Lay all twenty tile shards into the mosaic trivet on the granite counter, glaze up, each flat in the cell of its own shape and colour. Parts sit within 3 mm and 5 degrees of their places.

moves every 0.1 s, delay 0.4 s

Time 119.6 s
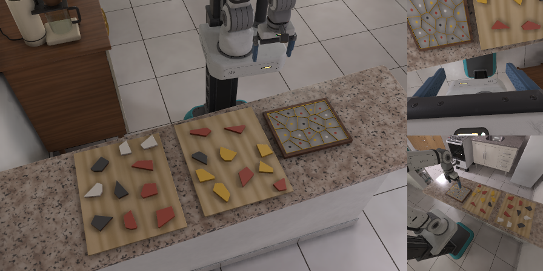C554 R559737508500600500402500480110e535655594

hold
B498500500
B492500499
B483500498
B475500497
B468500495
B462500493
B456501491
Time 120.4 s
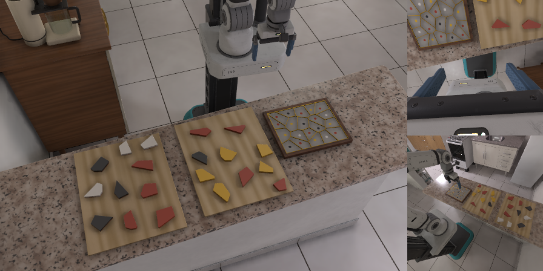C554 R559738510500600501402500480110e535655595

B452501490
B449501490
B447500490
B446501490
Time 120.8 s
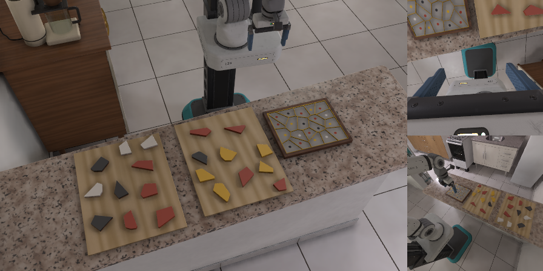C554 R556738524500600501402500480110e532655608

B448501489
B452501490
B456501491
B461501493
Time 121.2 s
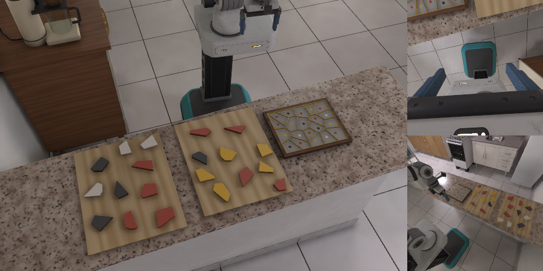C554 R550737546500600501402500482110e528655630

B468501495
B476501497
B484502498
B492502500
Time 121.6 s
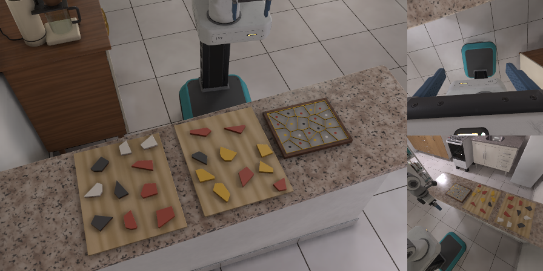C554 R544737565500600501401500484110e524655650

hold
hold
hold
hold
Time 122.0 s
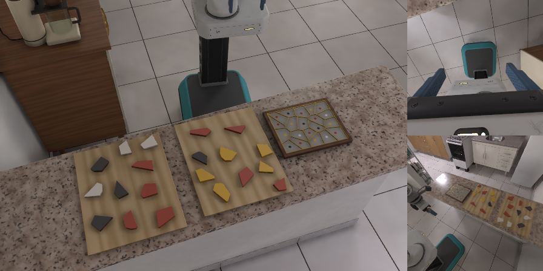C554 R542737574500600500401500485110e522655661

B500500498
B500500491
B501500478
B502500462
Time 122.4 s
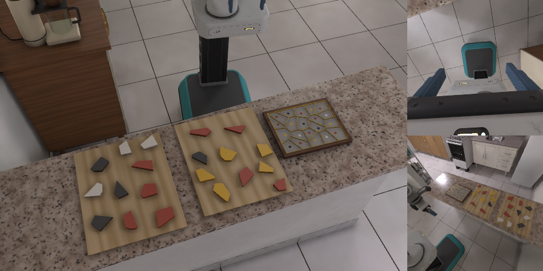C554 R542737574500600501401500485110e522655661

R499500499 B502500445
B502500431
R499500501 B503500415
B503499403
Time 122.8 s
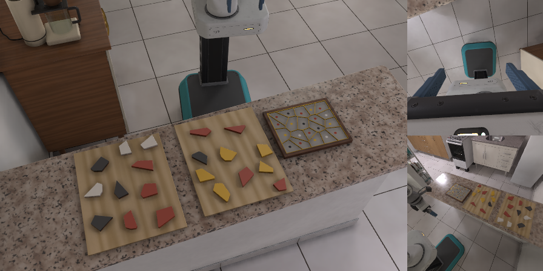C554 R539737574500600500401500487110e522655661

B502501395
R502499502 B502499392
B505496392
B504498390
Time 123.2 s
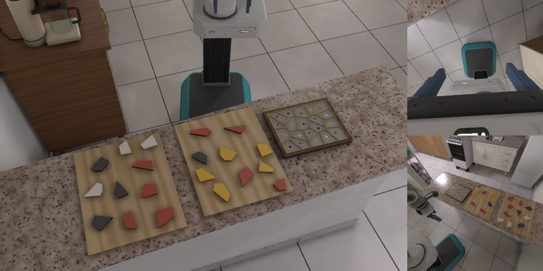C554 R525737570500600501400500501110e520655660

B501502398
B503497412
B505494424
B503497435
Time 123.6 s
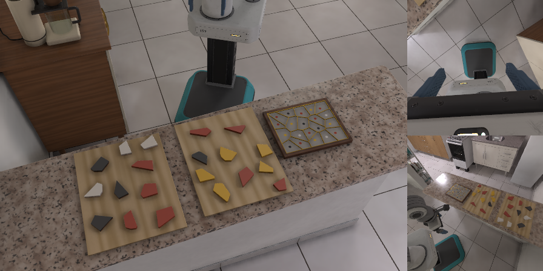C554 R501738570500600501403500524110e517655659

B503497446
B502494464
R496501499
hold
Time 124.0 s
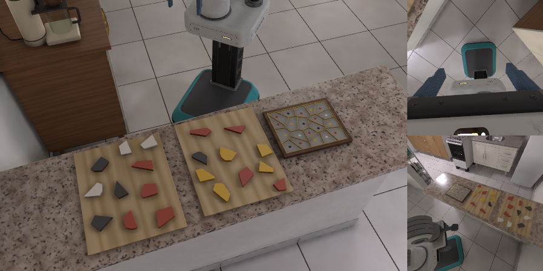C554 R482738575501600501410500543110e516655659

R505499500
hold
hold
hold
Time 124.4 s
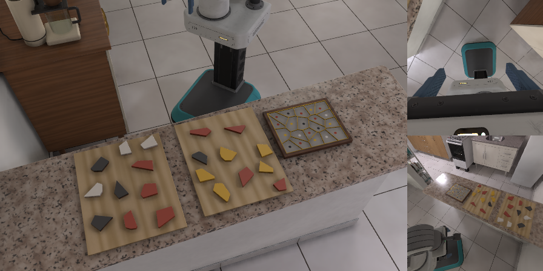C554 R477737578500600501413500550110e516655658

hold
hold
hold
R500500500
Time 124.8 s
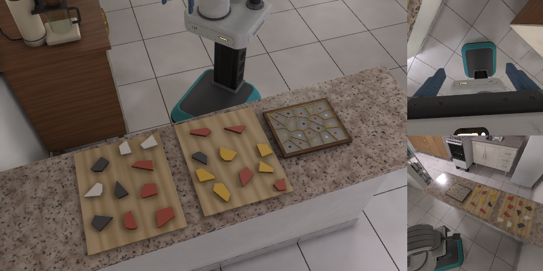C554 R477738577500600501413500550110e516655658

B500500500
B503500500
B508500500
B514500501
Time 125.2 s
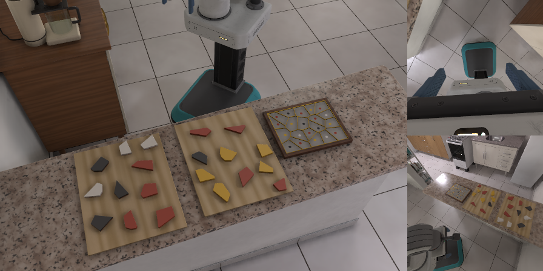C554 R477737578500600501413500550110e516655658

B520500503
B526501505
B532501507
B537502508
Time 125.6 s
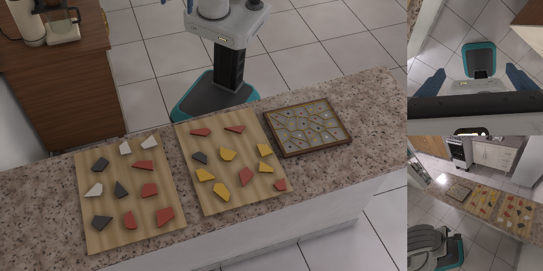C554 R475737576500600500414500551110e515655657

B542502508
B546502509
B548503509
B551503510
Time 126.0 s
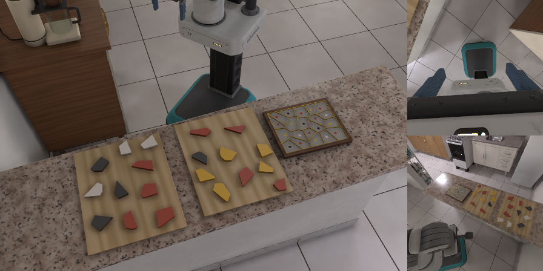C554 R468737566500600501414500551110e509655648

B553503509
B554503507
B555503506
B554503504
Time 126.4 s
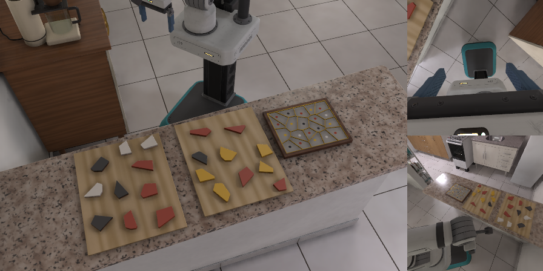C554 R458737549500600501414500551110e499655631

B553503503
B551503501
B548503499
B545503497
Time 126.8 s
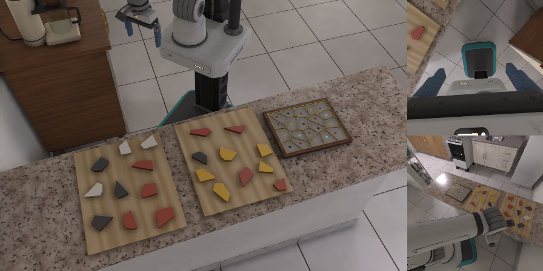C554 R448737528500600501413500549110e488655611

B541503495
B536503494
B531503493
B526503493
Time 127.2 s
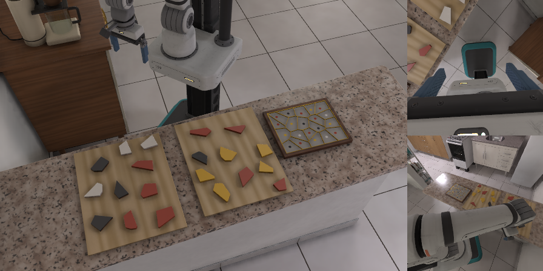C554 R438738508500600501412500548110e477655592

B520503491
B514503491
B507503491
hold
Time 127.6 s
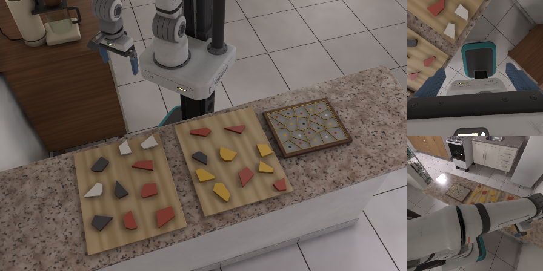C554 R432737495500600501412500547110e469655578

hold
hold
hold
hold
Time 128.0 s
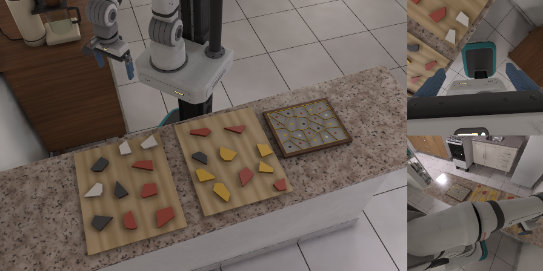C554 R429738491500600501412500548110e466655573

R500500498500500500462 B500500500
R499501495500501500500
R499505491500502500500
R499510487500503500500
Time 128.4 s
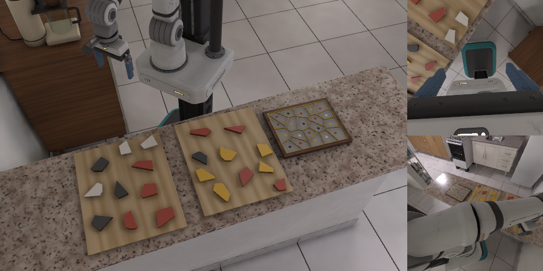C554 R429737491500600501412500548110e466655573

R500517484500503500500
R501525483500504500500
R501532483500504500500
R500537483499504500500
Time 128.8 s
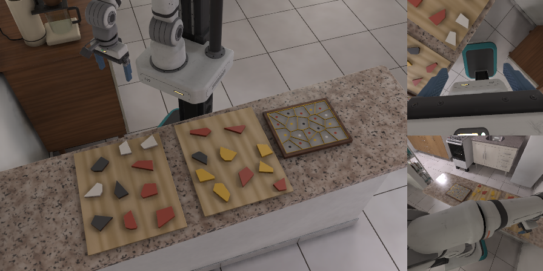C554 R429739489500600501413500550096e465655571

R500542482499505500500
R501546482500505500500
R500550482500505500500
R500554482499505500500
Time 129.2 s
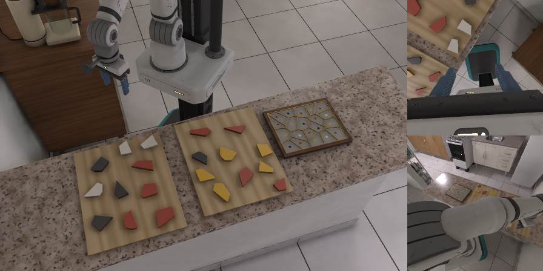C554 R429751481500600501416499555072e461655562

R500558482499505500500
R500560482500505500500
R500557484500504500500
R500548487499503500500
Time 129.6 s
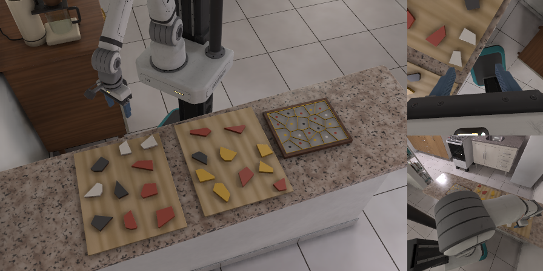C554 R429771474500600501421499561072e456658546

R500532492499502500500
R500517495
R500507498
hold
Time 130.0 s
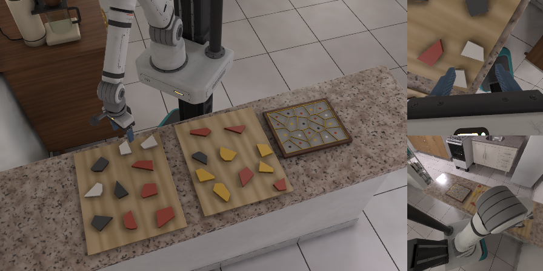C554 R429796467501600502425499566072e449666525

hold
hold
R500499500500501500500
R500500500
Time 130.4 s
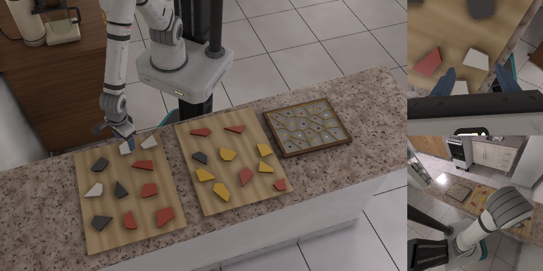C554 R429803465501600501426500567072e447671518

R500507500
R500514500
R500518500
R500518500
R500514500
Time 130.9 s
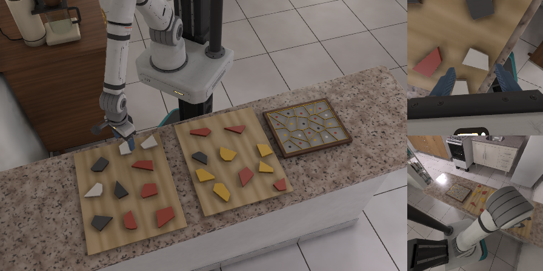C554 R429803465501600501426500568072e447670518

R500510500
R500505500
hold
hold
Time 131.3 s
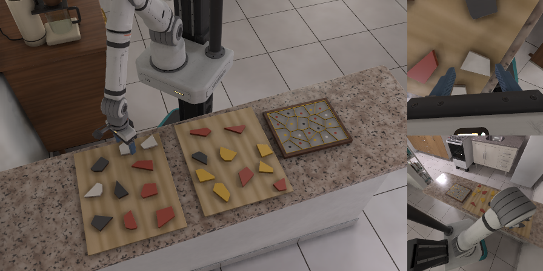C554 R429810465501600501426500568072e445674513

R500500500500500500483
hold
hold
R500499500
hold
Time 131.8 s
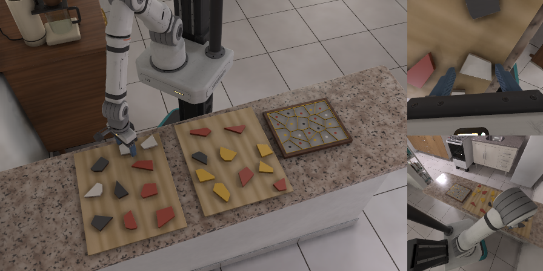C554 R429813465501600501426500568072e445675511

hold
hold
hold
R500493500500500500495
R501486501
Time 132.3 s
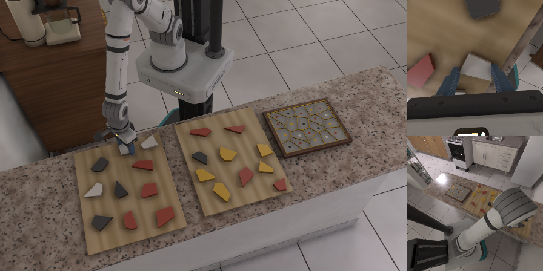C554 R429813465501600501426500568057e445675511

R504482502500499500500
R510482502500497500500
R524485505500494500500
R538489508500490500500
R551492511500487500500
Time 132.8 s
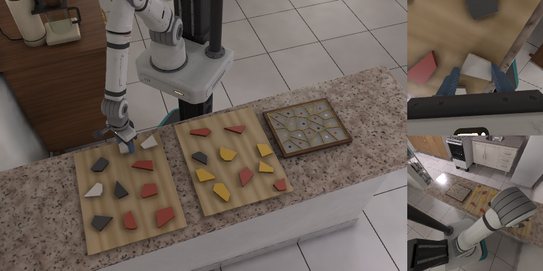C554 R429809465501600501426500568057e445674513

R558495513500484500500
R561498514500482500500
R562499514500482499500
R562500513500481499500
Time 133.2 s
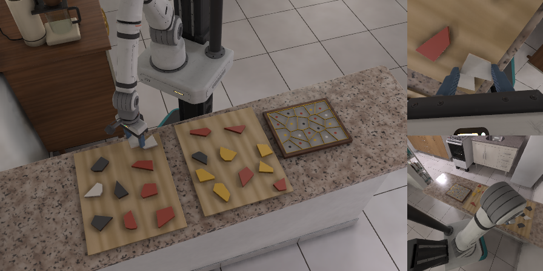C554 R441803467500600501419500559057e452669519

R562500513500480499500
R563500514500480499500
R563500514500480499500
R562500514501480499500
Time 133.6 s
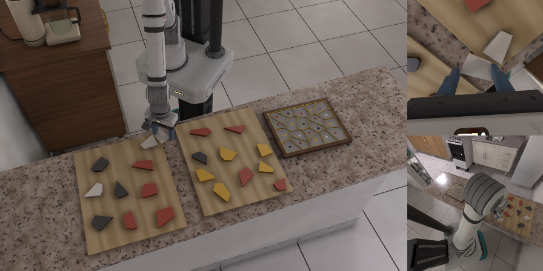C554 R467802473499600501407499536057e464666523

R562500514501481499500
R563500514500481499500
R563500514500481499500
R562500514500482499500
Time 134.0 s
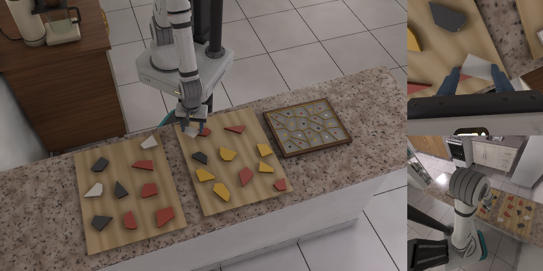C554 R494802479499600500400499507057e477665526

R562500513500483499500
R563500513500484499500
R563500514501485500500
R563500513501486500500
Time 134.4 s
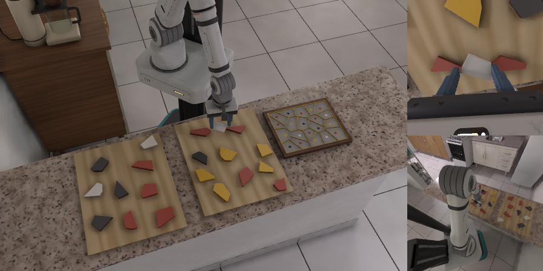C554 R520802485499600500402499479057e490667529

R563500513500487499500
R562500513500488499500
R562500514500488499500
R563501513500489499500
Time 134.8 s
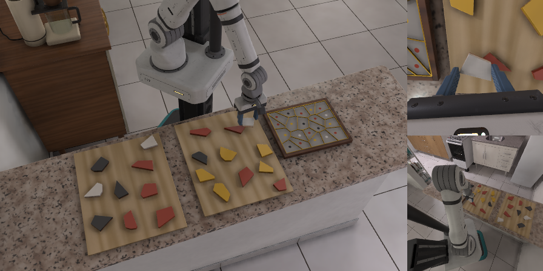C554 R547802491499600500410499457057e503671531

R563501513500490499500
R562500513501490499500
R562500514501491500500
R562501514500492500500
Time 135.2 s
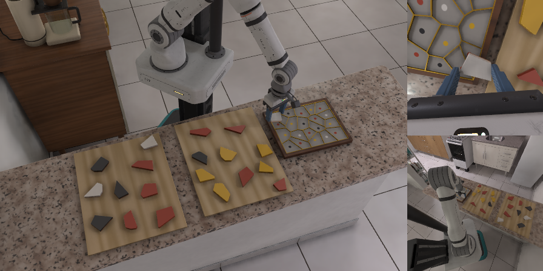C554 R573802497499600500419499441057e516677533

R561502513500492499500
R554503512500493499500
R544506510500495499500
R529508506
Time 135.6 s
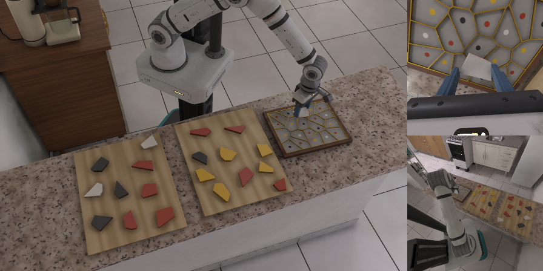C554 R600802503498600501428499430057e531688535

R516509503500499499500
R506508500500499499500
R501507500
R500504500
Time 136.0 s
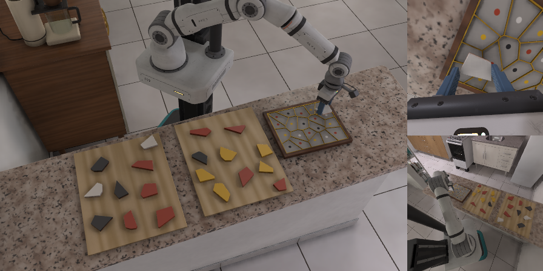C554 R622804507499600500435499424057e544702537

hold
hold
hold
R500503500
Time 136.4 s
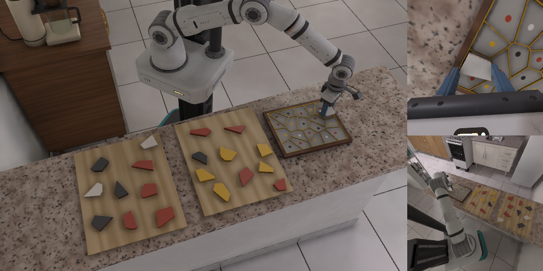C554 R624808508500600500435500424057e547707537

R500506500
R500508500
R500506500
R500504499
R500501499
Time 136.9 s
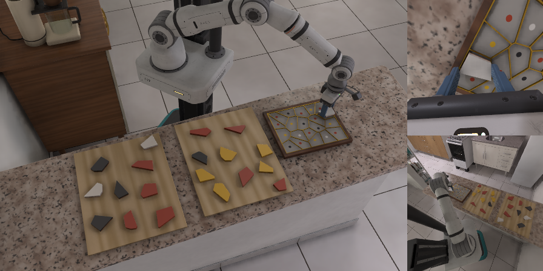C554 R624809508500600500435500424057e547708537

hold
hold
R500499500500500500510
R500500500500500500506
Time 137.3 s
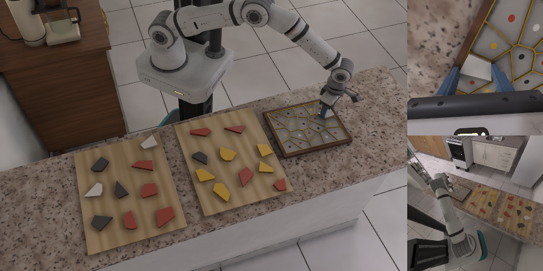C554 R624811508499600500435500424057e548709537

hold
hold
R500496500
R500491500
R497484499500500500488
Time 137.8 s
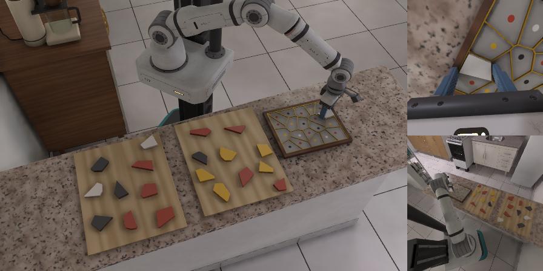C554 R624811508500600500435500424066e548709537

R493479498
R484478493500499500500
R471482487500498500500
R458486480500498500500
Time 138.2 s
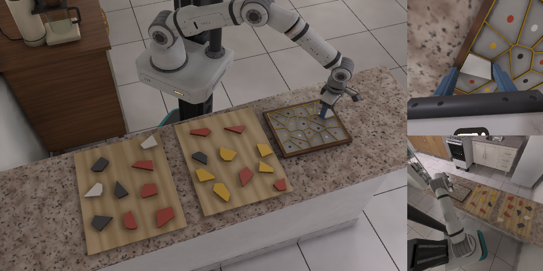C554 R624810508500600500435500424063e547708537

R449491476500498500500
R444495474500498501500
R442498474500498501500
R442499474
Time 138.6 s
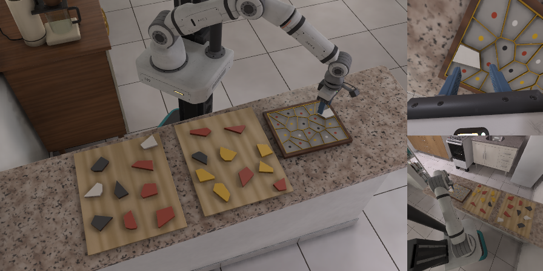C554 R617801505500600500436500423051e541700536

R442500474500499500500
R442500473
R442500473
R442500474500501501500
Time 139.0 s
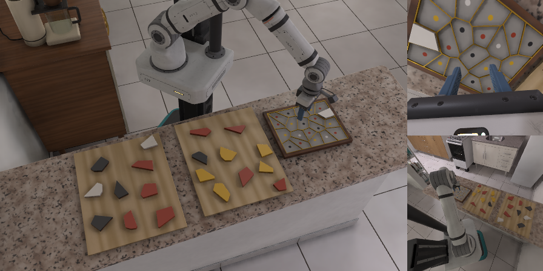C554 R594799494500600500439500421051e528687532

R442500474
R442500473500502501500
R442500473500503501500
R442499474499503501500
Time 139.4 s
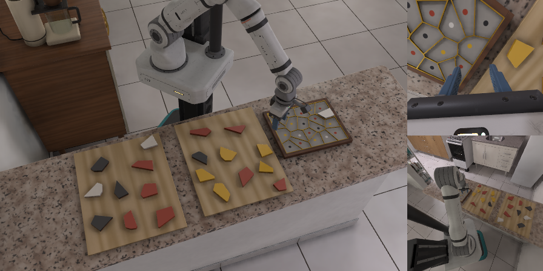C554 R569799483500600501440501420051e515679527

R442499474499503501500
R442500474500503500500
R442500473500503500500
R442500473500504501500
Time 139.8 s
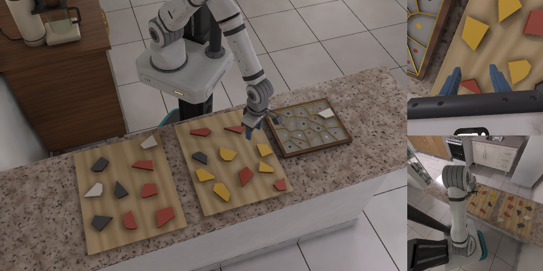C554 R544799471500600501437501422051e502675522

R443500473500504501500
R443500473499503501500
R442500473499503501500
R442500474500503501500
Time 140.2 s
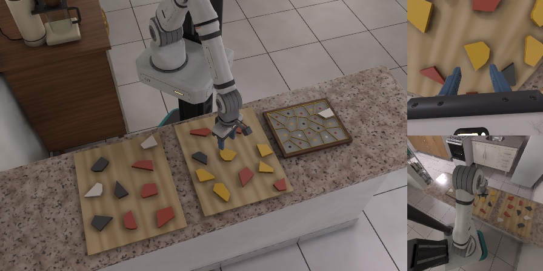C554 R519799460501600501434501425051e490673517

R442500473500503500500
R442500473500503500500
R442500473
R442499474500501501500
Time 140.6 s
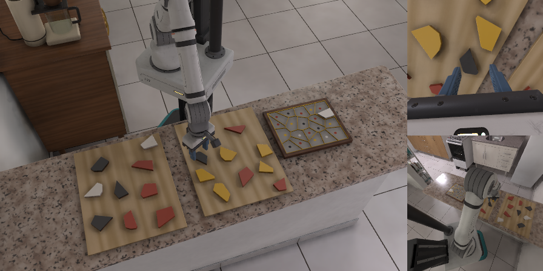C554 R494799449500600501430501428051e478674512

R442500474499501501500
R442500474
R442501473
R446503475
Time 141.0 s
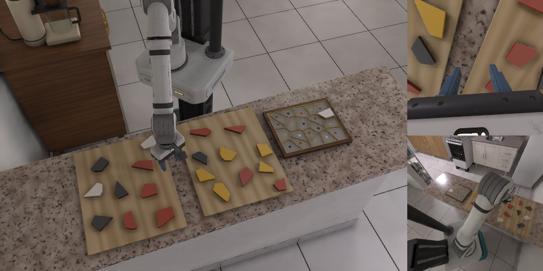C554 R470799437501600501427501431051e466677505

R453505479500499501500
R466507485
R480508490
R491507495
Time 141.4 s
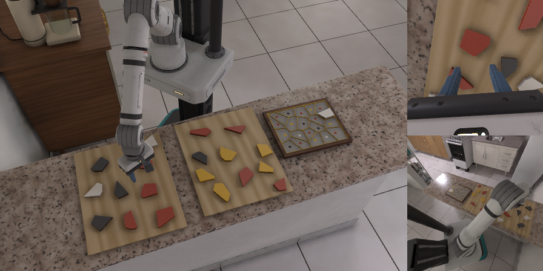C554 R445799426501600500427501432051e454684499

hold
hold
hold
R500500500
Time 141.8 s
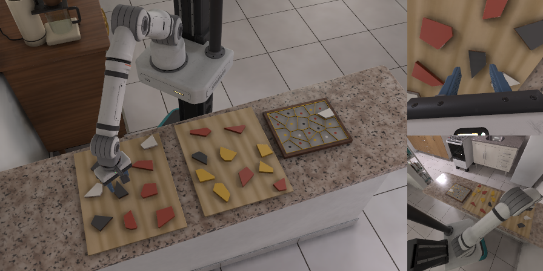C554 R429802419500600501428501431051e447691494

R500501500
R500507501
R500514501
R500518500
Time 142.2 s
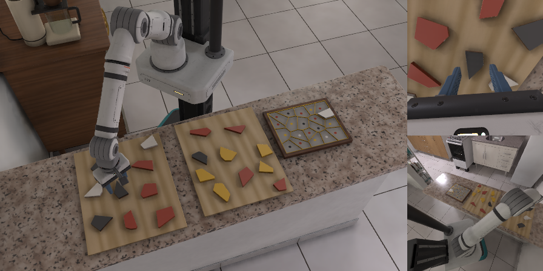C554 R428803419500600501428500431051e446692493

R500518500
R500515500
R500511501
R500506500
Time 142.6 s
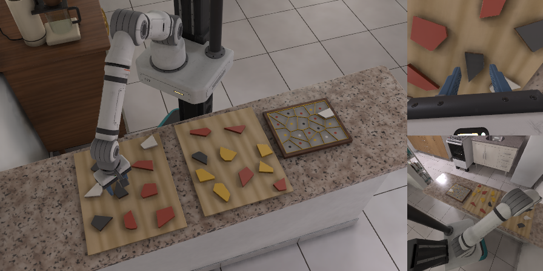C554 R428807419500600501427500431051e446693492

R500501500
hold
R500499500500500500483
hold
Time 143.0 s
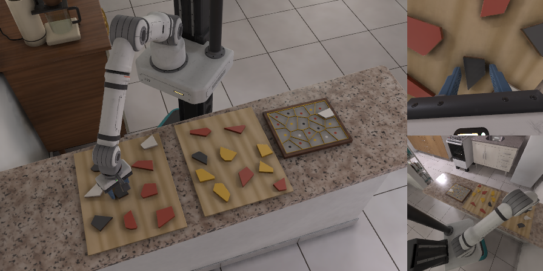C554 R428813419500600501427500431051e445696490

hold
hold
hold
hold
R500493501500500500495
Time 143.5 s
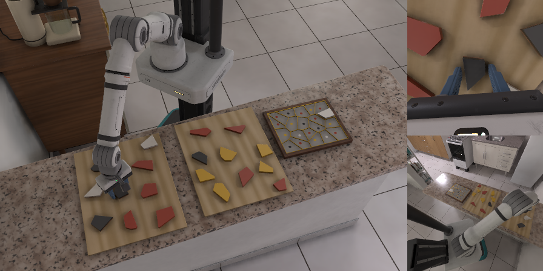C554 R428813419500600501427500431043e445697489

R501486501
R504482503
R510483506501499500500
R522485512501497500500
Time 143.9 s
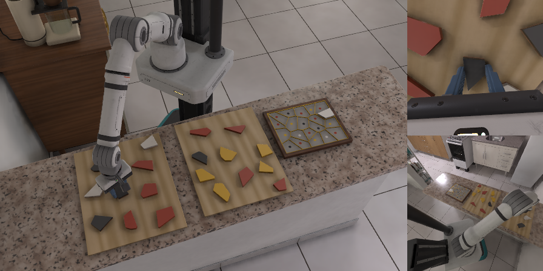C554 R428813419500600501427500431036e445697489

R536488520500495500500
R548491527500494500500
R555494531500492500500
R557498532500491499500
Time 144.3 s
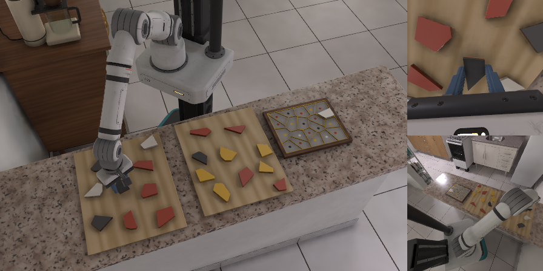C554 R431806420500600501428501430036e447692492

R558499533501491499500
R558500533501490500500
R558500532500489500500
R558499533500489499500
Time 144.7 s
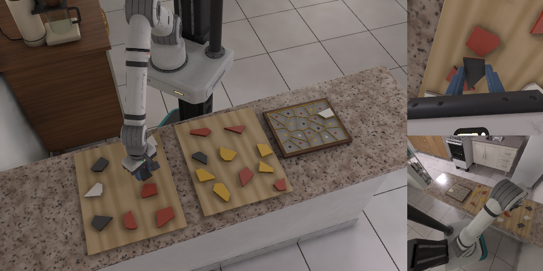C554 R452802432499600500436500423036e457683500

R558499533500488499500
R559500533501487499500
R559500532501487499500
R558500532500486500500
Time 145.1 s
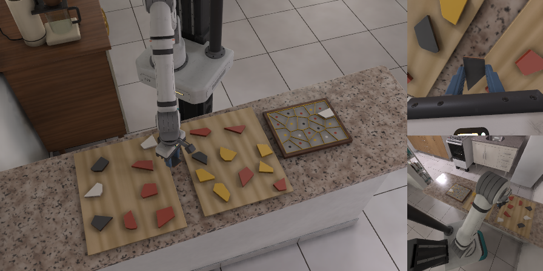C554 R477803446499600501448500414036e469676507

R558499532500486500500
R559499533501486499500
R559500533501486499500
R558500532500485499500
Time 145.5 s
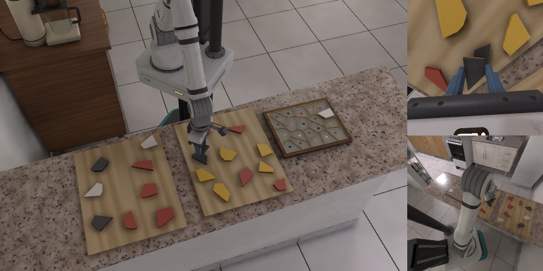C554 R502802460499600501465500406036e481672515

R558500532500486499500
R559500532501486499500
R559500532501486500500
R559500533500487500500
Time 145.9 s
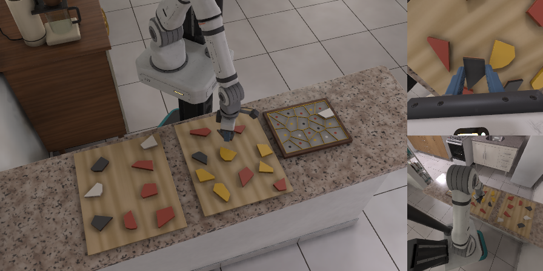C554 R527802474499600501486500401036e493671522

R559500533500488499500
R559500532501489499500
R558502531501489499500
R552504528500491499500
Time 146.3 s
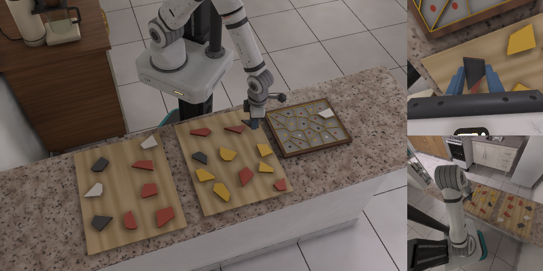C554 R551802488499600500507501400036e506673528

R543506524500493499500
R529507515500495499500
R516509507
R506509502500499500500
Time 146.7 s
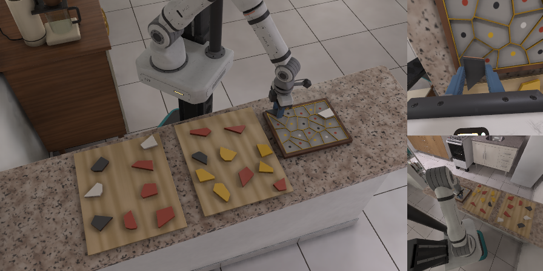C554 R576803502499600501523501403036e518678535

R502507500
R500504500
hold
hold
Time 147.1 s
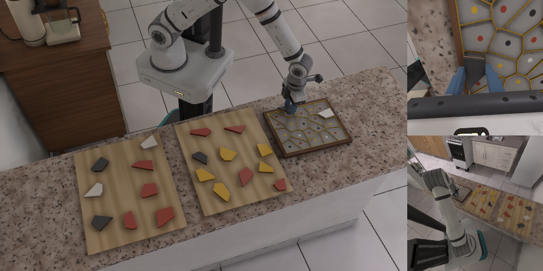C554 R587806508499600500529500404036e526683538

hold
R500503499
R500507499
R500508500
R500507500
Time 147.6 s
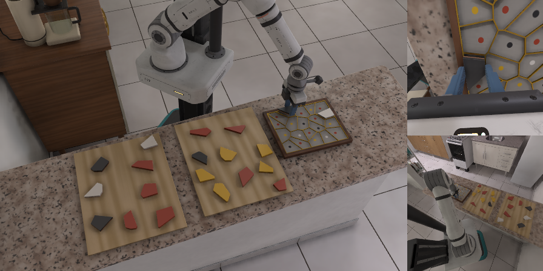C554 R587808508499600500529500404036e528684537

hold
R500501500
hold
hold
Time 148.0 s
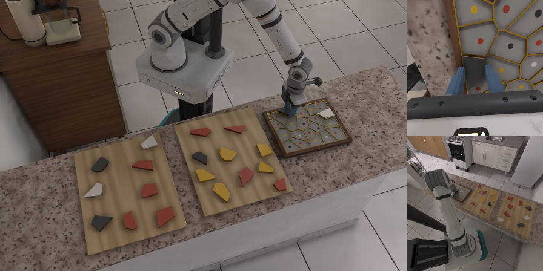C554 R587810508499600500529500404036e529685537

R500500500500500500510
R500500500500500500506
hold
hold
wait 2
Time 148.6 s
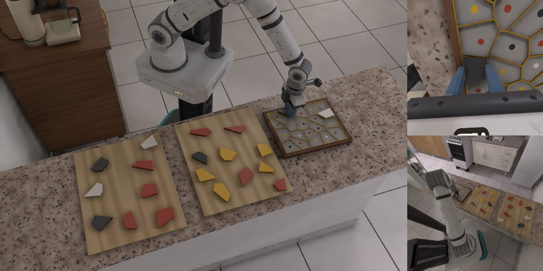C554 R587811508499600500529500404036e529686536

R500496500
R500491500
R498485499500500500508
R495479498
R486478494
R475482490500501500500
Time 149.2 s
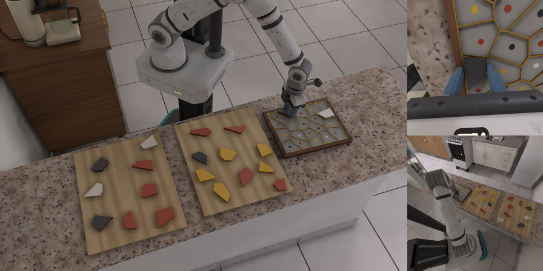C554 R587811508499600500529500404042e529686537

R464487485
R456491482500502500500
R452495480
R450498479500503500500
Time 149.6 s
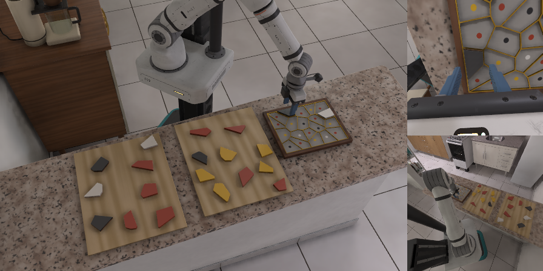C554 R584803507499600500529500404050e524681538

R450500479500504501500
R450501480500504501500
R454503481500504501500
R460504483500504501500
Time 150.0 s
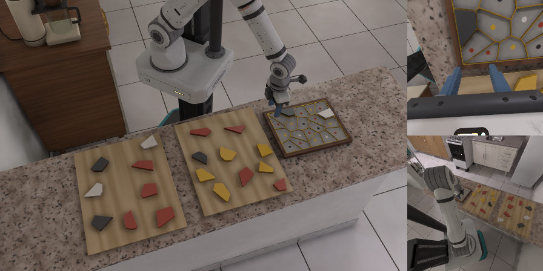C554 R566799499500600500527500404050e513674536

R471507488
R483509493500501500500
R492508497500501500500
hold
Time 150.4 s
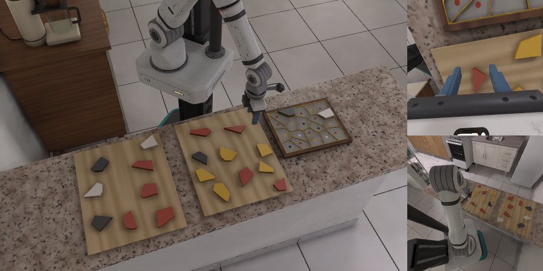C554 R545799491500600501521501402050e502670532

R499500500
hold
hold
R500507500
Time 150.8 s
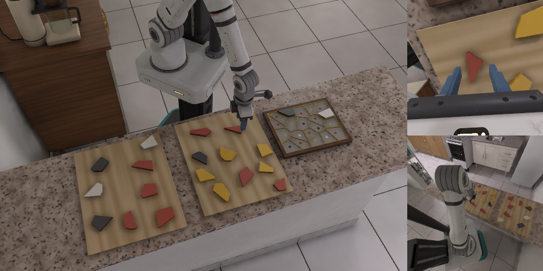C554 R537803487500600501518501402050e499670529

R500514500
R500518500
R500518500
R500515500
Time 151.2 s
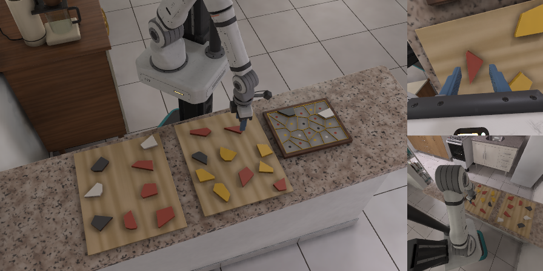C554 R536803487500600501518501402050e499670529

R500511500
R500505500
hold
hold
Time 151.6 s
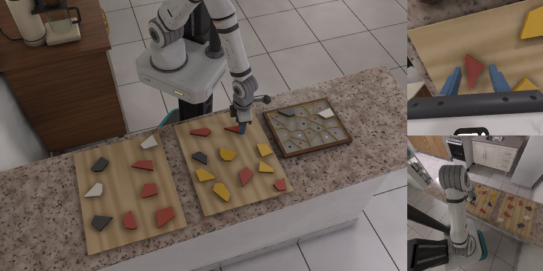C554 R537810487499600501518501402050e503673525

R499500500500500500483
hold
hold
hold
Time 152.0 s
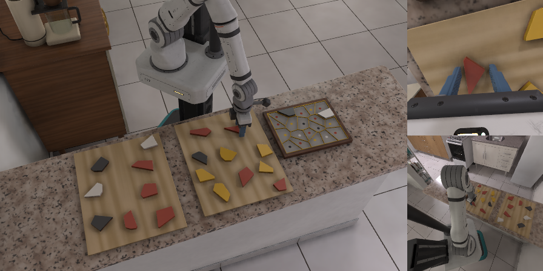C554 R537813487500600501518501402050e504675524

hold
hold
hold
hold
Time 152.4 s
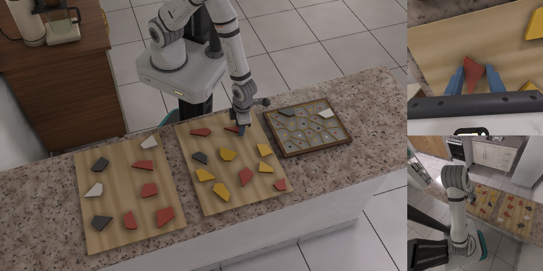C554 R536813487500600501518501402036e504675523

R500493500500500500495
R501486501
R505481501500503500500
R511481502500508500500
R525484503500517500500
R540488505500527500500
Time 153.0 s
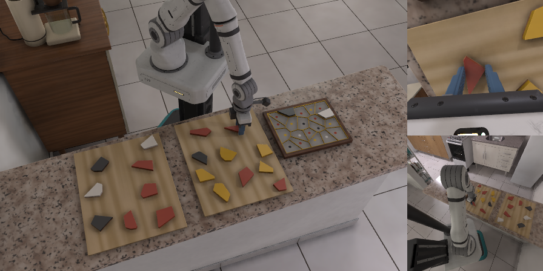C554 R536811487499600501518501402036e504674524

R553494507500536500500
R559498508500540500500
R555502507500539500500
R546505506500534499500
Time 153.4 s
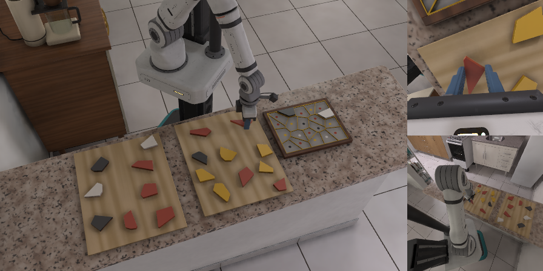C554 R544803488500600501500501400035e503672529

R531508503500524499500
R516510501500513499500
R506510500500505499500
R501508500
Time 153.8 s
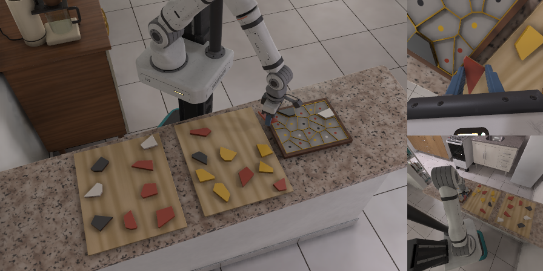C554 R567803491499600500446499416035e514677530

hold
hold
hold
R500504500
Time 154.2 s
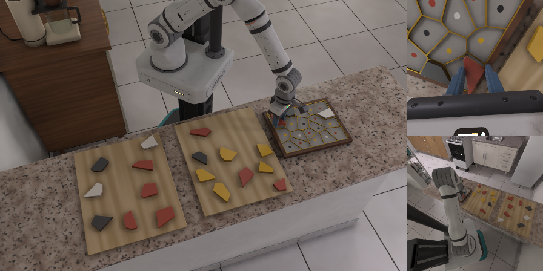C554 R574807492500600500432500426035e520682529

R500508500
R501508500
R500506500
R500504500
hold
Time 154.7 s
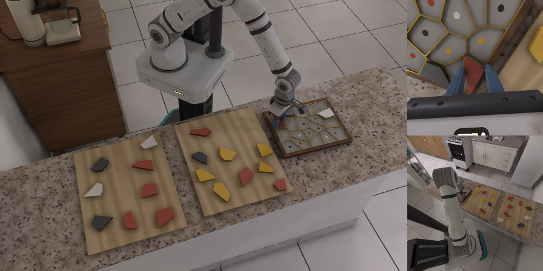C554 R574808492500600500433500426035e521683529

hold
R500500500500500500510
R500500500500500500506
hold
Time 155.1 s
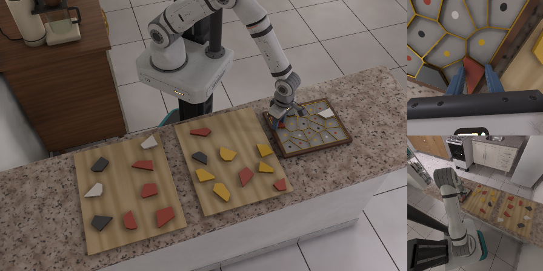C554 R574811492500600500433500426035e522684528

hold
R500497500
R500491500
R499485498500500500514
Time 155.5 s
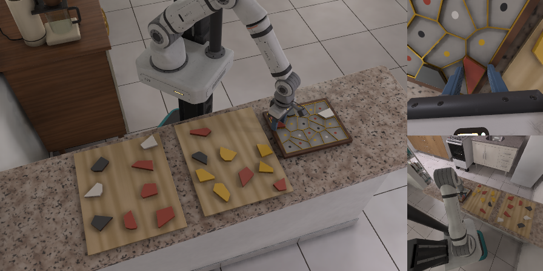C554 R574811492500600500433500426041e522684528

R497479494
R493479484500499500500
R488482470500498500500
R482487456500498500500
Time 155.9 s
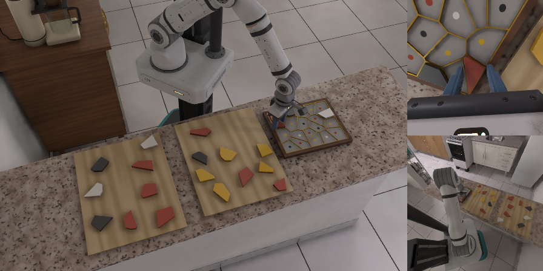C554 R574809492500600500433500426041e522683528

R478491445500498500500
R476496441500497501500
R476500440500496501500
R477503444500496500500
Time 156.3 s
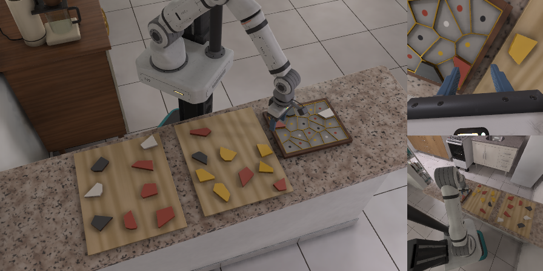C554 R570801482500600500434500425055e517680527

R480505451499496500500
R485507463499497500500
R491508478
R496507490
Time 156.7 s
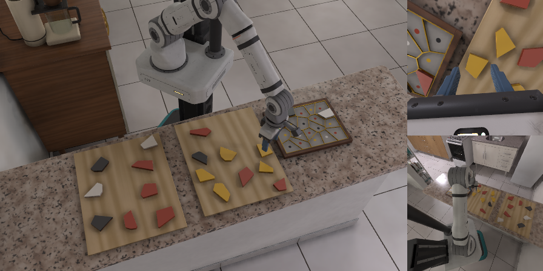C554 R560799457499600501438501422055e512685515

hold
hold
R500500501500499500500
R500500500
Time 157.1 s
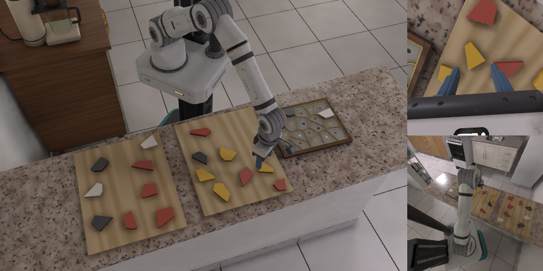C554 R554802444500600501440501420055e510691506

hold
R500504500
R500510501
R500516501
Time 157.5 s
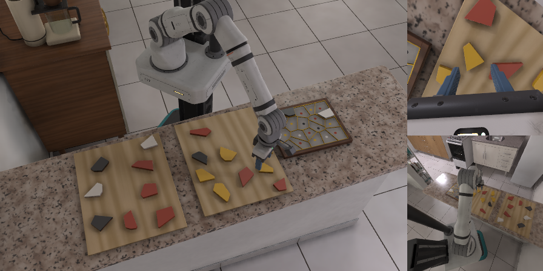C554 R554803443500600501441500419055e510692505

R500519500
R500517500
R500513500
R500508500
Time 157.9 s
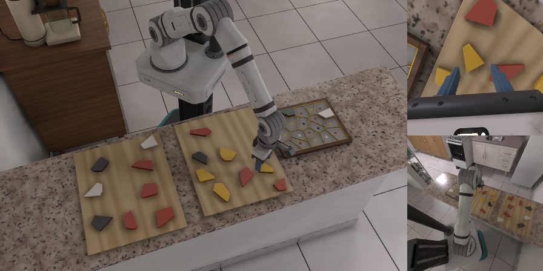C554 R554806444500600501441500419055e510693505

hold
hold
R500499500500500500483
hold
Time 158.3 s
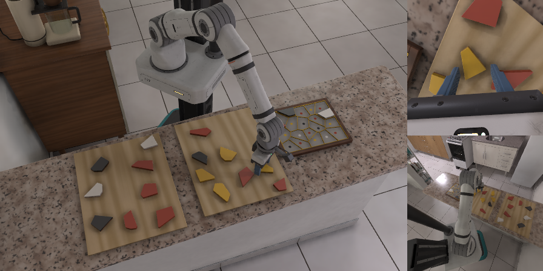C554 R554812443500600501441500419055e512696503

hold
hold
hold
hold
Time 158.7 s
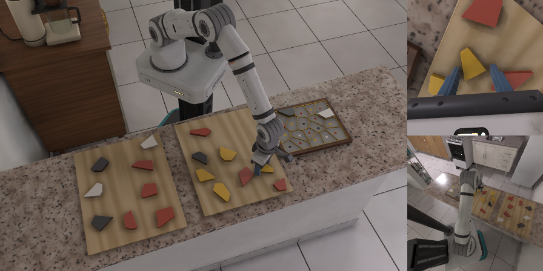C554 R554813443500600501441500419049e512697502

R500493501500500500495
R500486501
R503482504500502500500
R507483508500504500500
R515485520500508500500
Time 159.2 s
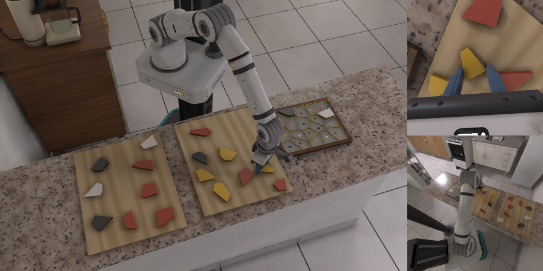C554 R554813443500600501441500419041e512697502

R523488531500513500500
R531492542500518500500
R536495548500521500500
R538497551501522500500
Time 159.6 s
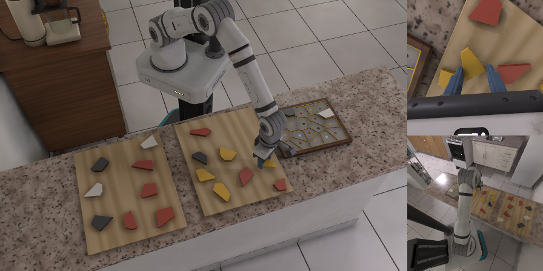C554 R557805446500600501438500422040e511693505

R538498550501522500500
R538500550500522500500
R538500551500522499500
R538500551500522499500
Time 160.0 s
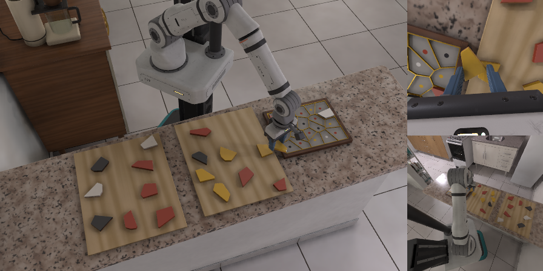C554 R570802464499600500419499442040e516688515

R537500550501522500500
R537501550501522500500
R537502550500522499500
R533503544500520499500
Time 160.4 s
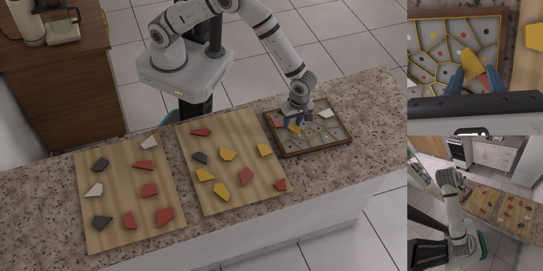C554 R587802486499600500404499471040e524687526

R526505537500516500500
R517507524501511500500
R509509513501506500500
R504508504
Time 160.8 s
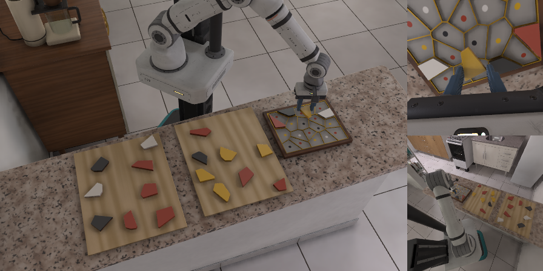C554 R602803508500600500400500503040e533689537

R501507501
R500504500
hold
hold
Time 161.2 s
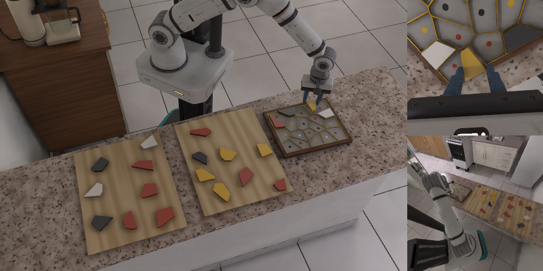C554 R609806517499600501402499518040e538693542

hold
R499503500
R499507500
R500508500
R500507500
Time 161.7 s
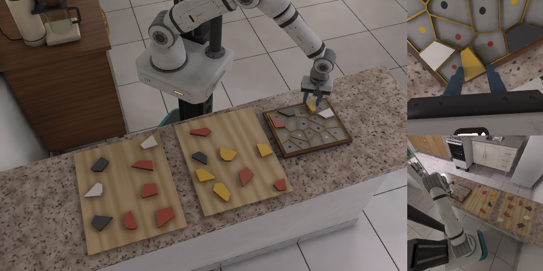C554 R609808517499600501402499517040e539694542

R500504500
hold
hold
R500500500499501500510
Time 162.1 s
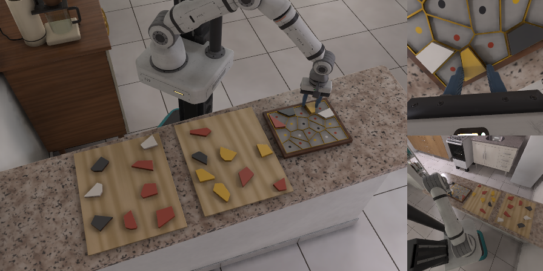C554 R609810517499600501402499517040e540695541

R500500500499501500506
R500500500500500500500
hold
R500496499
R500491500
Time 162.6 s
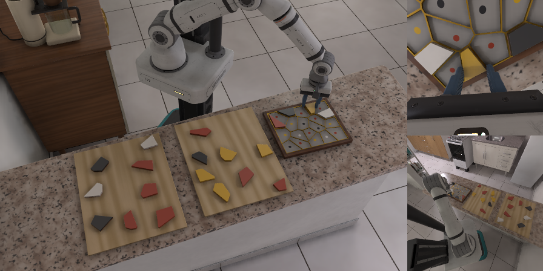C554 R609811517499600500402499518040e540696541

R498485499500501500518
R495480497500503500500
R486478490500508500500
R474481482500514500500
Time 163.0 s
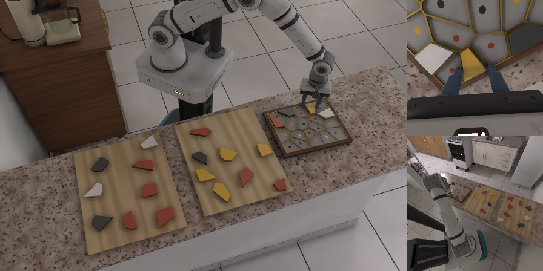C554 R609811517499600500402499518046e540695541

R463487473500521500500
R455492467500526500500
R450495464500529500500
R448497464500530500500
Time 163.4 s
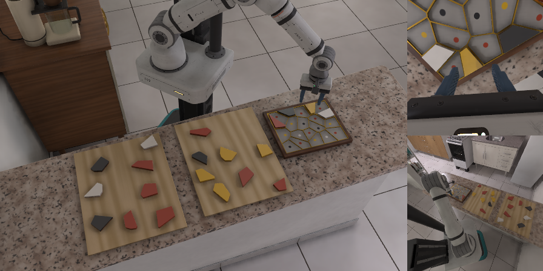C554 R606803515499600500403499523064e536690541

R448499464500530500500
R449500464500531500500
R449500464500532501500
R449500464500532501500
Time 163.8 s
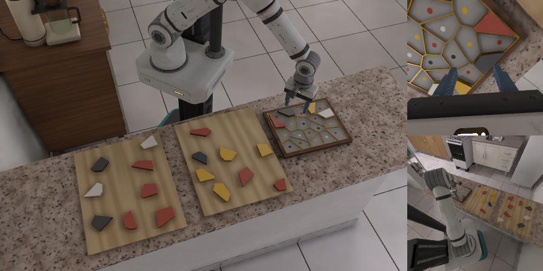C554 R588799502500600500418500557064e524682536

R448500464500532501500
R448500463499532501500
R449500463499532501500
R449501464500532501500
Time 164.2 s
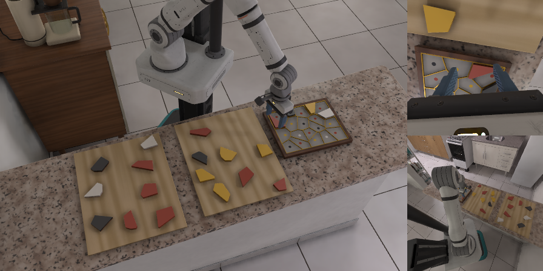C554 R566799486500600501452500588064e513677529

R452503467500531500500
R458505471500527500500
R469507478500519501500
R482508487499511501500
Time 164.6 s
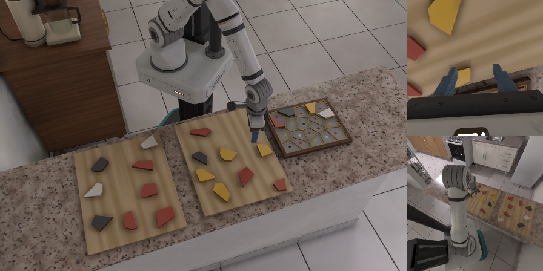C554 R544799471500600500498500600064e502675522

R492507494499506501500
hold
hold
R500500500
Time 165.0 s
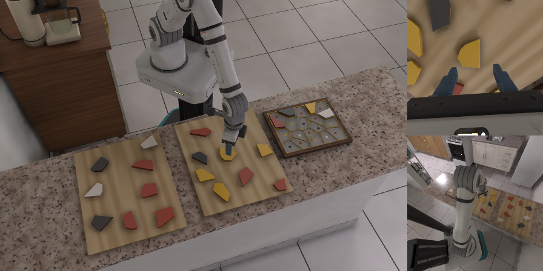C554 R526801458500600501537499593064e494676515

hold
R500504500
R501510500
R501516500
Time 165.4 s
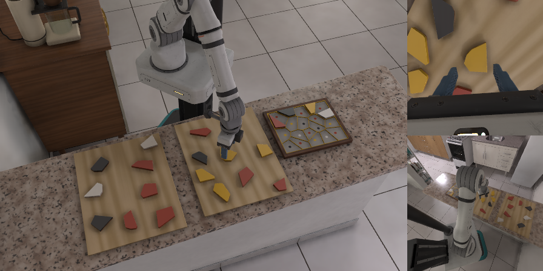C554 R524803457499600500542500591064e494677513

R500518500
R500517501
R500513501
R500508500
hold
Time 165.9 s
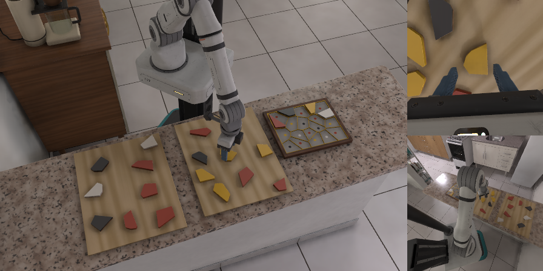C554 R524807457499600500542500591064e495679511

hold
R500499500500500500483
hold
hold
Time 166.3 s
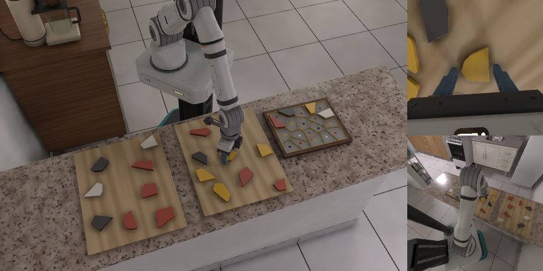C554 R524813457499600500542500591064e497682508

hold
hold
hold
hold
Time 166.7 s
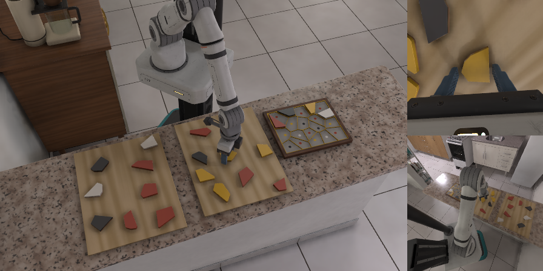C554 R524813457499600500542500591057e497682508

hold
R500493500500500500495
R501486500500499500500
R502482501500497500500
R505483503500493500500
R513485506500485500500
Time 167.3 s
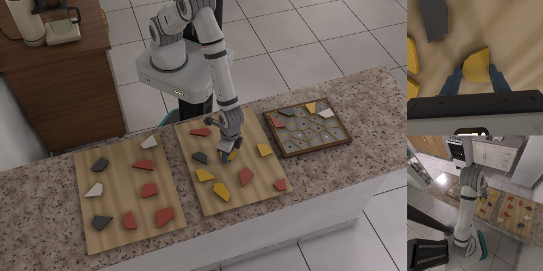C554 R524812457499600501542500591050e497682508

R521488509500476500500
R527492512500468500500
R531495515500462500500
R533498516500460500500
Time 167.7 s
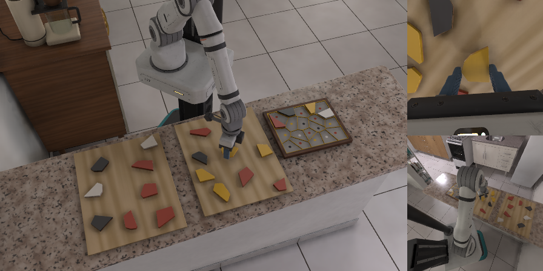C554 R526805458499600500534500594050e495678512

R534499516501460500500
R534500515501461500500
R533500515500461499500
R533500516500460499500
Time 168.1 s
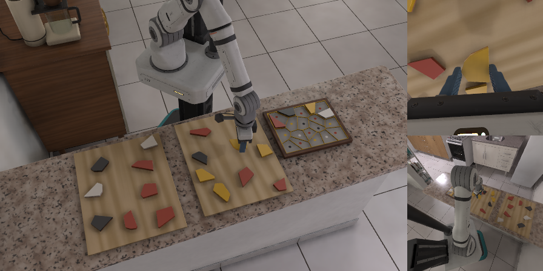C554 R538802463499600500485500599050e500677516

R533500516500460500500
R534500516500461500500
R533499516501461500500
R533500516501461500500
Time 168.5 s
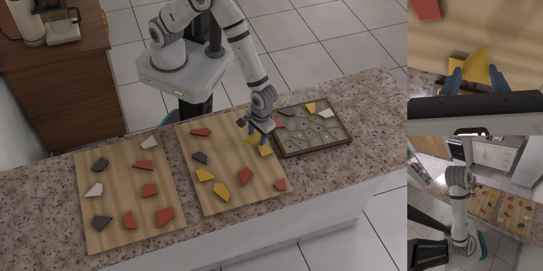C554 R552802470500600500432500574050e507679519

R532502515500462500500
R529504514500467499500
R524505512500473499500
R515507507500482500500
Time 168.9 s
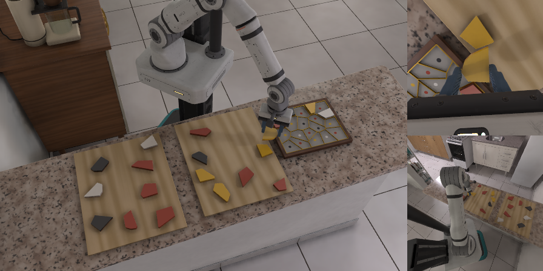C554 R566802476499600500403499523050e514681522

R508509504500490500500
R503509501500496500500
R501506500
R500503500
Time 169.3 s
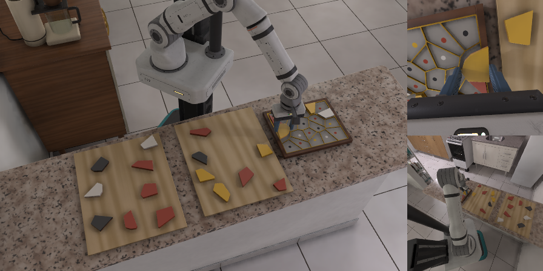C554 R578804482500600500403500478050e521685525

hold
hold
R500504500
R500507500
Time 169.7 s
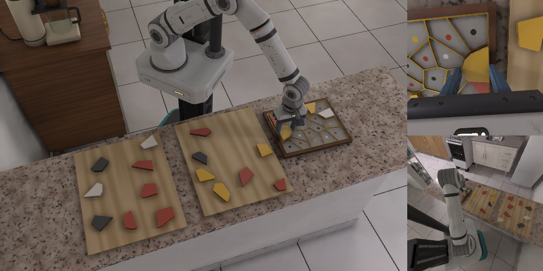C554 R579808482499600500404499472050e524688524

R499508500
R499506500
R500503500
hold
hold
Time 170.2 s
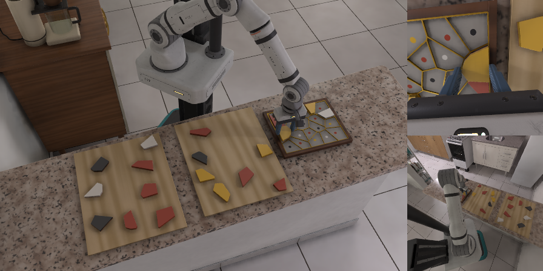C554 R579809483499600500404499472050e524688524

R500500500
R500500500500500500510
R500500500500500500506
hold
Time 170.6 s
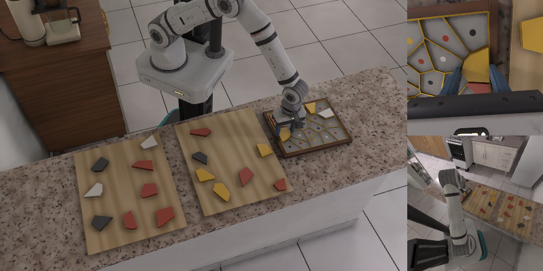C554 R579811483499600500404499472050e525689523

hold
R500499500
R500494500
R499488500500500500510
R496482498500502500500
R491479495500505500500
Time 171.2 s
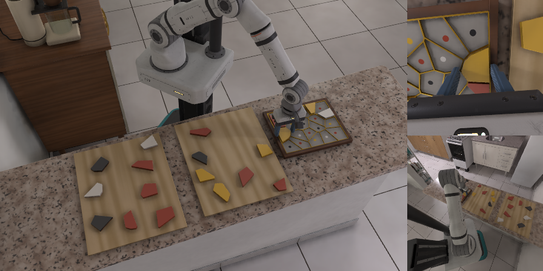C554 R579811483499600500404499472056e525689523

R479480488500512500500
R466484480500519500500
R455489473501525500500
R449494470501529500500
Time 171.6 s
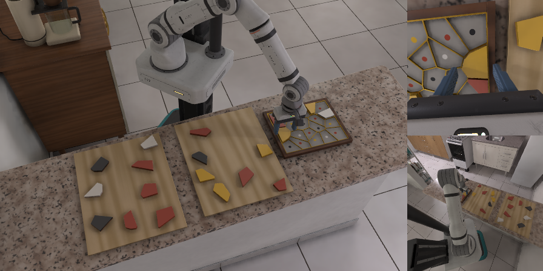C554 R579807482499600500404499473066e523687524

R446497468500531500500
R446499467499531501500
R446500468500532501500
R446500468500532500500
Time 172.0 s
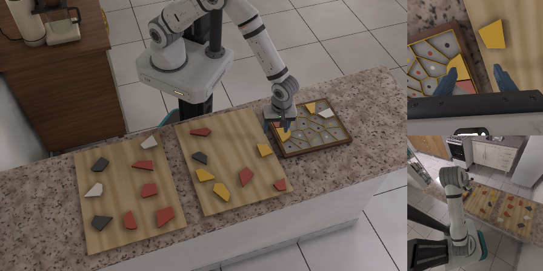C554 R565800474500600501400500499066e514681522

R445500468500532500500
R445500467500532501500
R446500467500531501500
R448501468499530501500
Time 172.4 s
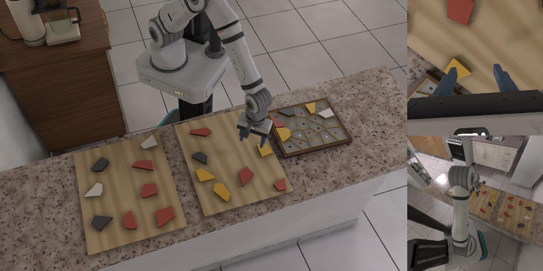C554 R542799461500600501411499545066e502678516

R453504473499528501500
R461506477500523501500
R474508485500515500500
R486508491499508500500
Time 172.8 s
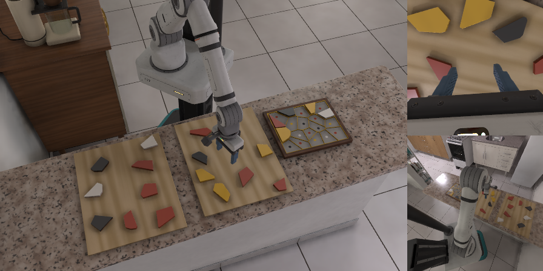C554 R519799447500600501441499581066e490679509

R495506497
hold
hold
R500499500500500500500
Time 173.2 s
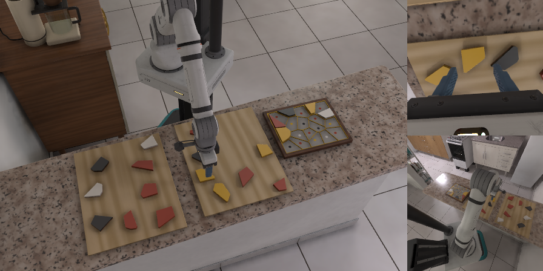C554 R502801437500600501472499596066e483681503

R500500500
R500507500
R500514500
R500518500
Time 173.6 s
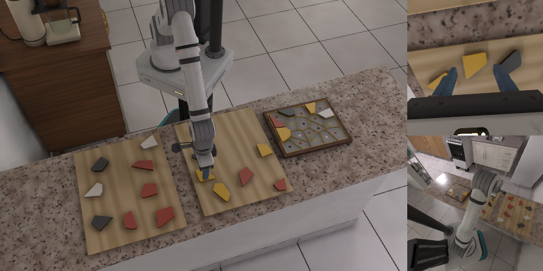C554 R501803436500600500474500597066e482682502

R500518500
R500514500
R500510500
R500505501
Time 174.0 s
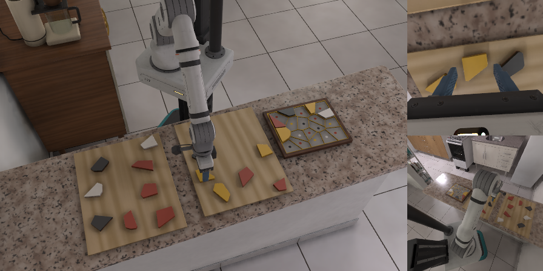C554 R501807436500600501474499597066e483684501

hold
hold
R500500500500500500483
hold
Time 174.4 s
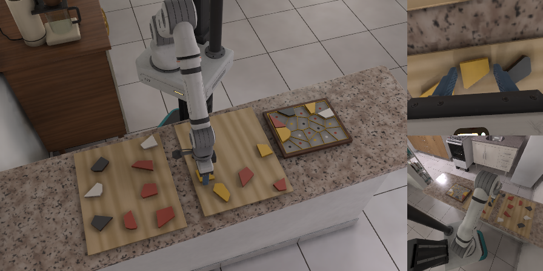C554 R501813436500600501474499597066e484687498

hold
hold
hold
hold
hold
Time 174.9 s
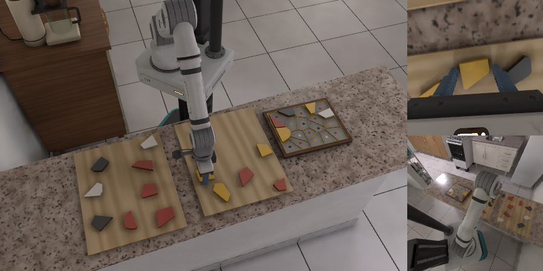C554 R501813436500600501474499597059e484687498

hold
R500493500500500500495
R501486500
R504482501500498500500
R510483504500496500500
R522485508500491500500
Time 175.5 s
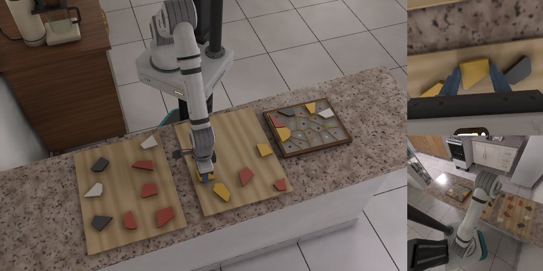C554 R501813436500600501474499597051e484687498

R535488512500485500500
R547492516500480500500
R555495518500477500500
R557497520500476500500
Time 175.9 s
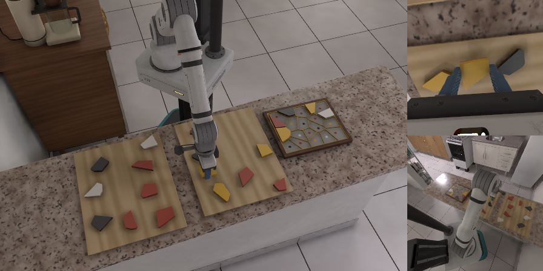C554 R504806437500600500470500595051e484684501

R557499521500476500500
R557500520501476499500
R558500520501477499500
R558500520500477500500
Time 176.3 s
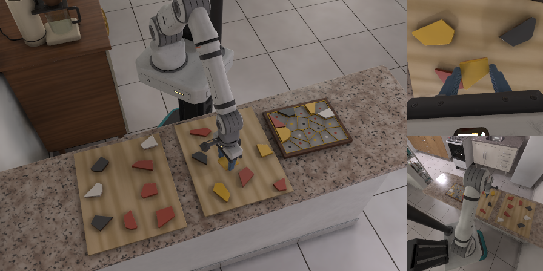C554 R525802444499600500442499582051e493682506

R557500520500477500500
R557500520500477499500
R557500520500478499500
R557500520500478499500
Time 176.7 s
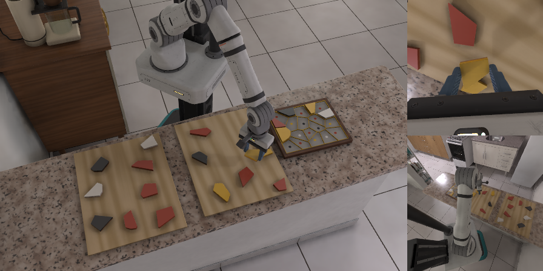C554 R549802453499600501418499557051e505685510

R558500520500478499500
R557500520500479500500
R556501520500480500500
R550504518500482500500
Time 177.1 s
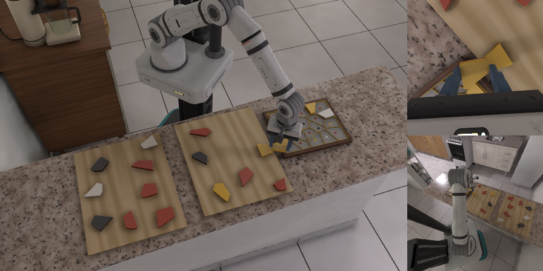C554 R574802461499600500403499526051e518690514

R541506514500485499500
R527508509500491499500
R514508505500495499500
R505508502
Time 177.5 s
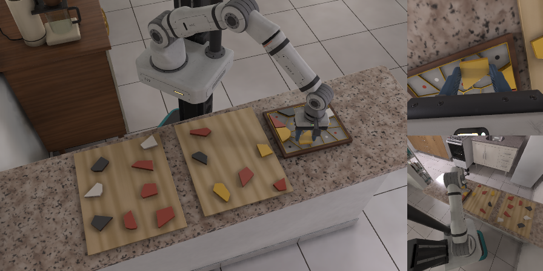C554 R598803470499600500400499495051e531700518

R501507500
R500504500
R500501500
hold
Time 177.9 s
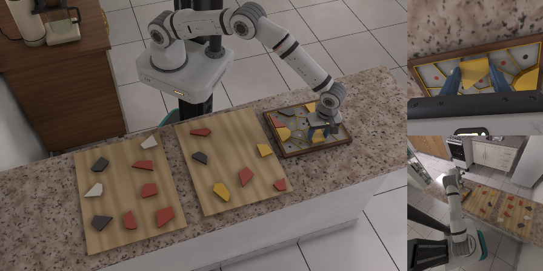C554 R609806473500600500402500482051e538708520

hold
R500503500
R500507500
R500508500
R500506500
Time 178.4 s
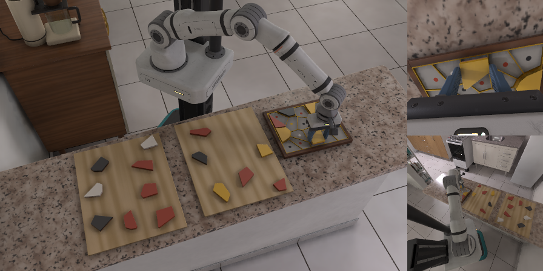C554 R609808473500600500402500482051e539709519

R499503500
hold
hold
R500500500
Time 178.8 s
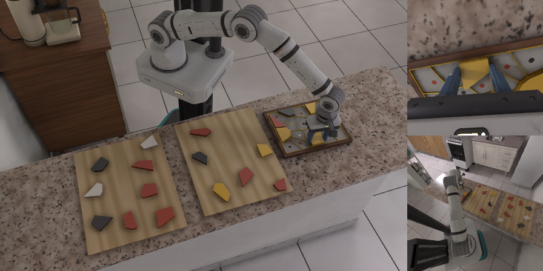C554 R609811473500600500402500482051e539710519

R500500500501500501510
R500500500501500501506
R500500500500500500500
hold
R500499500
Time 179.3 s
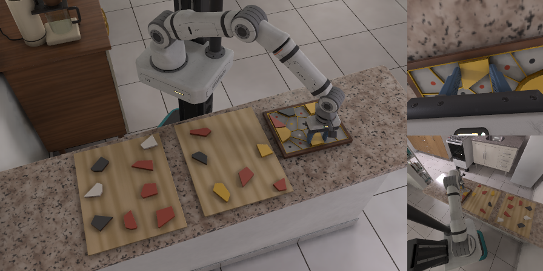C554 R609811473500600500402500482051e539711519

R500494500
R499488500500500500511
R496481498
R491478495
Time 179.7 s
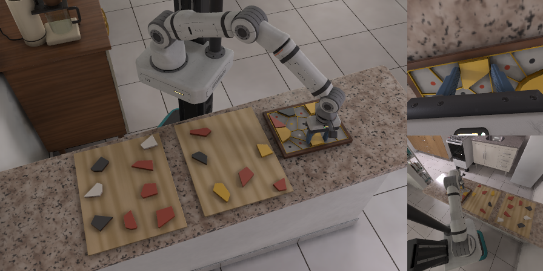C554 R609811473499600501402499482057e539711519

R479480488500499500500
R466484481500498500500
R454489474500498500500
R447493471
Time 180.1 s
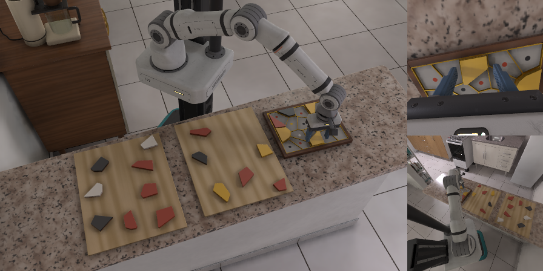C554 R608807473499600500402499482068e538709519

R445497469500499500500
R445499469500498500500
R445499469
R445499469
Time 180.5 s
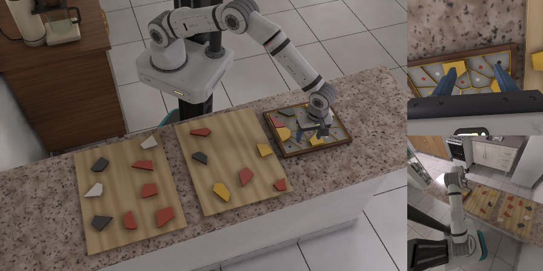C554 R595800465500600500402500480068e530699517

R444500470
R446502470
R452504473
R460506478
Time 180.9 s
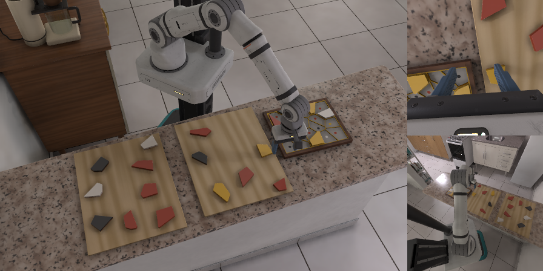C554 R571799452500600501402500478068e517692511

R473508486500499501500
R486508492
R495506497
hold
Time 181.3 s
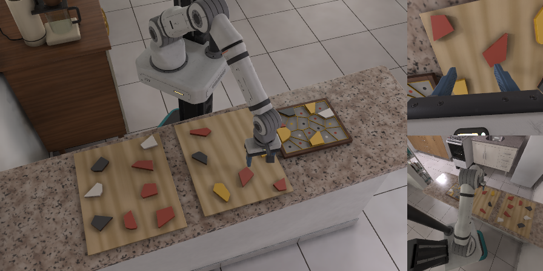C554 R548800439500600501402501478068e506690504

hold
hold
R500506500
R500513500
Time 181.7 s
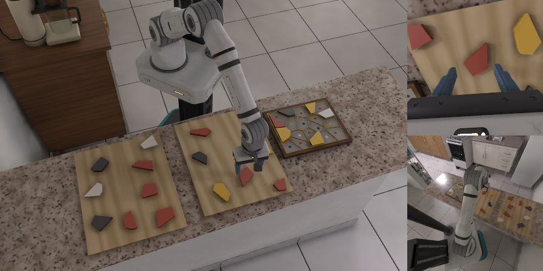C554 R541803435500600501403500477068e503691501

R500518500
R501518500
R500514500
R500510500
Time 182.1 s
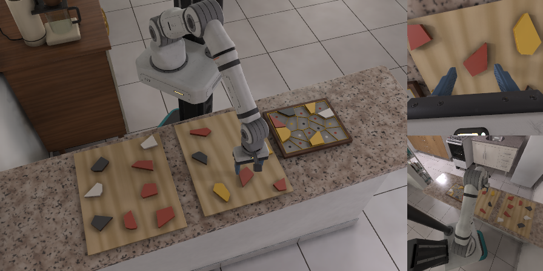C554 R540804435500600501403500477068e503692501

hold
hold
R500499500500501500483
hold
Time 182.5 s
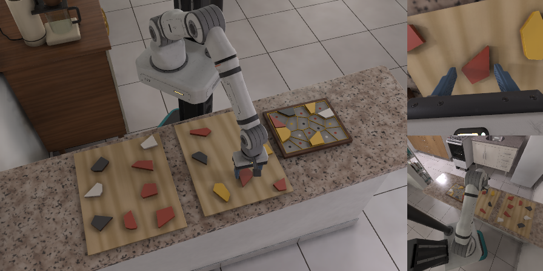C554 R541811435499600501403500477068e504695499

R500500500
hold
hold
hold
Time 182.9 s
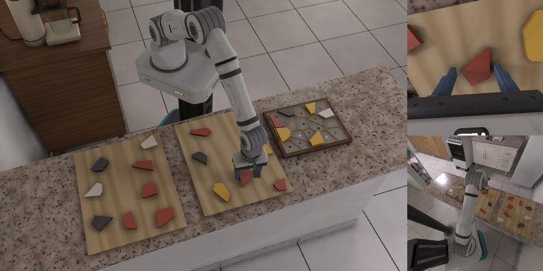C554 R540812435499600501402500478068e504696498

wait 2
R500493500500500500495
R501486501
R503482503
R507483508
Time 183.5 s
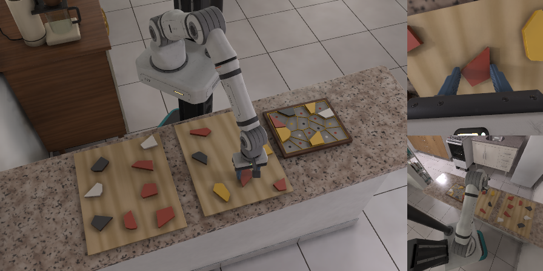C554 R540812435499600501402500478053e504696498

R517485517500502500500
R527488526500504500500
R536491535500505500500
R541495541500505500500
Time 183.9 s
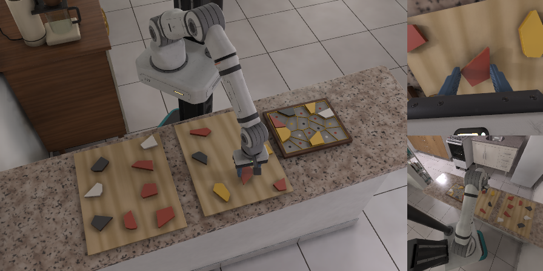C554 R541808436499600501402500478053e504694500

R543497543500505500500
R544499543500506500500
R544500542500506499500
R543500543501505499500
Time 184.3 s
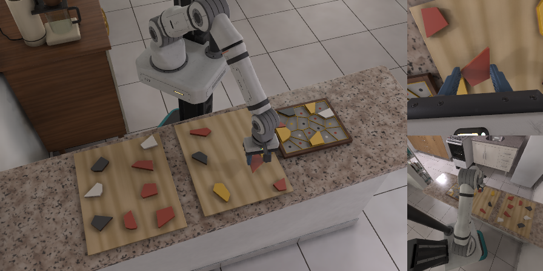C554 R552802446499600501401499483053e508689507

R543499543501505500500
R543500543500506500500
R544500542500506500500
R543499542500506499500
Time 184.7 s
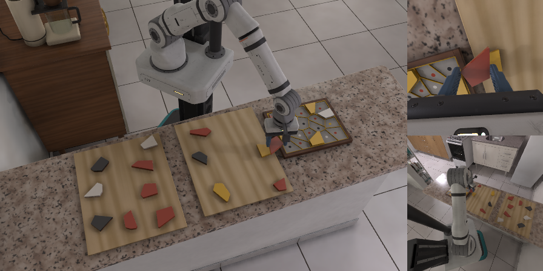C554 R570802464499600500400499492053e517688517

R543499542500506499500
R543500543501506500500
R543501543501506500500
R542502542500507499500
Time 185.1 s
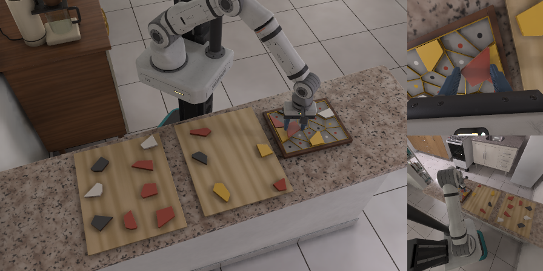C554 R589802483499600500400499500053e527690526

R538503537500506499500
R531505531500505500500
R521508520500504500500
R511509511
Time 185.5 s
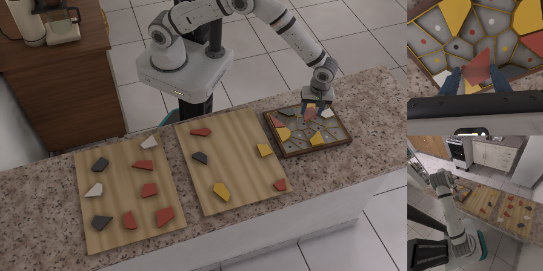C554 R608802501499600500400499509053e537695534

R503508504
R501506501
R500504500
hold
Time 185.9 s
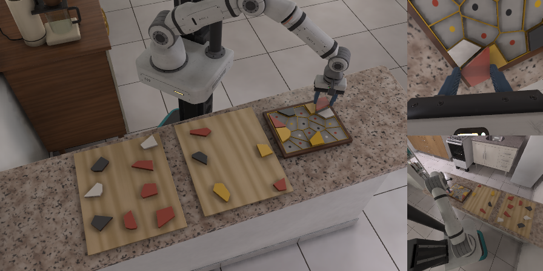C554 R621804514499600500402499517053e544701541

hold
hold
R500503500
R500506500
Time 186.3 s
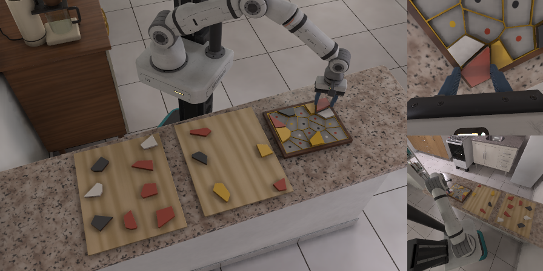C554 R622807515499600500402499518053e546703541

R499506500
R499504500
R500502500
hold
hold
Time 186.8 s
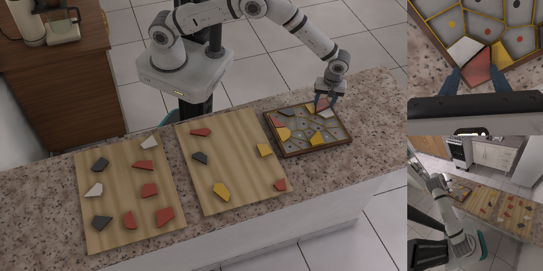C554 R622809515499600500402499518053e546704541

hold
R500500500500500500510
R500500500500500500506
hold
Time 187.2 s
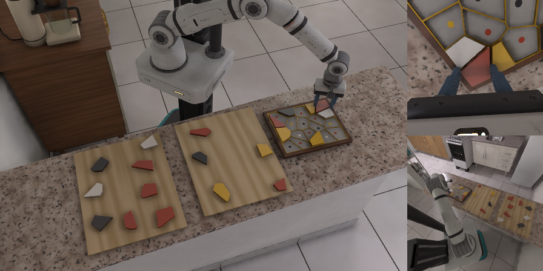C554 R622810515499600500402499518053e546704541

hold
R500497500
R499491500
R497485499500500500514
R493481498500499500500
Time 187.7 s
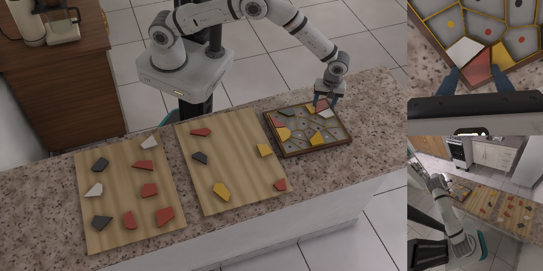C554 R622810515499600500402499518059e546704541

R483481496500496500500
R468483492500492500500
R454488488500489500500
R443492485500487500500
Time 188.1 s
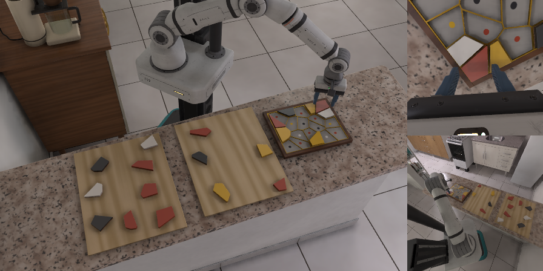C554 R621806515499600500402499517060e545702541

R438496484500486500500
R436498484500486500500
R436500484500487501500
R437500484500488501500
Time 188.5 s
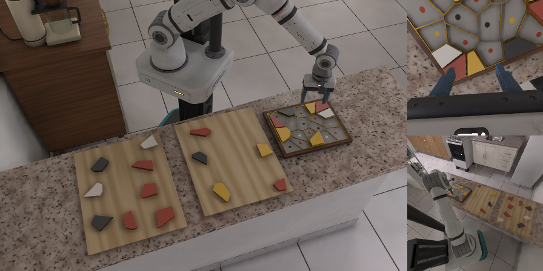C554 R606799511500600500400500504073e536691541

R437500484500489501500
R436500484500490501500
R436500484500490501500
R437500484500491501500
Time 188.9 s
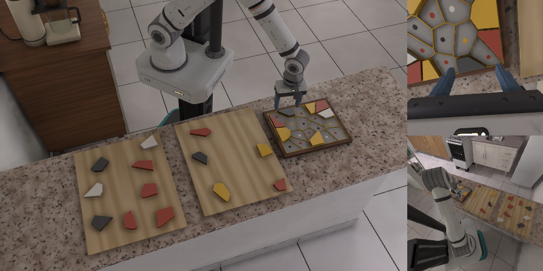C554 R579799505500600500401500484073e521678538

R437499483500492500500
R436499483500493500500
R436500483499495501500
R437500483499496501500
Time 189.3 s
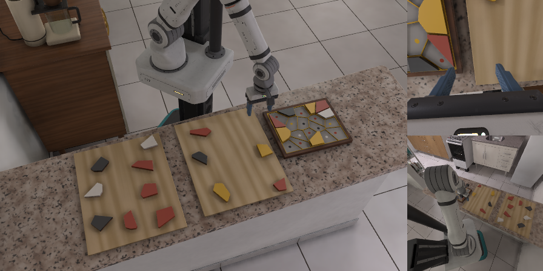C554 R551799498500600500405500469073e506670536

R437500483500496501500
R436500482500497501500
R436500482
R436500482500499501500
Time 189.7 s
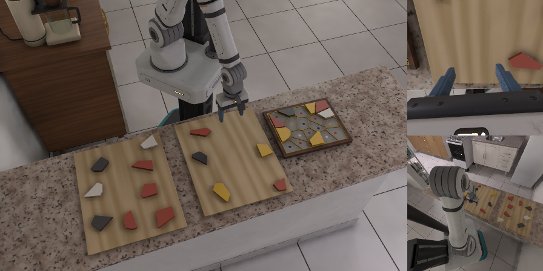C554 R524799491501600500408501461073e492665534

R435500483
R435500483500499501500
R435500484
R435501484500499502500
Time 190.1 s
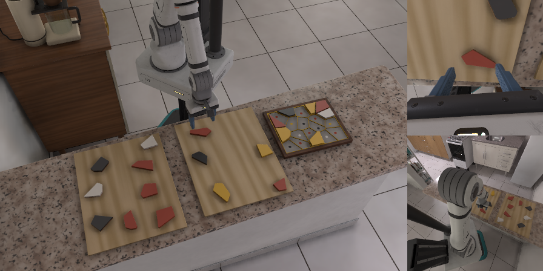C554 R497799484501600501410501457073e479663532

R439503485500498502500
R447505487500498501500
R460507490500498501500
R476509493
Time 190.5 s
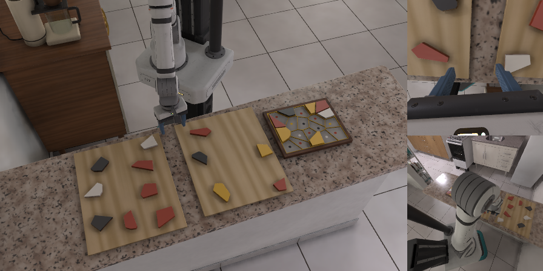C554 R469799478501600501411502455073e468663529

R489507495
R496503498
hold
R500500500
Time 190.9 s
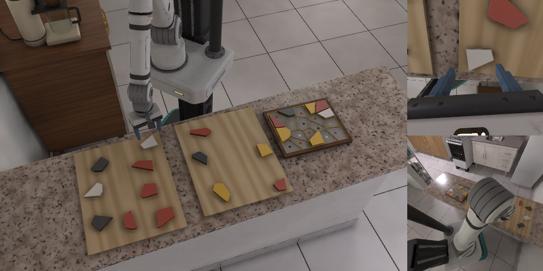C554 R450801473501600501412501452073e458665525

hold
R500504500
R500510500
R500516500
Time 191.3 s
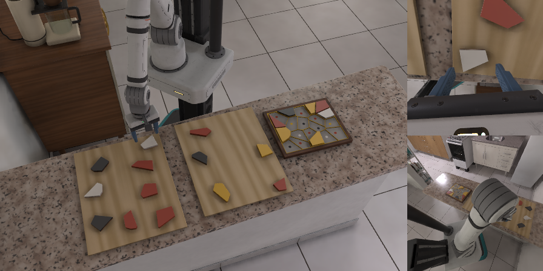C554 R448803472500600501412501452073e456667522

R501519499
R501517500
R500513500
R500508500
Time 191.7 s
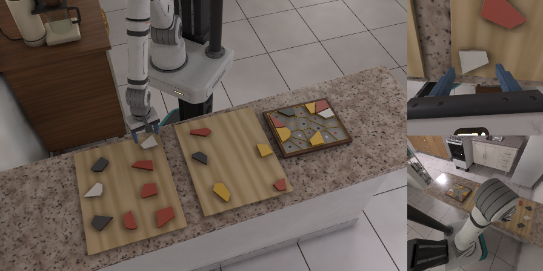C554 R448806472500600501412501453073e456667521

hold
hold
R500499501499500500483
hold
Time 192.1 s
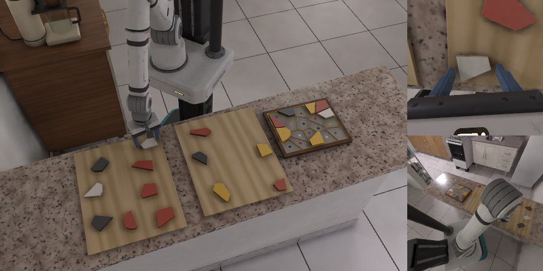C554 R448812472500600501412501453073e455671515

R500500500500500500500
hold
hold
hold
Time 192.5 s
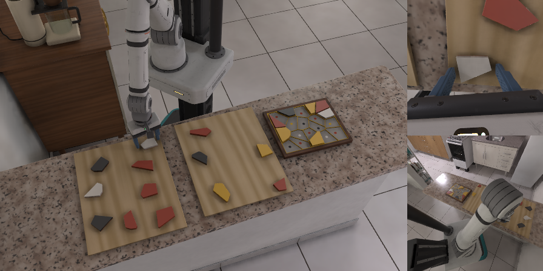C554 R448813472500600500412500453073e455671514

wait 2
R500493500500500500495
R500486500
R504482501500501500500
R511483501500502500500
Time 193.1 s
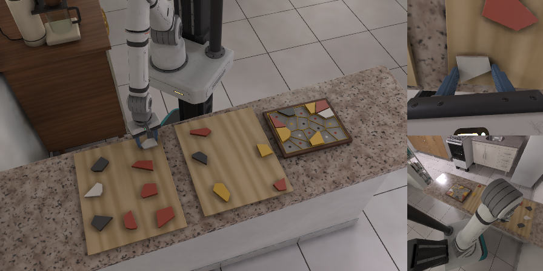C554 R448813472500600501412500453058e455671514

R525485501500505500500
R539488501500508500500
R553492502500510500500
R561495502500511499500
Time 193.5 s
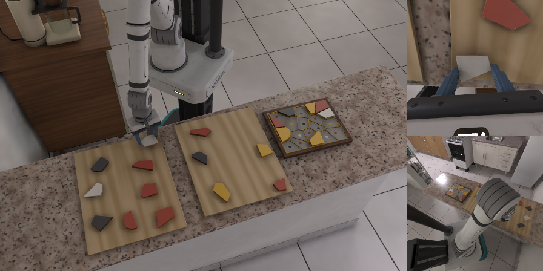C554 R449807472500600501412500453058e456669518

R564498502500512499500
R564499503500513499500
R565500503500514499500
R565500503500514498500
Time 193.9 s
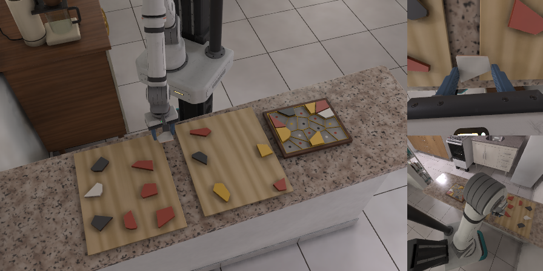C554 R467803473499600501406499465058e464666523

R564500503500514499500
R564500502500515499500
R565500502500516499500
R565500503500517499500
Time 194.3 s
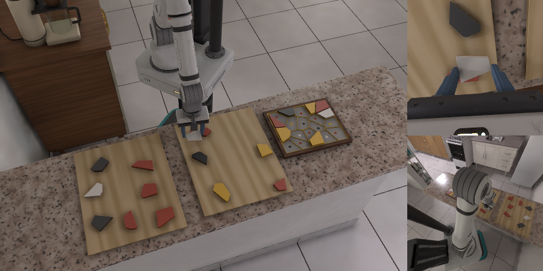C554 R495802474499600500401499484058e477666524

R564500502500518499500
R564500502500518499500
R564500502500519499500
R564500503500520499500
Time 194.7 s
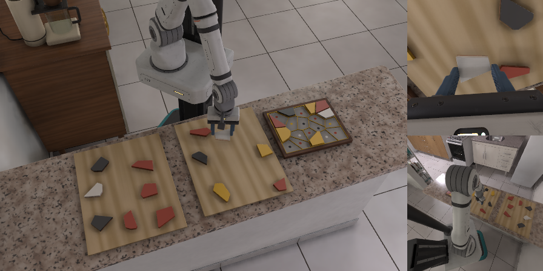C554 R522802475499600500400499506058e491670523

R564500503500521499500
R564500502500522499500
R564501502500523499500
R564501502500523499500
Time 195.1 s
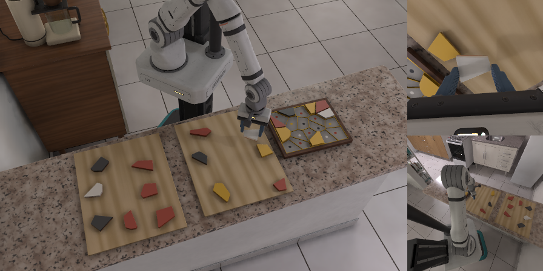C554 R549802476499600500406499534058e504675523

R564500503500523499500
R563500503500524500500
R563501503500524500500
R562502503500524499500
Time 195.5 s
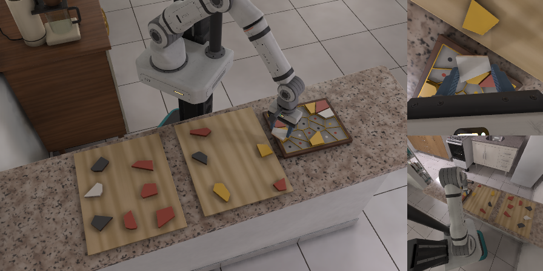C554 R577802477499600500422499563058e519684523

R555504502500522499500
R545506502500519499500
R530508501500513499500
R516509500500507499500
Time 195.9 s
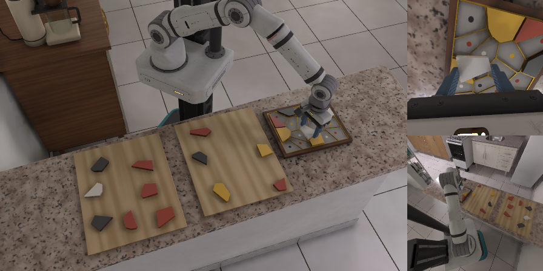C554 R604802479499600500449499586058e533699523

R506508500
R501507500
R500504500
hold
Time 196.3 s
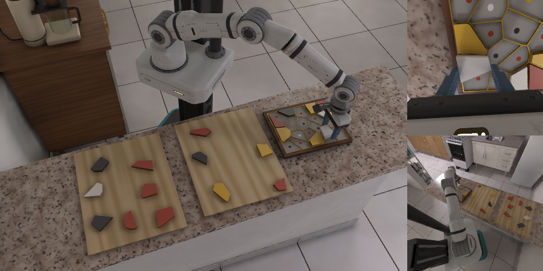C554 R621805480499600500471499596058e544716523

hold
R500503500
R501507500
R501508500
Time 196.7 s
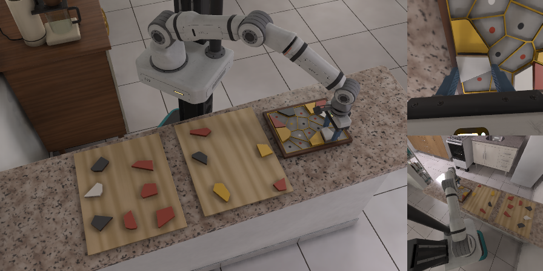C554 R622808480500600501472499596058e546718522

R500506500
R499503500
hold
R500500500
hold
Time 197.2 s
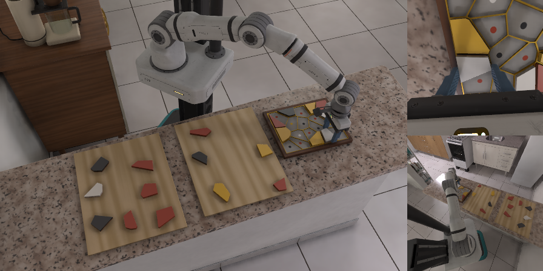C554 R622810480500600501472499596058e546720522

R500500500500500500510
R500500500500500500506
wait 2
R500499500
R500494500
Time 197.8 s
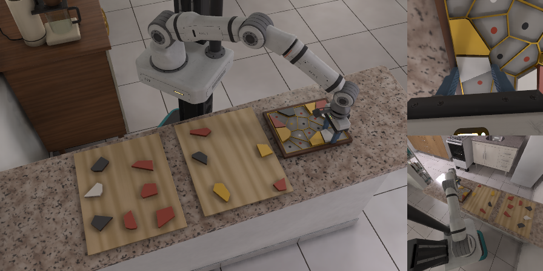C554 R622811480500600500472500596058e546720522

R499488500500500500506
R495481499500501500500
R489478497
R475479493500503500500
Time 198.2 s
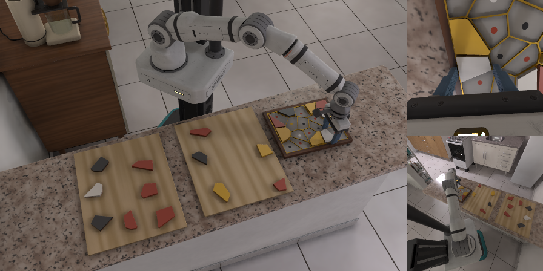C554 R622811480500600500472499596064e546720522

R460484489500505500500
R446489486500507500500
R439493484500508501500
R436496483500508501500
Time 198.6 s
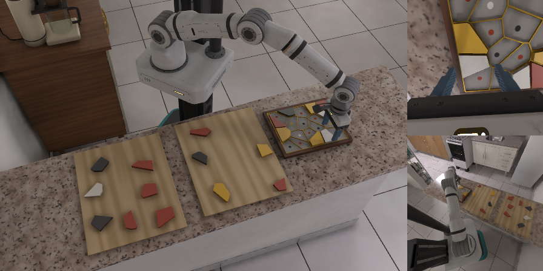C554 R620804479500600500473500596070e544715523

R435499483500509500500
R434500483500510500500
R436501483500510501500
R443503485500509501500
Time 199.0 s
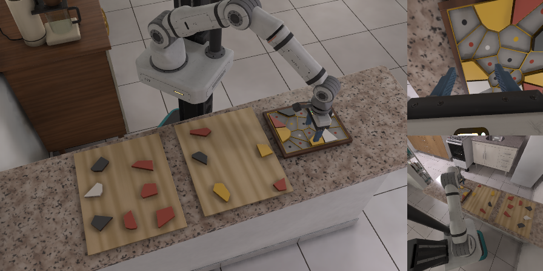C554 R599799473500600500482500598070e531698521

R453506488500508501500
R469508492500505501500
R484509495500503501500
R494506498
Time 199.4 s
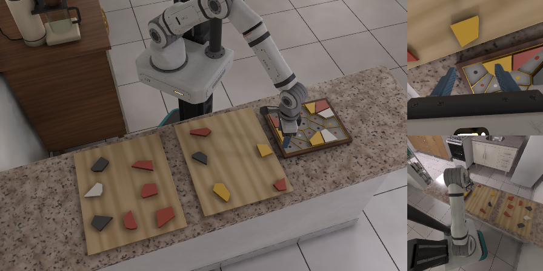C554 R571799466500600500496500600070e516686518

hold
hold
hold
R500507500
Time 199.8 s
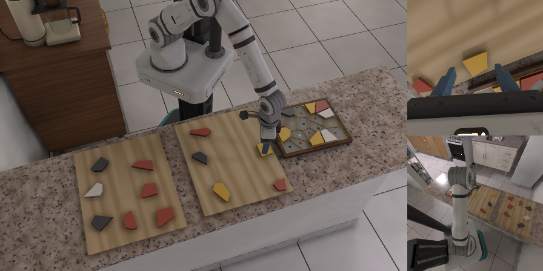C554 R556802462500600500504500600070e510683516

R500514500
R500518500
R500518500
R500515500
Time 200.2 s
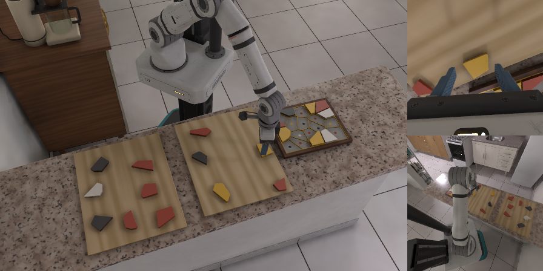C554 R556803462499600500505500600070e510684515

R500511500
hold
R500502500
hold
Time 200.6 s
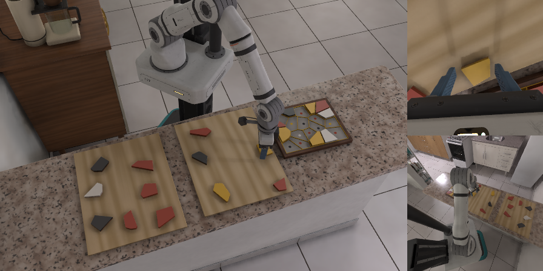C554 R556811462499600500505500600070e512687513

R500500500500500499484
hold
R500499500500500500500
hold
hold
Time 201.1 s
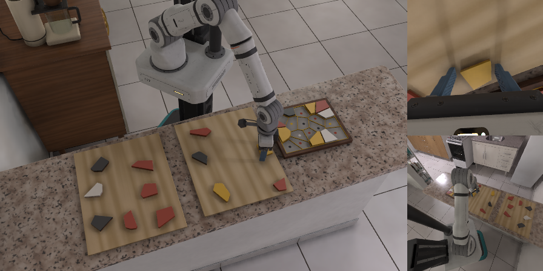C554 R556813462499600500505500600070e513689512

hold
R500500501500500500497
hold
hold
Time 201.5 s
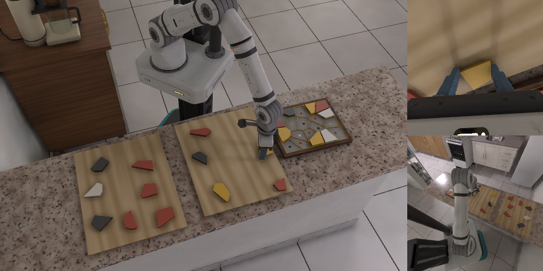C554 R556813462500600500505500600056e513688512

hold
R500493500500500500495
R500486500
R504482502500498500500
R510483504500494500500
R523485509500486500500
R536488515500478500500
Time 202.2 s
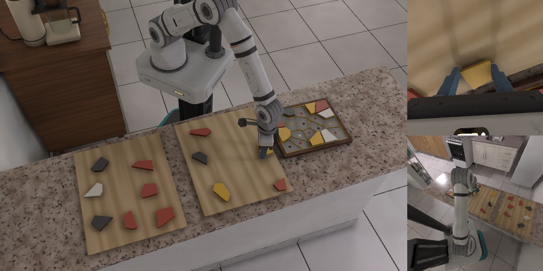C554 R556811462500600500505500600055e513688512

R548492520500472500500
R555496523500468500500
R559498525500466500500
R559499526500466500500
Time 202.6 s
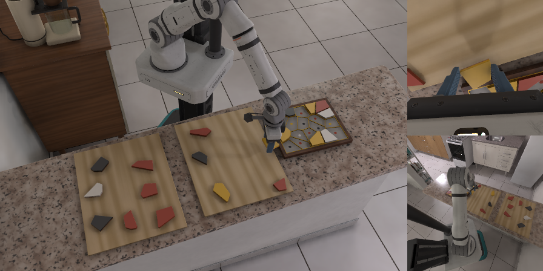C554 R563804465500600500490500599055e513685516

R559499525500466499500
R559500524501467499500
R559501525501468499500
R558502525500469499500
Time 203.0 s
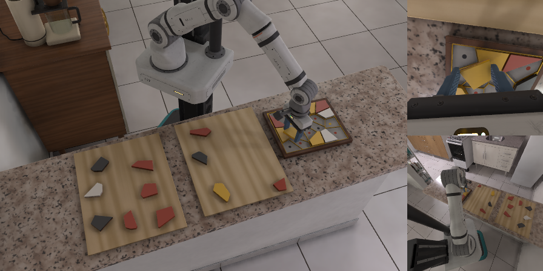C554 R587802475499600500445500583055e524690521

R551503522500472500500
R542506518500477500500
R528508512500485499500
R515509506500492499500
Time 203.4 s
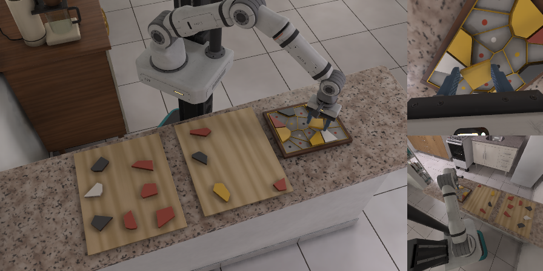C554 R612803486499600501412499547055e538702526

R505508502
R501508500
hold
hold
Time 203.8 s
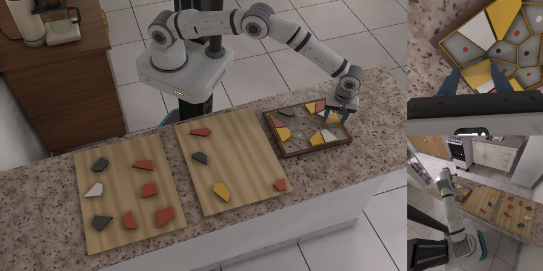C554 R628805492499600500402499520055e548716529

hold
hold
R500504500
R499507500
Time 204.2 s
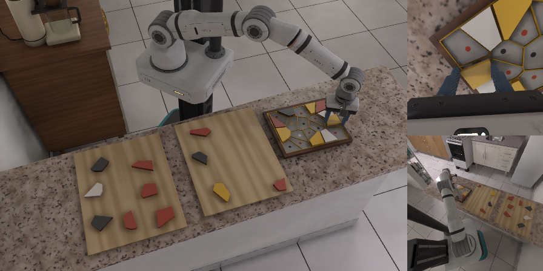C554 R629808493499600500402499518055e549719529

R499508500
R500506500
R500504500
hold
hold
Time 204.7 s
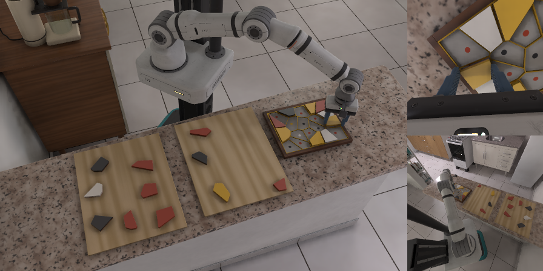C554 R628810493500600500402500519055e549719529

R500500500500500500510
R500500500500500500506
hold
hold
hold
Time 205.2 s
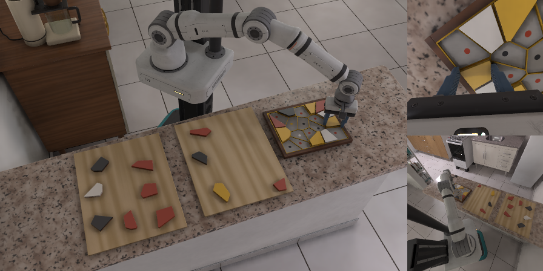C554 R628811493500600500402500519055e550720529

hold
R500499500
R500494500
R499488500500500500495
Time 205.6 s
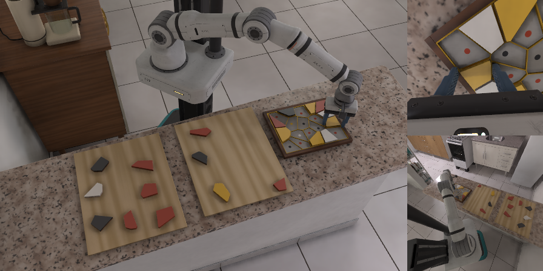C554 R628811493500600500402499519061e550720529

R495481499
R489478497
R476479492
R463484487500499500500
R450489482
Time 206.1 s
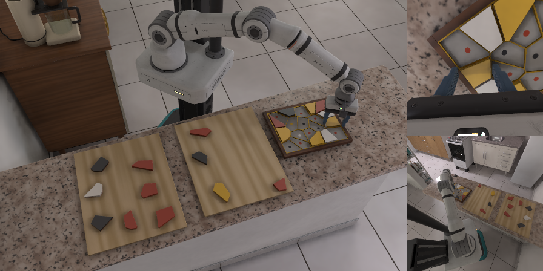C554 R628809493500600500402500519060e549719529

R442493480
R438496479
R438498479
R439500479500501501500
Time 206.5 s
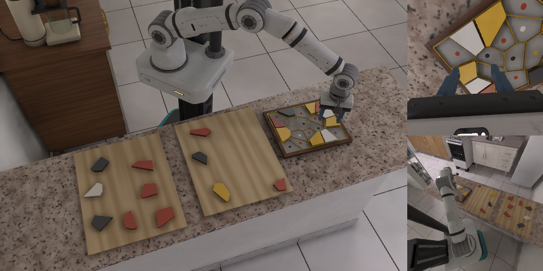C554 R619801489500600500402500518056e542706528

R439500479500502501500
R438500479500502501500
R438499479500502500500
R439499479500503500500
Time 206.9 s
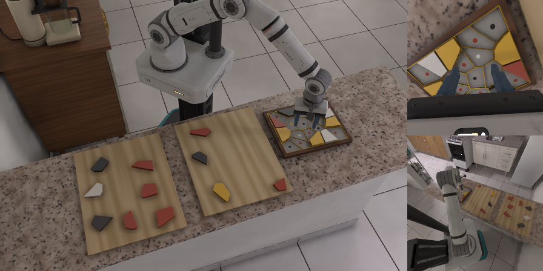C554 R593799481500600500402500518056e528691525

R439500479500504501500
R438500479500504501500
R438500479500505501500
R438499479500505501500
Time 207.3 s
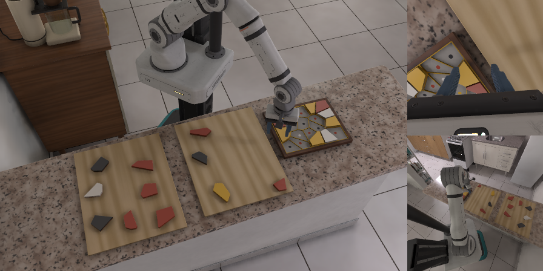C554 R567799472500600500402500520056e514682521

R439500479500505501500
R439500478500506501500
R438500479500506500500
R438500479499506500500
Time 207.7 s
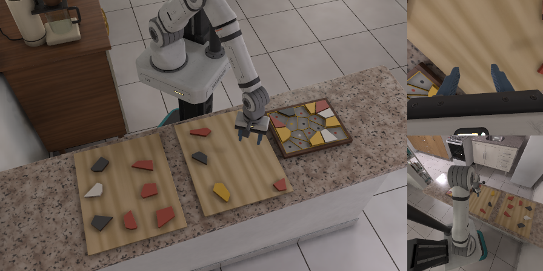C554 R540799463500600501404500527056e500677518

R439500479499506501500
R439500479500506501500
R439500478500506501500
R438500478500506501500
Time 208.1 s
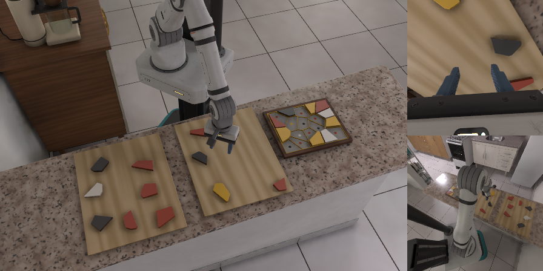C554 R514799454500600501406500534056e487674514

R438499479500506501500
R439500479500506501500
R439500479500505500500
R438500479500504500500
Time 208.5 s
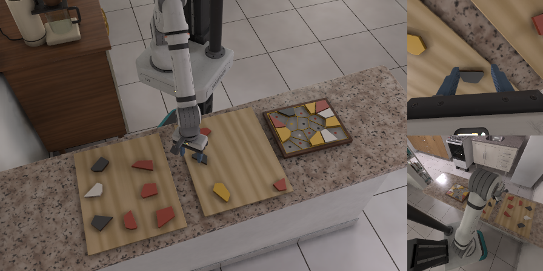C554 R487799445501600501410500543056e475675509

R438499478500504501500
R439500479499503501500
R439500479499503501500
R438501479
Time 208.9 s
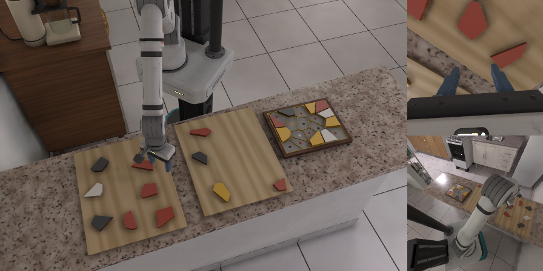C554 R461799436501600501413500550056e462678504

R440502479500502501500
R447504482
R456505485
R471508490
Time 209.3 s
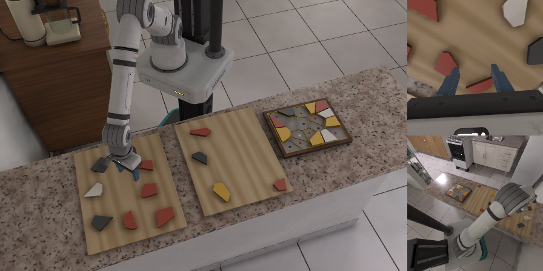C554 R434799427501600501416500554056e449684499

R484509495
R495506498
hold
R500499500
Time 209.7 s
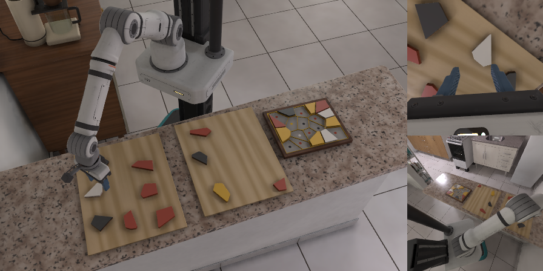C554 R411800419500600501417500556056e438694494

hold
hold
hold
R500507500
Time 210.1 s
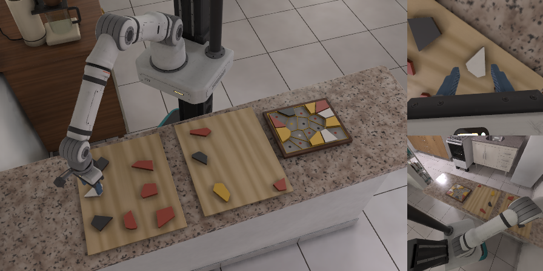C554 R407803417500600501417500556056e435697492

R500514500
R500519501
R500518501
R501514501
R501511500
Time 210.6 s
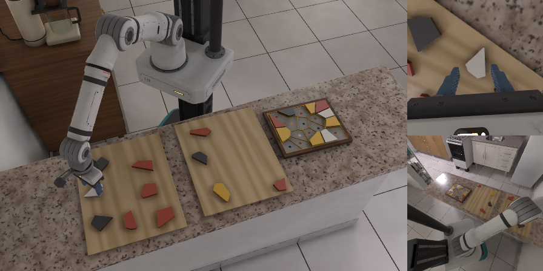C554 R407805417500600501417499556056e435697492

R500506500
hold
hold
R500499500500501500483
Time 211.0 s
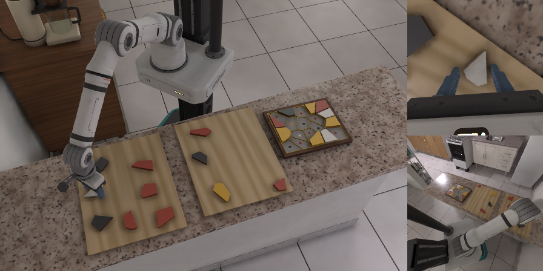C554 R407812418500600501417500556056e434701490

hold
hold
hold
hold
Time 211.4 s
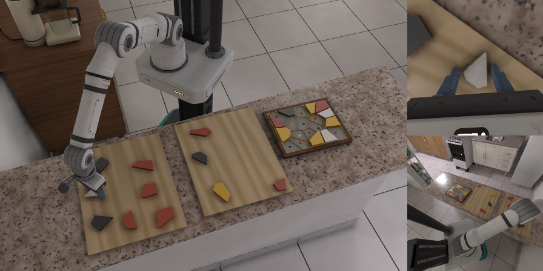C554 R407813418500600501417500556056e434702489

hold
hold
hold
R500493500500500500495
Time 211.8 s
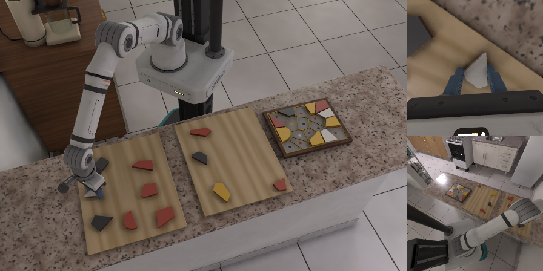C554 R407813417500600501418499557042e434702489

R501486500
R505482502500499500500
R510483504500497500500
R523485508500495500500
R537488512500492500500
R549491516500489500500
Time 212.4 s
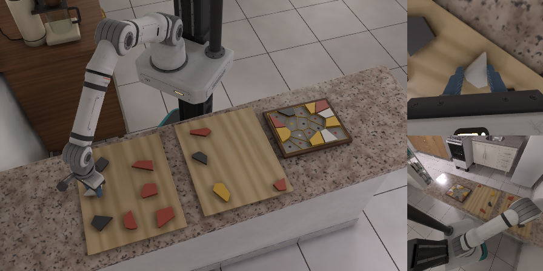C554 R407809417500600501417499556042e435700490

R556494519501487499500
R559497520501486499500
R560499520500485500500
R560500520500485500500
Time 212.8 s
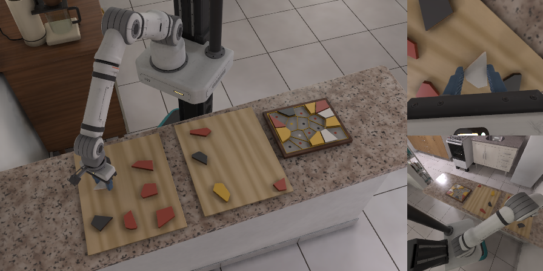C554 R419803421499600500412499548041e440693494

R559500521500484499500
R559500520501483499500
R559499520500483500500
R560499520500483500500
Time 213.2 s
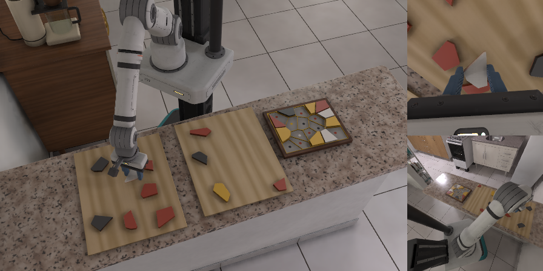C554 R445802430499600500404499529041e453684499

R560499521500483499500
R560500520501482499500
R559500520501482499500
R559500520500482500500
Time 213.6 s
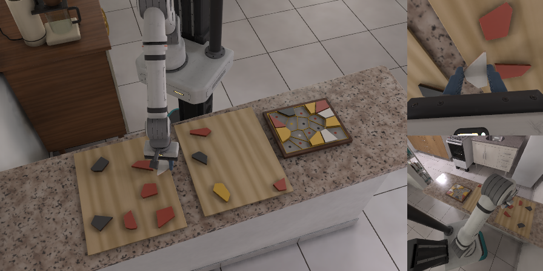C554 R470802439499600500400499504041e466679504

R560499520500482500500
R560499520500482499500
R559500520500482499500
R559500520500482499500
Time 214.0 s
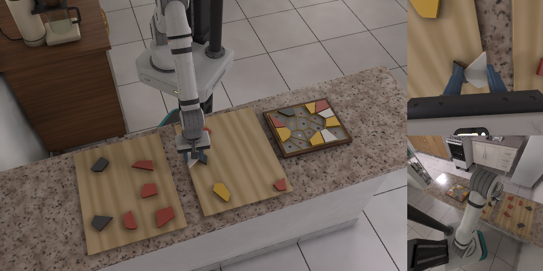C554 R495803447499600501403500478041e478676508

R560499520501482499500
R560499519501482500500
R560500520500483500500
R560500520500483499500
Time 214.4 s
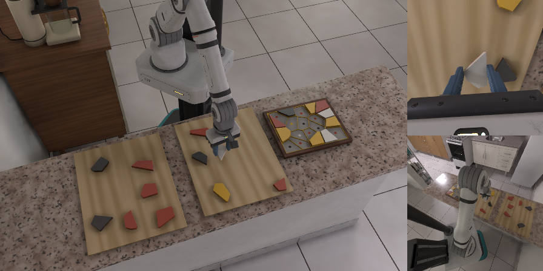C554 R521802456499600500412499452041e491676513

R559500520500484499500
R559500520500484499500
R559500520500485499500
R560500520500485500500
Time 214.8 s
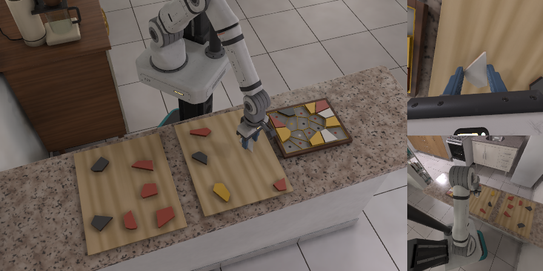C554 R547802465499600500428499431041e504679517

R558502519500486500500
R552504517500488499500
R542505514501490499500
R528507510501493499500
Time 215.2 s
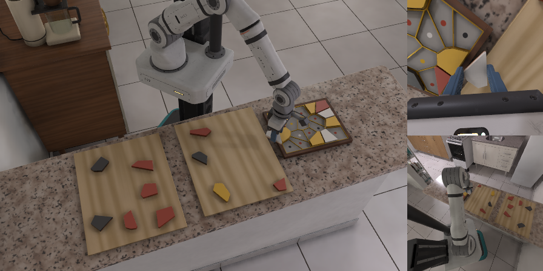C554 R572802473499600500446500416041e517684520

R515509505500497500500
R506509502
R501507500
R500504499
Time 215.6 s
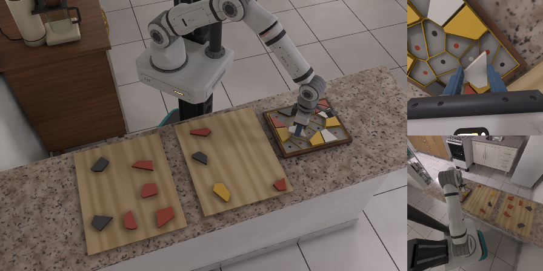C554 R593804480499600501461500408041e529693523

hold
hold
hold
R499503500
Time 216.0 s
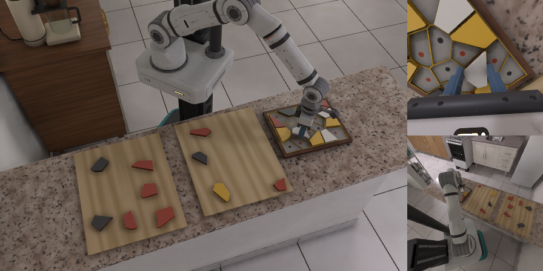C554 R596808481499600500462500407041e532697523

R499507500
R500509500
R500507500
hold
hold
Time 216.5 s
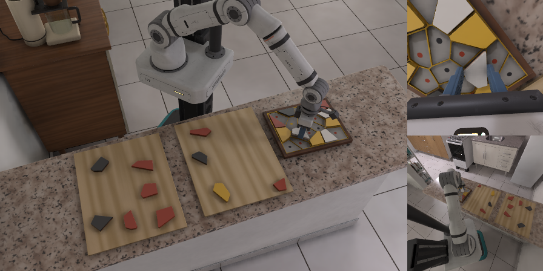C554 R595809481499600500462500407041e532697523

R500500500
hold
R500500500500500500510
R500500500500500500506
hold
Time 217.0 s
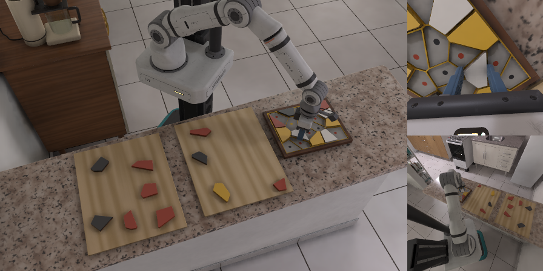C554 R595811481499600500462500407041e533698523

hold
R500499500
R500494500
R500488500500500499508
R498481497500498499500
R495478491500496500500
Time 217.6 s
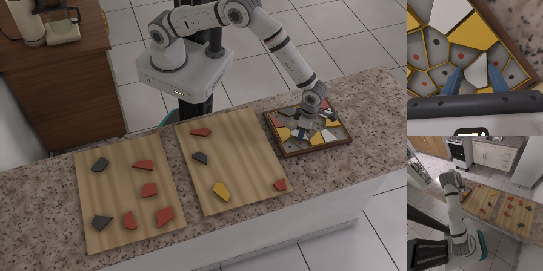C554 R595811481499600500462500407047e533699523

R491479478500490500500
R486484466500484500500
R481490455500478500500
R478494449500475501500
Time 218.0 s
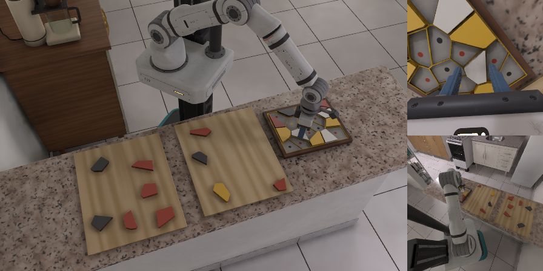C554 R595807480500600500463500407053e531696523

R476497446500473501500
R476499445500473500500
R476501445499473500500
R477502446499473500500
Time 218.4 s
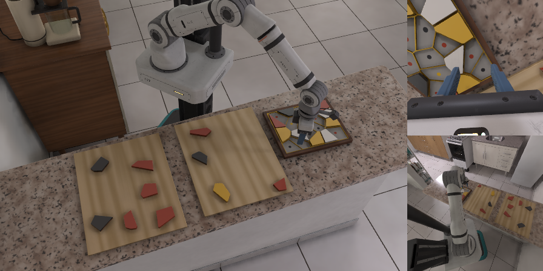C554 R590799467500600501485501401055e527695518

R479504452500475500500
R482506461500479500500
R489508474499486500500
R494508486499493500500
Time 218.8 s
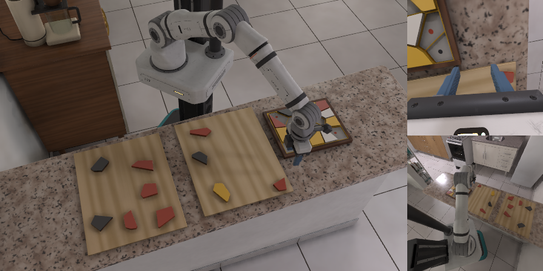C554 R579799444499600501525501403055e522703506

R498505495
hold
hold
R500507500
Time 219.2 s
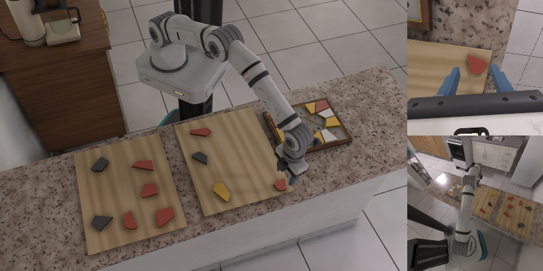C554 R572801427499600501553501415055e519713496

R500514500
R500518500
R500517500
R500514501
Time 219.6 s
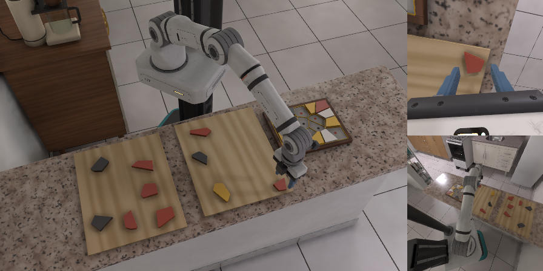C554 R571803425499600501554501416055e519714495

R500511500
R500505500500499500500
R500501500
hold
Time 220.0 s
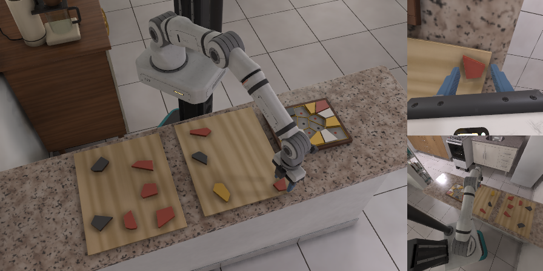C554 R571809425499600501554501416055e520717494

R500500500500500500483
hold
hold
hold
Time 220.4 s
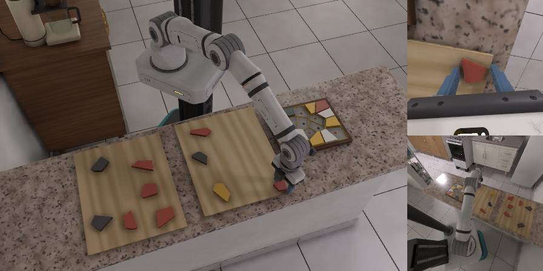C554 R571812425499600501555501417055e520719494

hold
hold
hold
hold
R500493500500500500495
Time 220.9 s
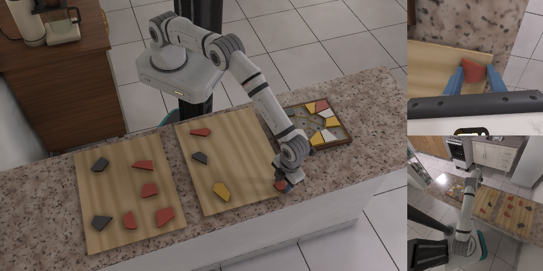C554 R571812425499600501555501417041e520719494

R500486501500501500500
R501482502500503500500
R503483505500507500500
R506485511500515500500
R509488518500524500500
R513492523500532500500
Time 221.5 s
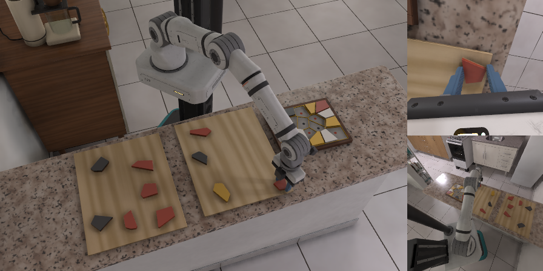C554 R571810425499600501555501416041e520717494

R515495525500537500500
R516498527501539499500
R515498528501540499500
R515499528500540500500
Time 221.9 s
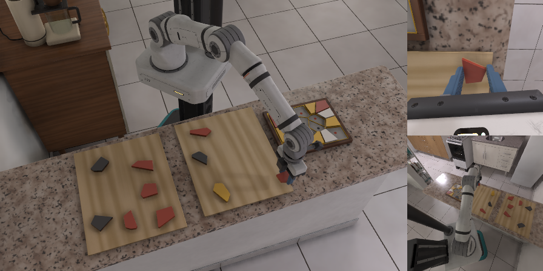C554 R574803430499600500535501406040e520712498

R515499527500540500500
R515500527500540500500
R515500527501540500500
R515500527501540500500
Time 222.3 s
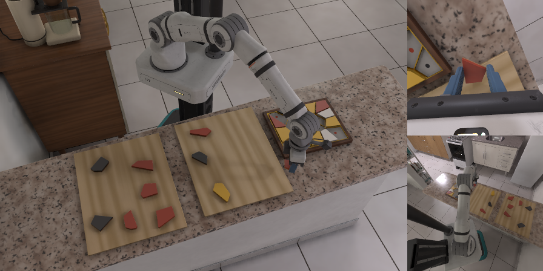C554 R580802441500600501479501402040e523706504

R515500527500539500500
R514499527500539500500
R514499528500540500500
R514499527500540500500
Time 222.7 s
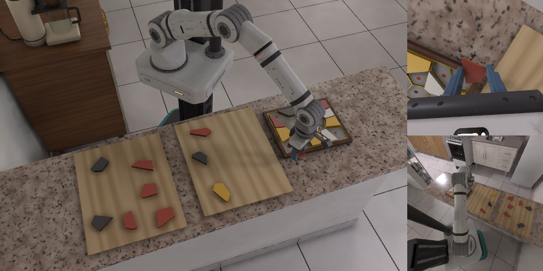C554 R587802453500600500428500431040e526702510

R514500528501539500500
R515500528501539500500
R514502527500539500500
R512504524500535500500
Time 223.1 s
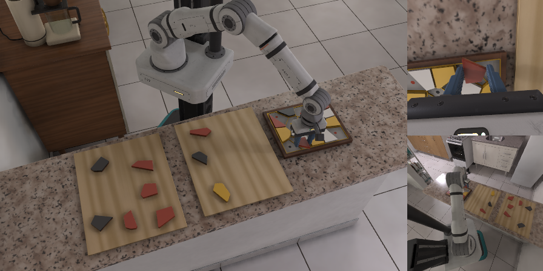C554 R593802464500600500401500483040e529700516

R510505521500529500500
R507507513500519500500
R504509507500510499500
R501509503
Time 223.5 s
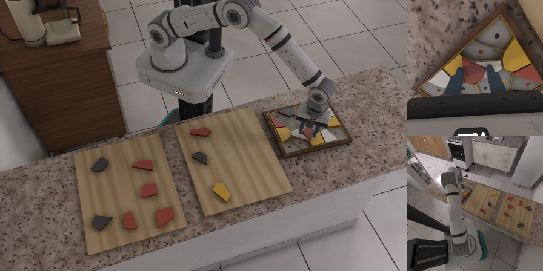C554 R599803476499600500408499540040e533698522

R500507501500501500500
hold
R500501500
hold
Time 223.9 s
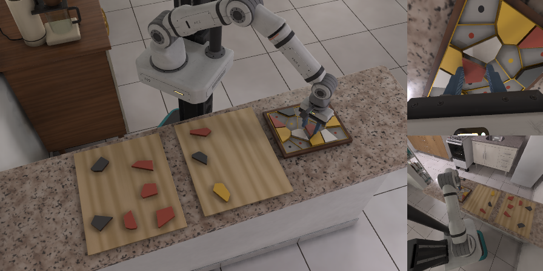C554 R603806483500600500425500566040e535699525

hold
R500503499
R500505499
R500506500
R500505500
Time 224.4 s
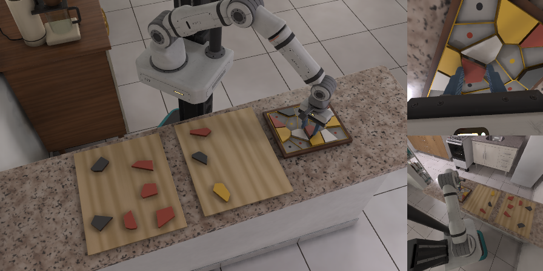C554 R602808483500600500425500567040e535700524

hold
hold
R499500500500500500510
R499500500500500500506
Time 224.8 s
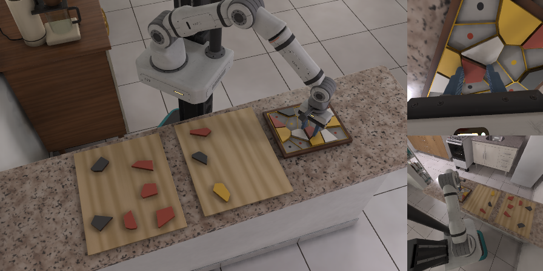C554 R603809483500600500425500566040e536701524

hold
hold
R500499500
R500494500
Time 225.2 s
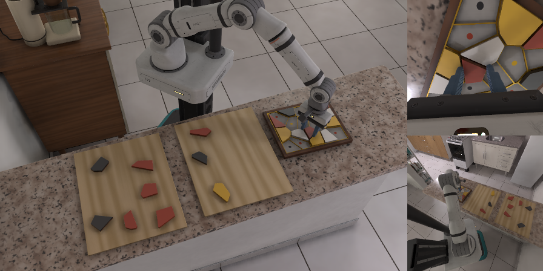C554 R602810483499600500425500567042e536701524

R500488500500500500520
R496483498500499500500
R490481495500496500500
R477482488500492500500
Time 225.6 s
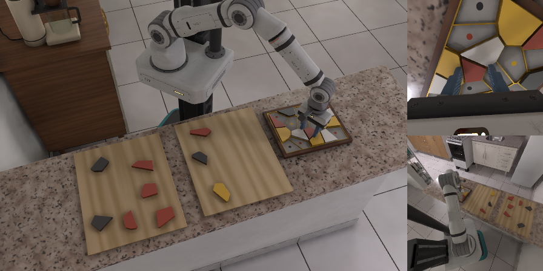C554 R602810483499600500425499567046e536701524

R464485482500487500500
R453490475500483500500
R446494471500481500500
R442498470500480500500
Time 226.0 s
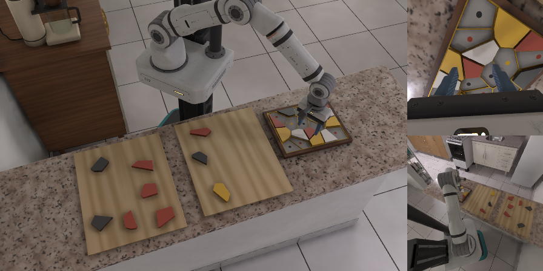C554 R599803481500600500423500563066e533697524

R441499470500481500500
R441500470500481501500
R442500470499481501500
R442500470499481500500
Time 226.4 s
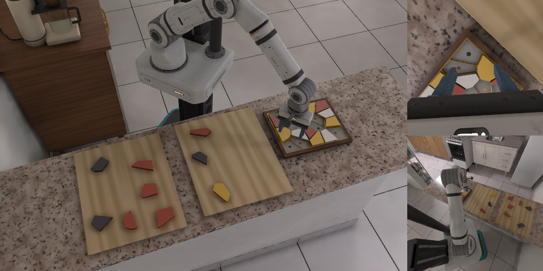C554 R578799470500600500409500542066e522688521

R442499470500482500500
R442499470500482501500
R442500470500482501500
R441501470499482501500
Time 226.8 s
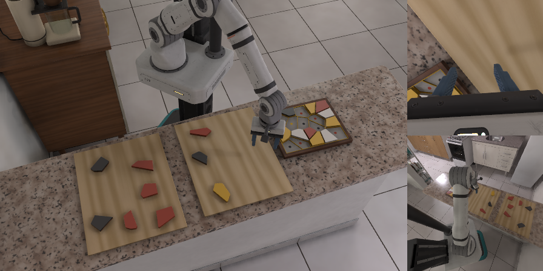C554 R553799457500600500401500514066e509683515

R441500470499482501500
R442500471500482501500
R442500471500482500500
R442500470500481500500
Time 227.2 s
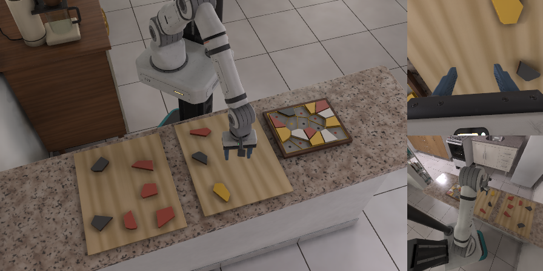C554 R528799444501600500401501488066e497681509

R442499470499481501500
R442500471499481501500
R442500471500481501500
R441500470500481501500
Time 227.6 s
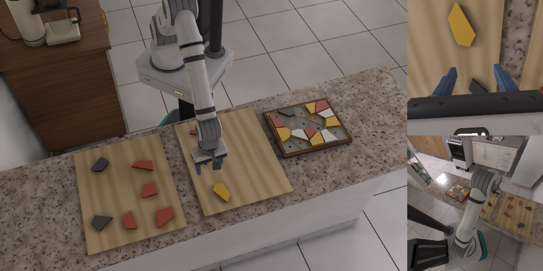C554 R503799432501600501408501461066e484682503

R442500471500480501500
R442500471500479500500
R442500471499479500500
R441500471499479501500
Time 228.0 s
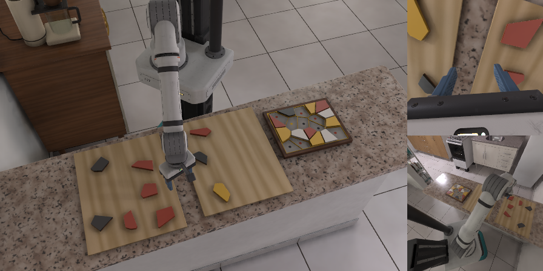C554 R478799419501600501422501437066e472687496

R441500471500478501500
R442501470500478501500
R443503471499478500500
R449504475499480500500
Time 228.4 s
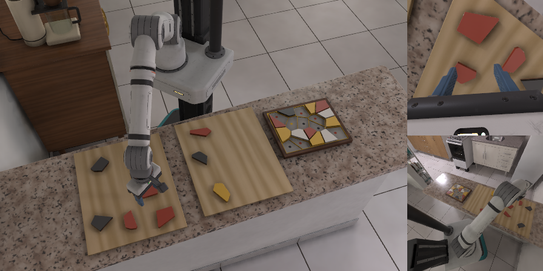C554 R453799406501600501445501416066e460695488

R457505480500483501500
R472508486500489501500
R486509492499494500500
R495505497
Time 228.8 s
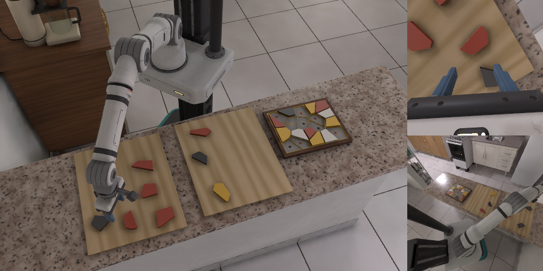C554 R428800394501600501475501403066e447710481

R499501499
hold
hold
hold
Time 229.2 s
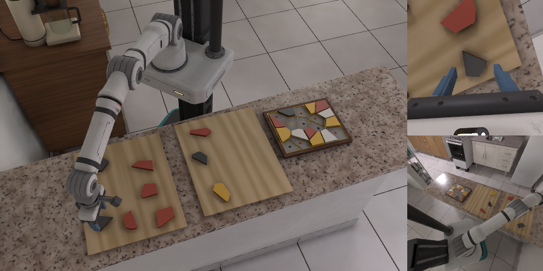C554 R418803389501600501490501401066e440724476

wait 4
R500506501
R500513501
R500518500
R500518500
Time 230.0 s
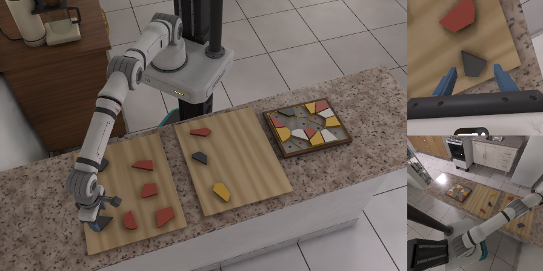C554 R418803388500600501490501401066e440724476

R500515500
R500510500
R500505500
hold
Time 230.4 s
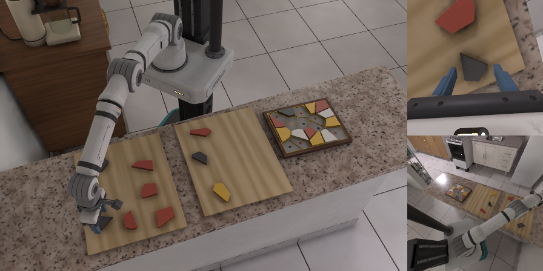C554 R418809388500600501490501401066e440726475

hold
R500500500500500500483
hold
hold
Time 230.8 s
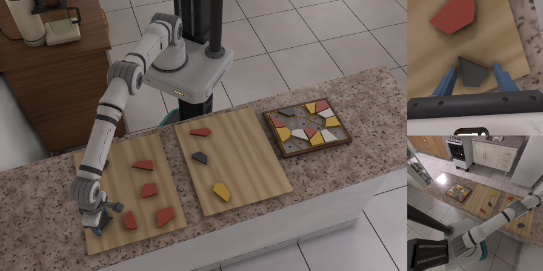C554 R418813389500600501490501401066e440729475

hold
hold
hold
hold
hold
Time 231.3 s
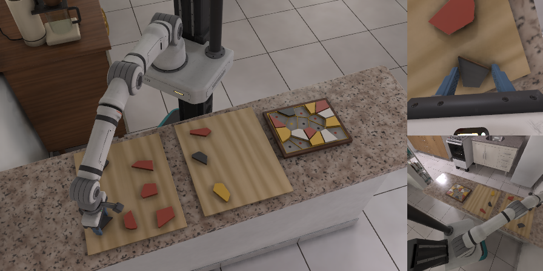C554 R418813388500600501490501401054e440729475

R501493500500500500495
R501486501
R504481503
R510481505500502500500
R524484510500504500500
R538488517500506500500
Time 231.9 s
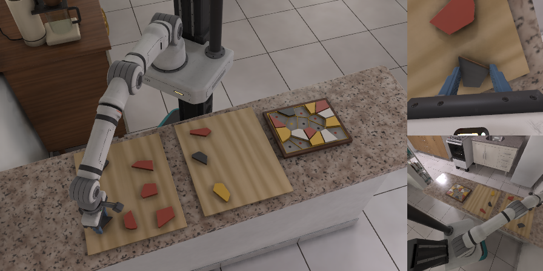C554 R418811388500600501490501401052e440728475

R550491523501508500500
R557494526501509500500
R561497527500509500500
R562499528500509500500
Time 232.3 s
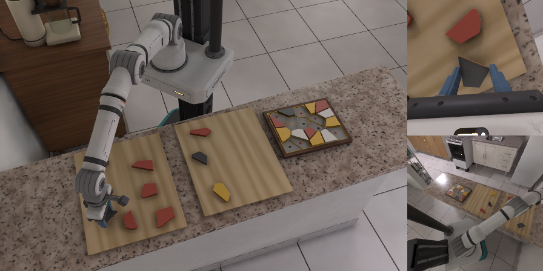C554 R425804392500600500486500401051e443719477

R561499529500508500500
R560499528501508499500
R561499528501508499500
R561500528500507500500
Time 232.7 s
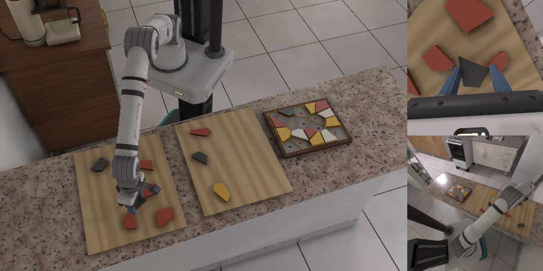C554 R449802403500600500473500404051e455702484

R561500528500506500500
R561499527500506499500
R561499527501506499500
R561499527501506500500
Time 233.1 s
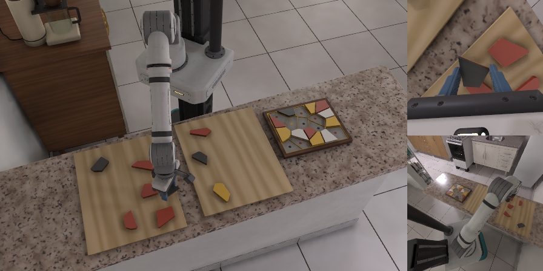C554 R476802415500600500461500408051e468692490

R561500528500506500500
R560499528500506499500
R560499528500505499500
R561500528500505500500
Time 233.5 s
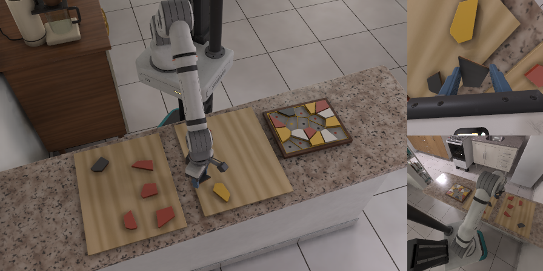C554 R502802427500600501453500412051e481687497

R561500528500505500500
R561500528501505499500
R560499527501506499500
R561500527500506500500
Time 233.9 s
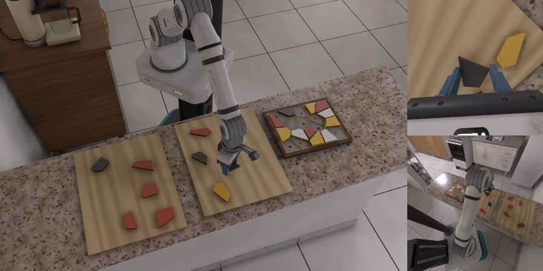C554 R528802439500600500446500416051e494685503

R561500528500506500500
R559502528500506499500
R553503524500506499500
R544505520500505500500
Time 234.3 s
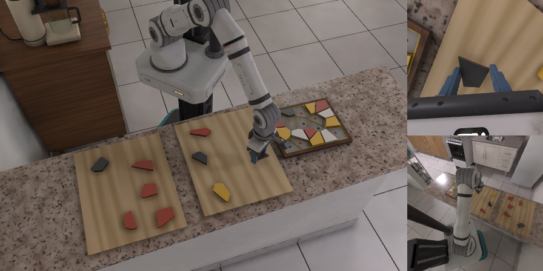C554 R554802451499600500439500421051e508687509

R529507513501504500500
R515509507
R505509502
R501507500
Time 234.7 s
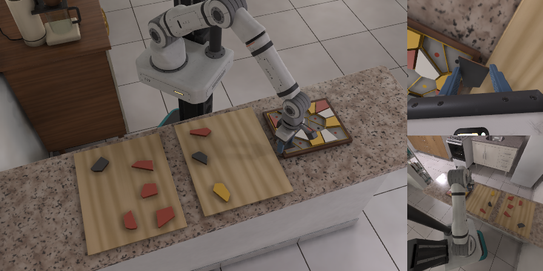C554 R578803462499600500432499427051e521693514

hold
R499501500
hold
hold
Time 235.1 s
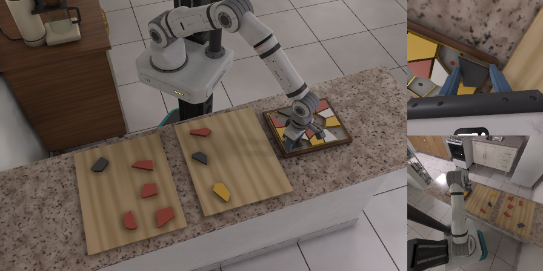C554 R584807464499600501430500429051e526697515

hold
hold
hold
R499500500
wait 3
R500503500
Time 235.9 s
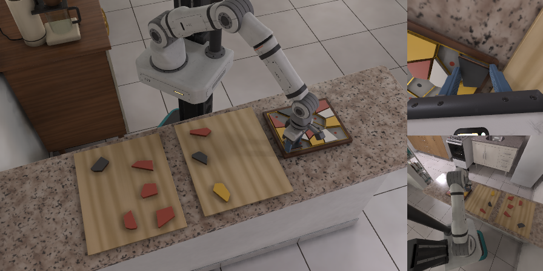C554 R584808464499600501430500429051e526697515

R500507500
R500509500
R500507501
R500503501
hold
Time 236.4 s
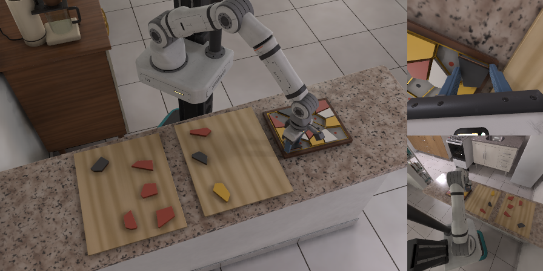C554 R584809464499600501430500429051e526698514

hold
R500500500499500500510
R500500500499500500506
hold
hold
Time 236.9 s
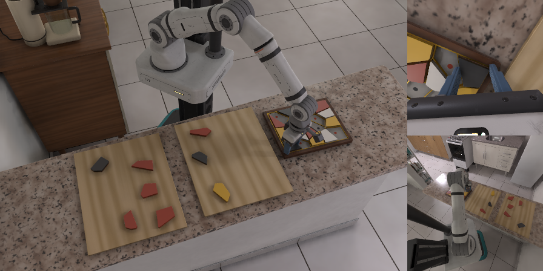C554 R584811465499600501430500429051e527699514

R500497499
R500491500
R498484499500500500516
R494479498
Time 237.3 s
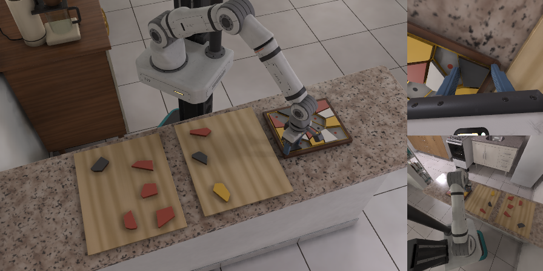C554 R584811465499600500430499429057e527699514

R483479494500501500500
R469482489500503500500
R454487484501505500500
R444491480501506500500
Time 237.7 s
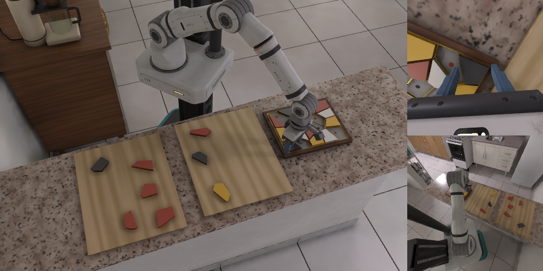C554 R584808464499600500430499429058e526697515

R439495478500507500500
R438498477500507500500
R438499477500508500500
R438500477500508501500
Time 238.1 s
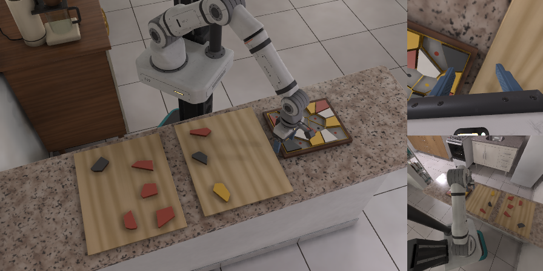C554 R571800460499600500427500431073e517689515

R437500478500508501500
R438500478500508501500
R438499477500509500500
R438500478500509500500
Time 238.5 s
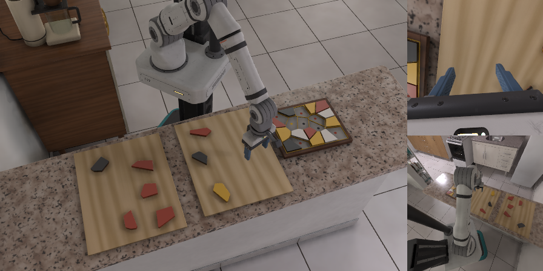C554 R545799450500600501420501440073e503683511

R438500478499509501500
R438500478500509501500
R438500477500508501500
R437500477500508501500
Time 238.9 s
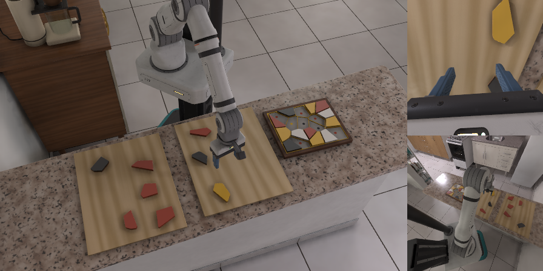C554 R518799441500600501413501450073e490681506

R438500478500508501500
R438501478500508500500
R442503479499507500500
R450504481499506501500
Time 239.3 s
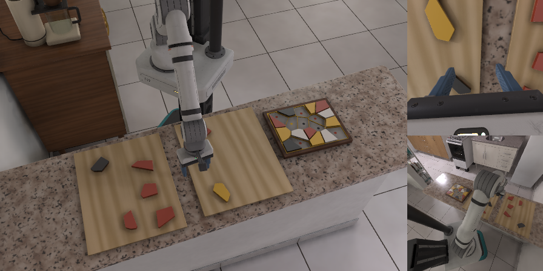C554 R491799431500600501408501462073e477682501

R463506487500504501500
R478509492500503501500
R490508496
hold
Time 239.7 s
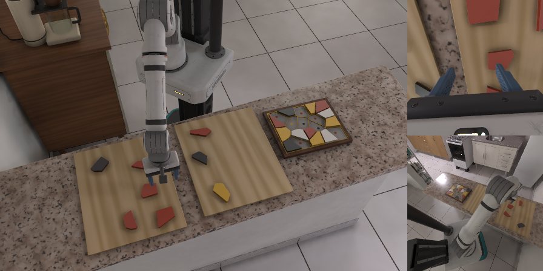C554 R465799421501600501404501473073e464686496

R500500500
hold
hold
R500507500
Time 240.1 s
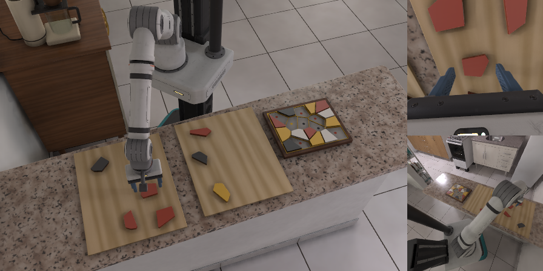C554 R454803417500600501403500477073e459690492

R500514500
R500518501
R500518500
R500515500
R500511500
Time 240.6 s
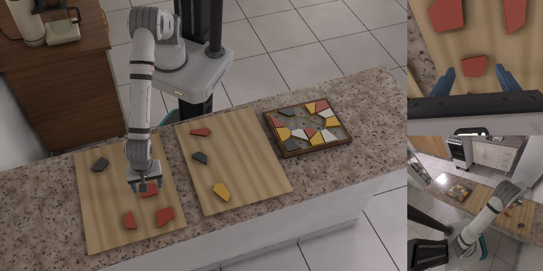C554 R454804417500600501403500477073e459691492

R500505500
hold
hold
R500500500500499500483
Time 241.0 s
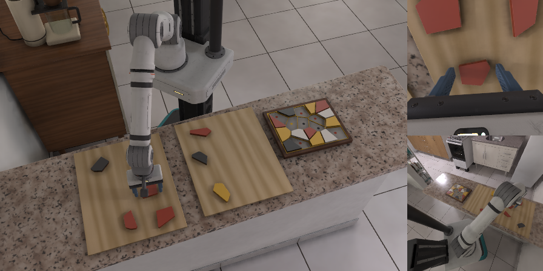C554 R454811417500600501403500477073e459694489

hold
hold
hold
hold
hold
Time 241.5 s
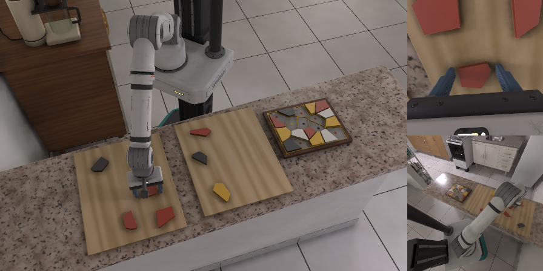C554 R454813417500600501403500477073e459695488

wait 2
R500493501500500500495
R501486501
R504482503
R509482506500498500500
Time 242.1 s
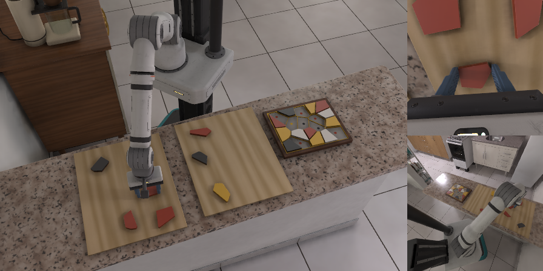C554 R454813417500600501403500476059e459695488

R521485513500494500500
R533488521500491500500
R545491528500488500500
R552494532501486499500
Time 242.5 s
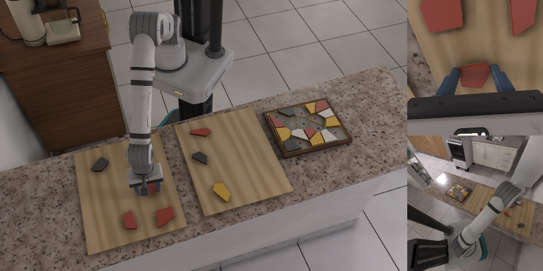C554 R454808418500600501403500476059e459692491

R554497533501484499500
R554499533500484500500
R555500534500483500500
R555500535500483500500
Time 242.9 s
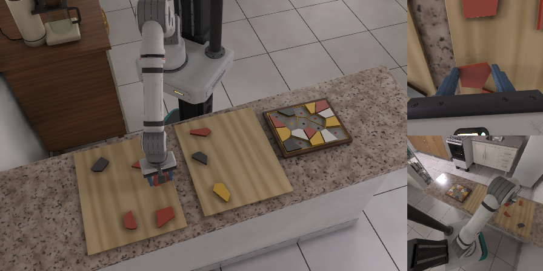C554 R468803426499600500407500464059e466685497

R554500534501483499500
R554499534501482499500
R555500534500481499500
R555499533500481500500
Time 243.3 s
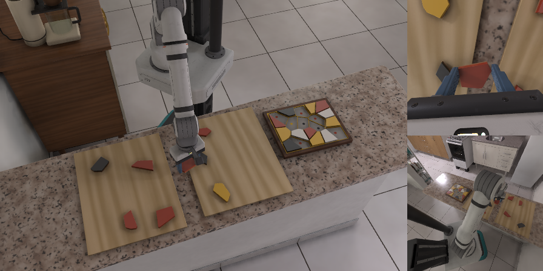C554 R491802440499600500418500443059e478679505

R555499534501481500500
R555500533501481499500
R555500534500482499500
R555500534500482499500
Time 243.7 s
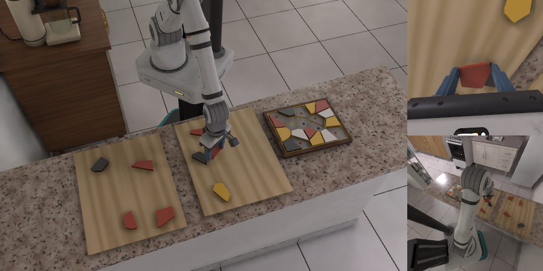C554 R514802455500600500436500423059e489676513

R555500534500481500500
R555500533501481500500
R554499533501482499500
R554499533500483499500
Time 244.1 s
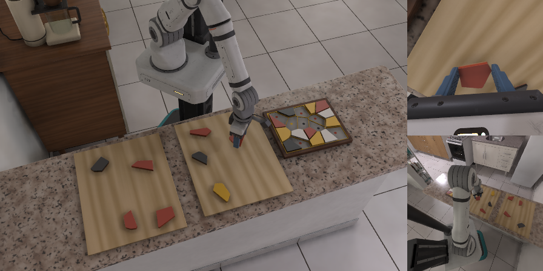C554 R538802469499600500460500408059e500675520

R555500534500483500500
R556500534500483500500
R555501534501484499500
R553501533501485499500
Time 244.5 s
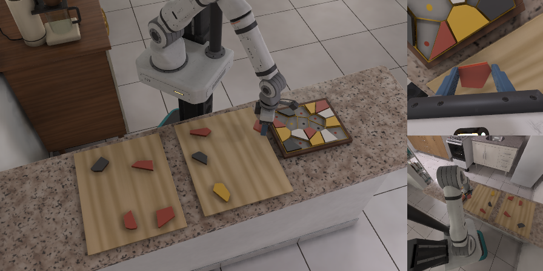C554 R561802484499600500487500401059e512678527

R547503529500487499500
R539506524500490499500
R526508515500493500500
R514509508500496500500
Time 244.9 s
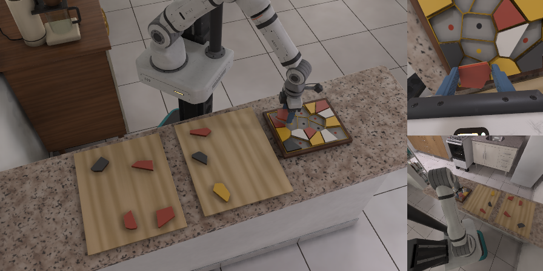C554 R585802499499600500511500401059e524683534

R506508503
R501506501
R499503499
hold
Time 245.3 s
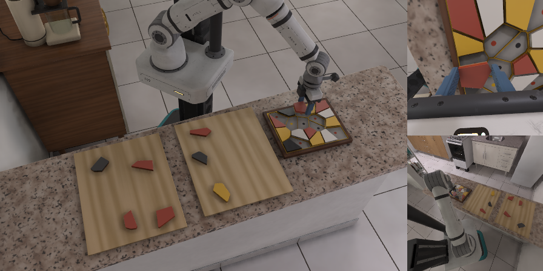C554 R602805509499600500527500404059e534690538

hold
R500500500
hold
R500504500
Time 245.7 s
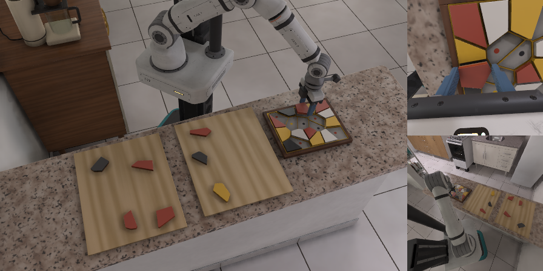C554 R603808510499600500528500404059e536692538

R500507500
R500508500
R500507500
hold
hold
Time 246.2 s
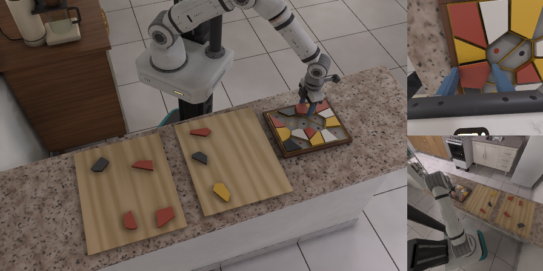C554 R603808510499600500528500404059e536692538

hold
R500500500500499500510
R500500500500499500506
R500500500500500500500
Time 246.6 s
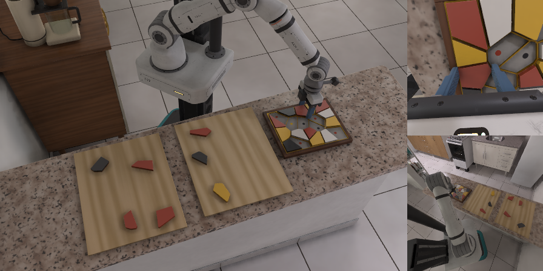C554 R603811510499600500528500404059e537694538

hold
hold
hold
hold
hold
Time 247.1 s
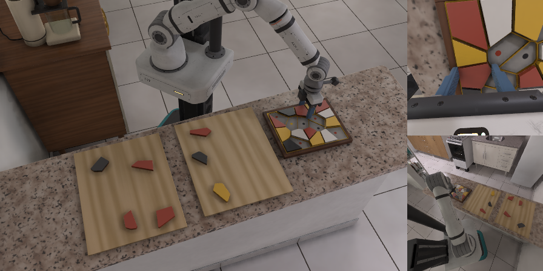C554 R603811510499600500529500404059e537694538

R500496500
R500491500
R498484499500501500528
R494479498
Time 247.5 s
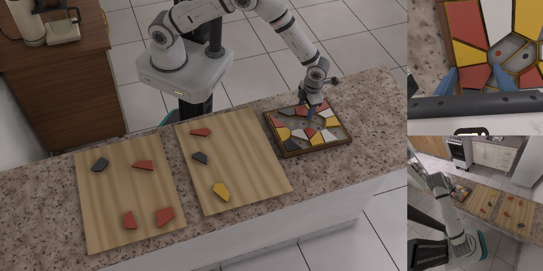C554 R603811510499600500529500404065e537694538

R484479494500503500500
R471482488500506500500
R458486483500510500500
R448491479500512500500
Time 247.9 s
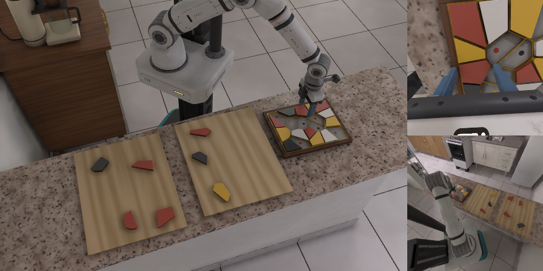C554 R603807509499600500528500404065e536692538

R443495478500514500500
R442498477500515500500
R442500477500515501500
R442500477500516501500
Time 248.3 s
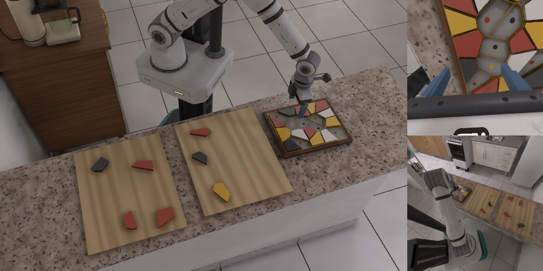C554 R589800504500600500517500402093e527683537

R442500476500517501500
R442499476500517500500
R442500477500518500500
R442500477500519501500
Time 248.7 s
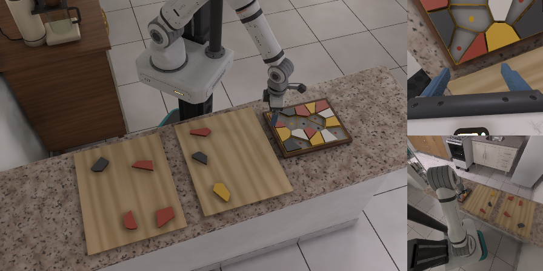C554 R564799494500600500495500400093e513675534

R443500476500519501500
R443500476500520501500
R442500476500520501500
R442500476500520501500
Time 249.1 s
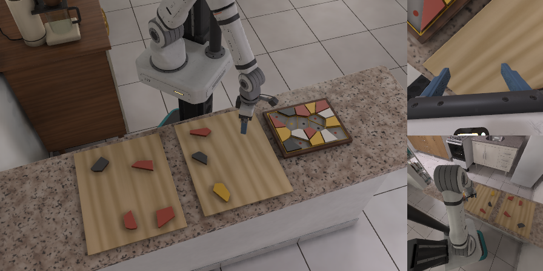C554 R539799484501600501469501405093e500670530

R442500476500521501500
R442500476499521501500
R442499476499520501500
R442499476500520501500
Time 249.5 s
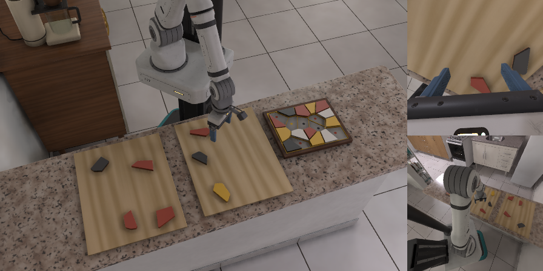C554 R514799474500600501443501418093e488668526

R442500476500520501500
R442501476500520501500
R442500476500519501500
R442501475500519501500
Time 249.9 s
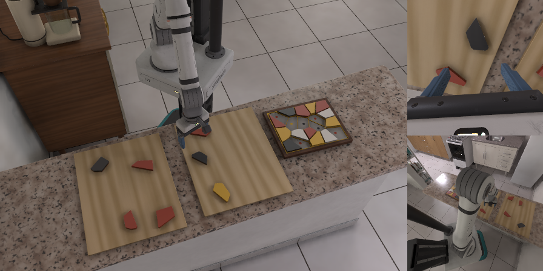C554 R489799464500600501421501439093e477668521

R445503477500517501500
R452505480499514501500
R465507485499510501500
R479509491500506501500
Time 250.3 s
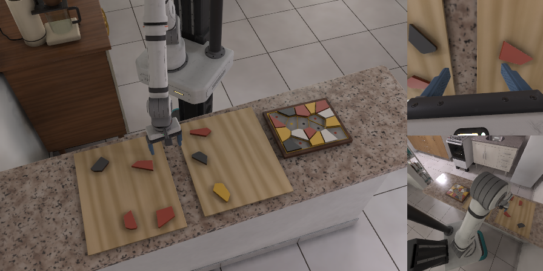C554 R465799455501600501406501465093e466670516

R490507495500503500500
R497504498
hold
hold
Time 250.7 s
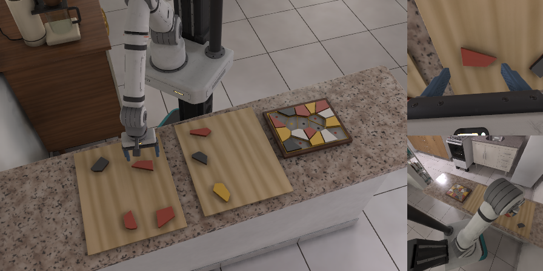C554 R447801447500600501401500483093e456674510

R500499500
hold
R500501500
R500507500
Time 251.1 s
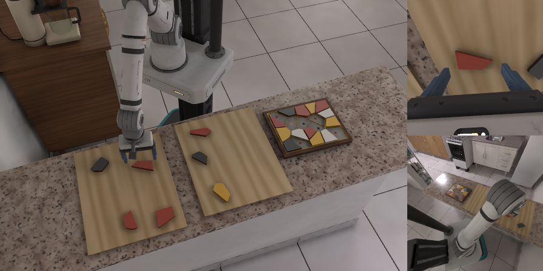C554 R445803446500600501401501485093e455676508

R500513500
R500517500
R500517500
R500514500
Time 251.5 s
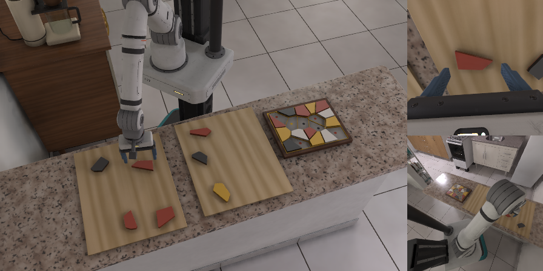C554 R445803446500600501401500485093e455676508

R500510500
R500505500
hold
hold
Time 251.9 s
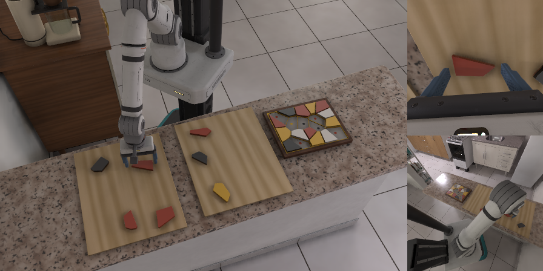C554 R445810446500600501401501485093e454679504

R500500501500500500483
hold
hold
hold
hold
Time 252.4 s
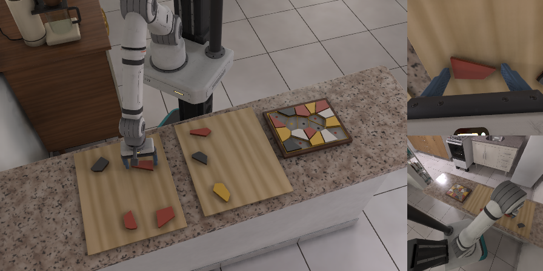C554 R445812446500600501401500485093e454680503

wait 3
R500493500500500500495
R501486500
R504482502
R510483504500502500500
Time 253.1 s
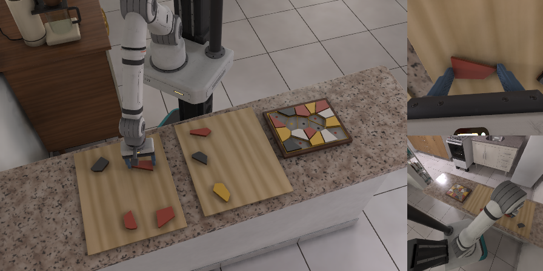C554 R445812446500600501401501485078e454680503

R522485509500504500500
R535488515500505500500
R547492520500506500500
R554495523500508500500
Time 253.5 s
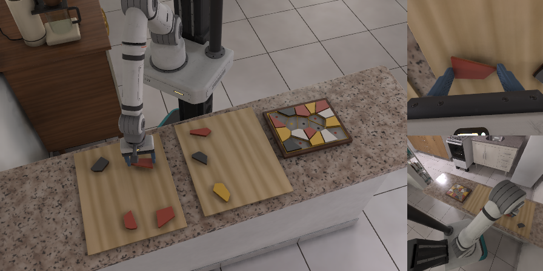C554 R446808447500600501401500485078e455678506

R556498525501508500500
R557499525500506499500
R557499524500506499500
R557499525500506499500
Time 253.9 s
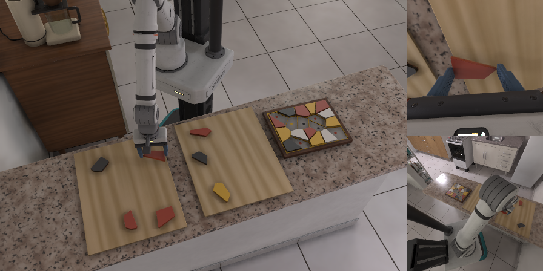C554 R460803452500600500400500492078e462672512

R557500525500505499500
R557500525500505499500
R556500525501505499500
R557500524501505499500
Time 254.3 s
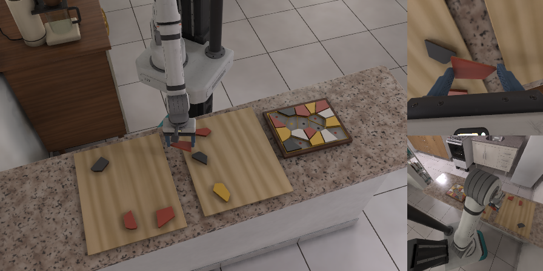C554 R484802463499600500400499502078e474669518

R557500524501505499500
R557500525500505500500
R557500525500505500500
R557500524500506499500
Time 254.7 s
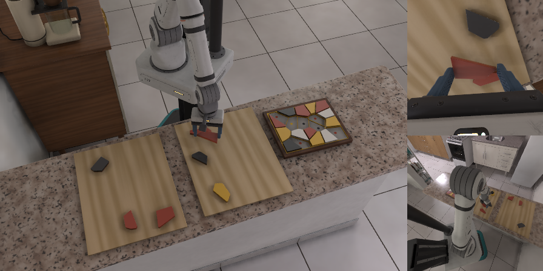C554 R508802474499600500401499510078e485668523

R557500524501507499500
R557500525501507499500
R558500525500507499500
R556502524500508499500
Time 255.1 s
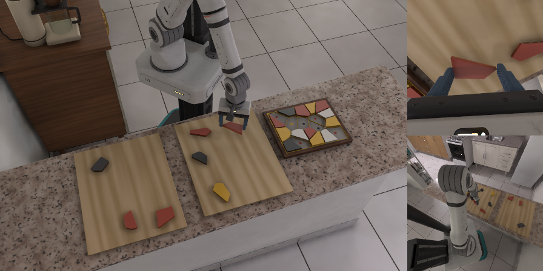C554 R532802484499600500402499518078e497669528

R550504521500508499500
R542506518501507500500
R528508512501505500500
R515509506
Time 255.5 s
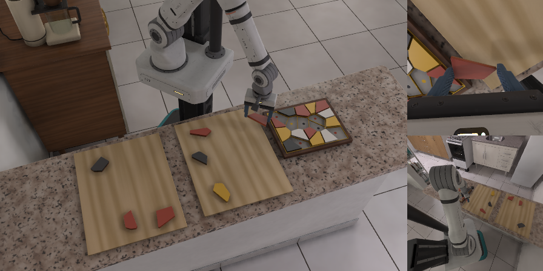C554 R556802495499600500404499528078e509673533

R505508501500501499500
R501507500
R500504500
hold
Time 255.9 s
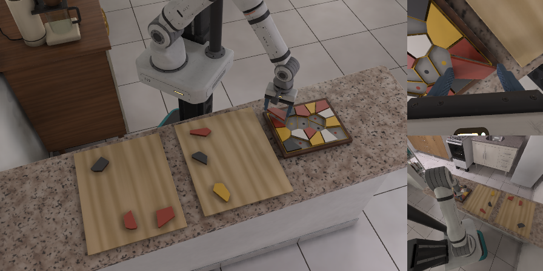C554 R574805503498600501407498538078e519678535

hold
R500502500
R500505500
R500506500
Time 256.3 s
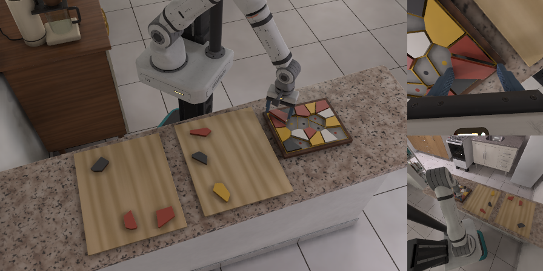C554 R575808503499600501408499539078e521680535

R500505500
R500503500
hold
hold
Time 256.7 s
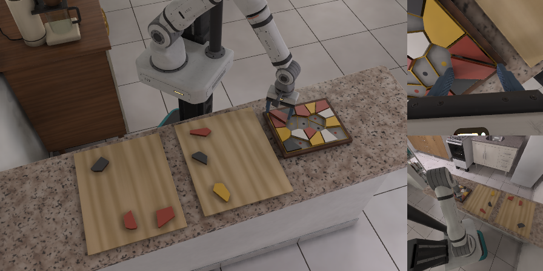C554 R575809503499600501408499539078e522681534

hold
R500500500500500500510
R500500500500500500506
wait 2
R500496500
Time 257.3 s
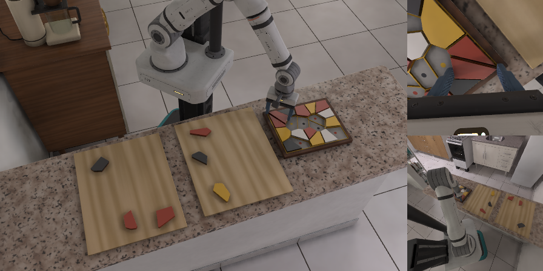C554 R575810503499600501408499539078e523681534

R500491500
R497485499500500500471
R493481498
R483481494
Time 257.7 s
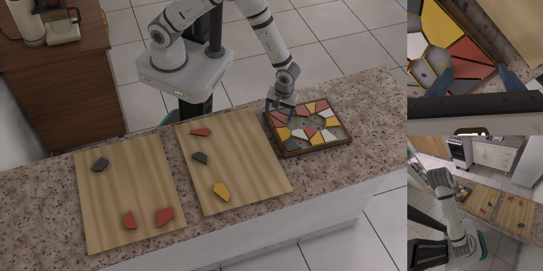C554 R575810503499600501408499539084e523681534

R469484490500499500500
R456488485500498500500
R446492481500498500500
R440496479
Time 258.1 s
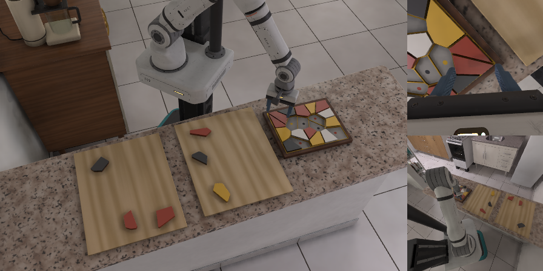C554 R574804503499600500408499539066e519678535

R438499479
R438500479
R438500479499501501500
R438500479499503501500
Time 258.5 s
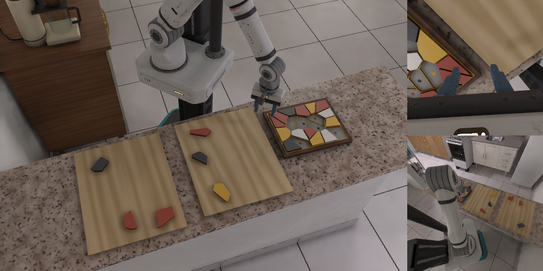C554 R557799497500600501407500537055e507671535

R438500479500504501500
R438500478500504501500
R438500478500504501500
R437500479500504501500
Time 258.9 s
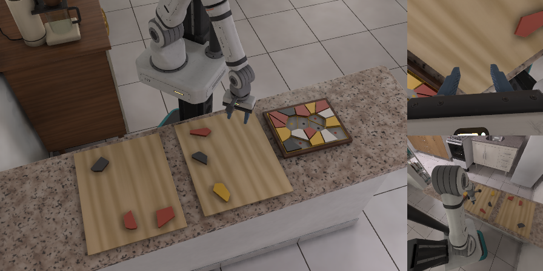C554 R530799488500600500407500537055e494667532

R437500479500504501500
R438500479499504501500
R438500479499504501500
R438500479500504501500
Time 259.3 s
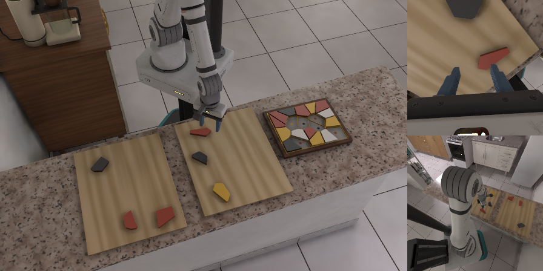C554 R504799479500600501409500542055e482665529

R437501478500504501500
R437501478
R437500479500502501500
R438500479
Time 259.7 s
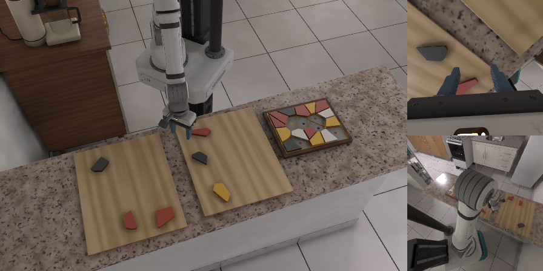C554 R477799470501600500412500548055e470665525

R438500478500500501500
R437500478500499501500
R437501479500498501500
R442503480500498501500
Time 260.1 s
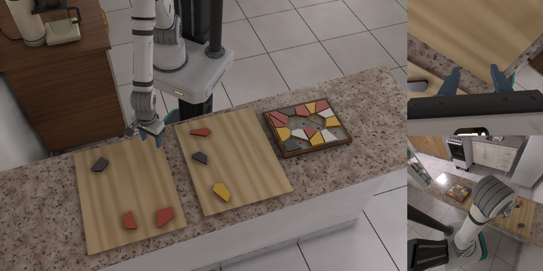C554 R451799461501600501414500551055e458668519

R449506482500497501500
R462507486
R477509492
R490507496
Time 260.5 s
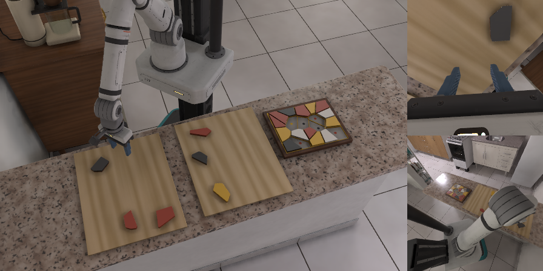C554 R424799452501600501414500550055e445674513

R497504499
R499501500499499500500
R500500500
R500499500500500500500
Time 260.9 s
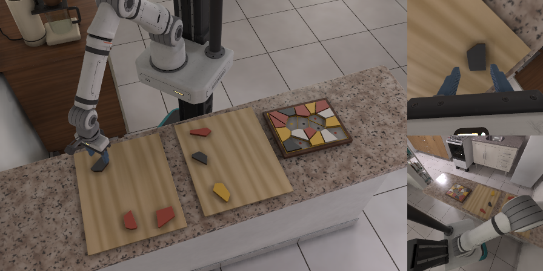C554 R408802447501600501412500548055e436680508

R501503500
R501511500
R500517500
R500519499
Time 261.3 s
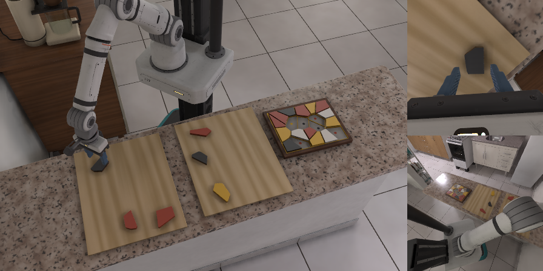C554 R407803446501600500412500547055e436681508

R500516499
R500512500
R500507500
hold
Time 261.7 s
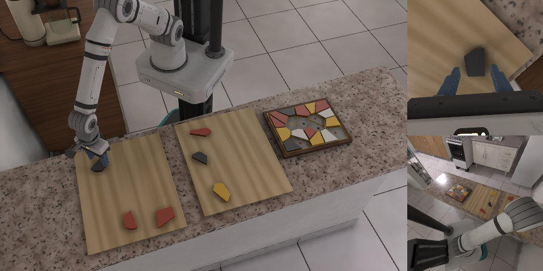C554 R407807446500600501412500548055e435683506

R500501501
R500500500500500500483
R500500500
hold
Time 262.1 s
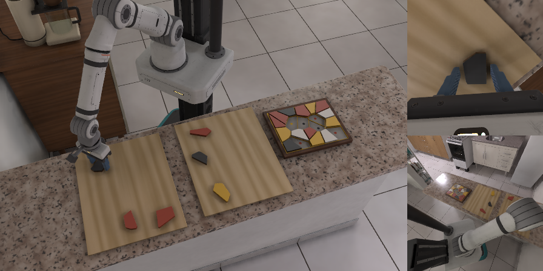C554 R407812446500600501412500548055e434686503

hold
hold
hold
hold
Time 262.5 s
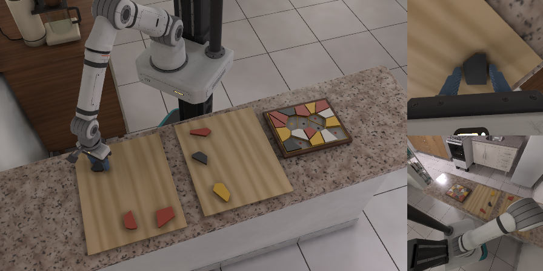C554 R407813446500600501412500548046e434686503

hold
R500493500500500500495
R501486500
R504482502
R510482503
R523485506
R538488510500499500500
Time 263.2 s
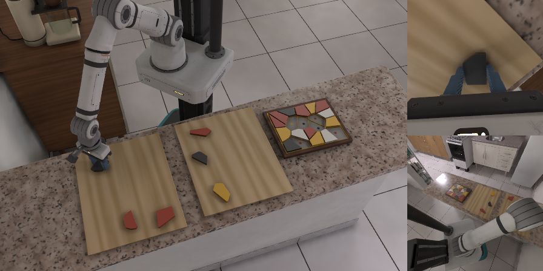C554 R407812446500600501412500548040e434685503

R551492513500498500500
R558495514500498500500
R560498515500498500500
R561499516500497499500
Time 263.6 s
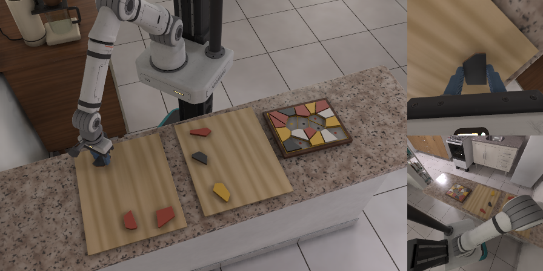C554 R412805447500600501412500548040e438680507

R561499516500495499500
R561499515500495499500
R561500515501495499500
R561500515501494499500
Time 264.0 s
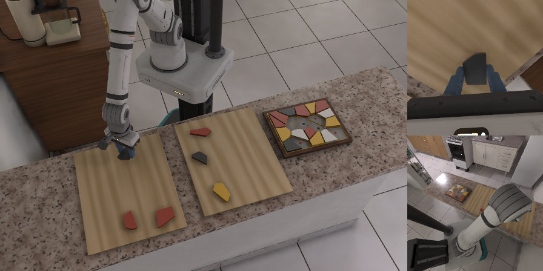C554 R435803453499600500411499545040e450673512

R562500515500493499500
R562500516500493499500
R561499516500493500500
R561500515500493500500
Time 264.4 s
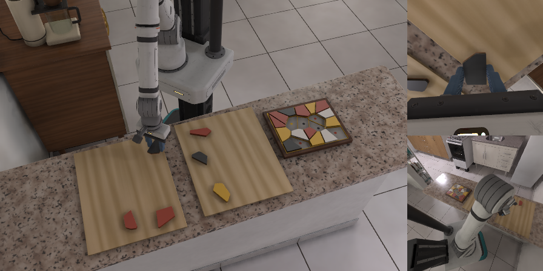C554 R461802460500600501408499539040e463670516

R562500515500493499500
R562500515500493499500
R561499515500493499500
R562500515501494499500
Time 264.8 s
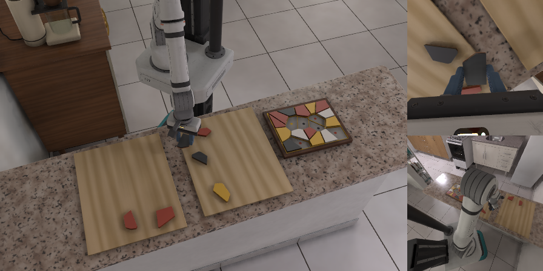C554 R488802467499600500404499529040e476668520

R562500515501494499500
R562500515500495499500
R562499515500496499500
R562500515500496500500
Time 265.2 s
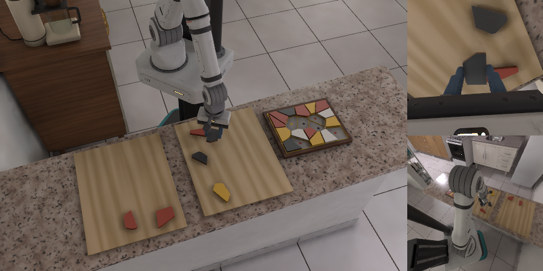C554 R514802473499600500402499519040e488669523

R562500515500497500500
R562500515500498499500
R561500515500498499500
R561500515
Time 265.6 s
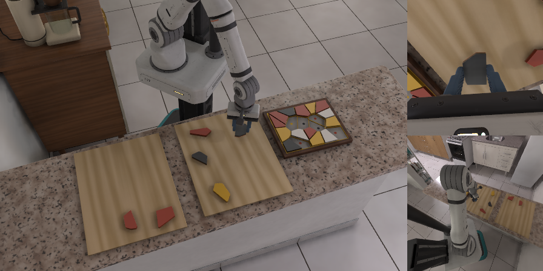C554 R540802480499600500401499512040e501673525

R562501515
R560502515
R553504513501501499500
R544505511
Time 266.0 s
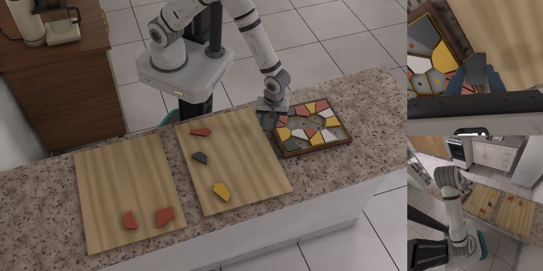C554 R566802487499600500400499508040e515679528

R529507507
R516509504
R506509501
R502507500
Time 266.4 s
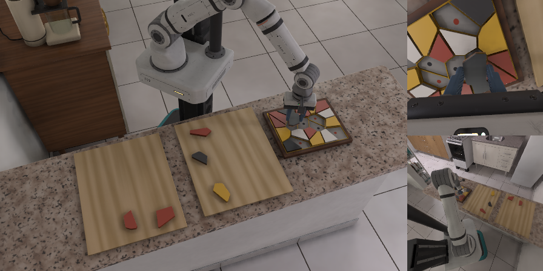C554 R591803493499600500400499508040e528688530

hold
hold
R499500500
hold
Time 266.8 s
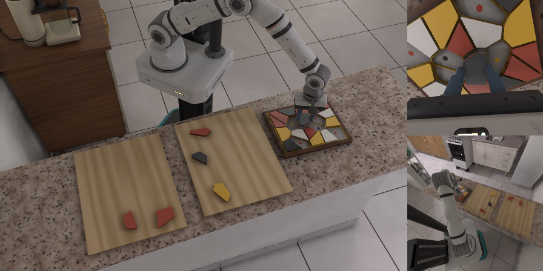C554 R600807495499600501400499509040e534694531

hold
R500503500500501500500
R500507500
R500508499
R500506500
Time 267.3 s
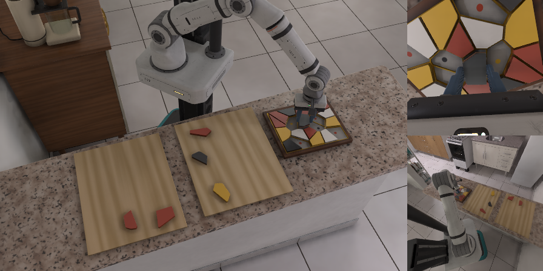C554 R600808495500600501400500509040e534694530

R500503500
hold
hold
R499500500
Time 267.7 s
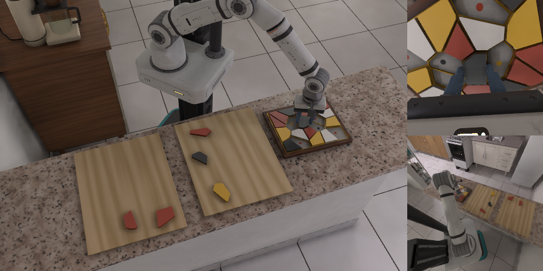C554 R600811495500600501400499510040e535695530

R499500500500500500510
R500500500500500500506
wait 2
R500499500
R500494500
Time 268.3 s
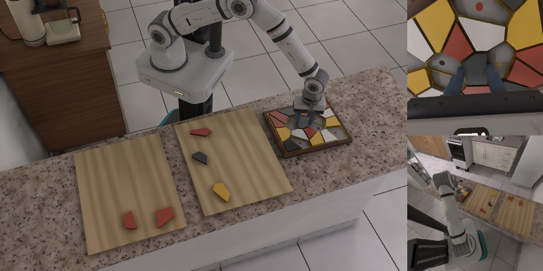C554 R599811495500600501400500510040e535696530

R499487500500500500504
R495481499500502500500
R489478496500505500500
R476480491500512500500
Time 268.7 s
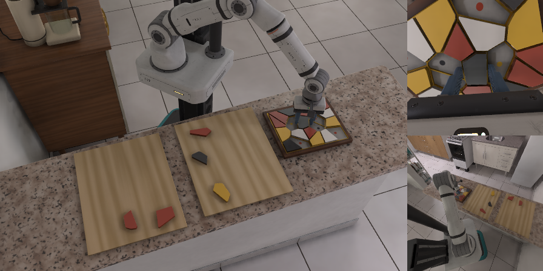C554 R600811495500600501400499510046e535696530

R462484486500519500500
R449489481500525500500
R442493478500530500500
R438497477500532501500
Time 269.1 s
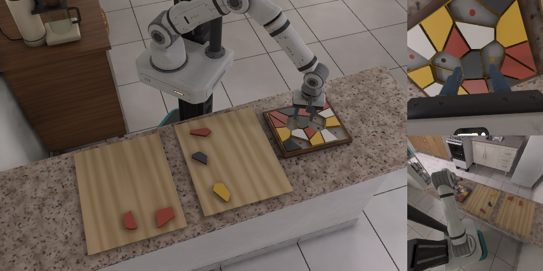C554 R596803494500600500401500515050e532691531

R438499477500533501500
R438499477500534501500
R438499477500534500500
R437500477500534500500
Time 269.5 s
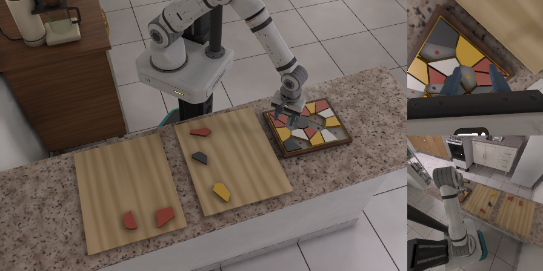C554 R574799486500600500415500552050e519681529

R437500477500535501500
R438500476500536501500
R438500476500536501500
R438501477500537501500
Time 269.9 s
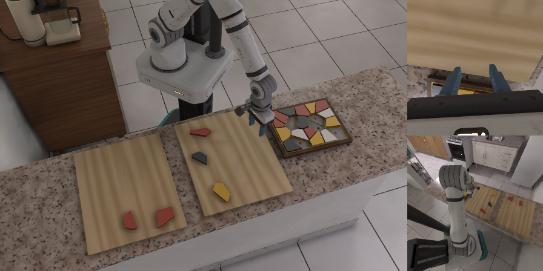C554 R547799476501600501451500587050e505675525

R439502478500536501500
R445504480500532501500
R455505483499527501500
R470508488499518501500
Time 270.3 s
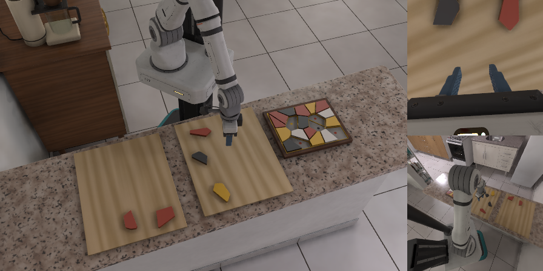C554 R520799466501600501502499600050e492671521

R484509493500509501500
R494506497500504501500
hold
hold
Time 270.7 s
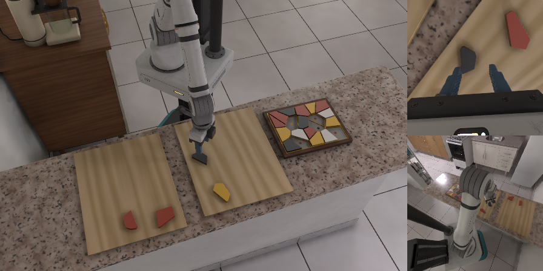C554 R499801458500600500546499589050e481671516

hold
hold
R500500500
R500504500
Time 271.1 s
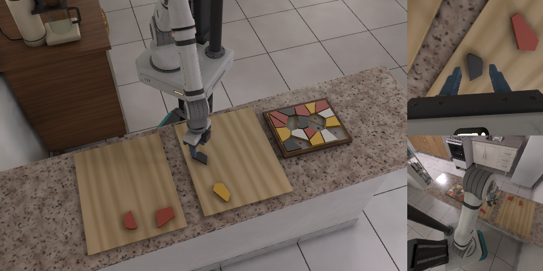C554 R496803457500600501551500586050e480673514

R500510500
R500515500
R500518500
R500517500
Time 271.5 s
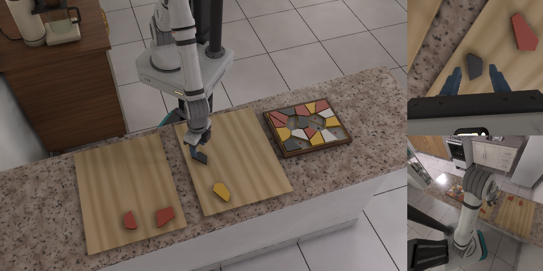C554 R496803457500600500550500586050e480673514

R500513500
R500507500
R500503501
hold
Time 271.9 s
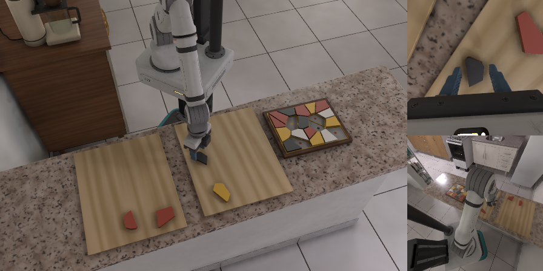C554 R496810457500600501550500586050e481675510

hold
R500499500500500500483
hold
hold
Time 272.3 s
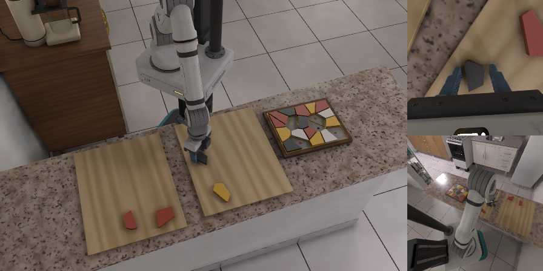C554 R496812457500600501550500586050e482677508

hold
hold
hold
hold
hold
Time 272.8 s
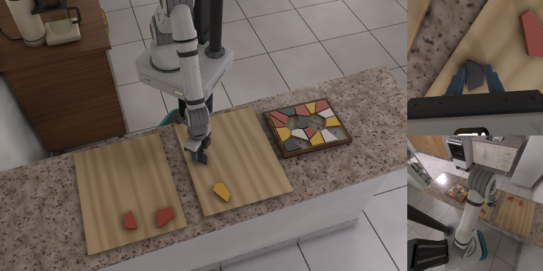C554 R496812457500600501550500586035e482677508

R500494500500500500495
R500487500500499500500
R503482501500497500500
R509482502500493500500
R520485505500484500500
R531488508500475500500
R542491511500466500500
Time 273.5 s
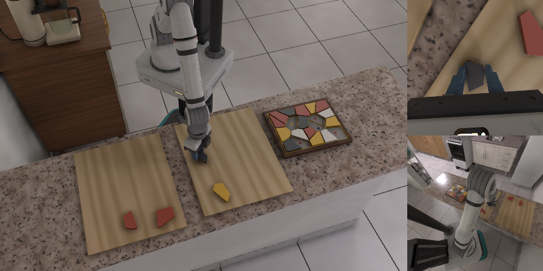C554 R496810457500600500550500587035e481676510

R548495513500461500500
R551498513500459500500
R551499513501459500500
R551500513501459499500
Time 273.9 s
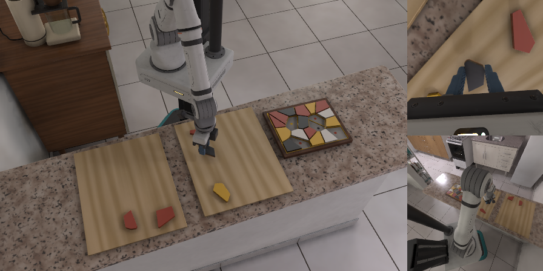C554 R504803459499600500529500596035e484673515

R551500514500459499500
R552500514500460499500
R552500514500461500500
R552500514500461500500
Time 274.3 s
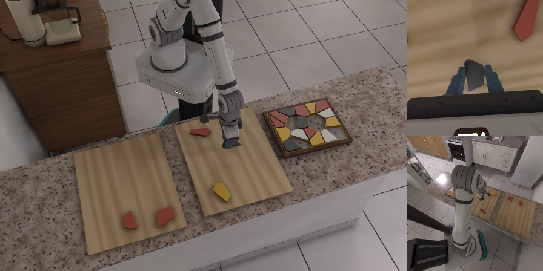C554 R525802465499600500470499595035e494674518

R551499514500461499500
R551499514501461499500
R551500514501462500500
R551500514500462500500
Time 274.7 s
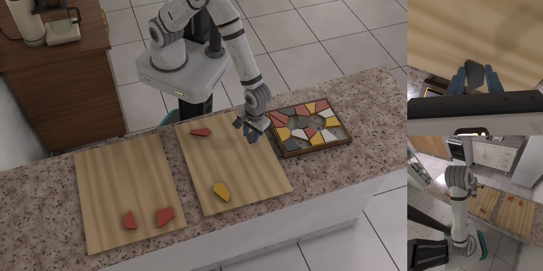C554 R548802470499600500421499562035e505677520

R551500514500463499500
R551499514500463499500
R551500514500463499500
R550501515500464500500
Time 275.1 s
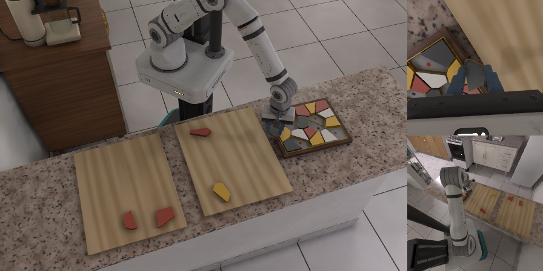C554 R570802476499600500400499508035e517683523

R549502514500465500500
R544504512500469500500
R536506510500475500500
R523507506500483499500
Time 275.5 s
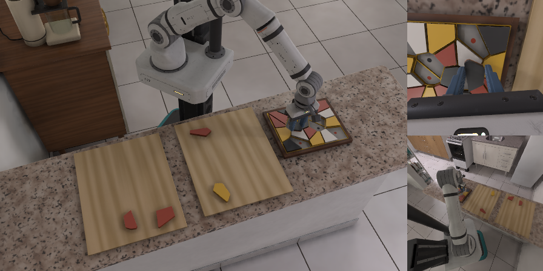C554 R592802482499600500411500454035e528691525

R513508504500491499500
R505508501
R501507500500499500500
hold
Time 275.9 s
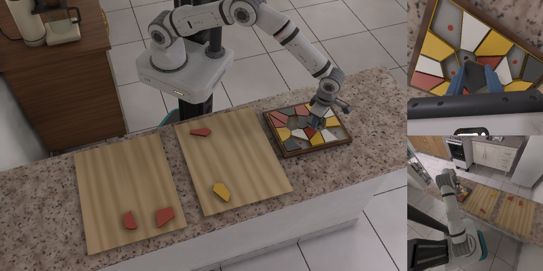C554 R611804488499600500441499419035e539702527

R499501500
hold
R500500500
hold
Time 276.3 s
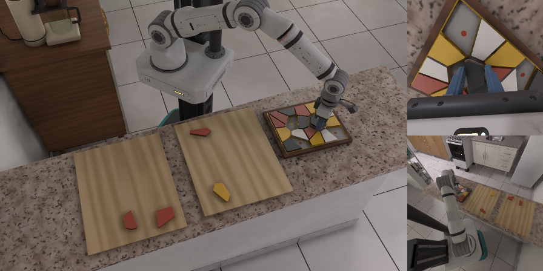C554 R614807489499600500448500414035e541706527

R500503500
R500506500500501500500
R500506500
R500505500
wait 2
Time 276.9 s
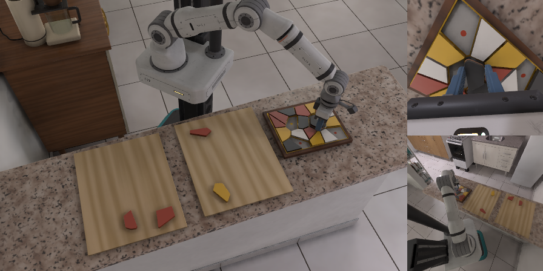C554 R614808489499600500448500414035e542706527

hold
R500500500500500500510
R500500500500500500506
hold
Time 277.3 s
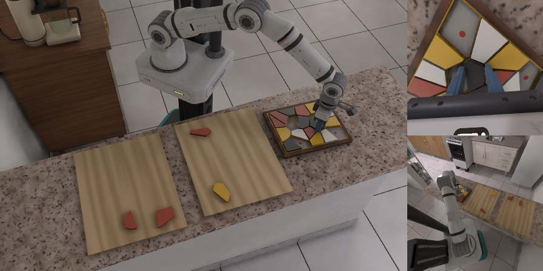C554 R614810489499600500447500415035e542707527

hold
R500497500
R500491500
R498485498500500500516
R495481496
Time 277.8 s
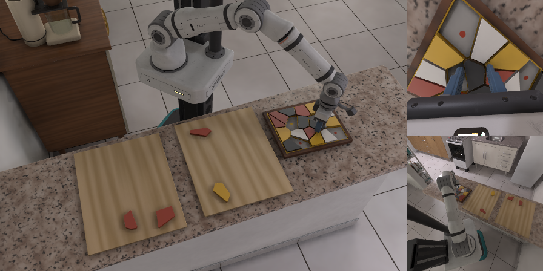C554 R614810489499600500447499415041e542707527

R486481490
R474484482501501500500
R461488474
R453492468500502500500
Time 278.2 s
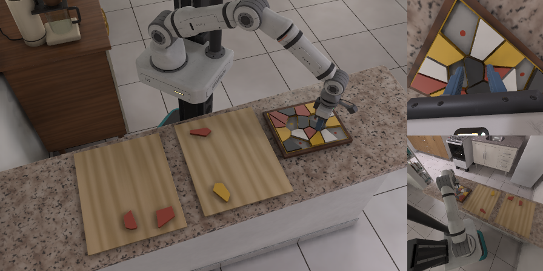C554 R614806488499600500447499415041e541706527

R449496466
R447498465500502500500
R447500464500503500500
R447500464500503501500
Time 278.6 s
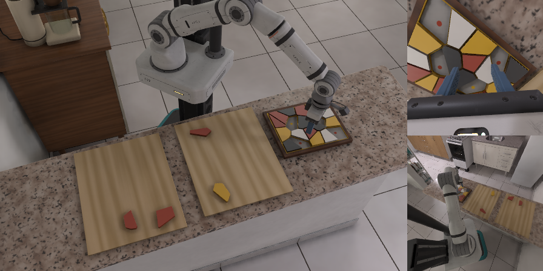C554 R601799479500600501446500416057e534698525

R447500465500503501500
R447500465500503500500
R448499464499504500500
R447499464499504501500
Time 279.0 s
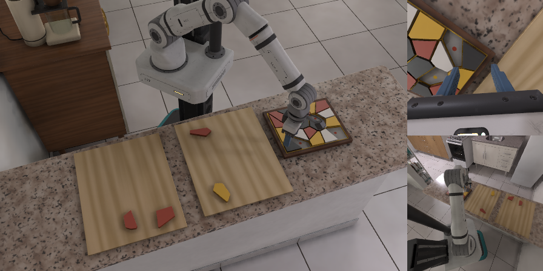C554 R578799464500600501443501418057e522691518

R448500465500504501500
R447500465500504500500
R447501465500503500500
R448501465500503501500
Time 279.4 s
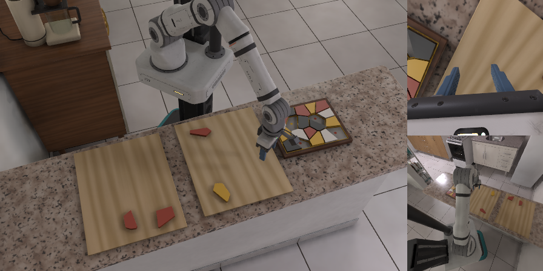C554 R556799449500600500439500421057e510688511

R452503467500503501500
R457505471499503500500
R468506478499502500500
R481508488
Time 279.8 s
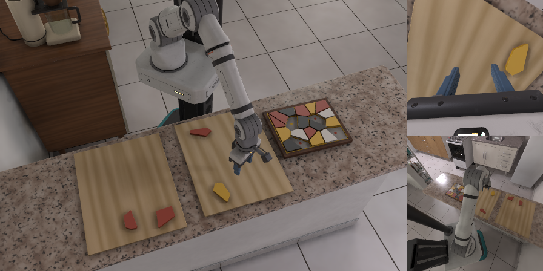C554 R533799434500600501435501424057e499688503

R492508494
hold
hold
hold
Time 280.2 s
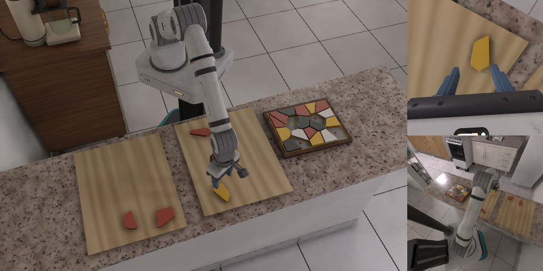C554 R517801423500600501432501426057e491691496

hold
hold
R500507500
R500513500
R500517501
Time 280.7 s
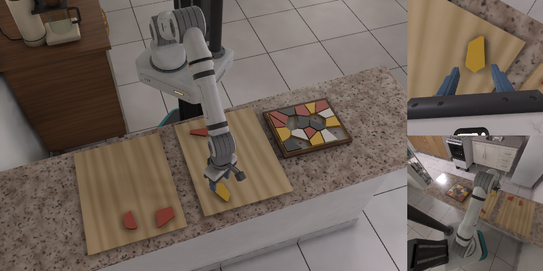C554 R515803422500600500432500426057e490692495

R500517500
R500514500
R500510500
R500505500
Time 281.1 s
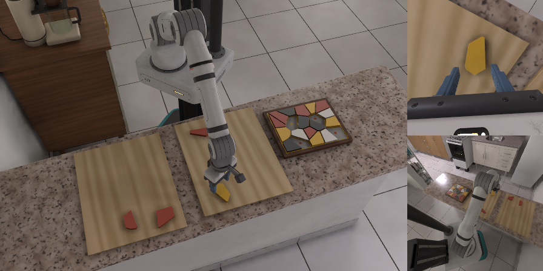C554 R515807422500600501432500426057e490694494

hold
hold
R500499500500501500483
hold
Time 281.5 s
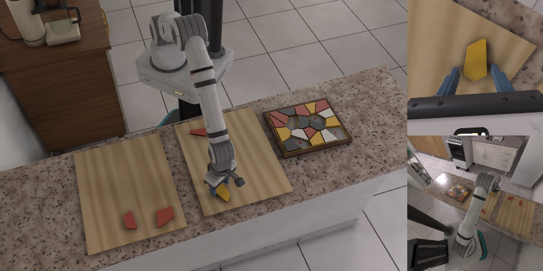C554 R515812422500600501432500426057e491697491

hold
hold
hold
hold
R500500501
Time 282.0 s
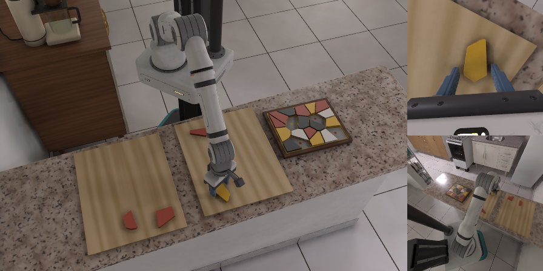C554 R515812422500600500432500427054e491697491

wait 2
R500500500
hold
R500499500500500500495
R500493500
R500487500500499500500
R503483503500497500500
R507482507500494500500
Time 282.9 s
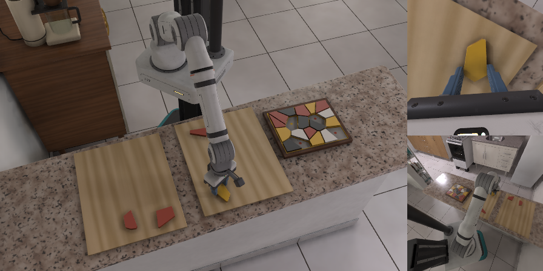C554 R515812422500600501432500427042e491697491

R517484516500486500500
R527488526500478500500
R535492534500470501500
R541495539500465500500
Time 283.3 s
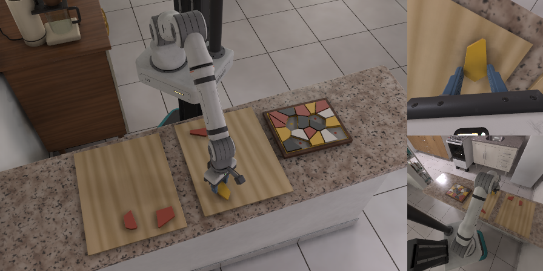C554 R516808422500600500433500426042e491695493

R543497541500463500500
R543499542500462500500
R544500542501462500500
R544500541501462500500
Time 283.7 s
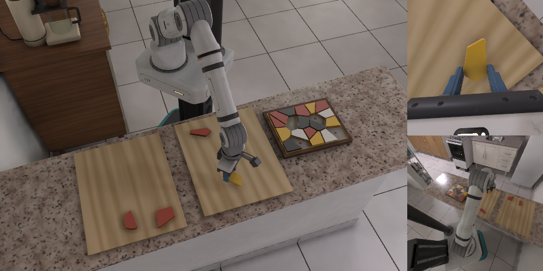C554 R526803432499600500459500409042e496689500

R544499541500462499500
R543499542500461499500
R543500542500461500500
R543500541501462500500
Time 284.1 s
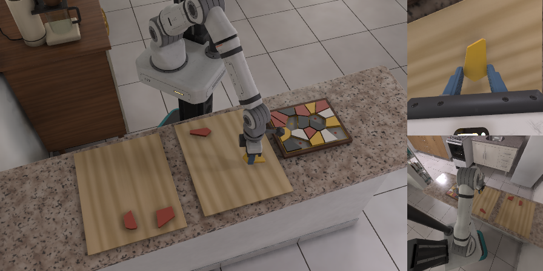C554 R545802450499600500514500401042e505685510

R543501541501462500500
R542501541500463499500
R538503537500467499500
R531505530501472500500
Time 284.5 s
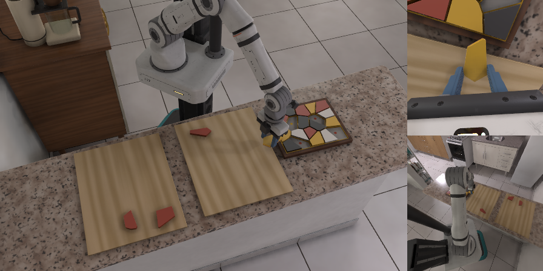C554 R564802468499600500566500425042e514684519

R520508519501481500500
R511510511500490500500
R505508504
R501506501
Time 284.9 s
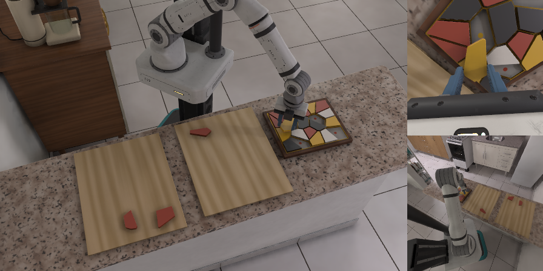C554 R581803485499600500595500470042e523685527

R499504500
R499501500
hold
hold
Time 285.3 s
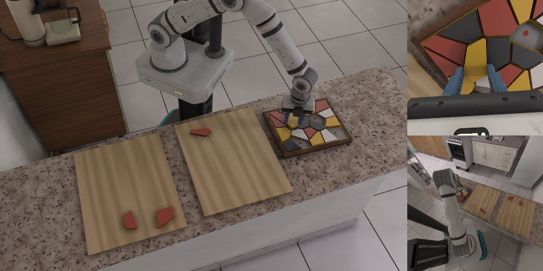C554 R588806491499600500599501489042e528688529

R500503500
R500505500
R500506500
R500505500
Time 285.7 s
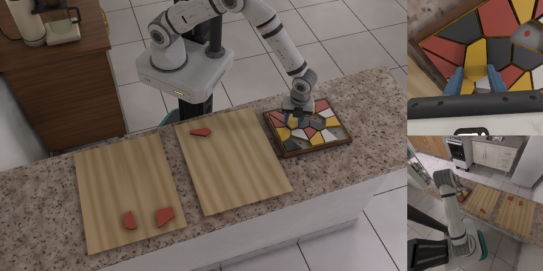C554 R587807491499600500599501489042e528689529

R500503500
hold
hold
R500500500500500500510
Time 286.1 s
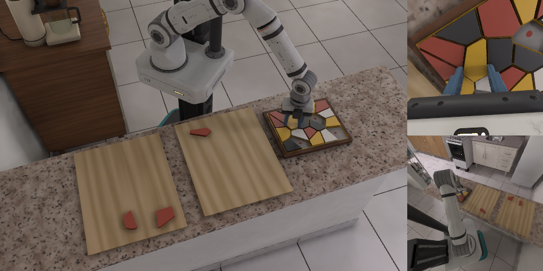C554 R587810491499600500599501488042e529690528

R500500500500500500506
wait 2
R500497500
R500491500
R498485500500501500504
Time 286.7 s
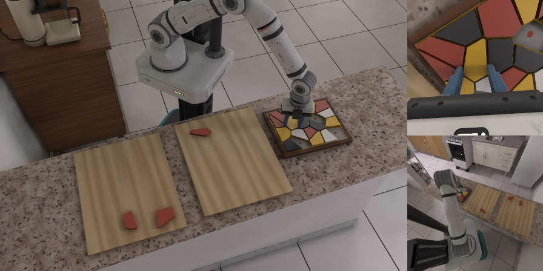C554 R587810491499600500599501489048e529690528

R494481499500502500500
R484481498500506500500
R470484498500510500500
R457488497500515500500
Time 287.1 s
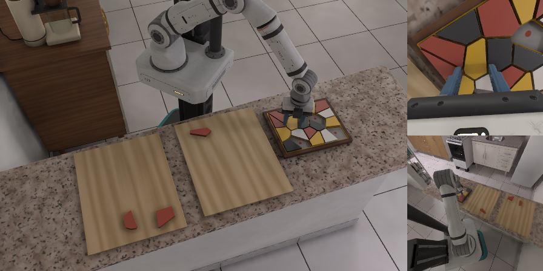C554 R587808491499600500599501488048e528689528

R448492495501519500500
R443496495501521500500
R441499495500522500500
R441500495500523501500
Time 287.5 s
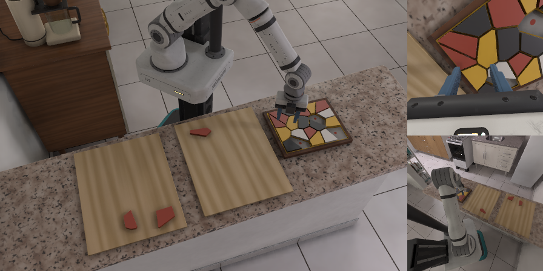C554 R578800490499600500597501477052e522683530

R441500495500524501500
R441499495500525501500
R441499496500525501500
R441500495500526501500
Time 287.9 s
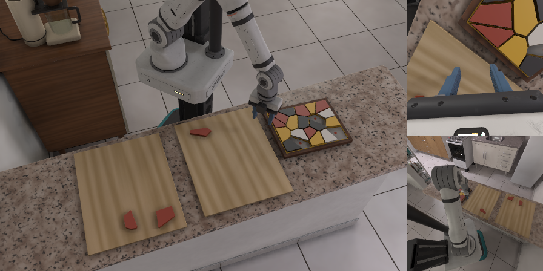C554 R554799488500600501585500448052e508673530

R441502495500527501500
R445503495500526501500
R452504496499523501500
R465506497500518501500
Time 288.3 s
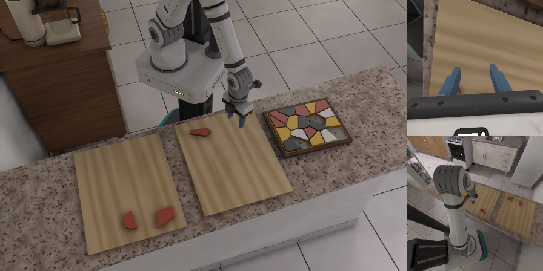C554 R528799486500600501560501420052e495667531

R479509498500511500500
R490508498500505500500
hold
hold
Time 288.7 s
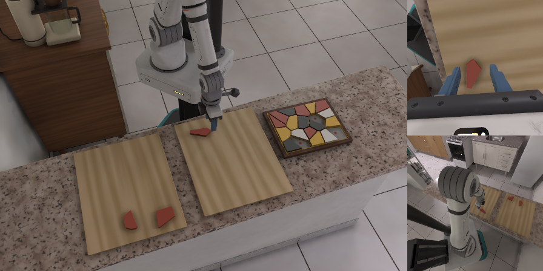C554 R506800485500600501528501404052e484664531

hold
R500500500
R500501500
R500507500
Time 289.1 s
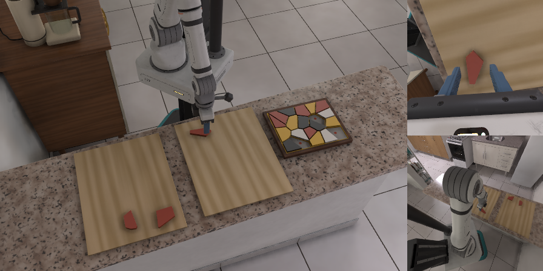C554 R502803484500600501521501402052e482665528

R500513500
R500517500
R500517501
R500515501
R500511500
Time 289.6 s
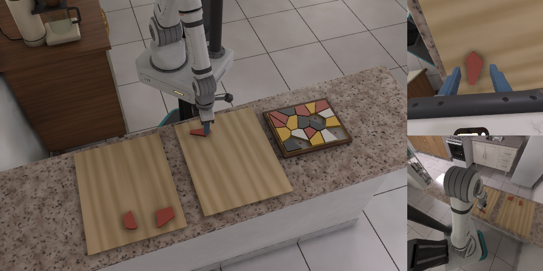C554 R503805484500600501521501402052e483666527

hold
hold
hold
R500500500500500500483
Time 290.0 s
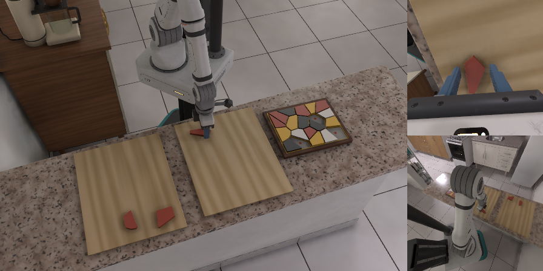C554 R503812484500600501521501402052e485669522

hold
hold
hold
hold
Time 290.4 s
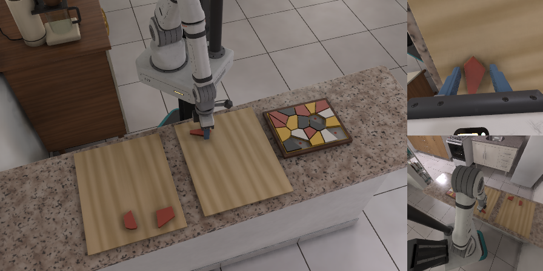C554 R503812484500600501521501402052e486670521

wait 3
R500493500500500500495
R500486500
R504482499
R511483498500501500500
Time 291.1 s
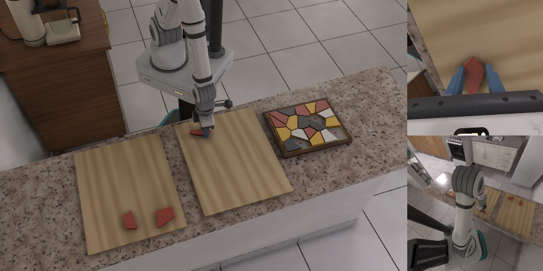C554 R503812484500600501521501402037e486670521

R526485496500503501500
R540488494500504500500
R554492492500506500500
R562496490500507500500
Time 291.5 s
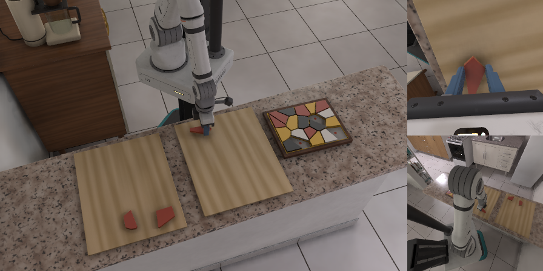C554 R503807484500600501521501402037e484667524

R565498489500509499500
R565499489500510499500
R565500489500511499500
R566500489500512499500
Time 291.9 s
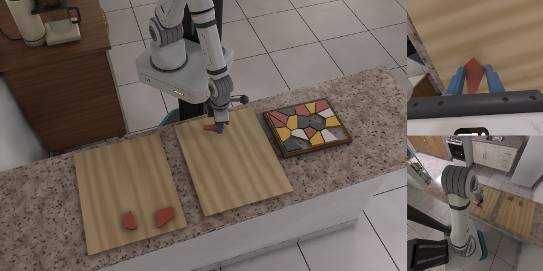C554 R519802482499600501515501401037e491668527

R566500490500513499500
R565500490500514499500
R565501489500514499500
R564502489500514499500
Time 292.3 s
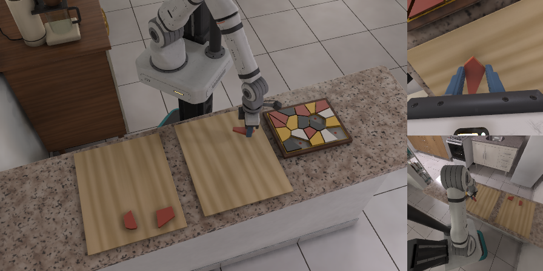C554 R547802477499600500500500400037e505675524

R557504490500514500500
R547506492500512500500
R531508494500508499500
R517509497499504499500
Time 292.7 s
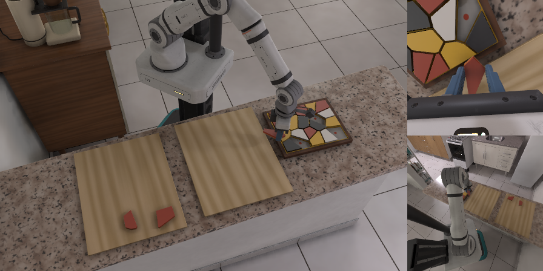C554 R575802472499600501480500402037e520687520

R506508499
R501507499
hold
hold
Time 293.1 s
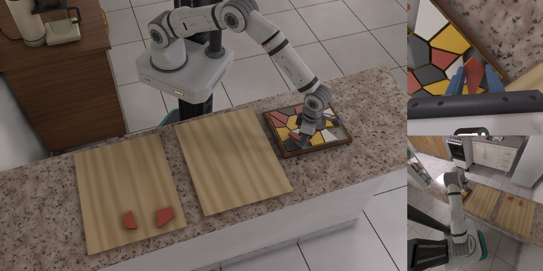C554 R595804469499600501464500407037e531700518

hold
R500503501
R500506501
R500507500
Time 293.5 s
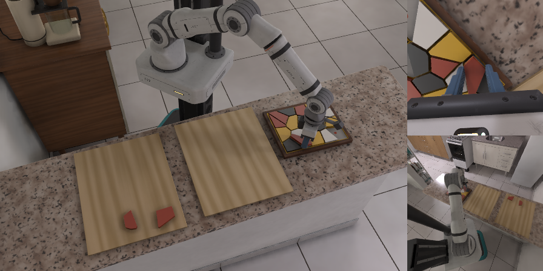C554 R597807468499600500463500407037e533703517

R500505500
hold
hold
R499500500500499500510
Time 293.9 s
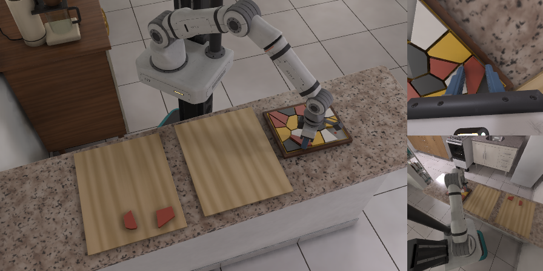C554 R597809469499600500463500407037e533703517

R499500500500499500506
hold
hold
R500499500
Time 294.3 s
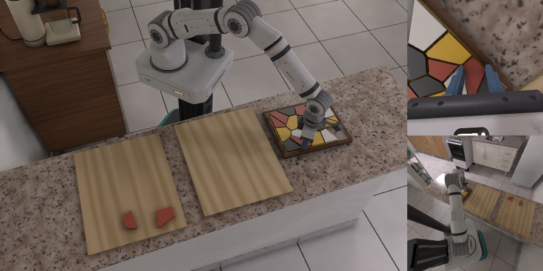C554 R597810469499600500463500407037e533704517

R500494500
R500488500500501500531
R496483498
R491481495500502500500
R479482487500505500500
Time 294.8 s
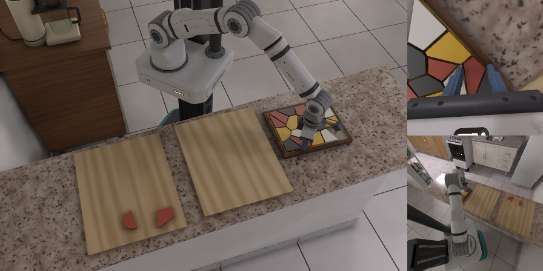C554 R597810469499600500464500407043e533704517

R466486480500507500500
R455491474501509500500
R448494470501512500500
R446497468500513500500
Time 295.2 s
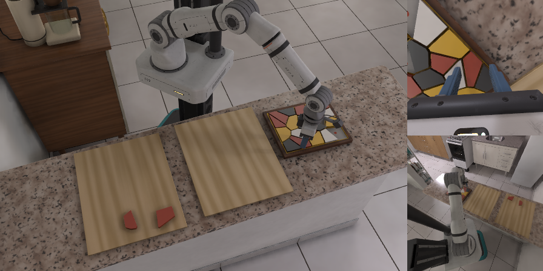C554 R595804468499600500462500407055e531700517

R445499468500513500500
R445500468500513501500
R445500467500513501500
R445500468500513501500
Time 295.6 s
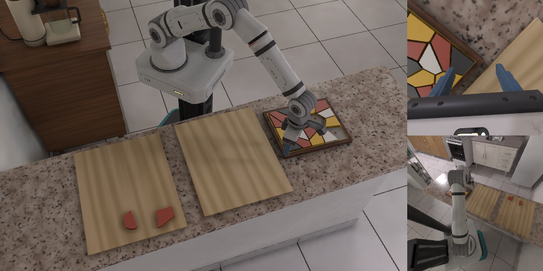C554 R577799457500600501450501414074e520693513

R445500468500513500500
R445500468499513500500
R445500468499513501500
R446499468500513501500
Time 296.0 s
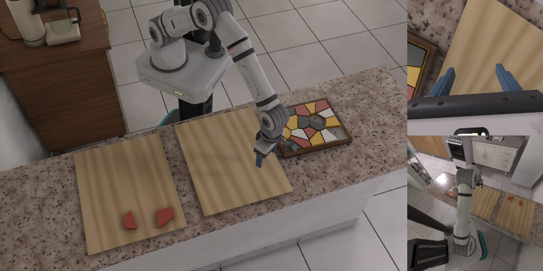C554 R553799443500600501434501425074e508690506

R446500468500513500500
R445500468500513500500
R445500468500513501500
R445499468500512501500
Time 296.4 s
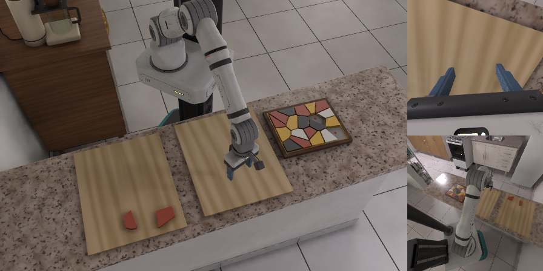C554 R530799429500600501420500439074e497690500

R445500468499512500500
R445501468499512500500
R447502469500511500500
R453504472500510501500
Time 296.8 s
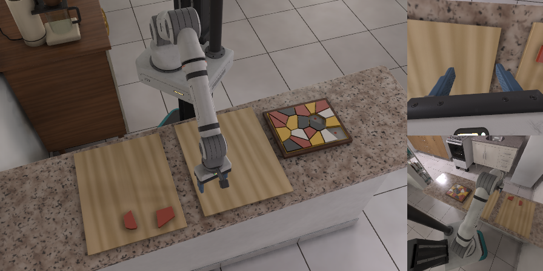C554 R506799416500600501410501456074e485693492

R460506477500508501500
R474508485499505500500
R486508492499503500500
R495505497
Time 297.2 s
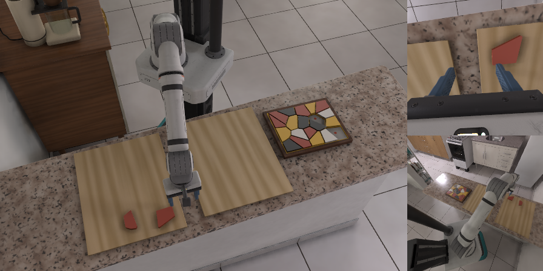C554 R483799402501600501404501472074e473701485

hold
hold
hold
hold
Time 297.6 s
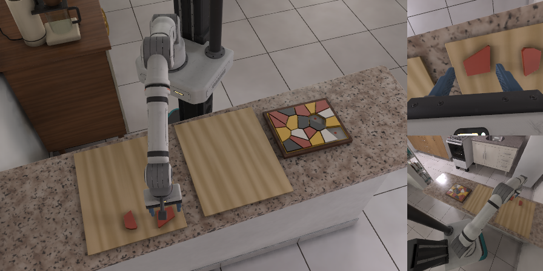C554 R470803395500600501402501481074e467708480

hold
R500507500
R500514500
R500518500
R500516500
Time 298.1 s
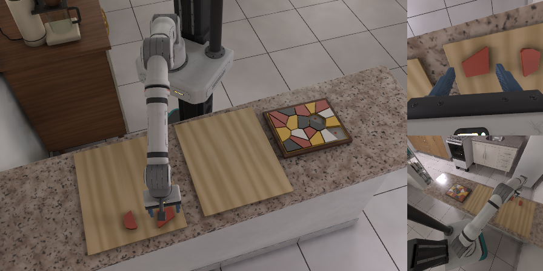C554 R470803394500600501402500481074e467708480

R500513500
R500510500
R500505500
hold
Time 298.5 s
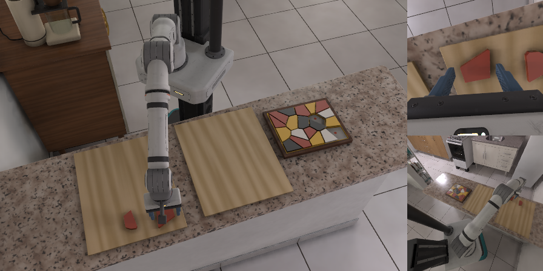C554 R470809394500600501402500481074e467711479

hold
R500500500500500500484
R500500500
hold
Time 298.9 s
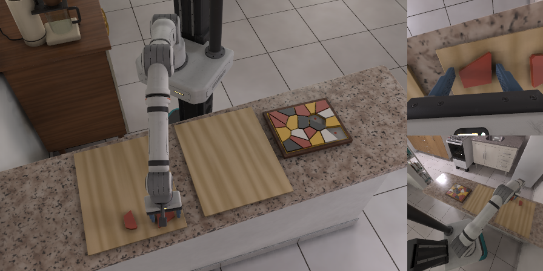C554 R470812394500600501402500481074e467713478

hold
hold
hold
hold
hold
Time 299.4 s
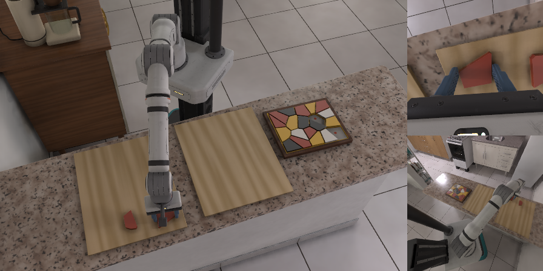C554 R470813394500600501402500481060e467713477

R500493500500500500495
R501486501
R504482503500501500500
R510482506500503500500
R523485512500507500500
R536488520500511500500
R548492527500514500500
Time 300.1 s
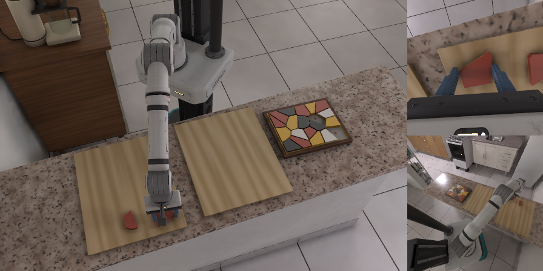C554 R470810394500600501402500481060e467711478

R555495530501516500500
R558497532501517500500
R559499532500517500500
R559499532500516499500
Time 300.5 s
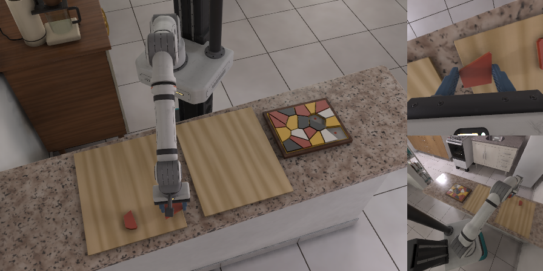C554 R479804399500600500400500491059e472704483

R559499532500516499500
R558500532500516499500
R558499532500516500500
R558499532501516500500
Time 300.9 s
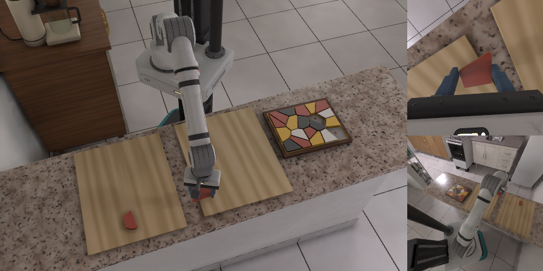C554 R504802413499600500401499516059e484696490

R558500532501516499500
R558500532500516499500
R558499532500516500500
R558500532500516500500
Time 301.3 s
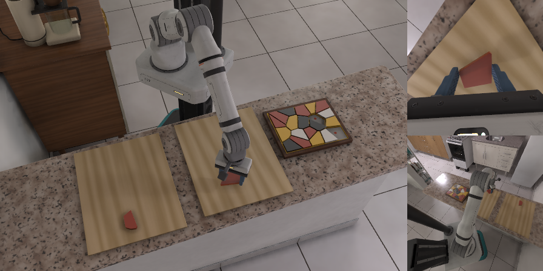C554 R529802426500600500408500539059e497693497

R558500532500516499500
R558499532500516499500
R558499532500516500500
R558500532500517500500
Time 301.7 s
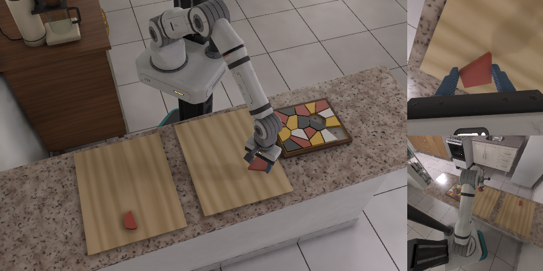C554 R554802440499600500420499560059e509693504

R558500532500517499500
R558500532500517499500
R558500532501517500500
R558501532501518500500
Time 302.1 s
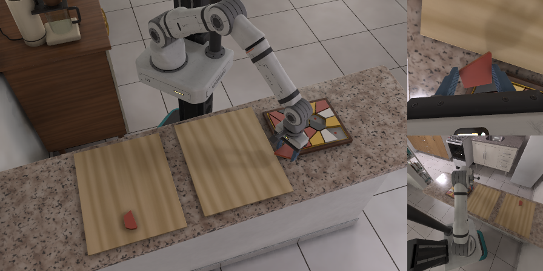C554 R579802454499600500436499577059e522697511

R556502531500518499500
R550503528500516499500
R542505524500514499500
R528508516500510500500
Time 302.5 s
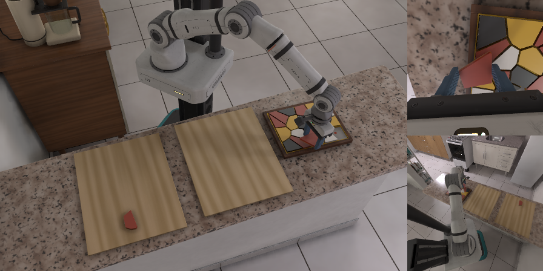C554 R604802468499600500458499591059e535706517

R514509508500505500500
R505508502
R501507500
hold
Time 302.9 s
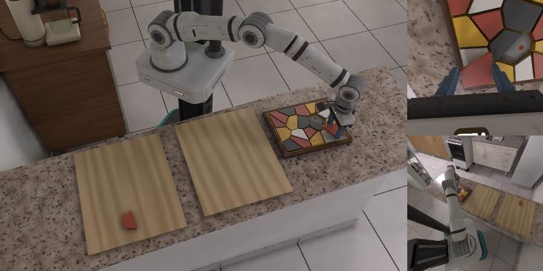C554 R626804480499600500481499598059e547722523

hold
hold
hold
R500503500
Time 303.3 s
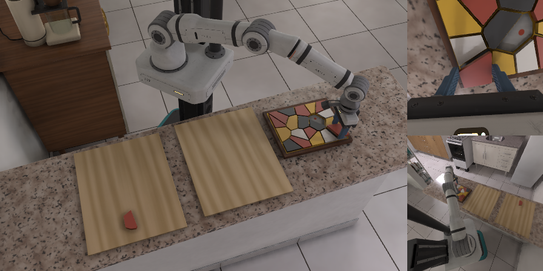C554 R630807482499600500486500599059e550728524

R500505500
R500506500
R500504500
hold
R500501500
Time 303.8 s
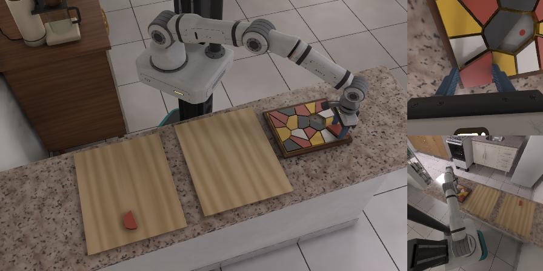C554 R629808482499600500486500599059e550728524

hold
hold
hold
hold
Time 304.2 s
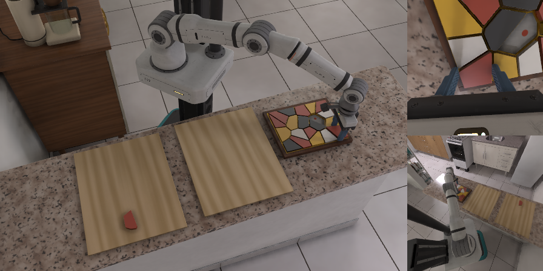C554 R630810482499600500486500599059e550729523

R500500500500500500510
R500500500500500500506
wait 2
R499497501
R499492500
R498485499500501500485
R494480497
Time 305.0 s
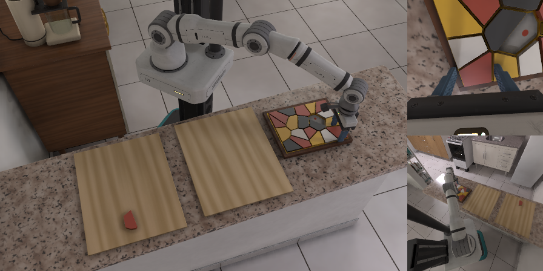C554 R630810482499600500486500599067e550729524

R484480492500502500500
R470484485500505500500
R457488478500507500500
R447492473500508500500
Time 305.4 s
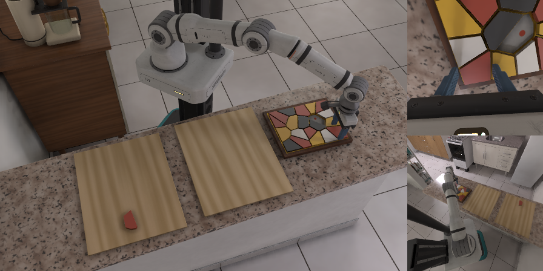C554 R629807482499600500486500599057e549727524

R442495471500510500500
R440498470500511500500
R441499470500511500500
R441500470500511501500
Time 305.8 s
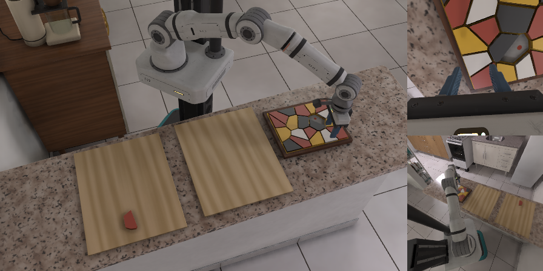C554 R617800476499600500493500600050e542713521

R440500470500511501500
R440500470500511501500
R441499471500512500500
R441499471500513500500
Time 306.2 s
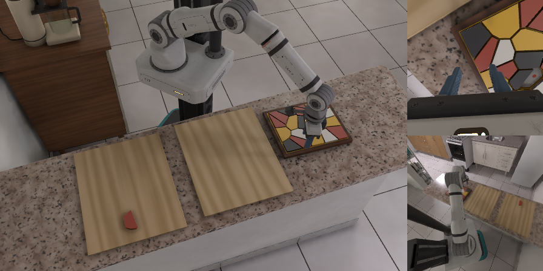C554 R592799463500600500508500600050e528698516

R441500470500513501500
R440500470500512501500
R441500470500512501500
R441499470500513500500
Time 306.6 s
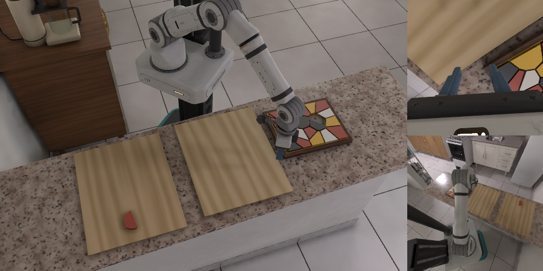C554 R567799450500600501525500597050e515691510

R440500470500513500500
R440500470500513501500
R441500471500513501500
R441500471499513500500
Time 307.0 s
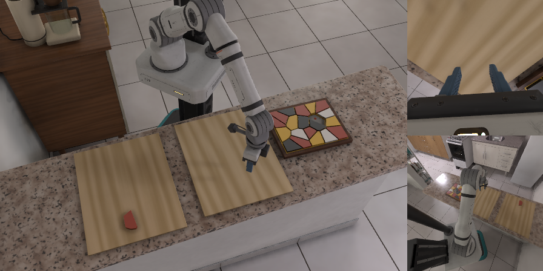C554 R541799438500600501543499590050e502689504

R441500470499513500500
R441500470500512501500
R441500470500512501500
R441499470500512501500
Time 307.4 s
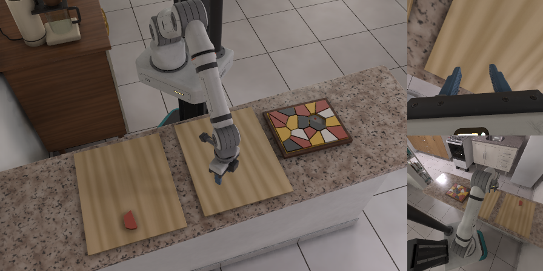C554 R515799425500600501560499580050e489689497

R440500471500511500500
R440500470500511500500
R441500470499511500500
R441501471499510501500
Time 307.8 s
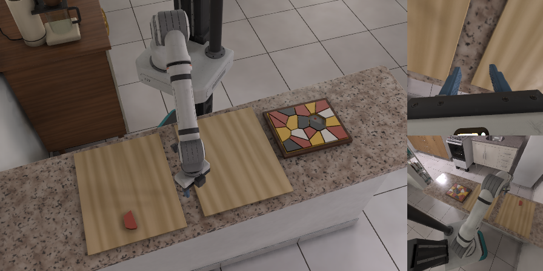C554 R490799412500600501574499568050e477693491

R445503473500509501500
R452505476500508500500
R464507482499506500500
R479508490499504501500
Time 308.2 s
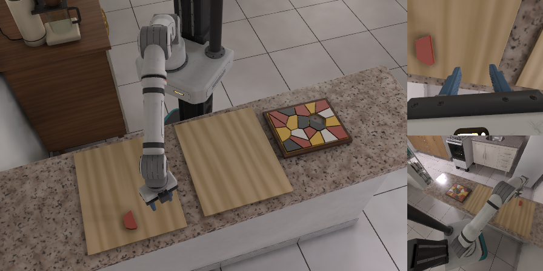C554 R464799399501600501584499554050e464702483

R491507496
R497504498
hold
hold
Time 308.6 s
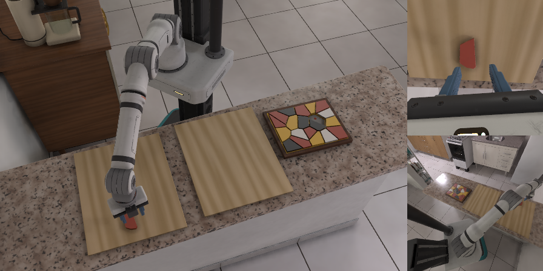C554 R444801389501600501590499544050e454716477

hold
hold
R500506500
R500513500
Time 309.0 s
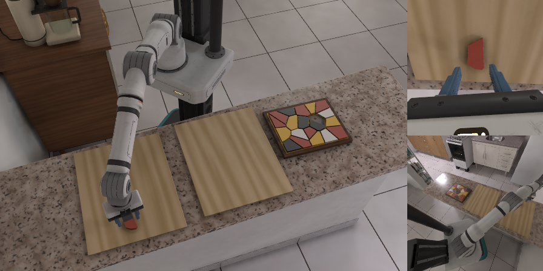C554 R441803387500600501590500543050e452719476

R500518501
R501518501
R501514500
R500510500
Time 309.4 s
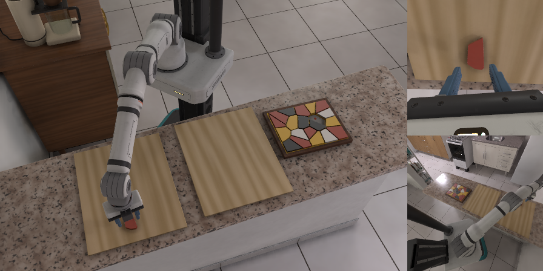C554 R441804387500600501590500543050e452719476

R500505500
hold
hold
R500500500500500500483
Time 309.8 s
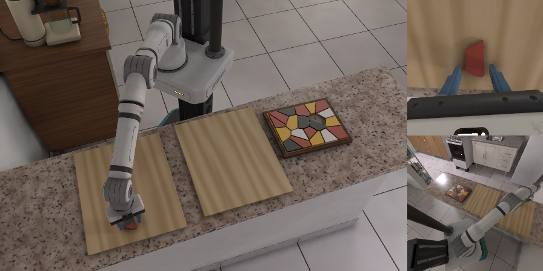C554 R441811387500600501590500543050e452722474

hold
hold
hold
hold
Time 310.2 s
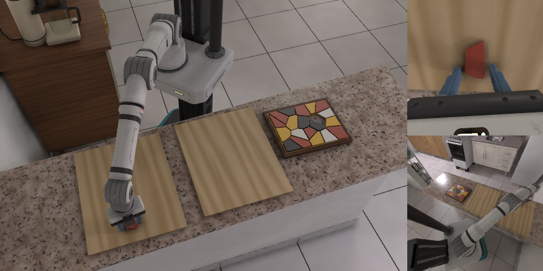C554 R441812387500600501590500543050e452723474

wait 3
R500493501500500500495
R500486501
R504481503500498500500
R509482506500495500500
R521485514500489500500
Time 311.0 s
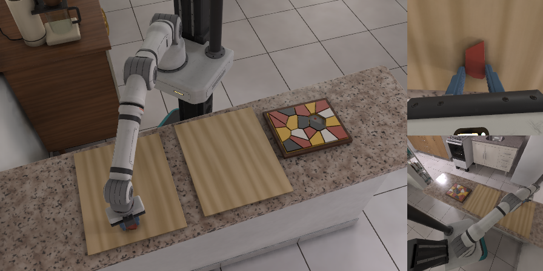C554 R441813387500600501590500543036e452723474

R533488522500482500500
R544491529501475500500
R551494534501471500500
R553497536500469500500
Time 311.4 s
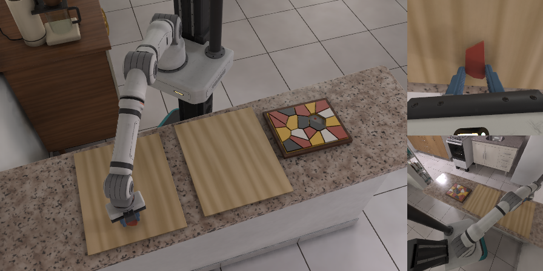C554 R443806389500600501589500546035e453718476

R554498536500468500500
R554499536501468500500
R554500536501468500500
R554500536501467499500
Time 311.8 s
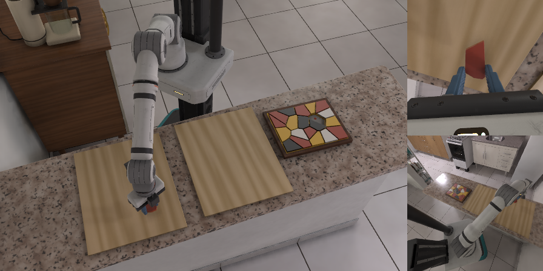C554 R461803400499600501568500573035e463702483

R554499537500466499500
R554500536500466500500
R554499536500466500500
R554499536501466500500
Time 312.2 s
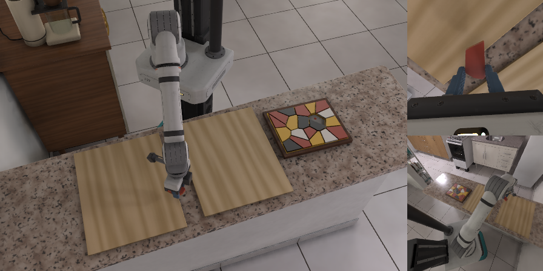C554 R484802416499600500526500596035e474691492

R554500537501466499500
R554500536501465499500
R554500536500465500500
R554499536500465500500
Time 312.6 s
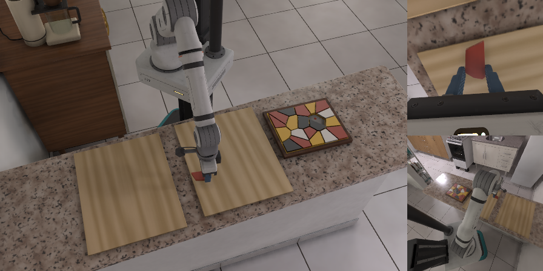C554 R507802431499600499475500597035e486685500

R554499537501464500500
R553499537501464499500
R553500536500465499500
R554500536500465499500
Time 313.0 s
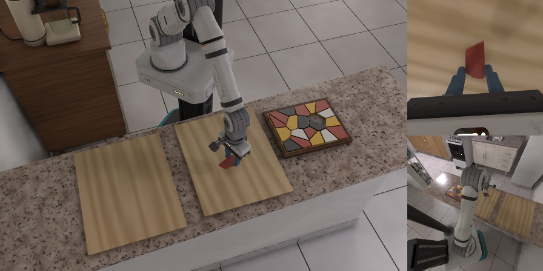C554 R530802447499600500430500572035e497682508

R554500537501465500500
R553500537501465500500
R553500536500466500500
R553499536500466499500
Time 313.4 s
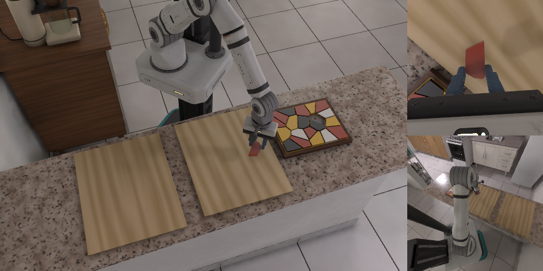C554 R553802463500600500403500526035e508682516

R554499536500466499500
R553501536500467500500
R552502535500468500500
R546504531501471500500
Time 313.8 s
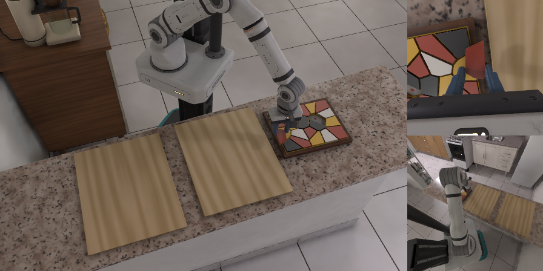C554 R576802478499600500403499474035e520685524

R538505526501476499500
R525507517500485499500
R514509509500492500500
R505508503
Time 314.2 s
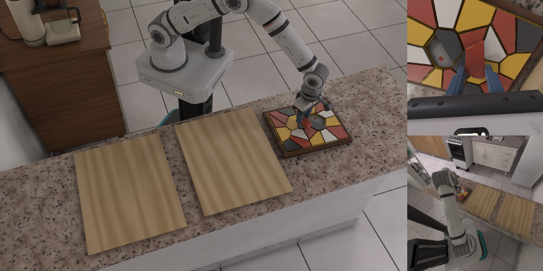C554 R599803494499600500428499431035e532692531

R501507501
R500503500500500499500
hold
hold
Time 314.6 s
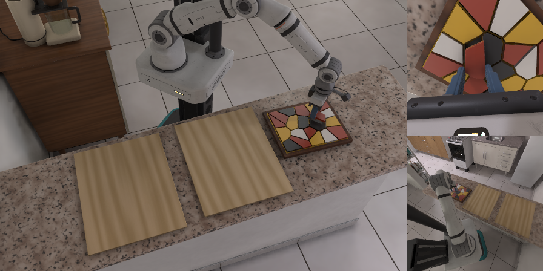C554 R611806502499600500448500415035e539698534

R499503499
R500505499
R500506500500499500500
R500505500
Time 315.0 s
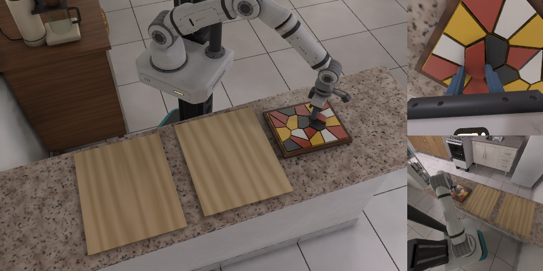C554 R611808502500600500448500414035e540699534

hold
hold
hold
R500500500500500500510
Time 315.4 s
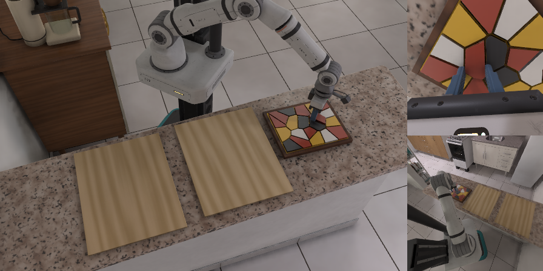C554 R611809502500600501449500414035e540700534

R500500500500500500506
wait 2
R500497500
R499491500
R498487500500500500540
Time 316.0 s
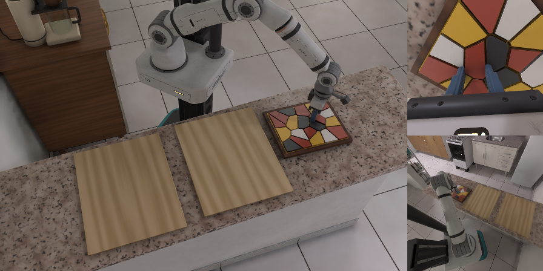C554 R611810502500600500449500414039e541700534

R497487501500500500540
R493481503500500500540
R486469507500500500540
R479456510500500500540
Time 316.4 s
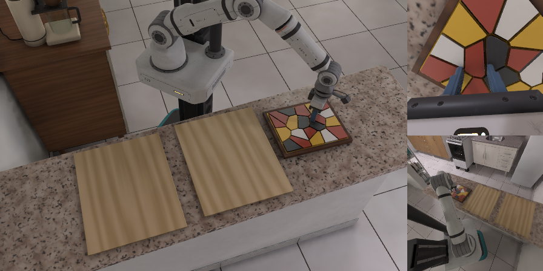C554 R611808502500600500449500414041e540699534

R474450512500500500540
R472451512500500501540
R472457513
R474466512
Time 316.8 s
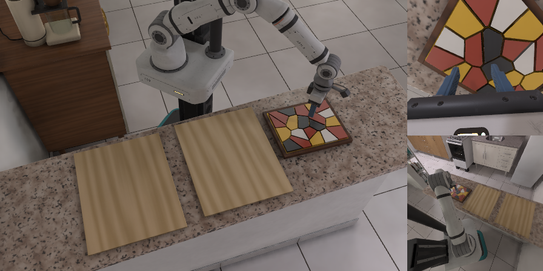C554 R608800503500600500449500414061e536693536

R477477511
R482487508
R489494504
R496498502500500500500
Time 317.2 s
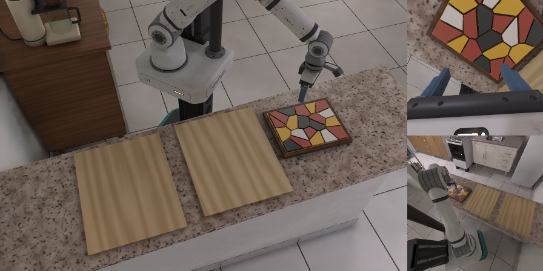C554 R597779509500600500449500414097e522677542

R499500501
hold
hold
hold
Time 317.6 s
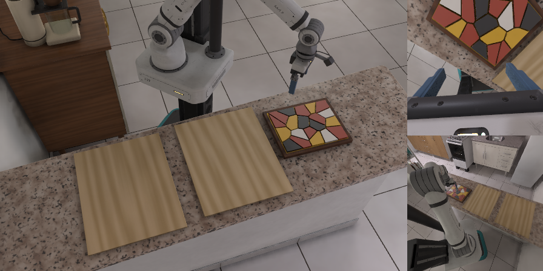C554 R589773512499600500449500414110e514671546

hold
hold
hold
hold
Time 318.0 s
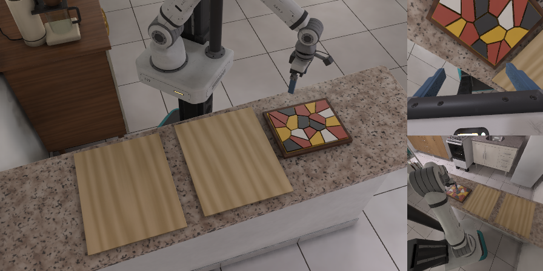C554 R589773512500600500449500414110e514671546

hold
hold
hold
hold
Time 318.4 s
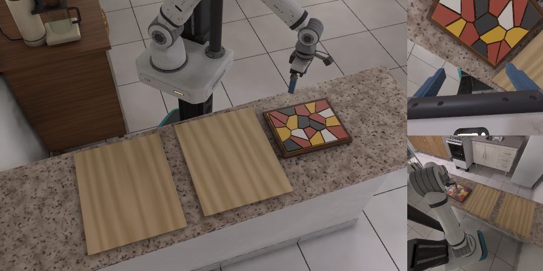C554 R589773512499600500449500414110e514671546

hold
hold
hold
hold
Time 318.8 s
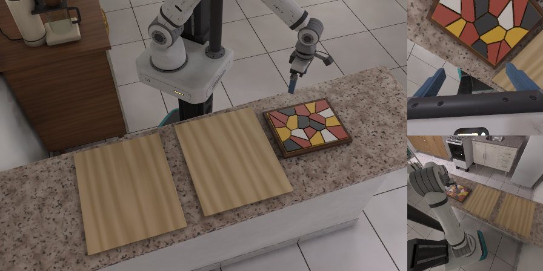C554 R589773512499600500449500414110e514671546

done
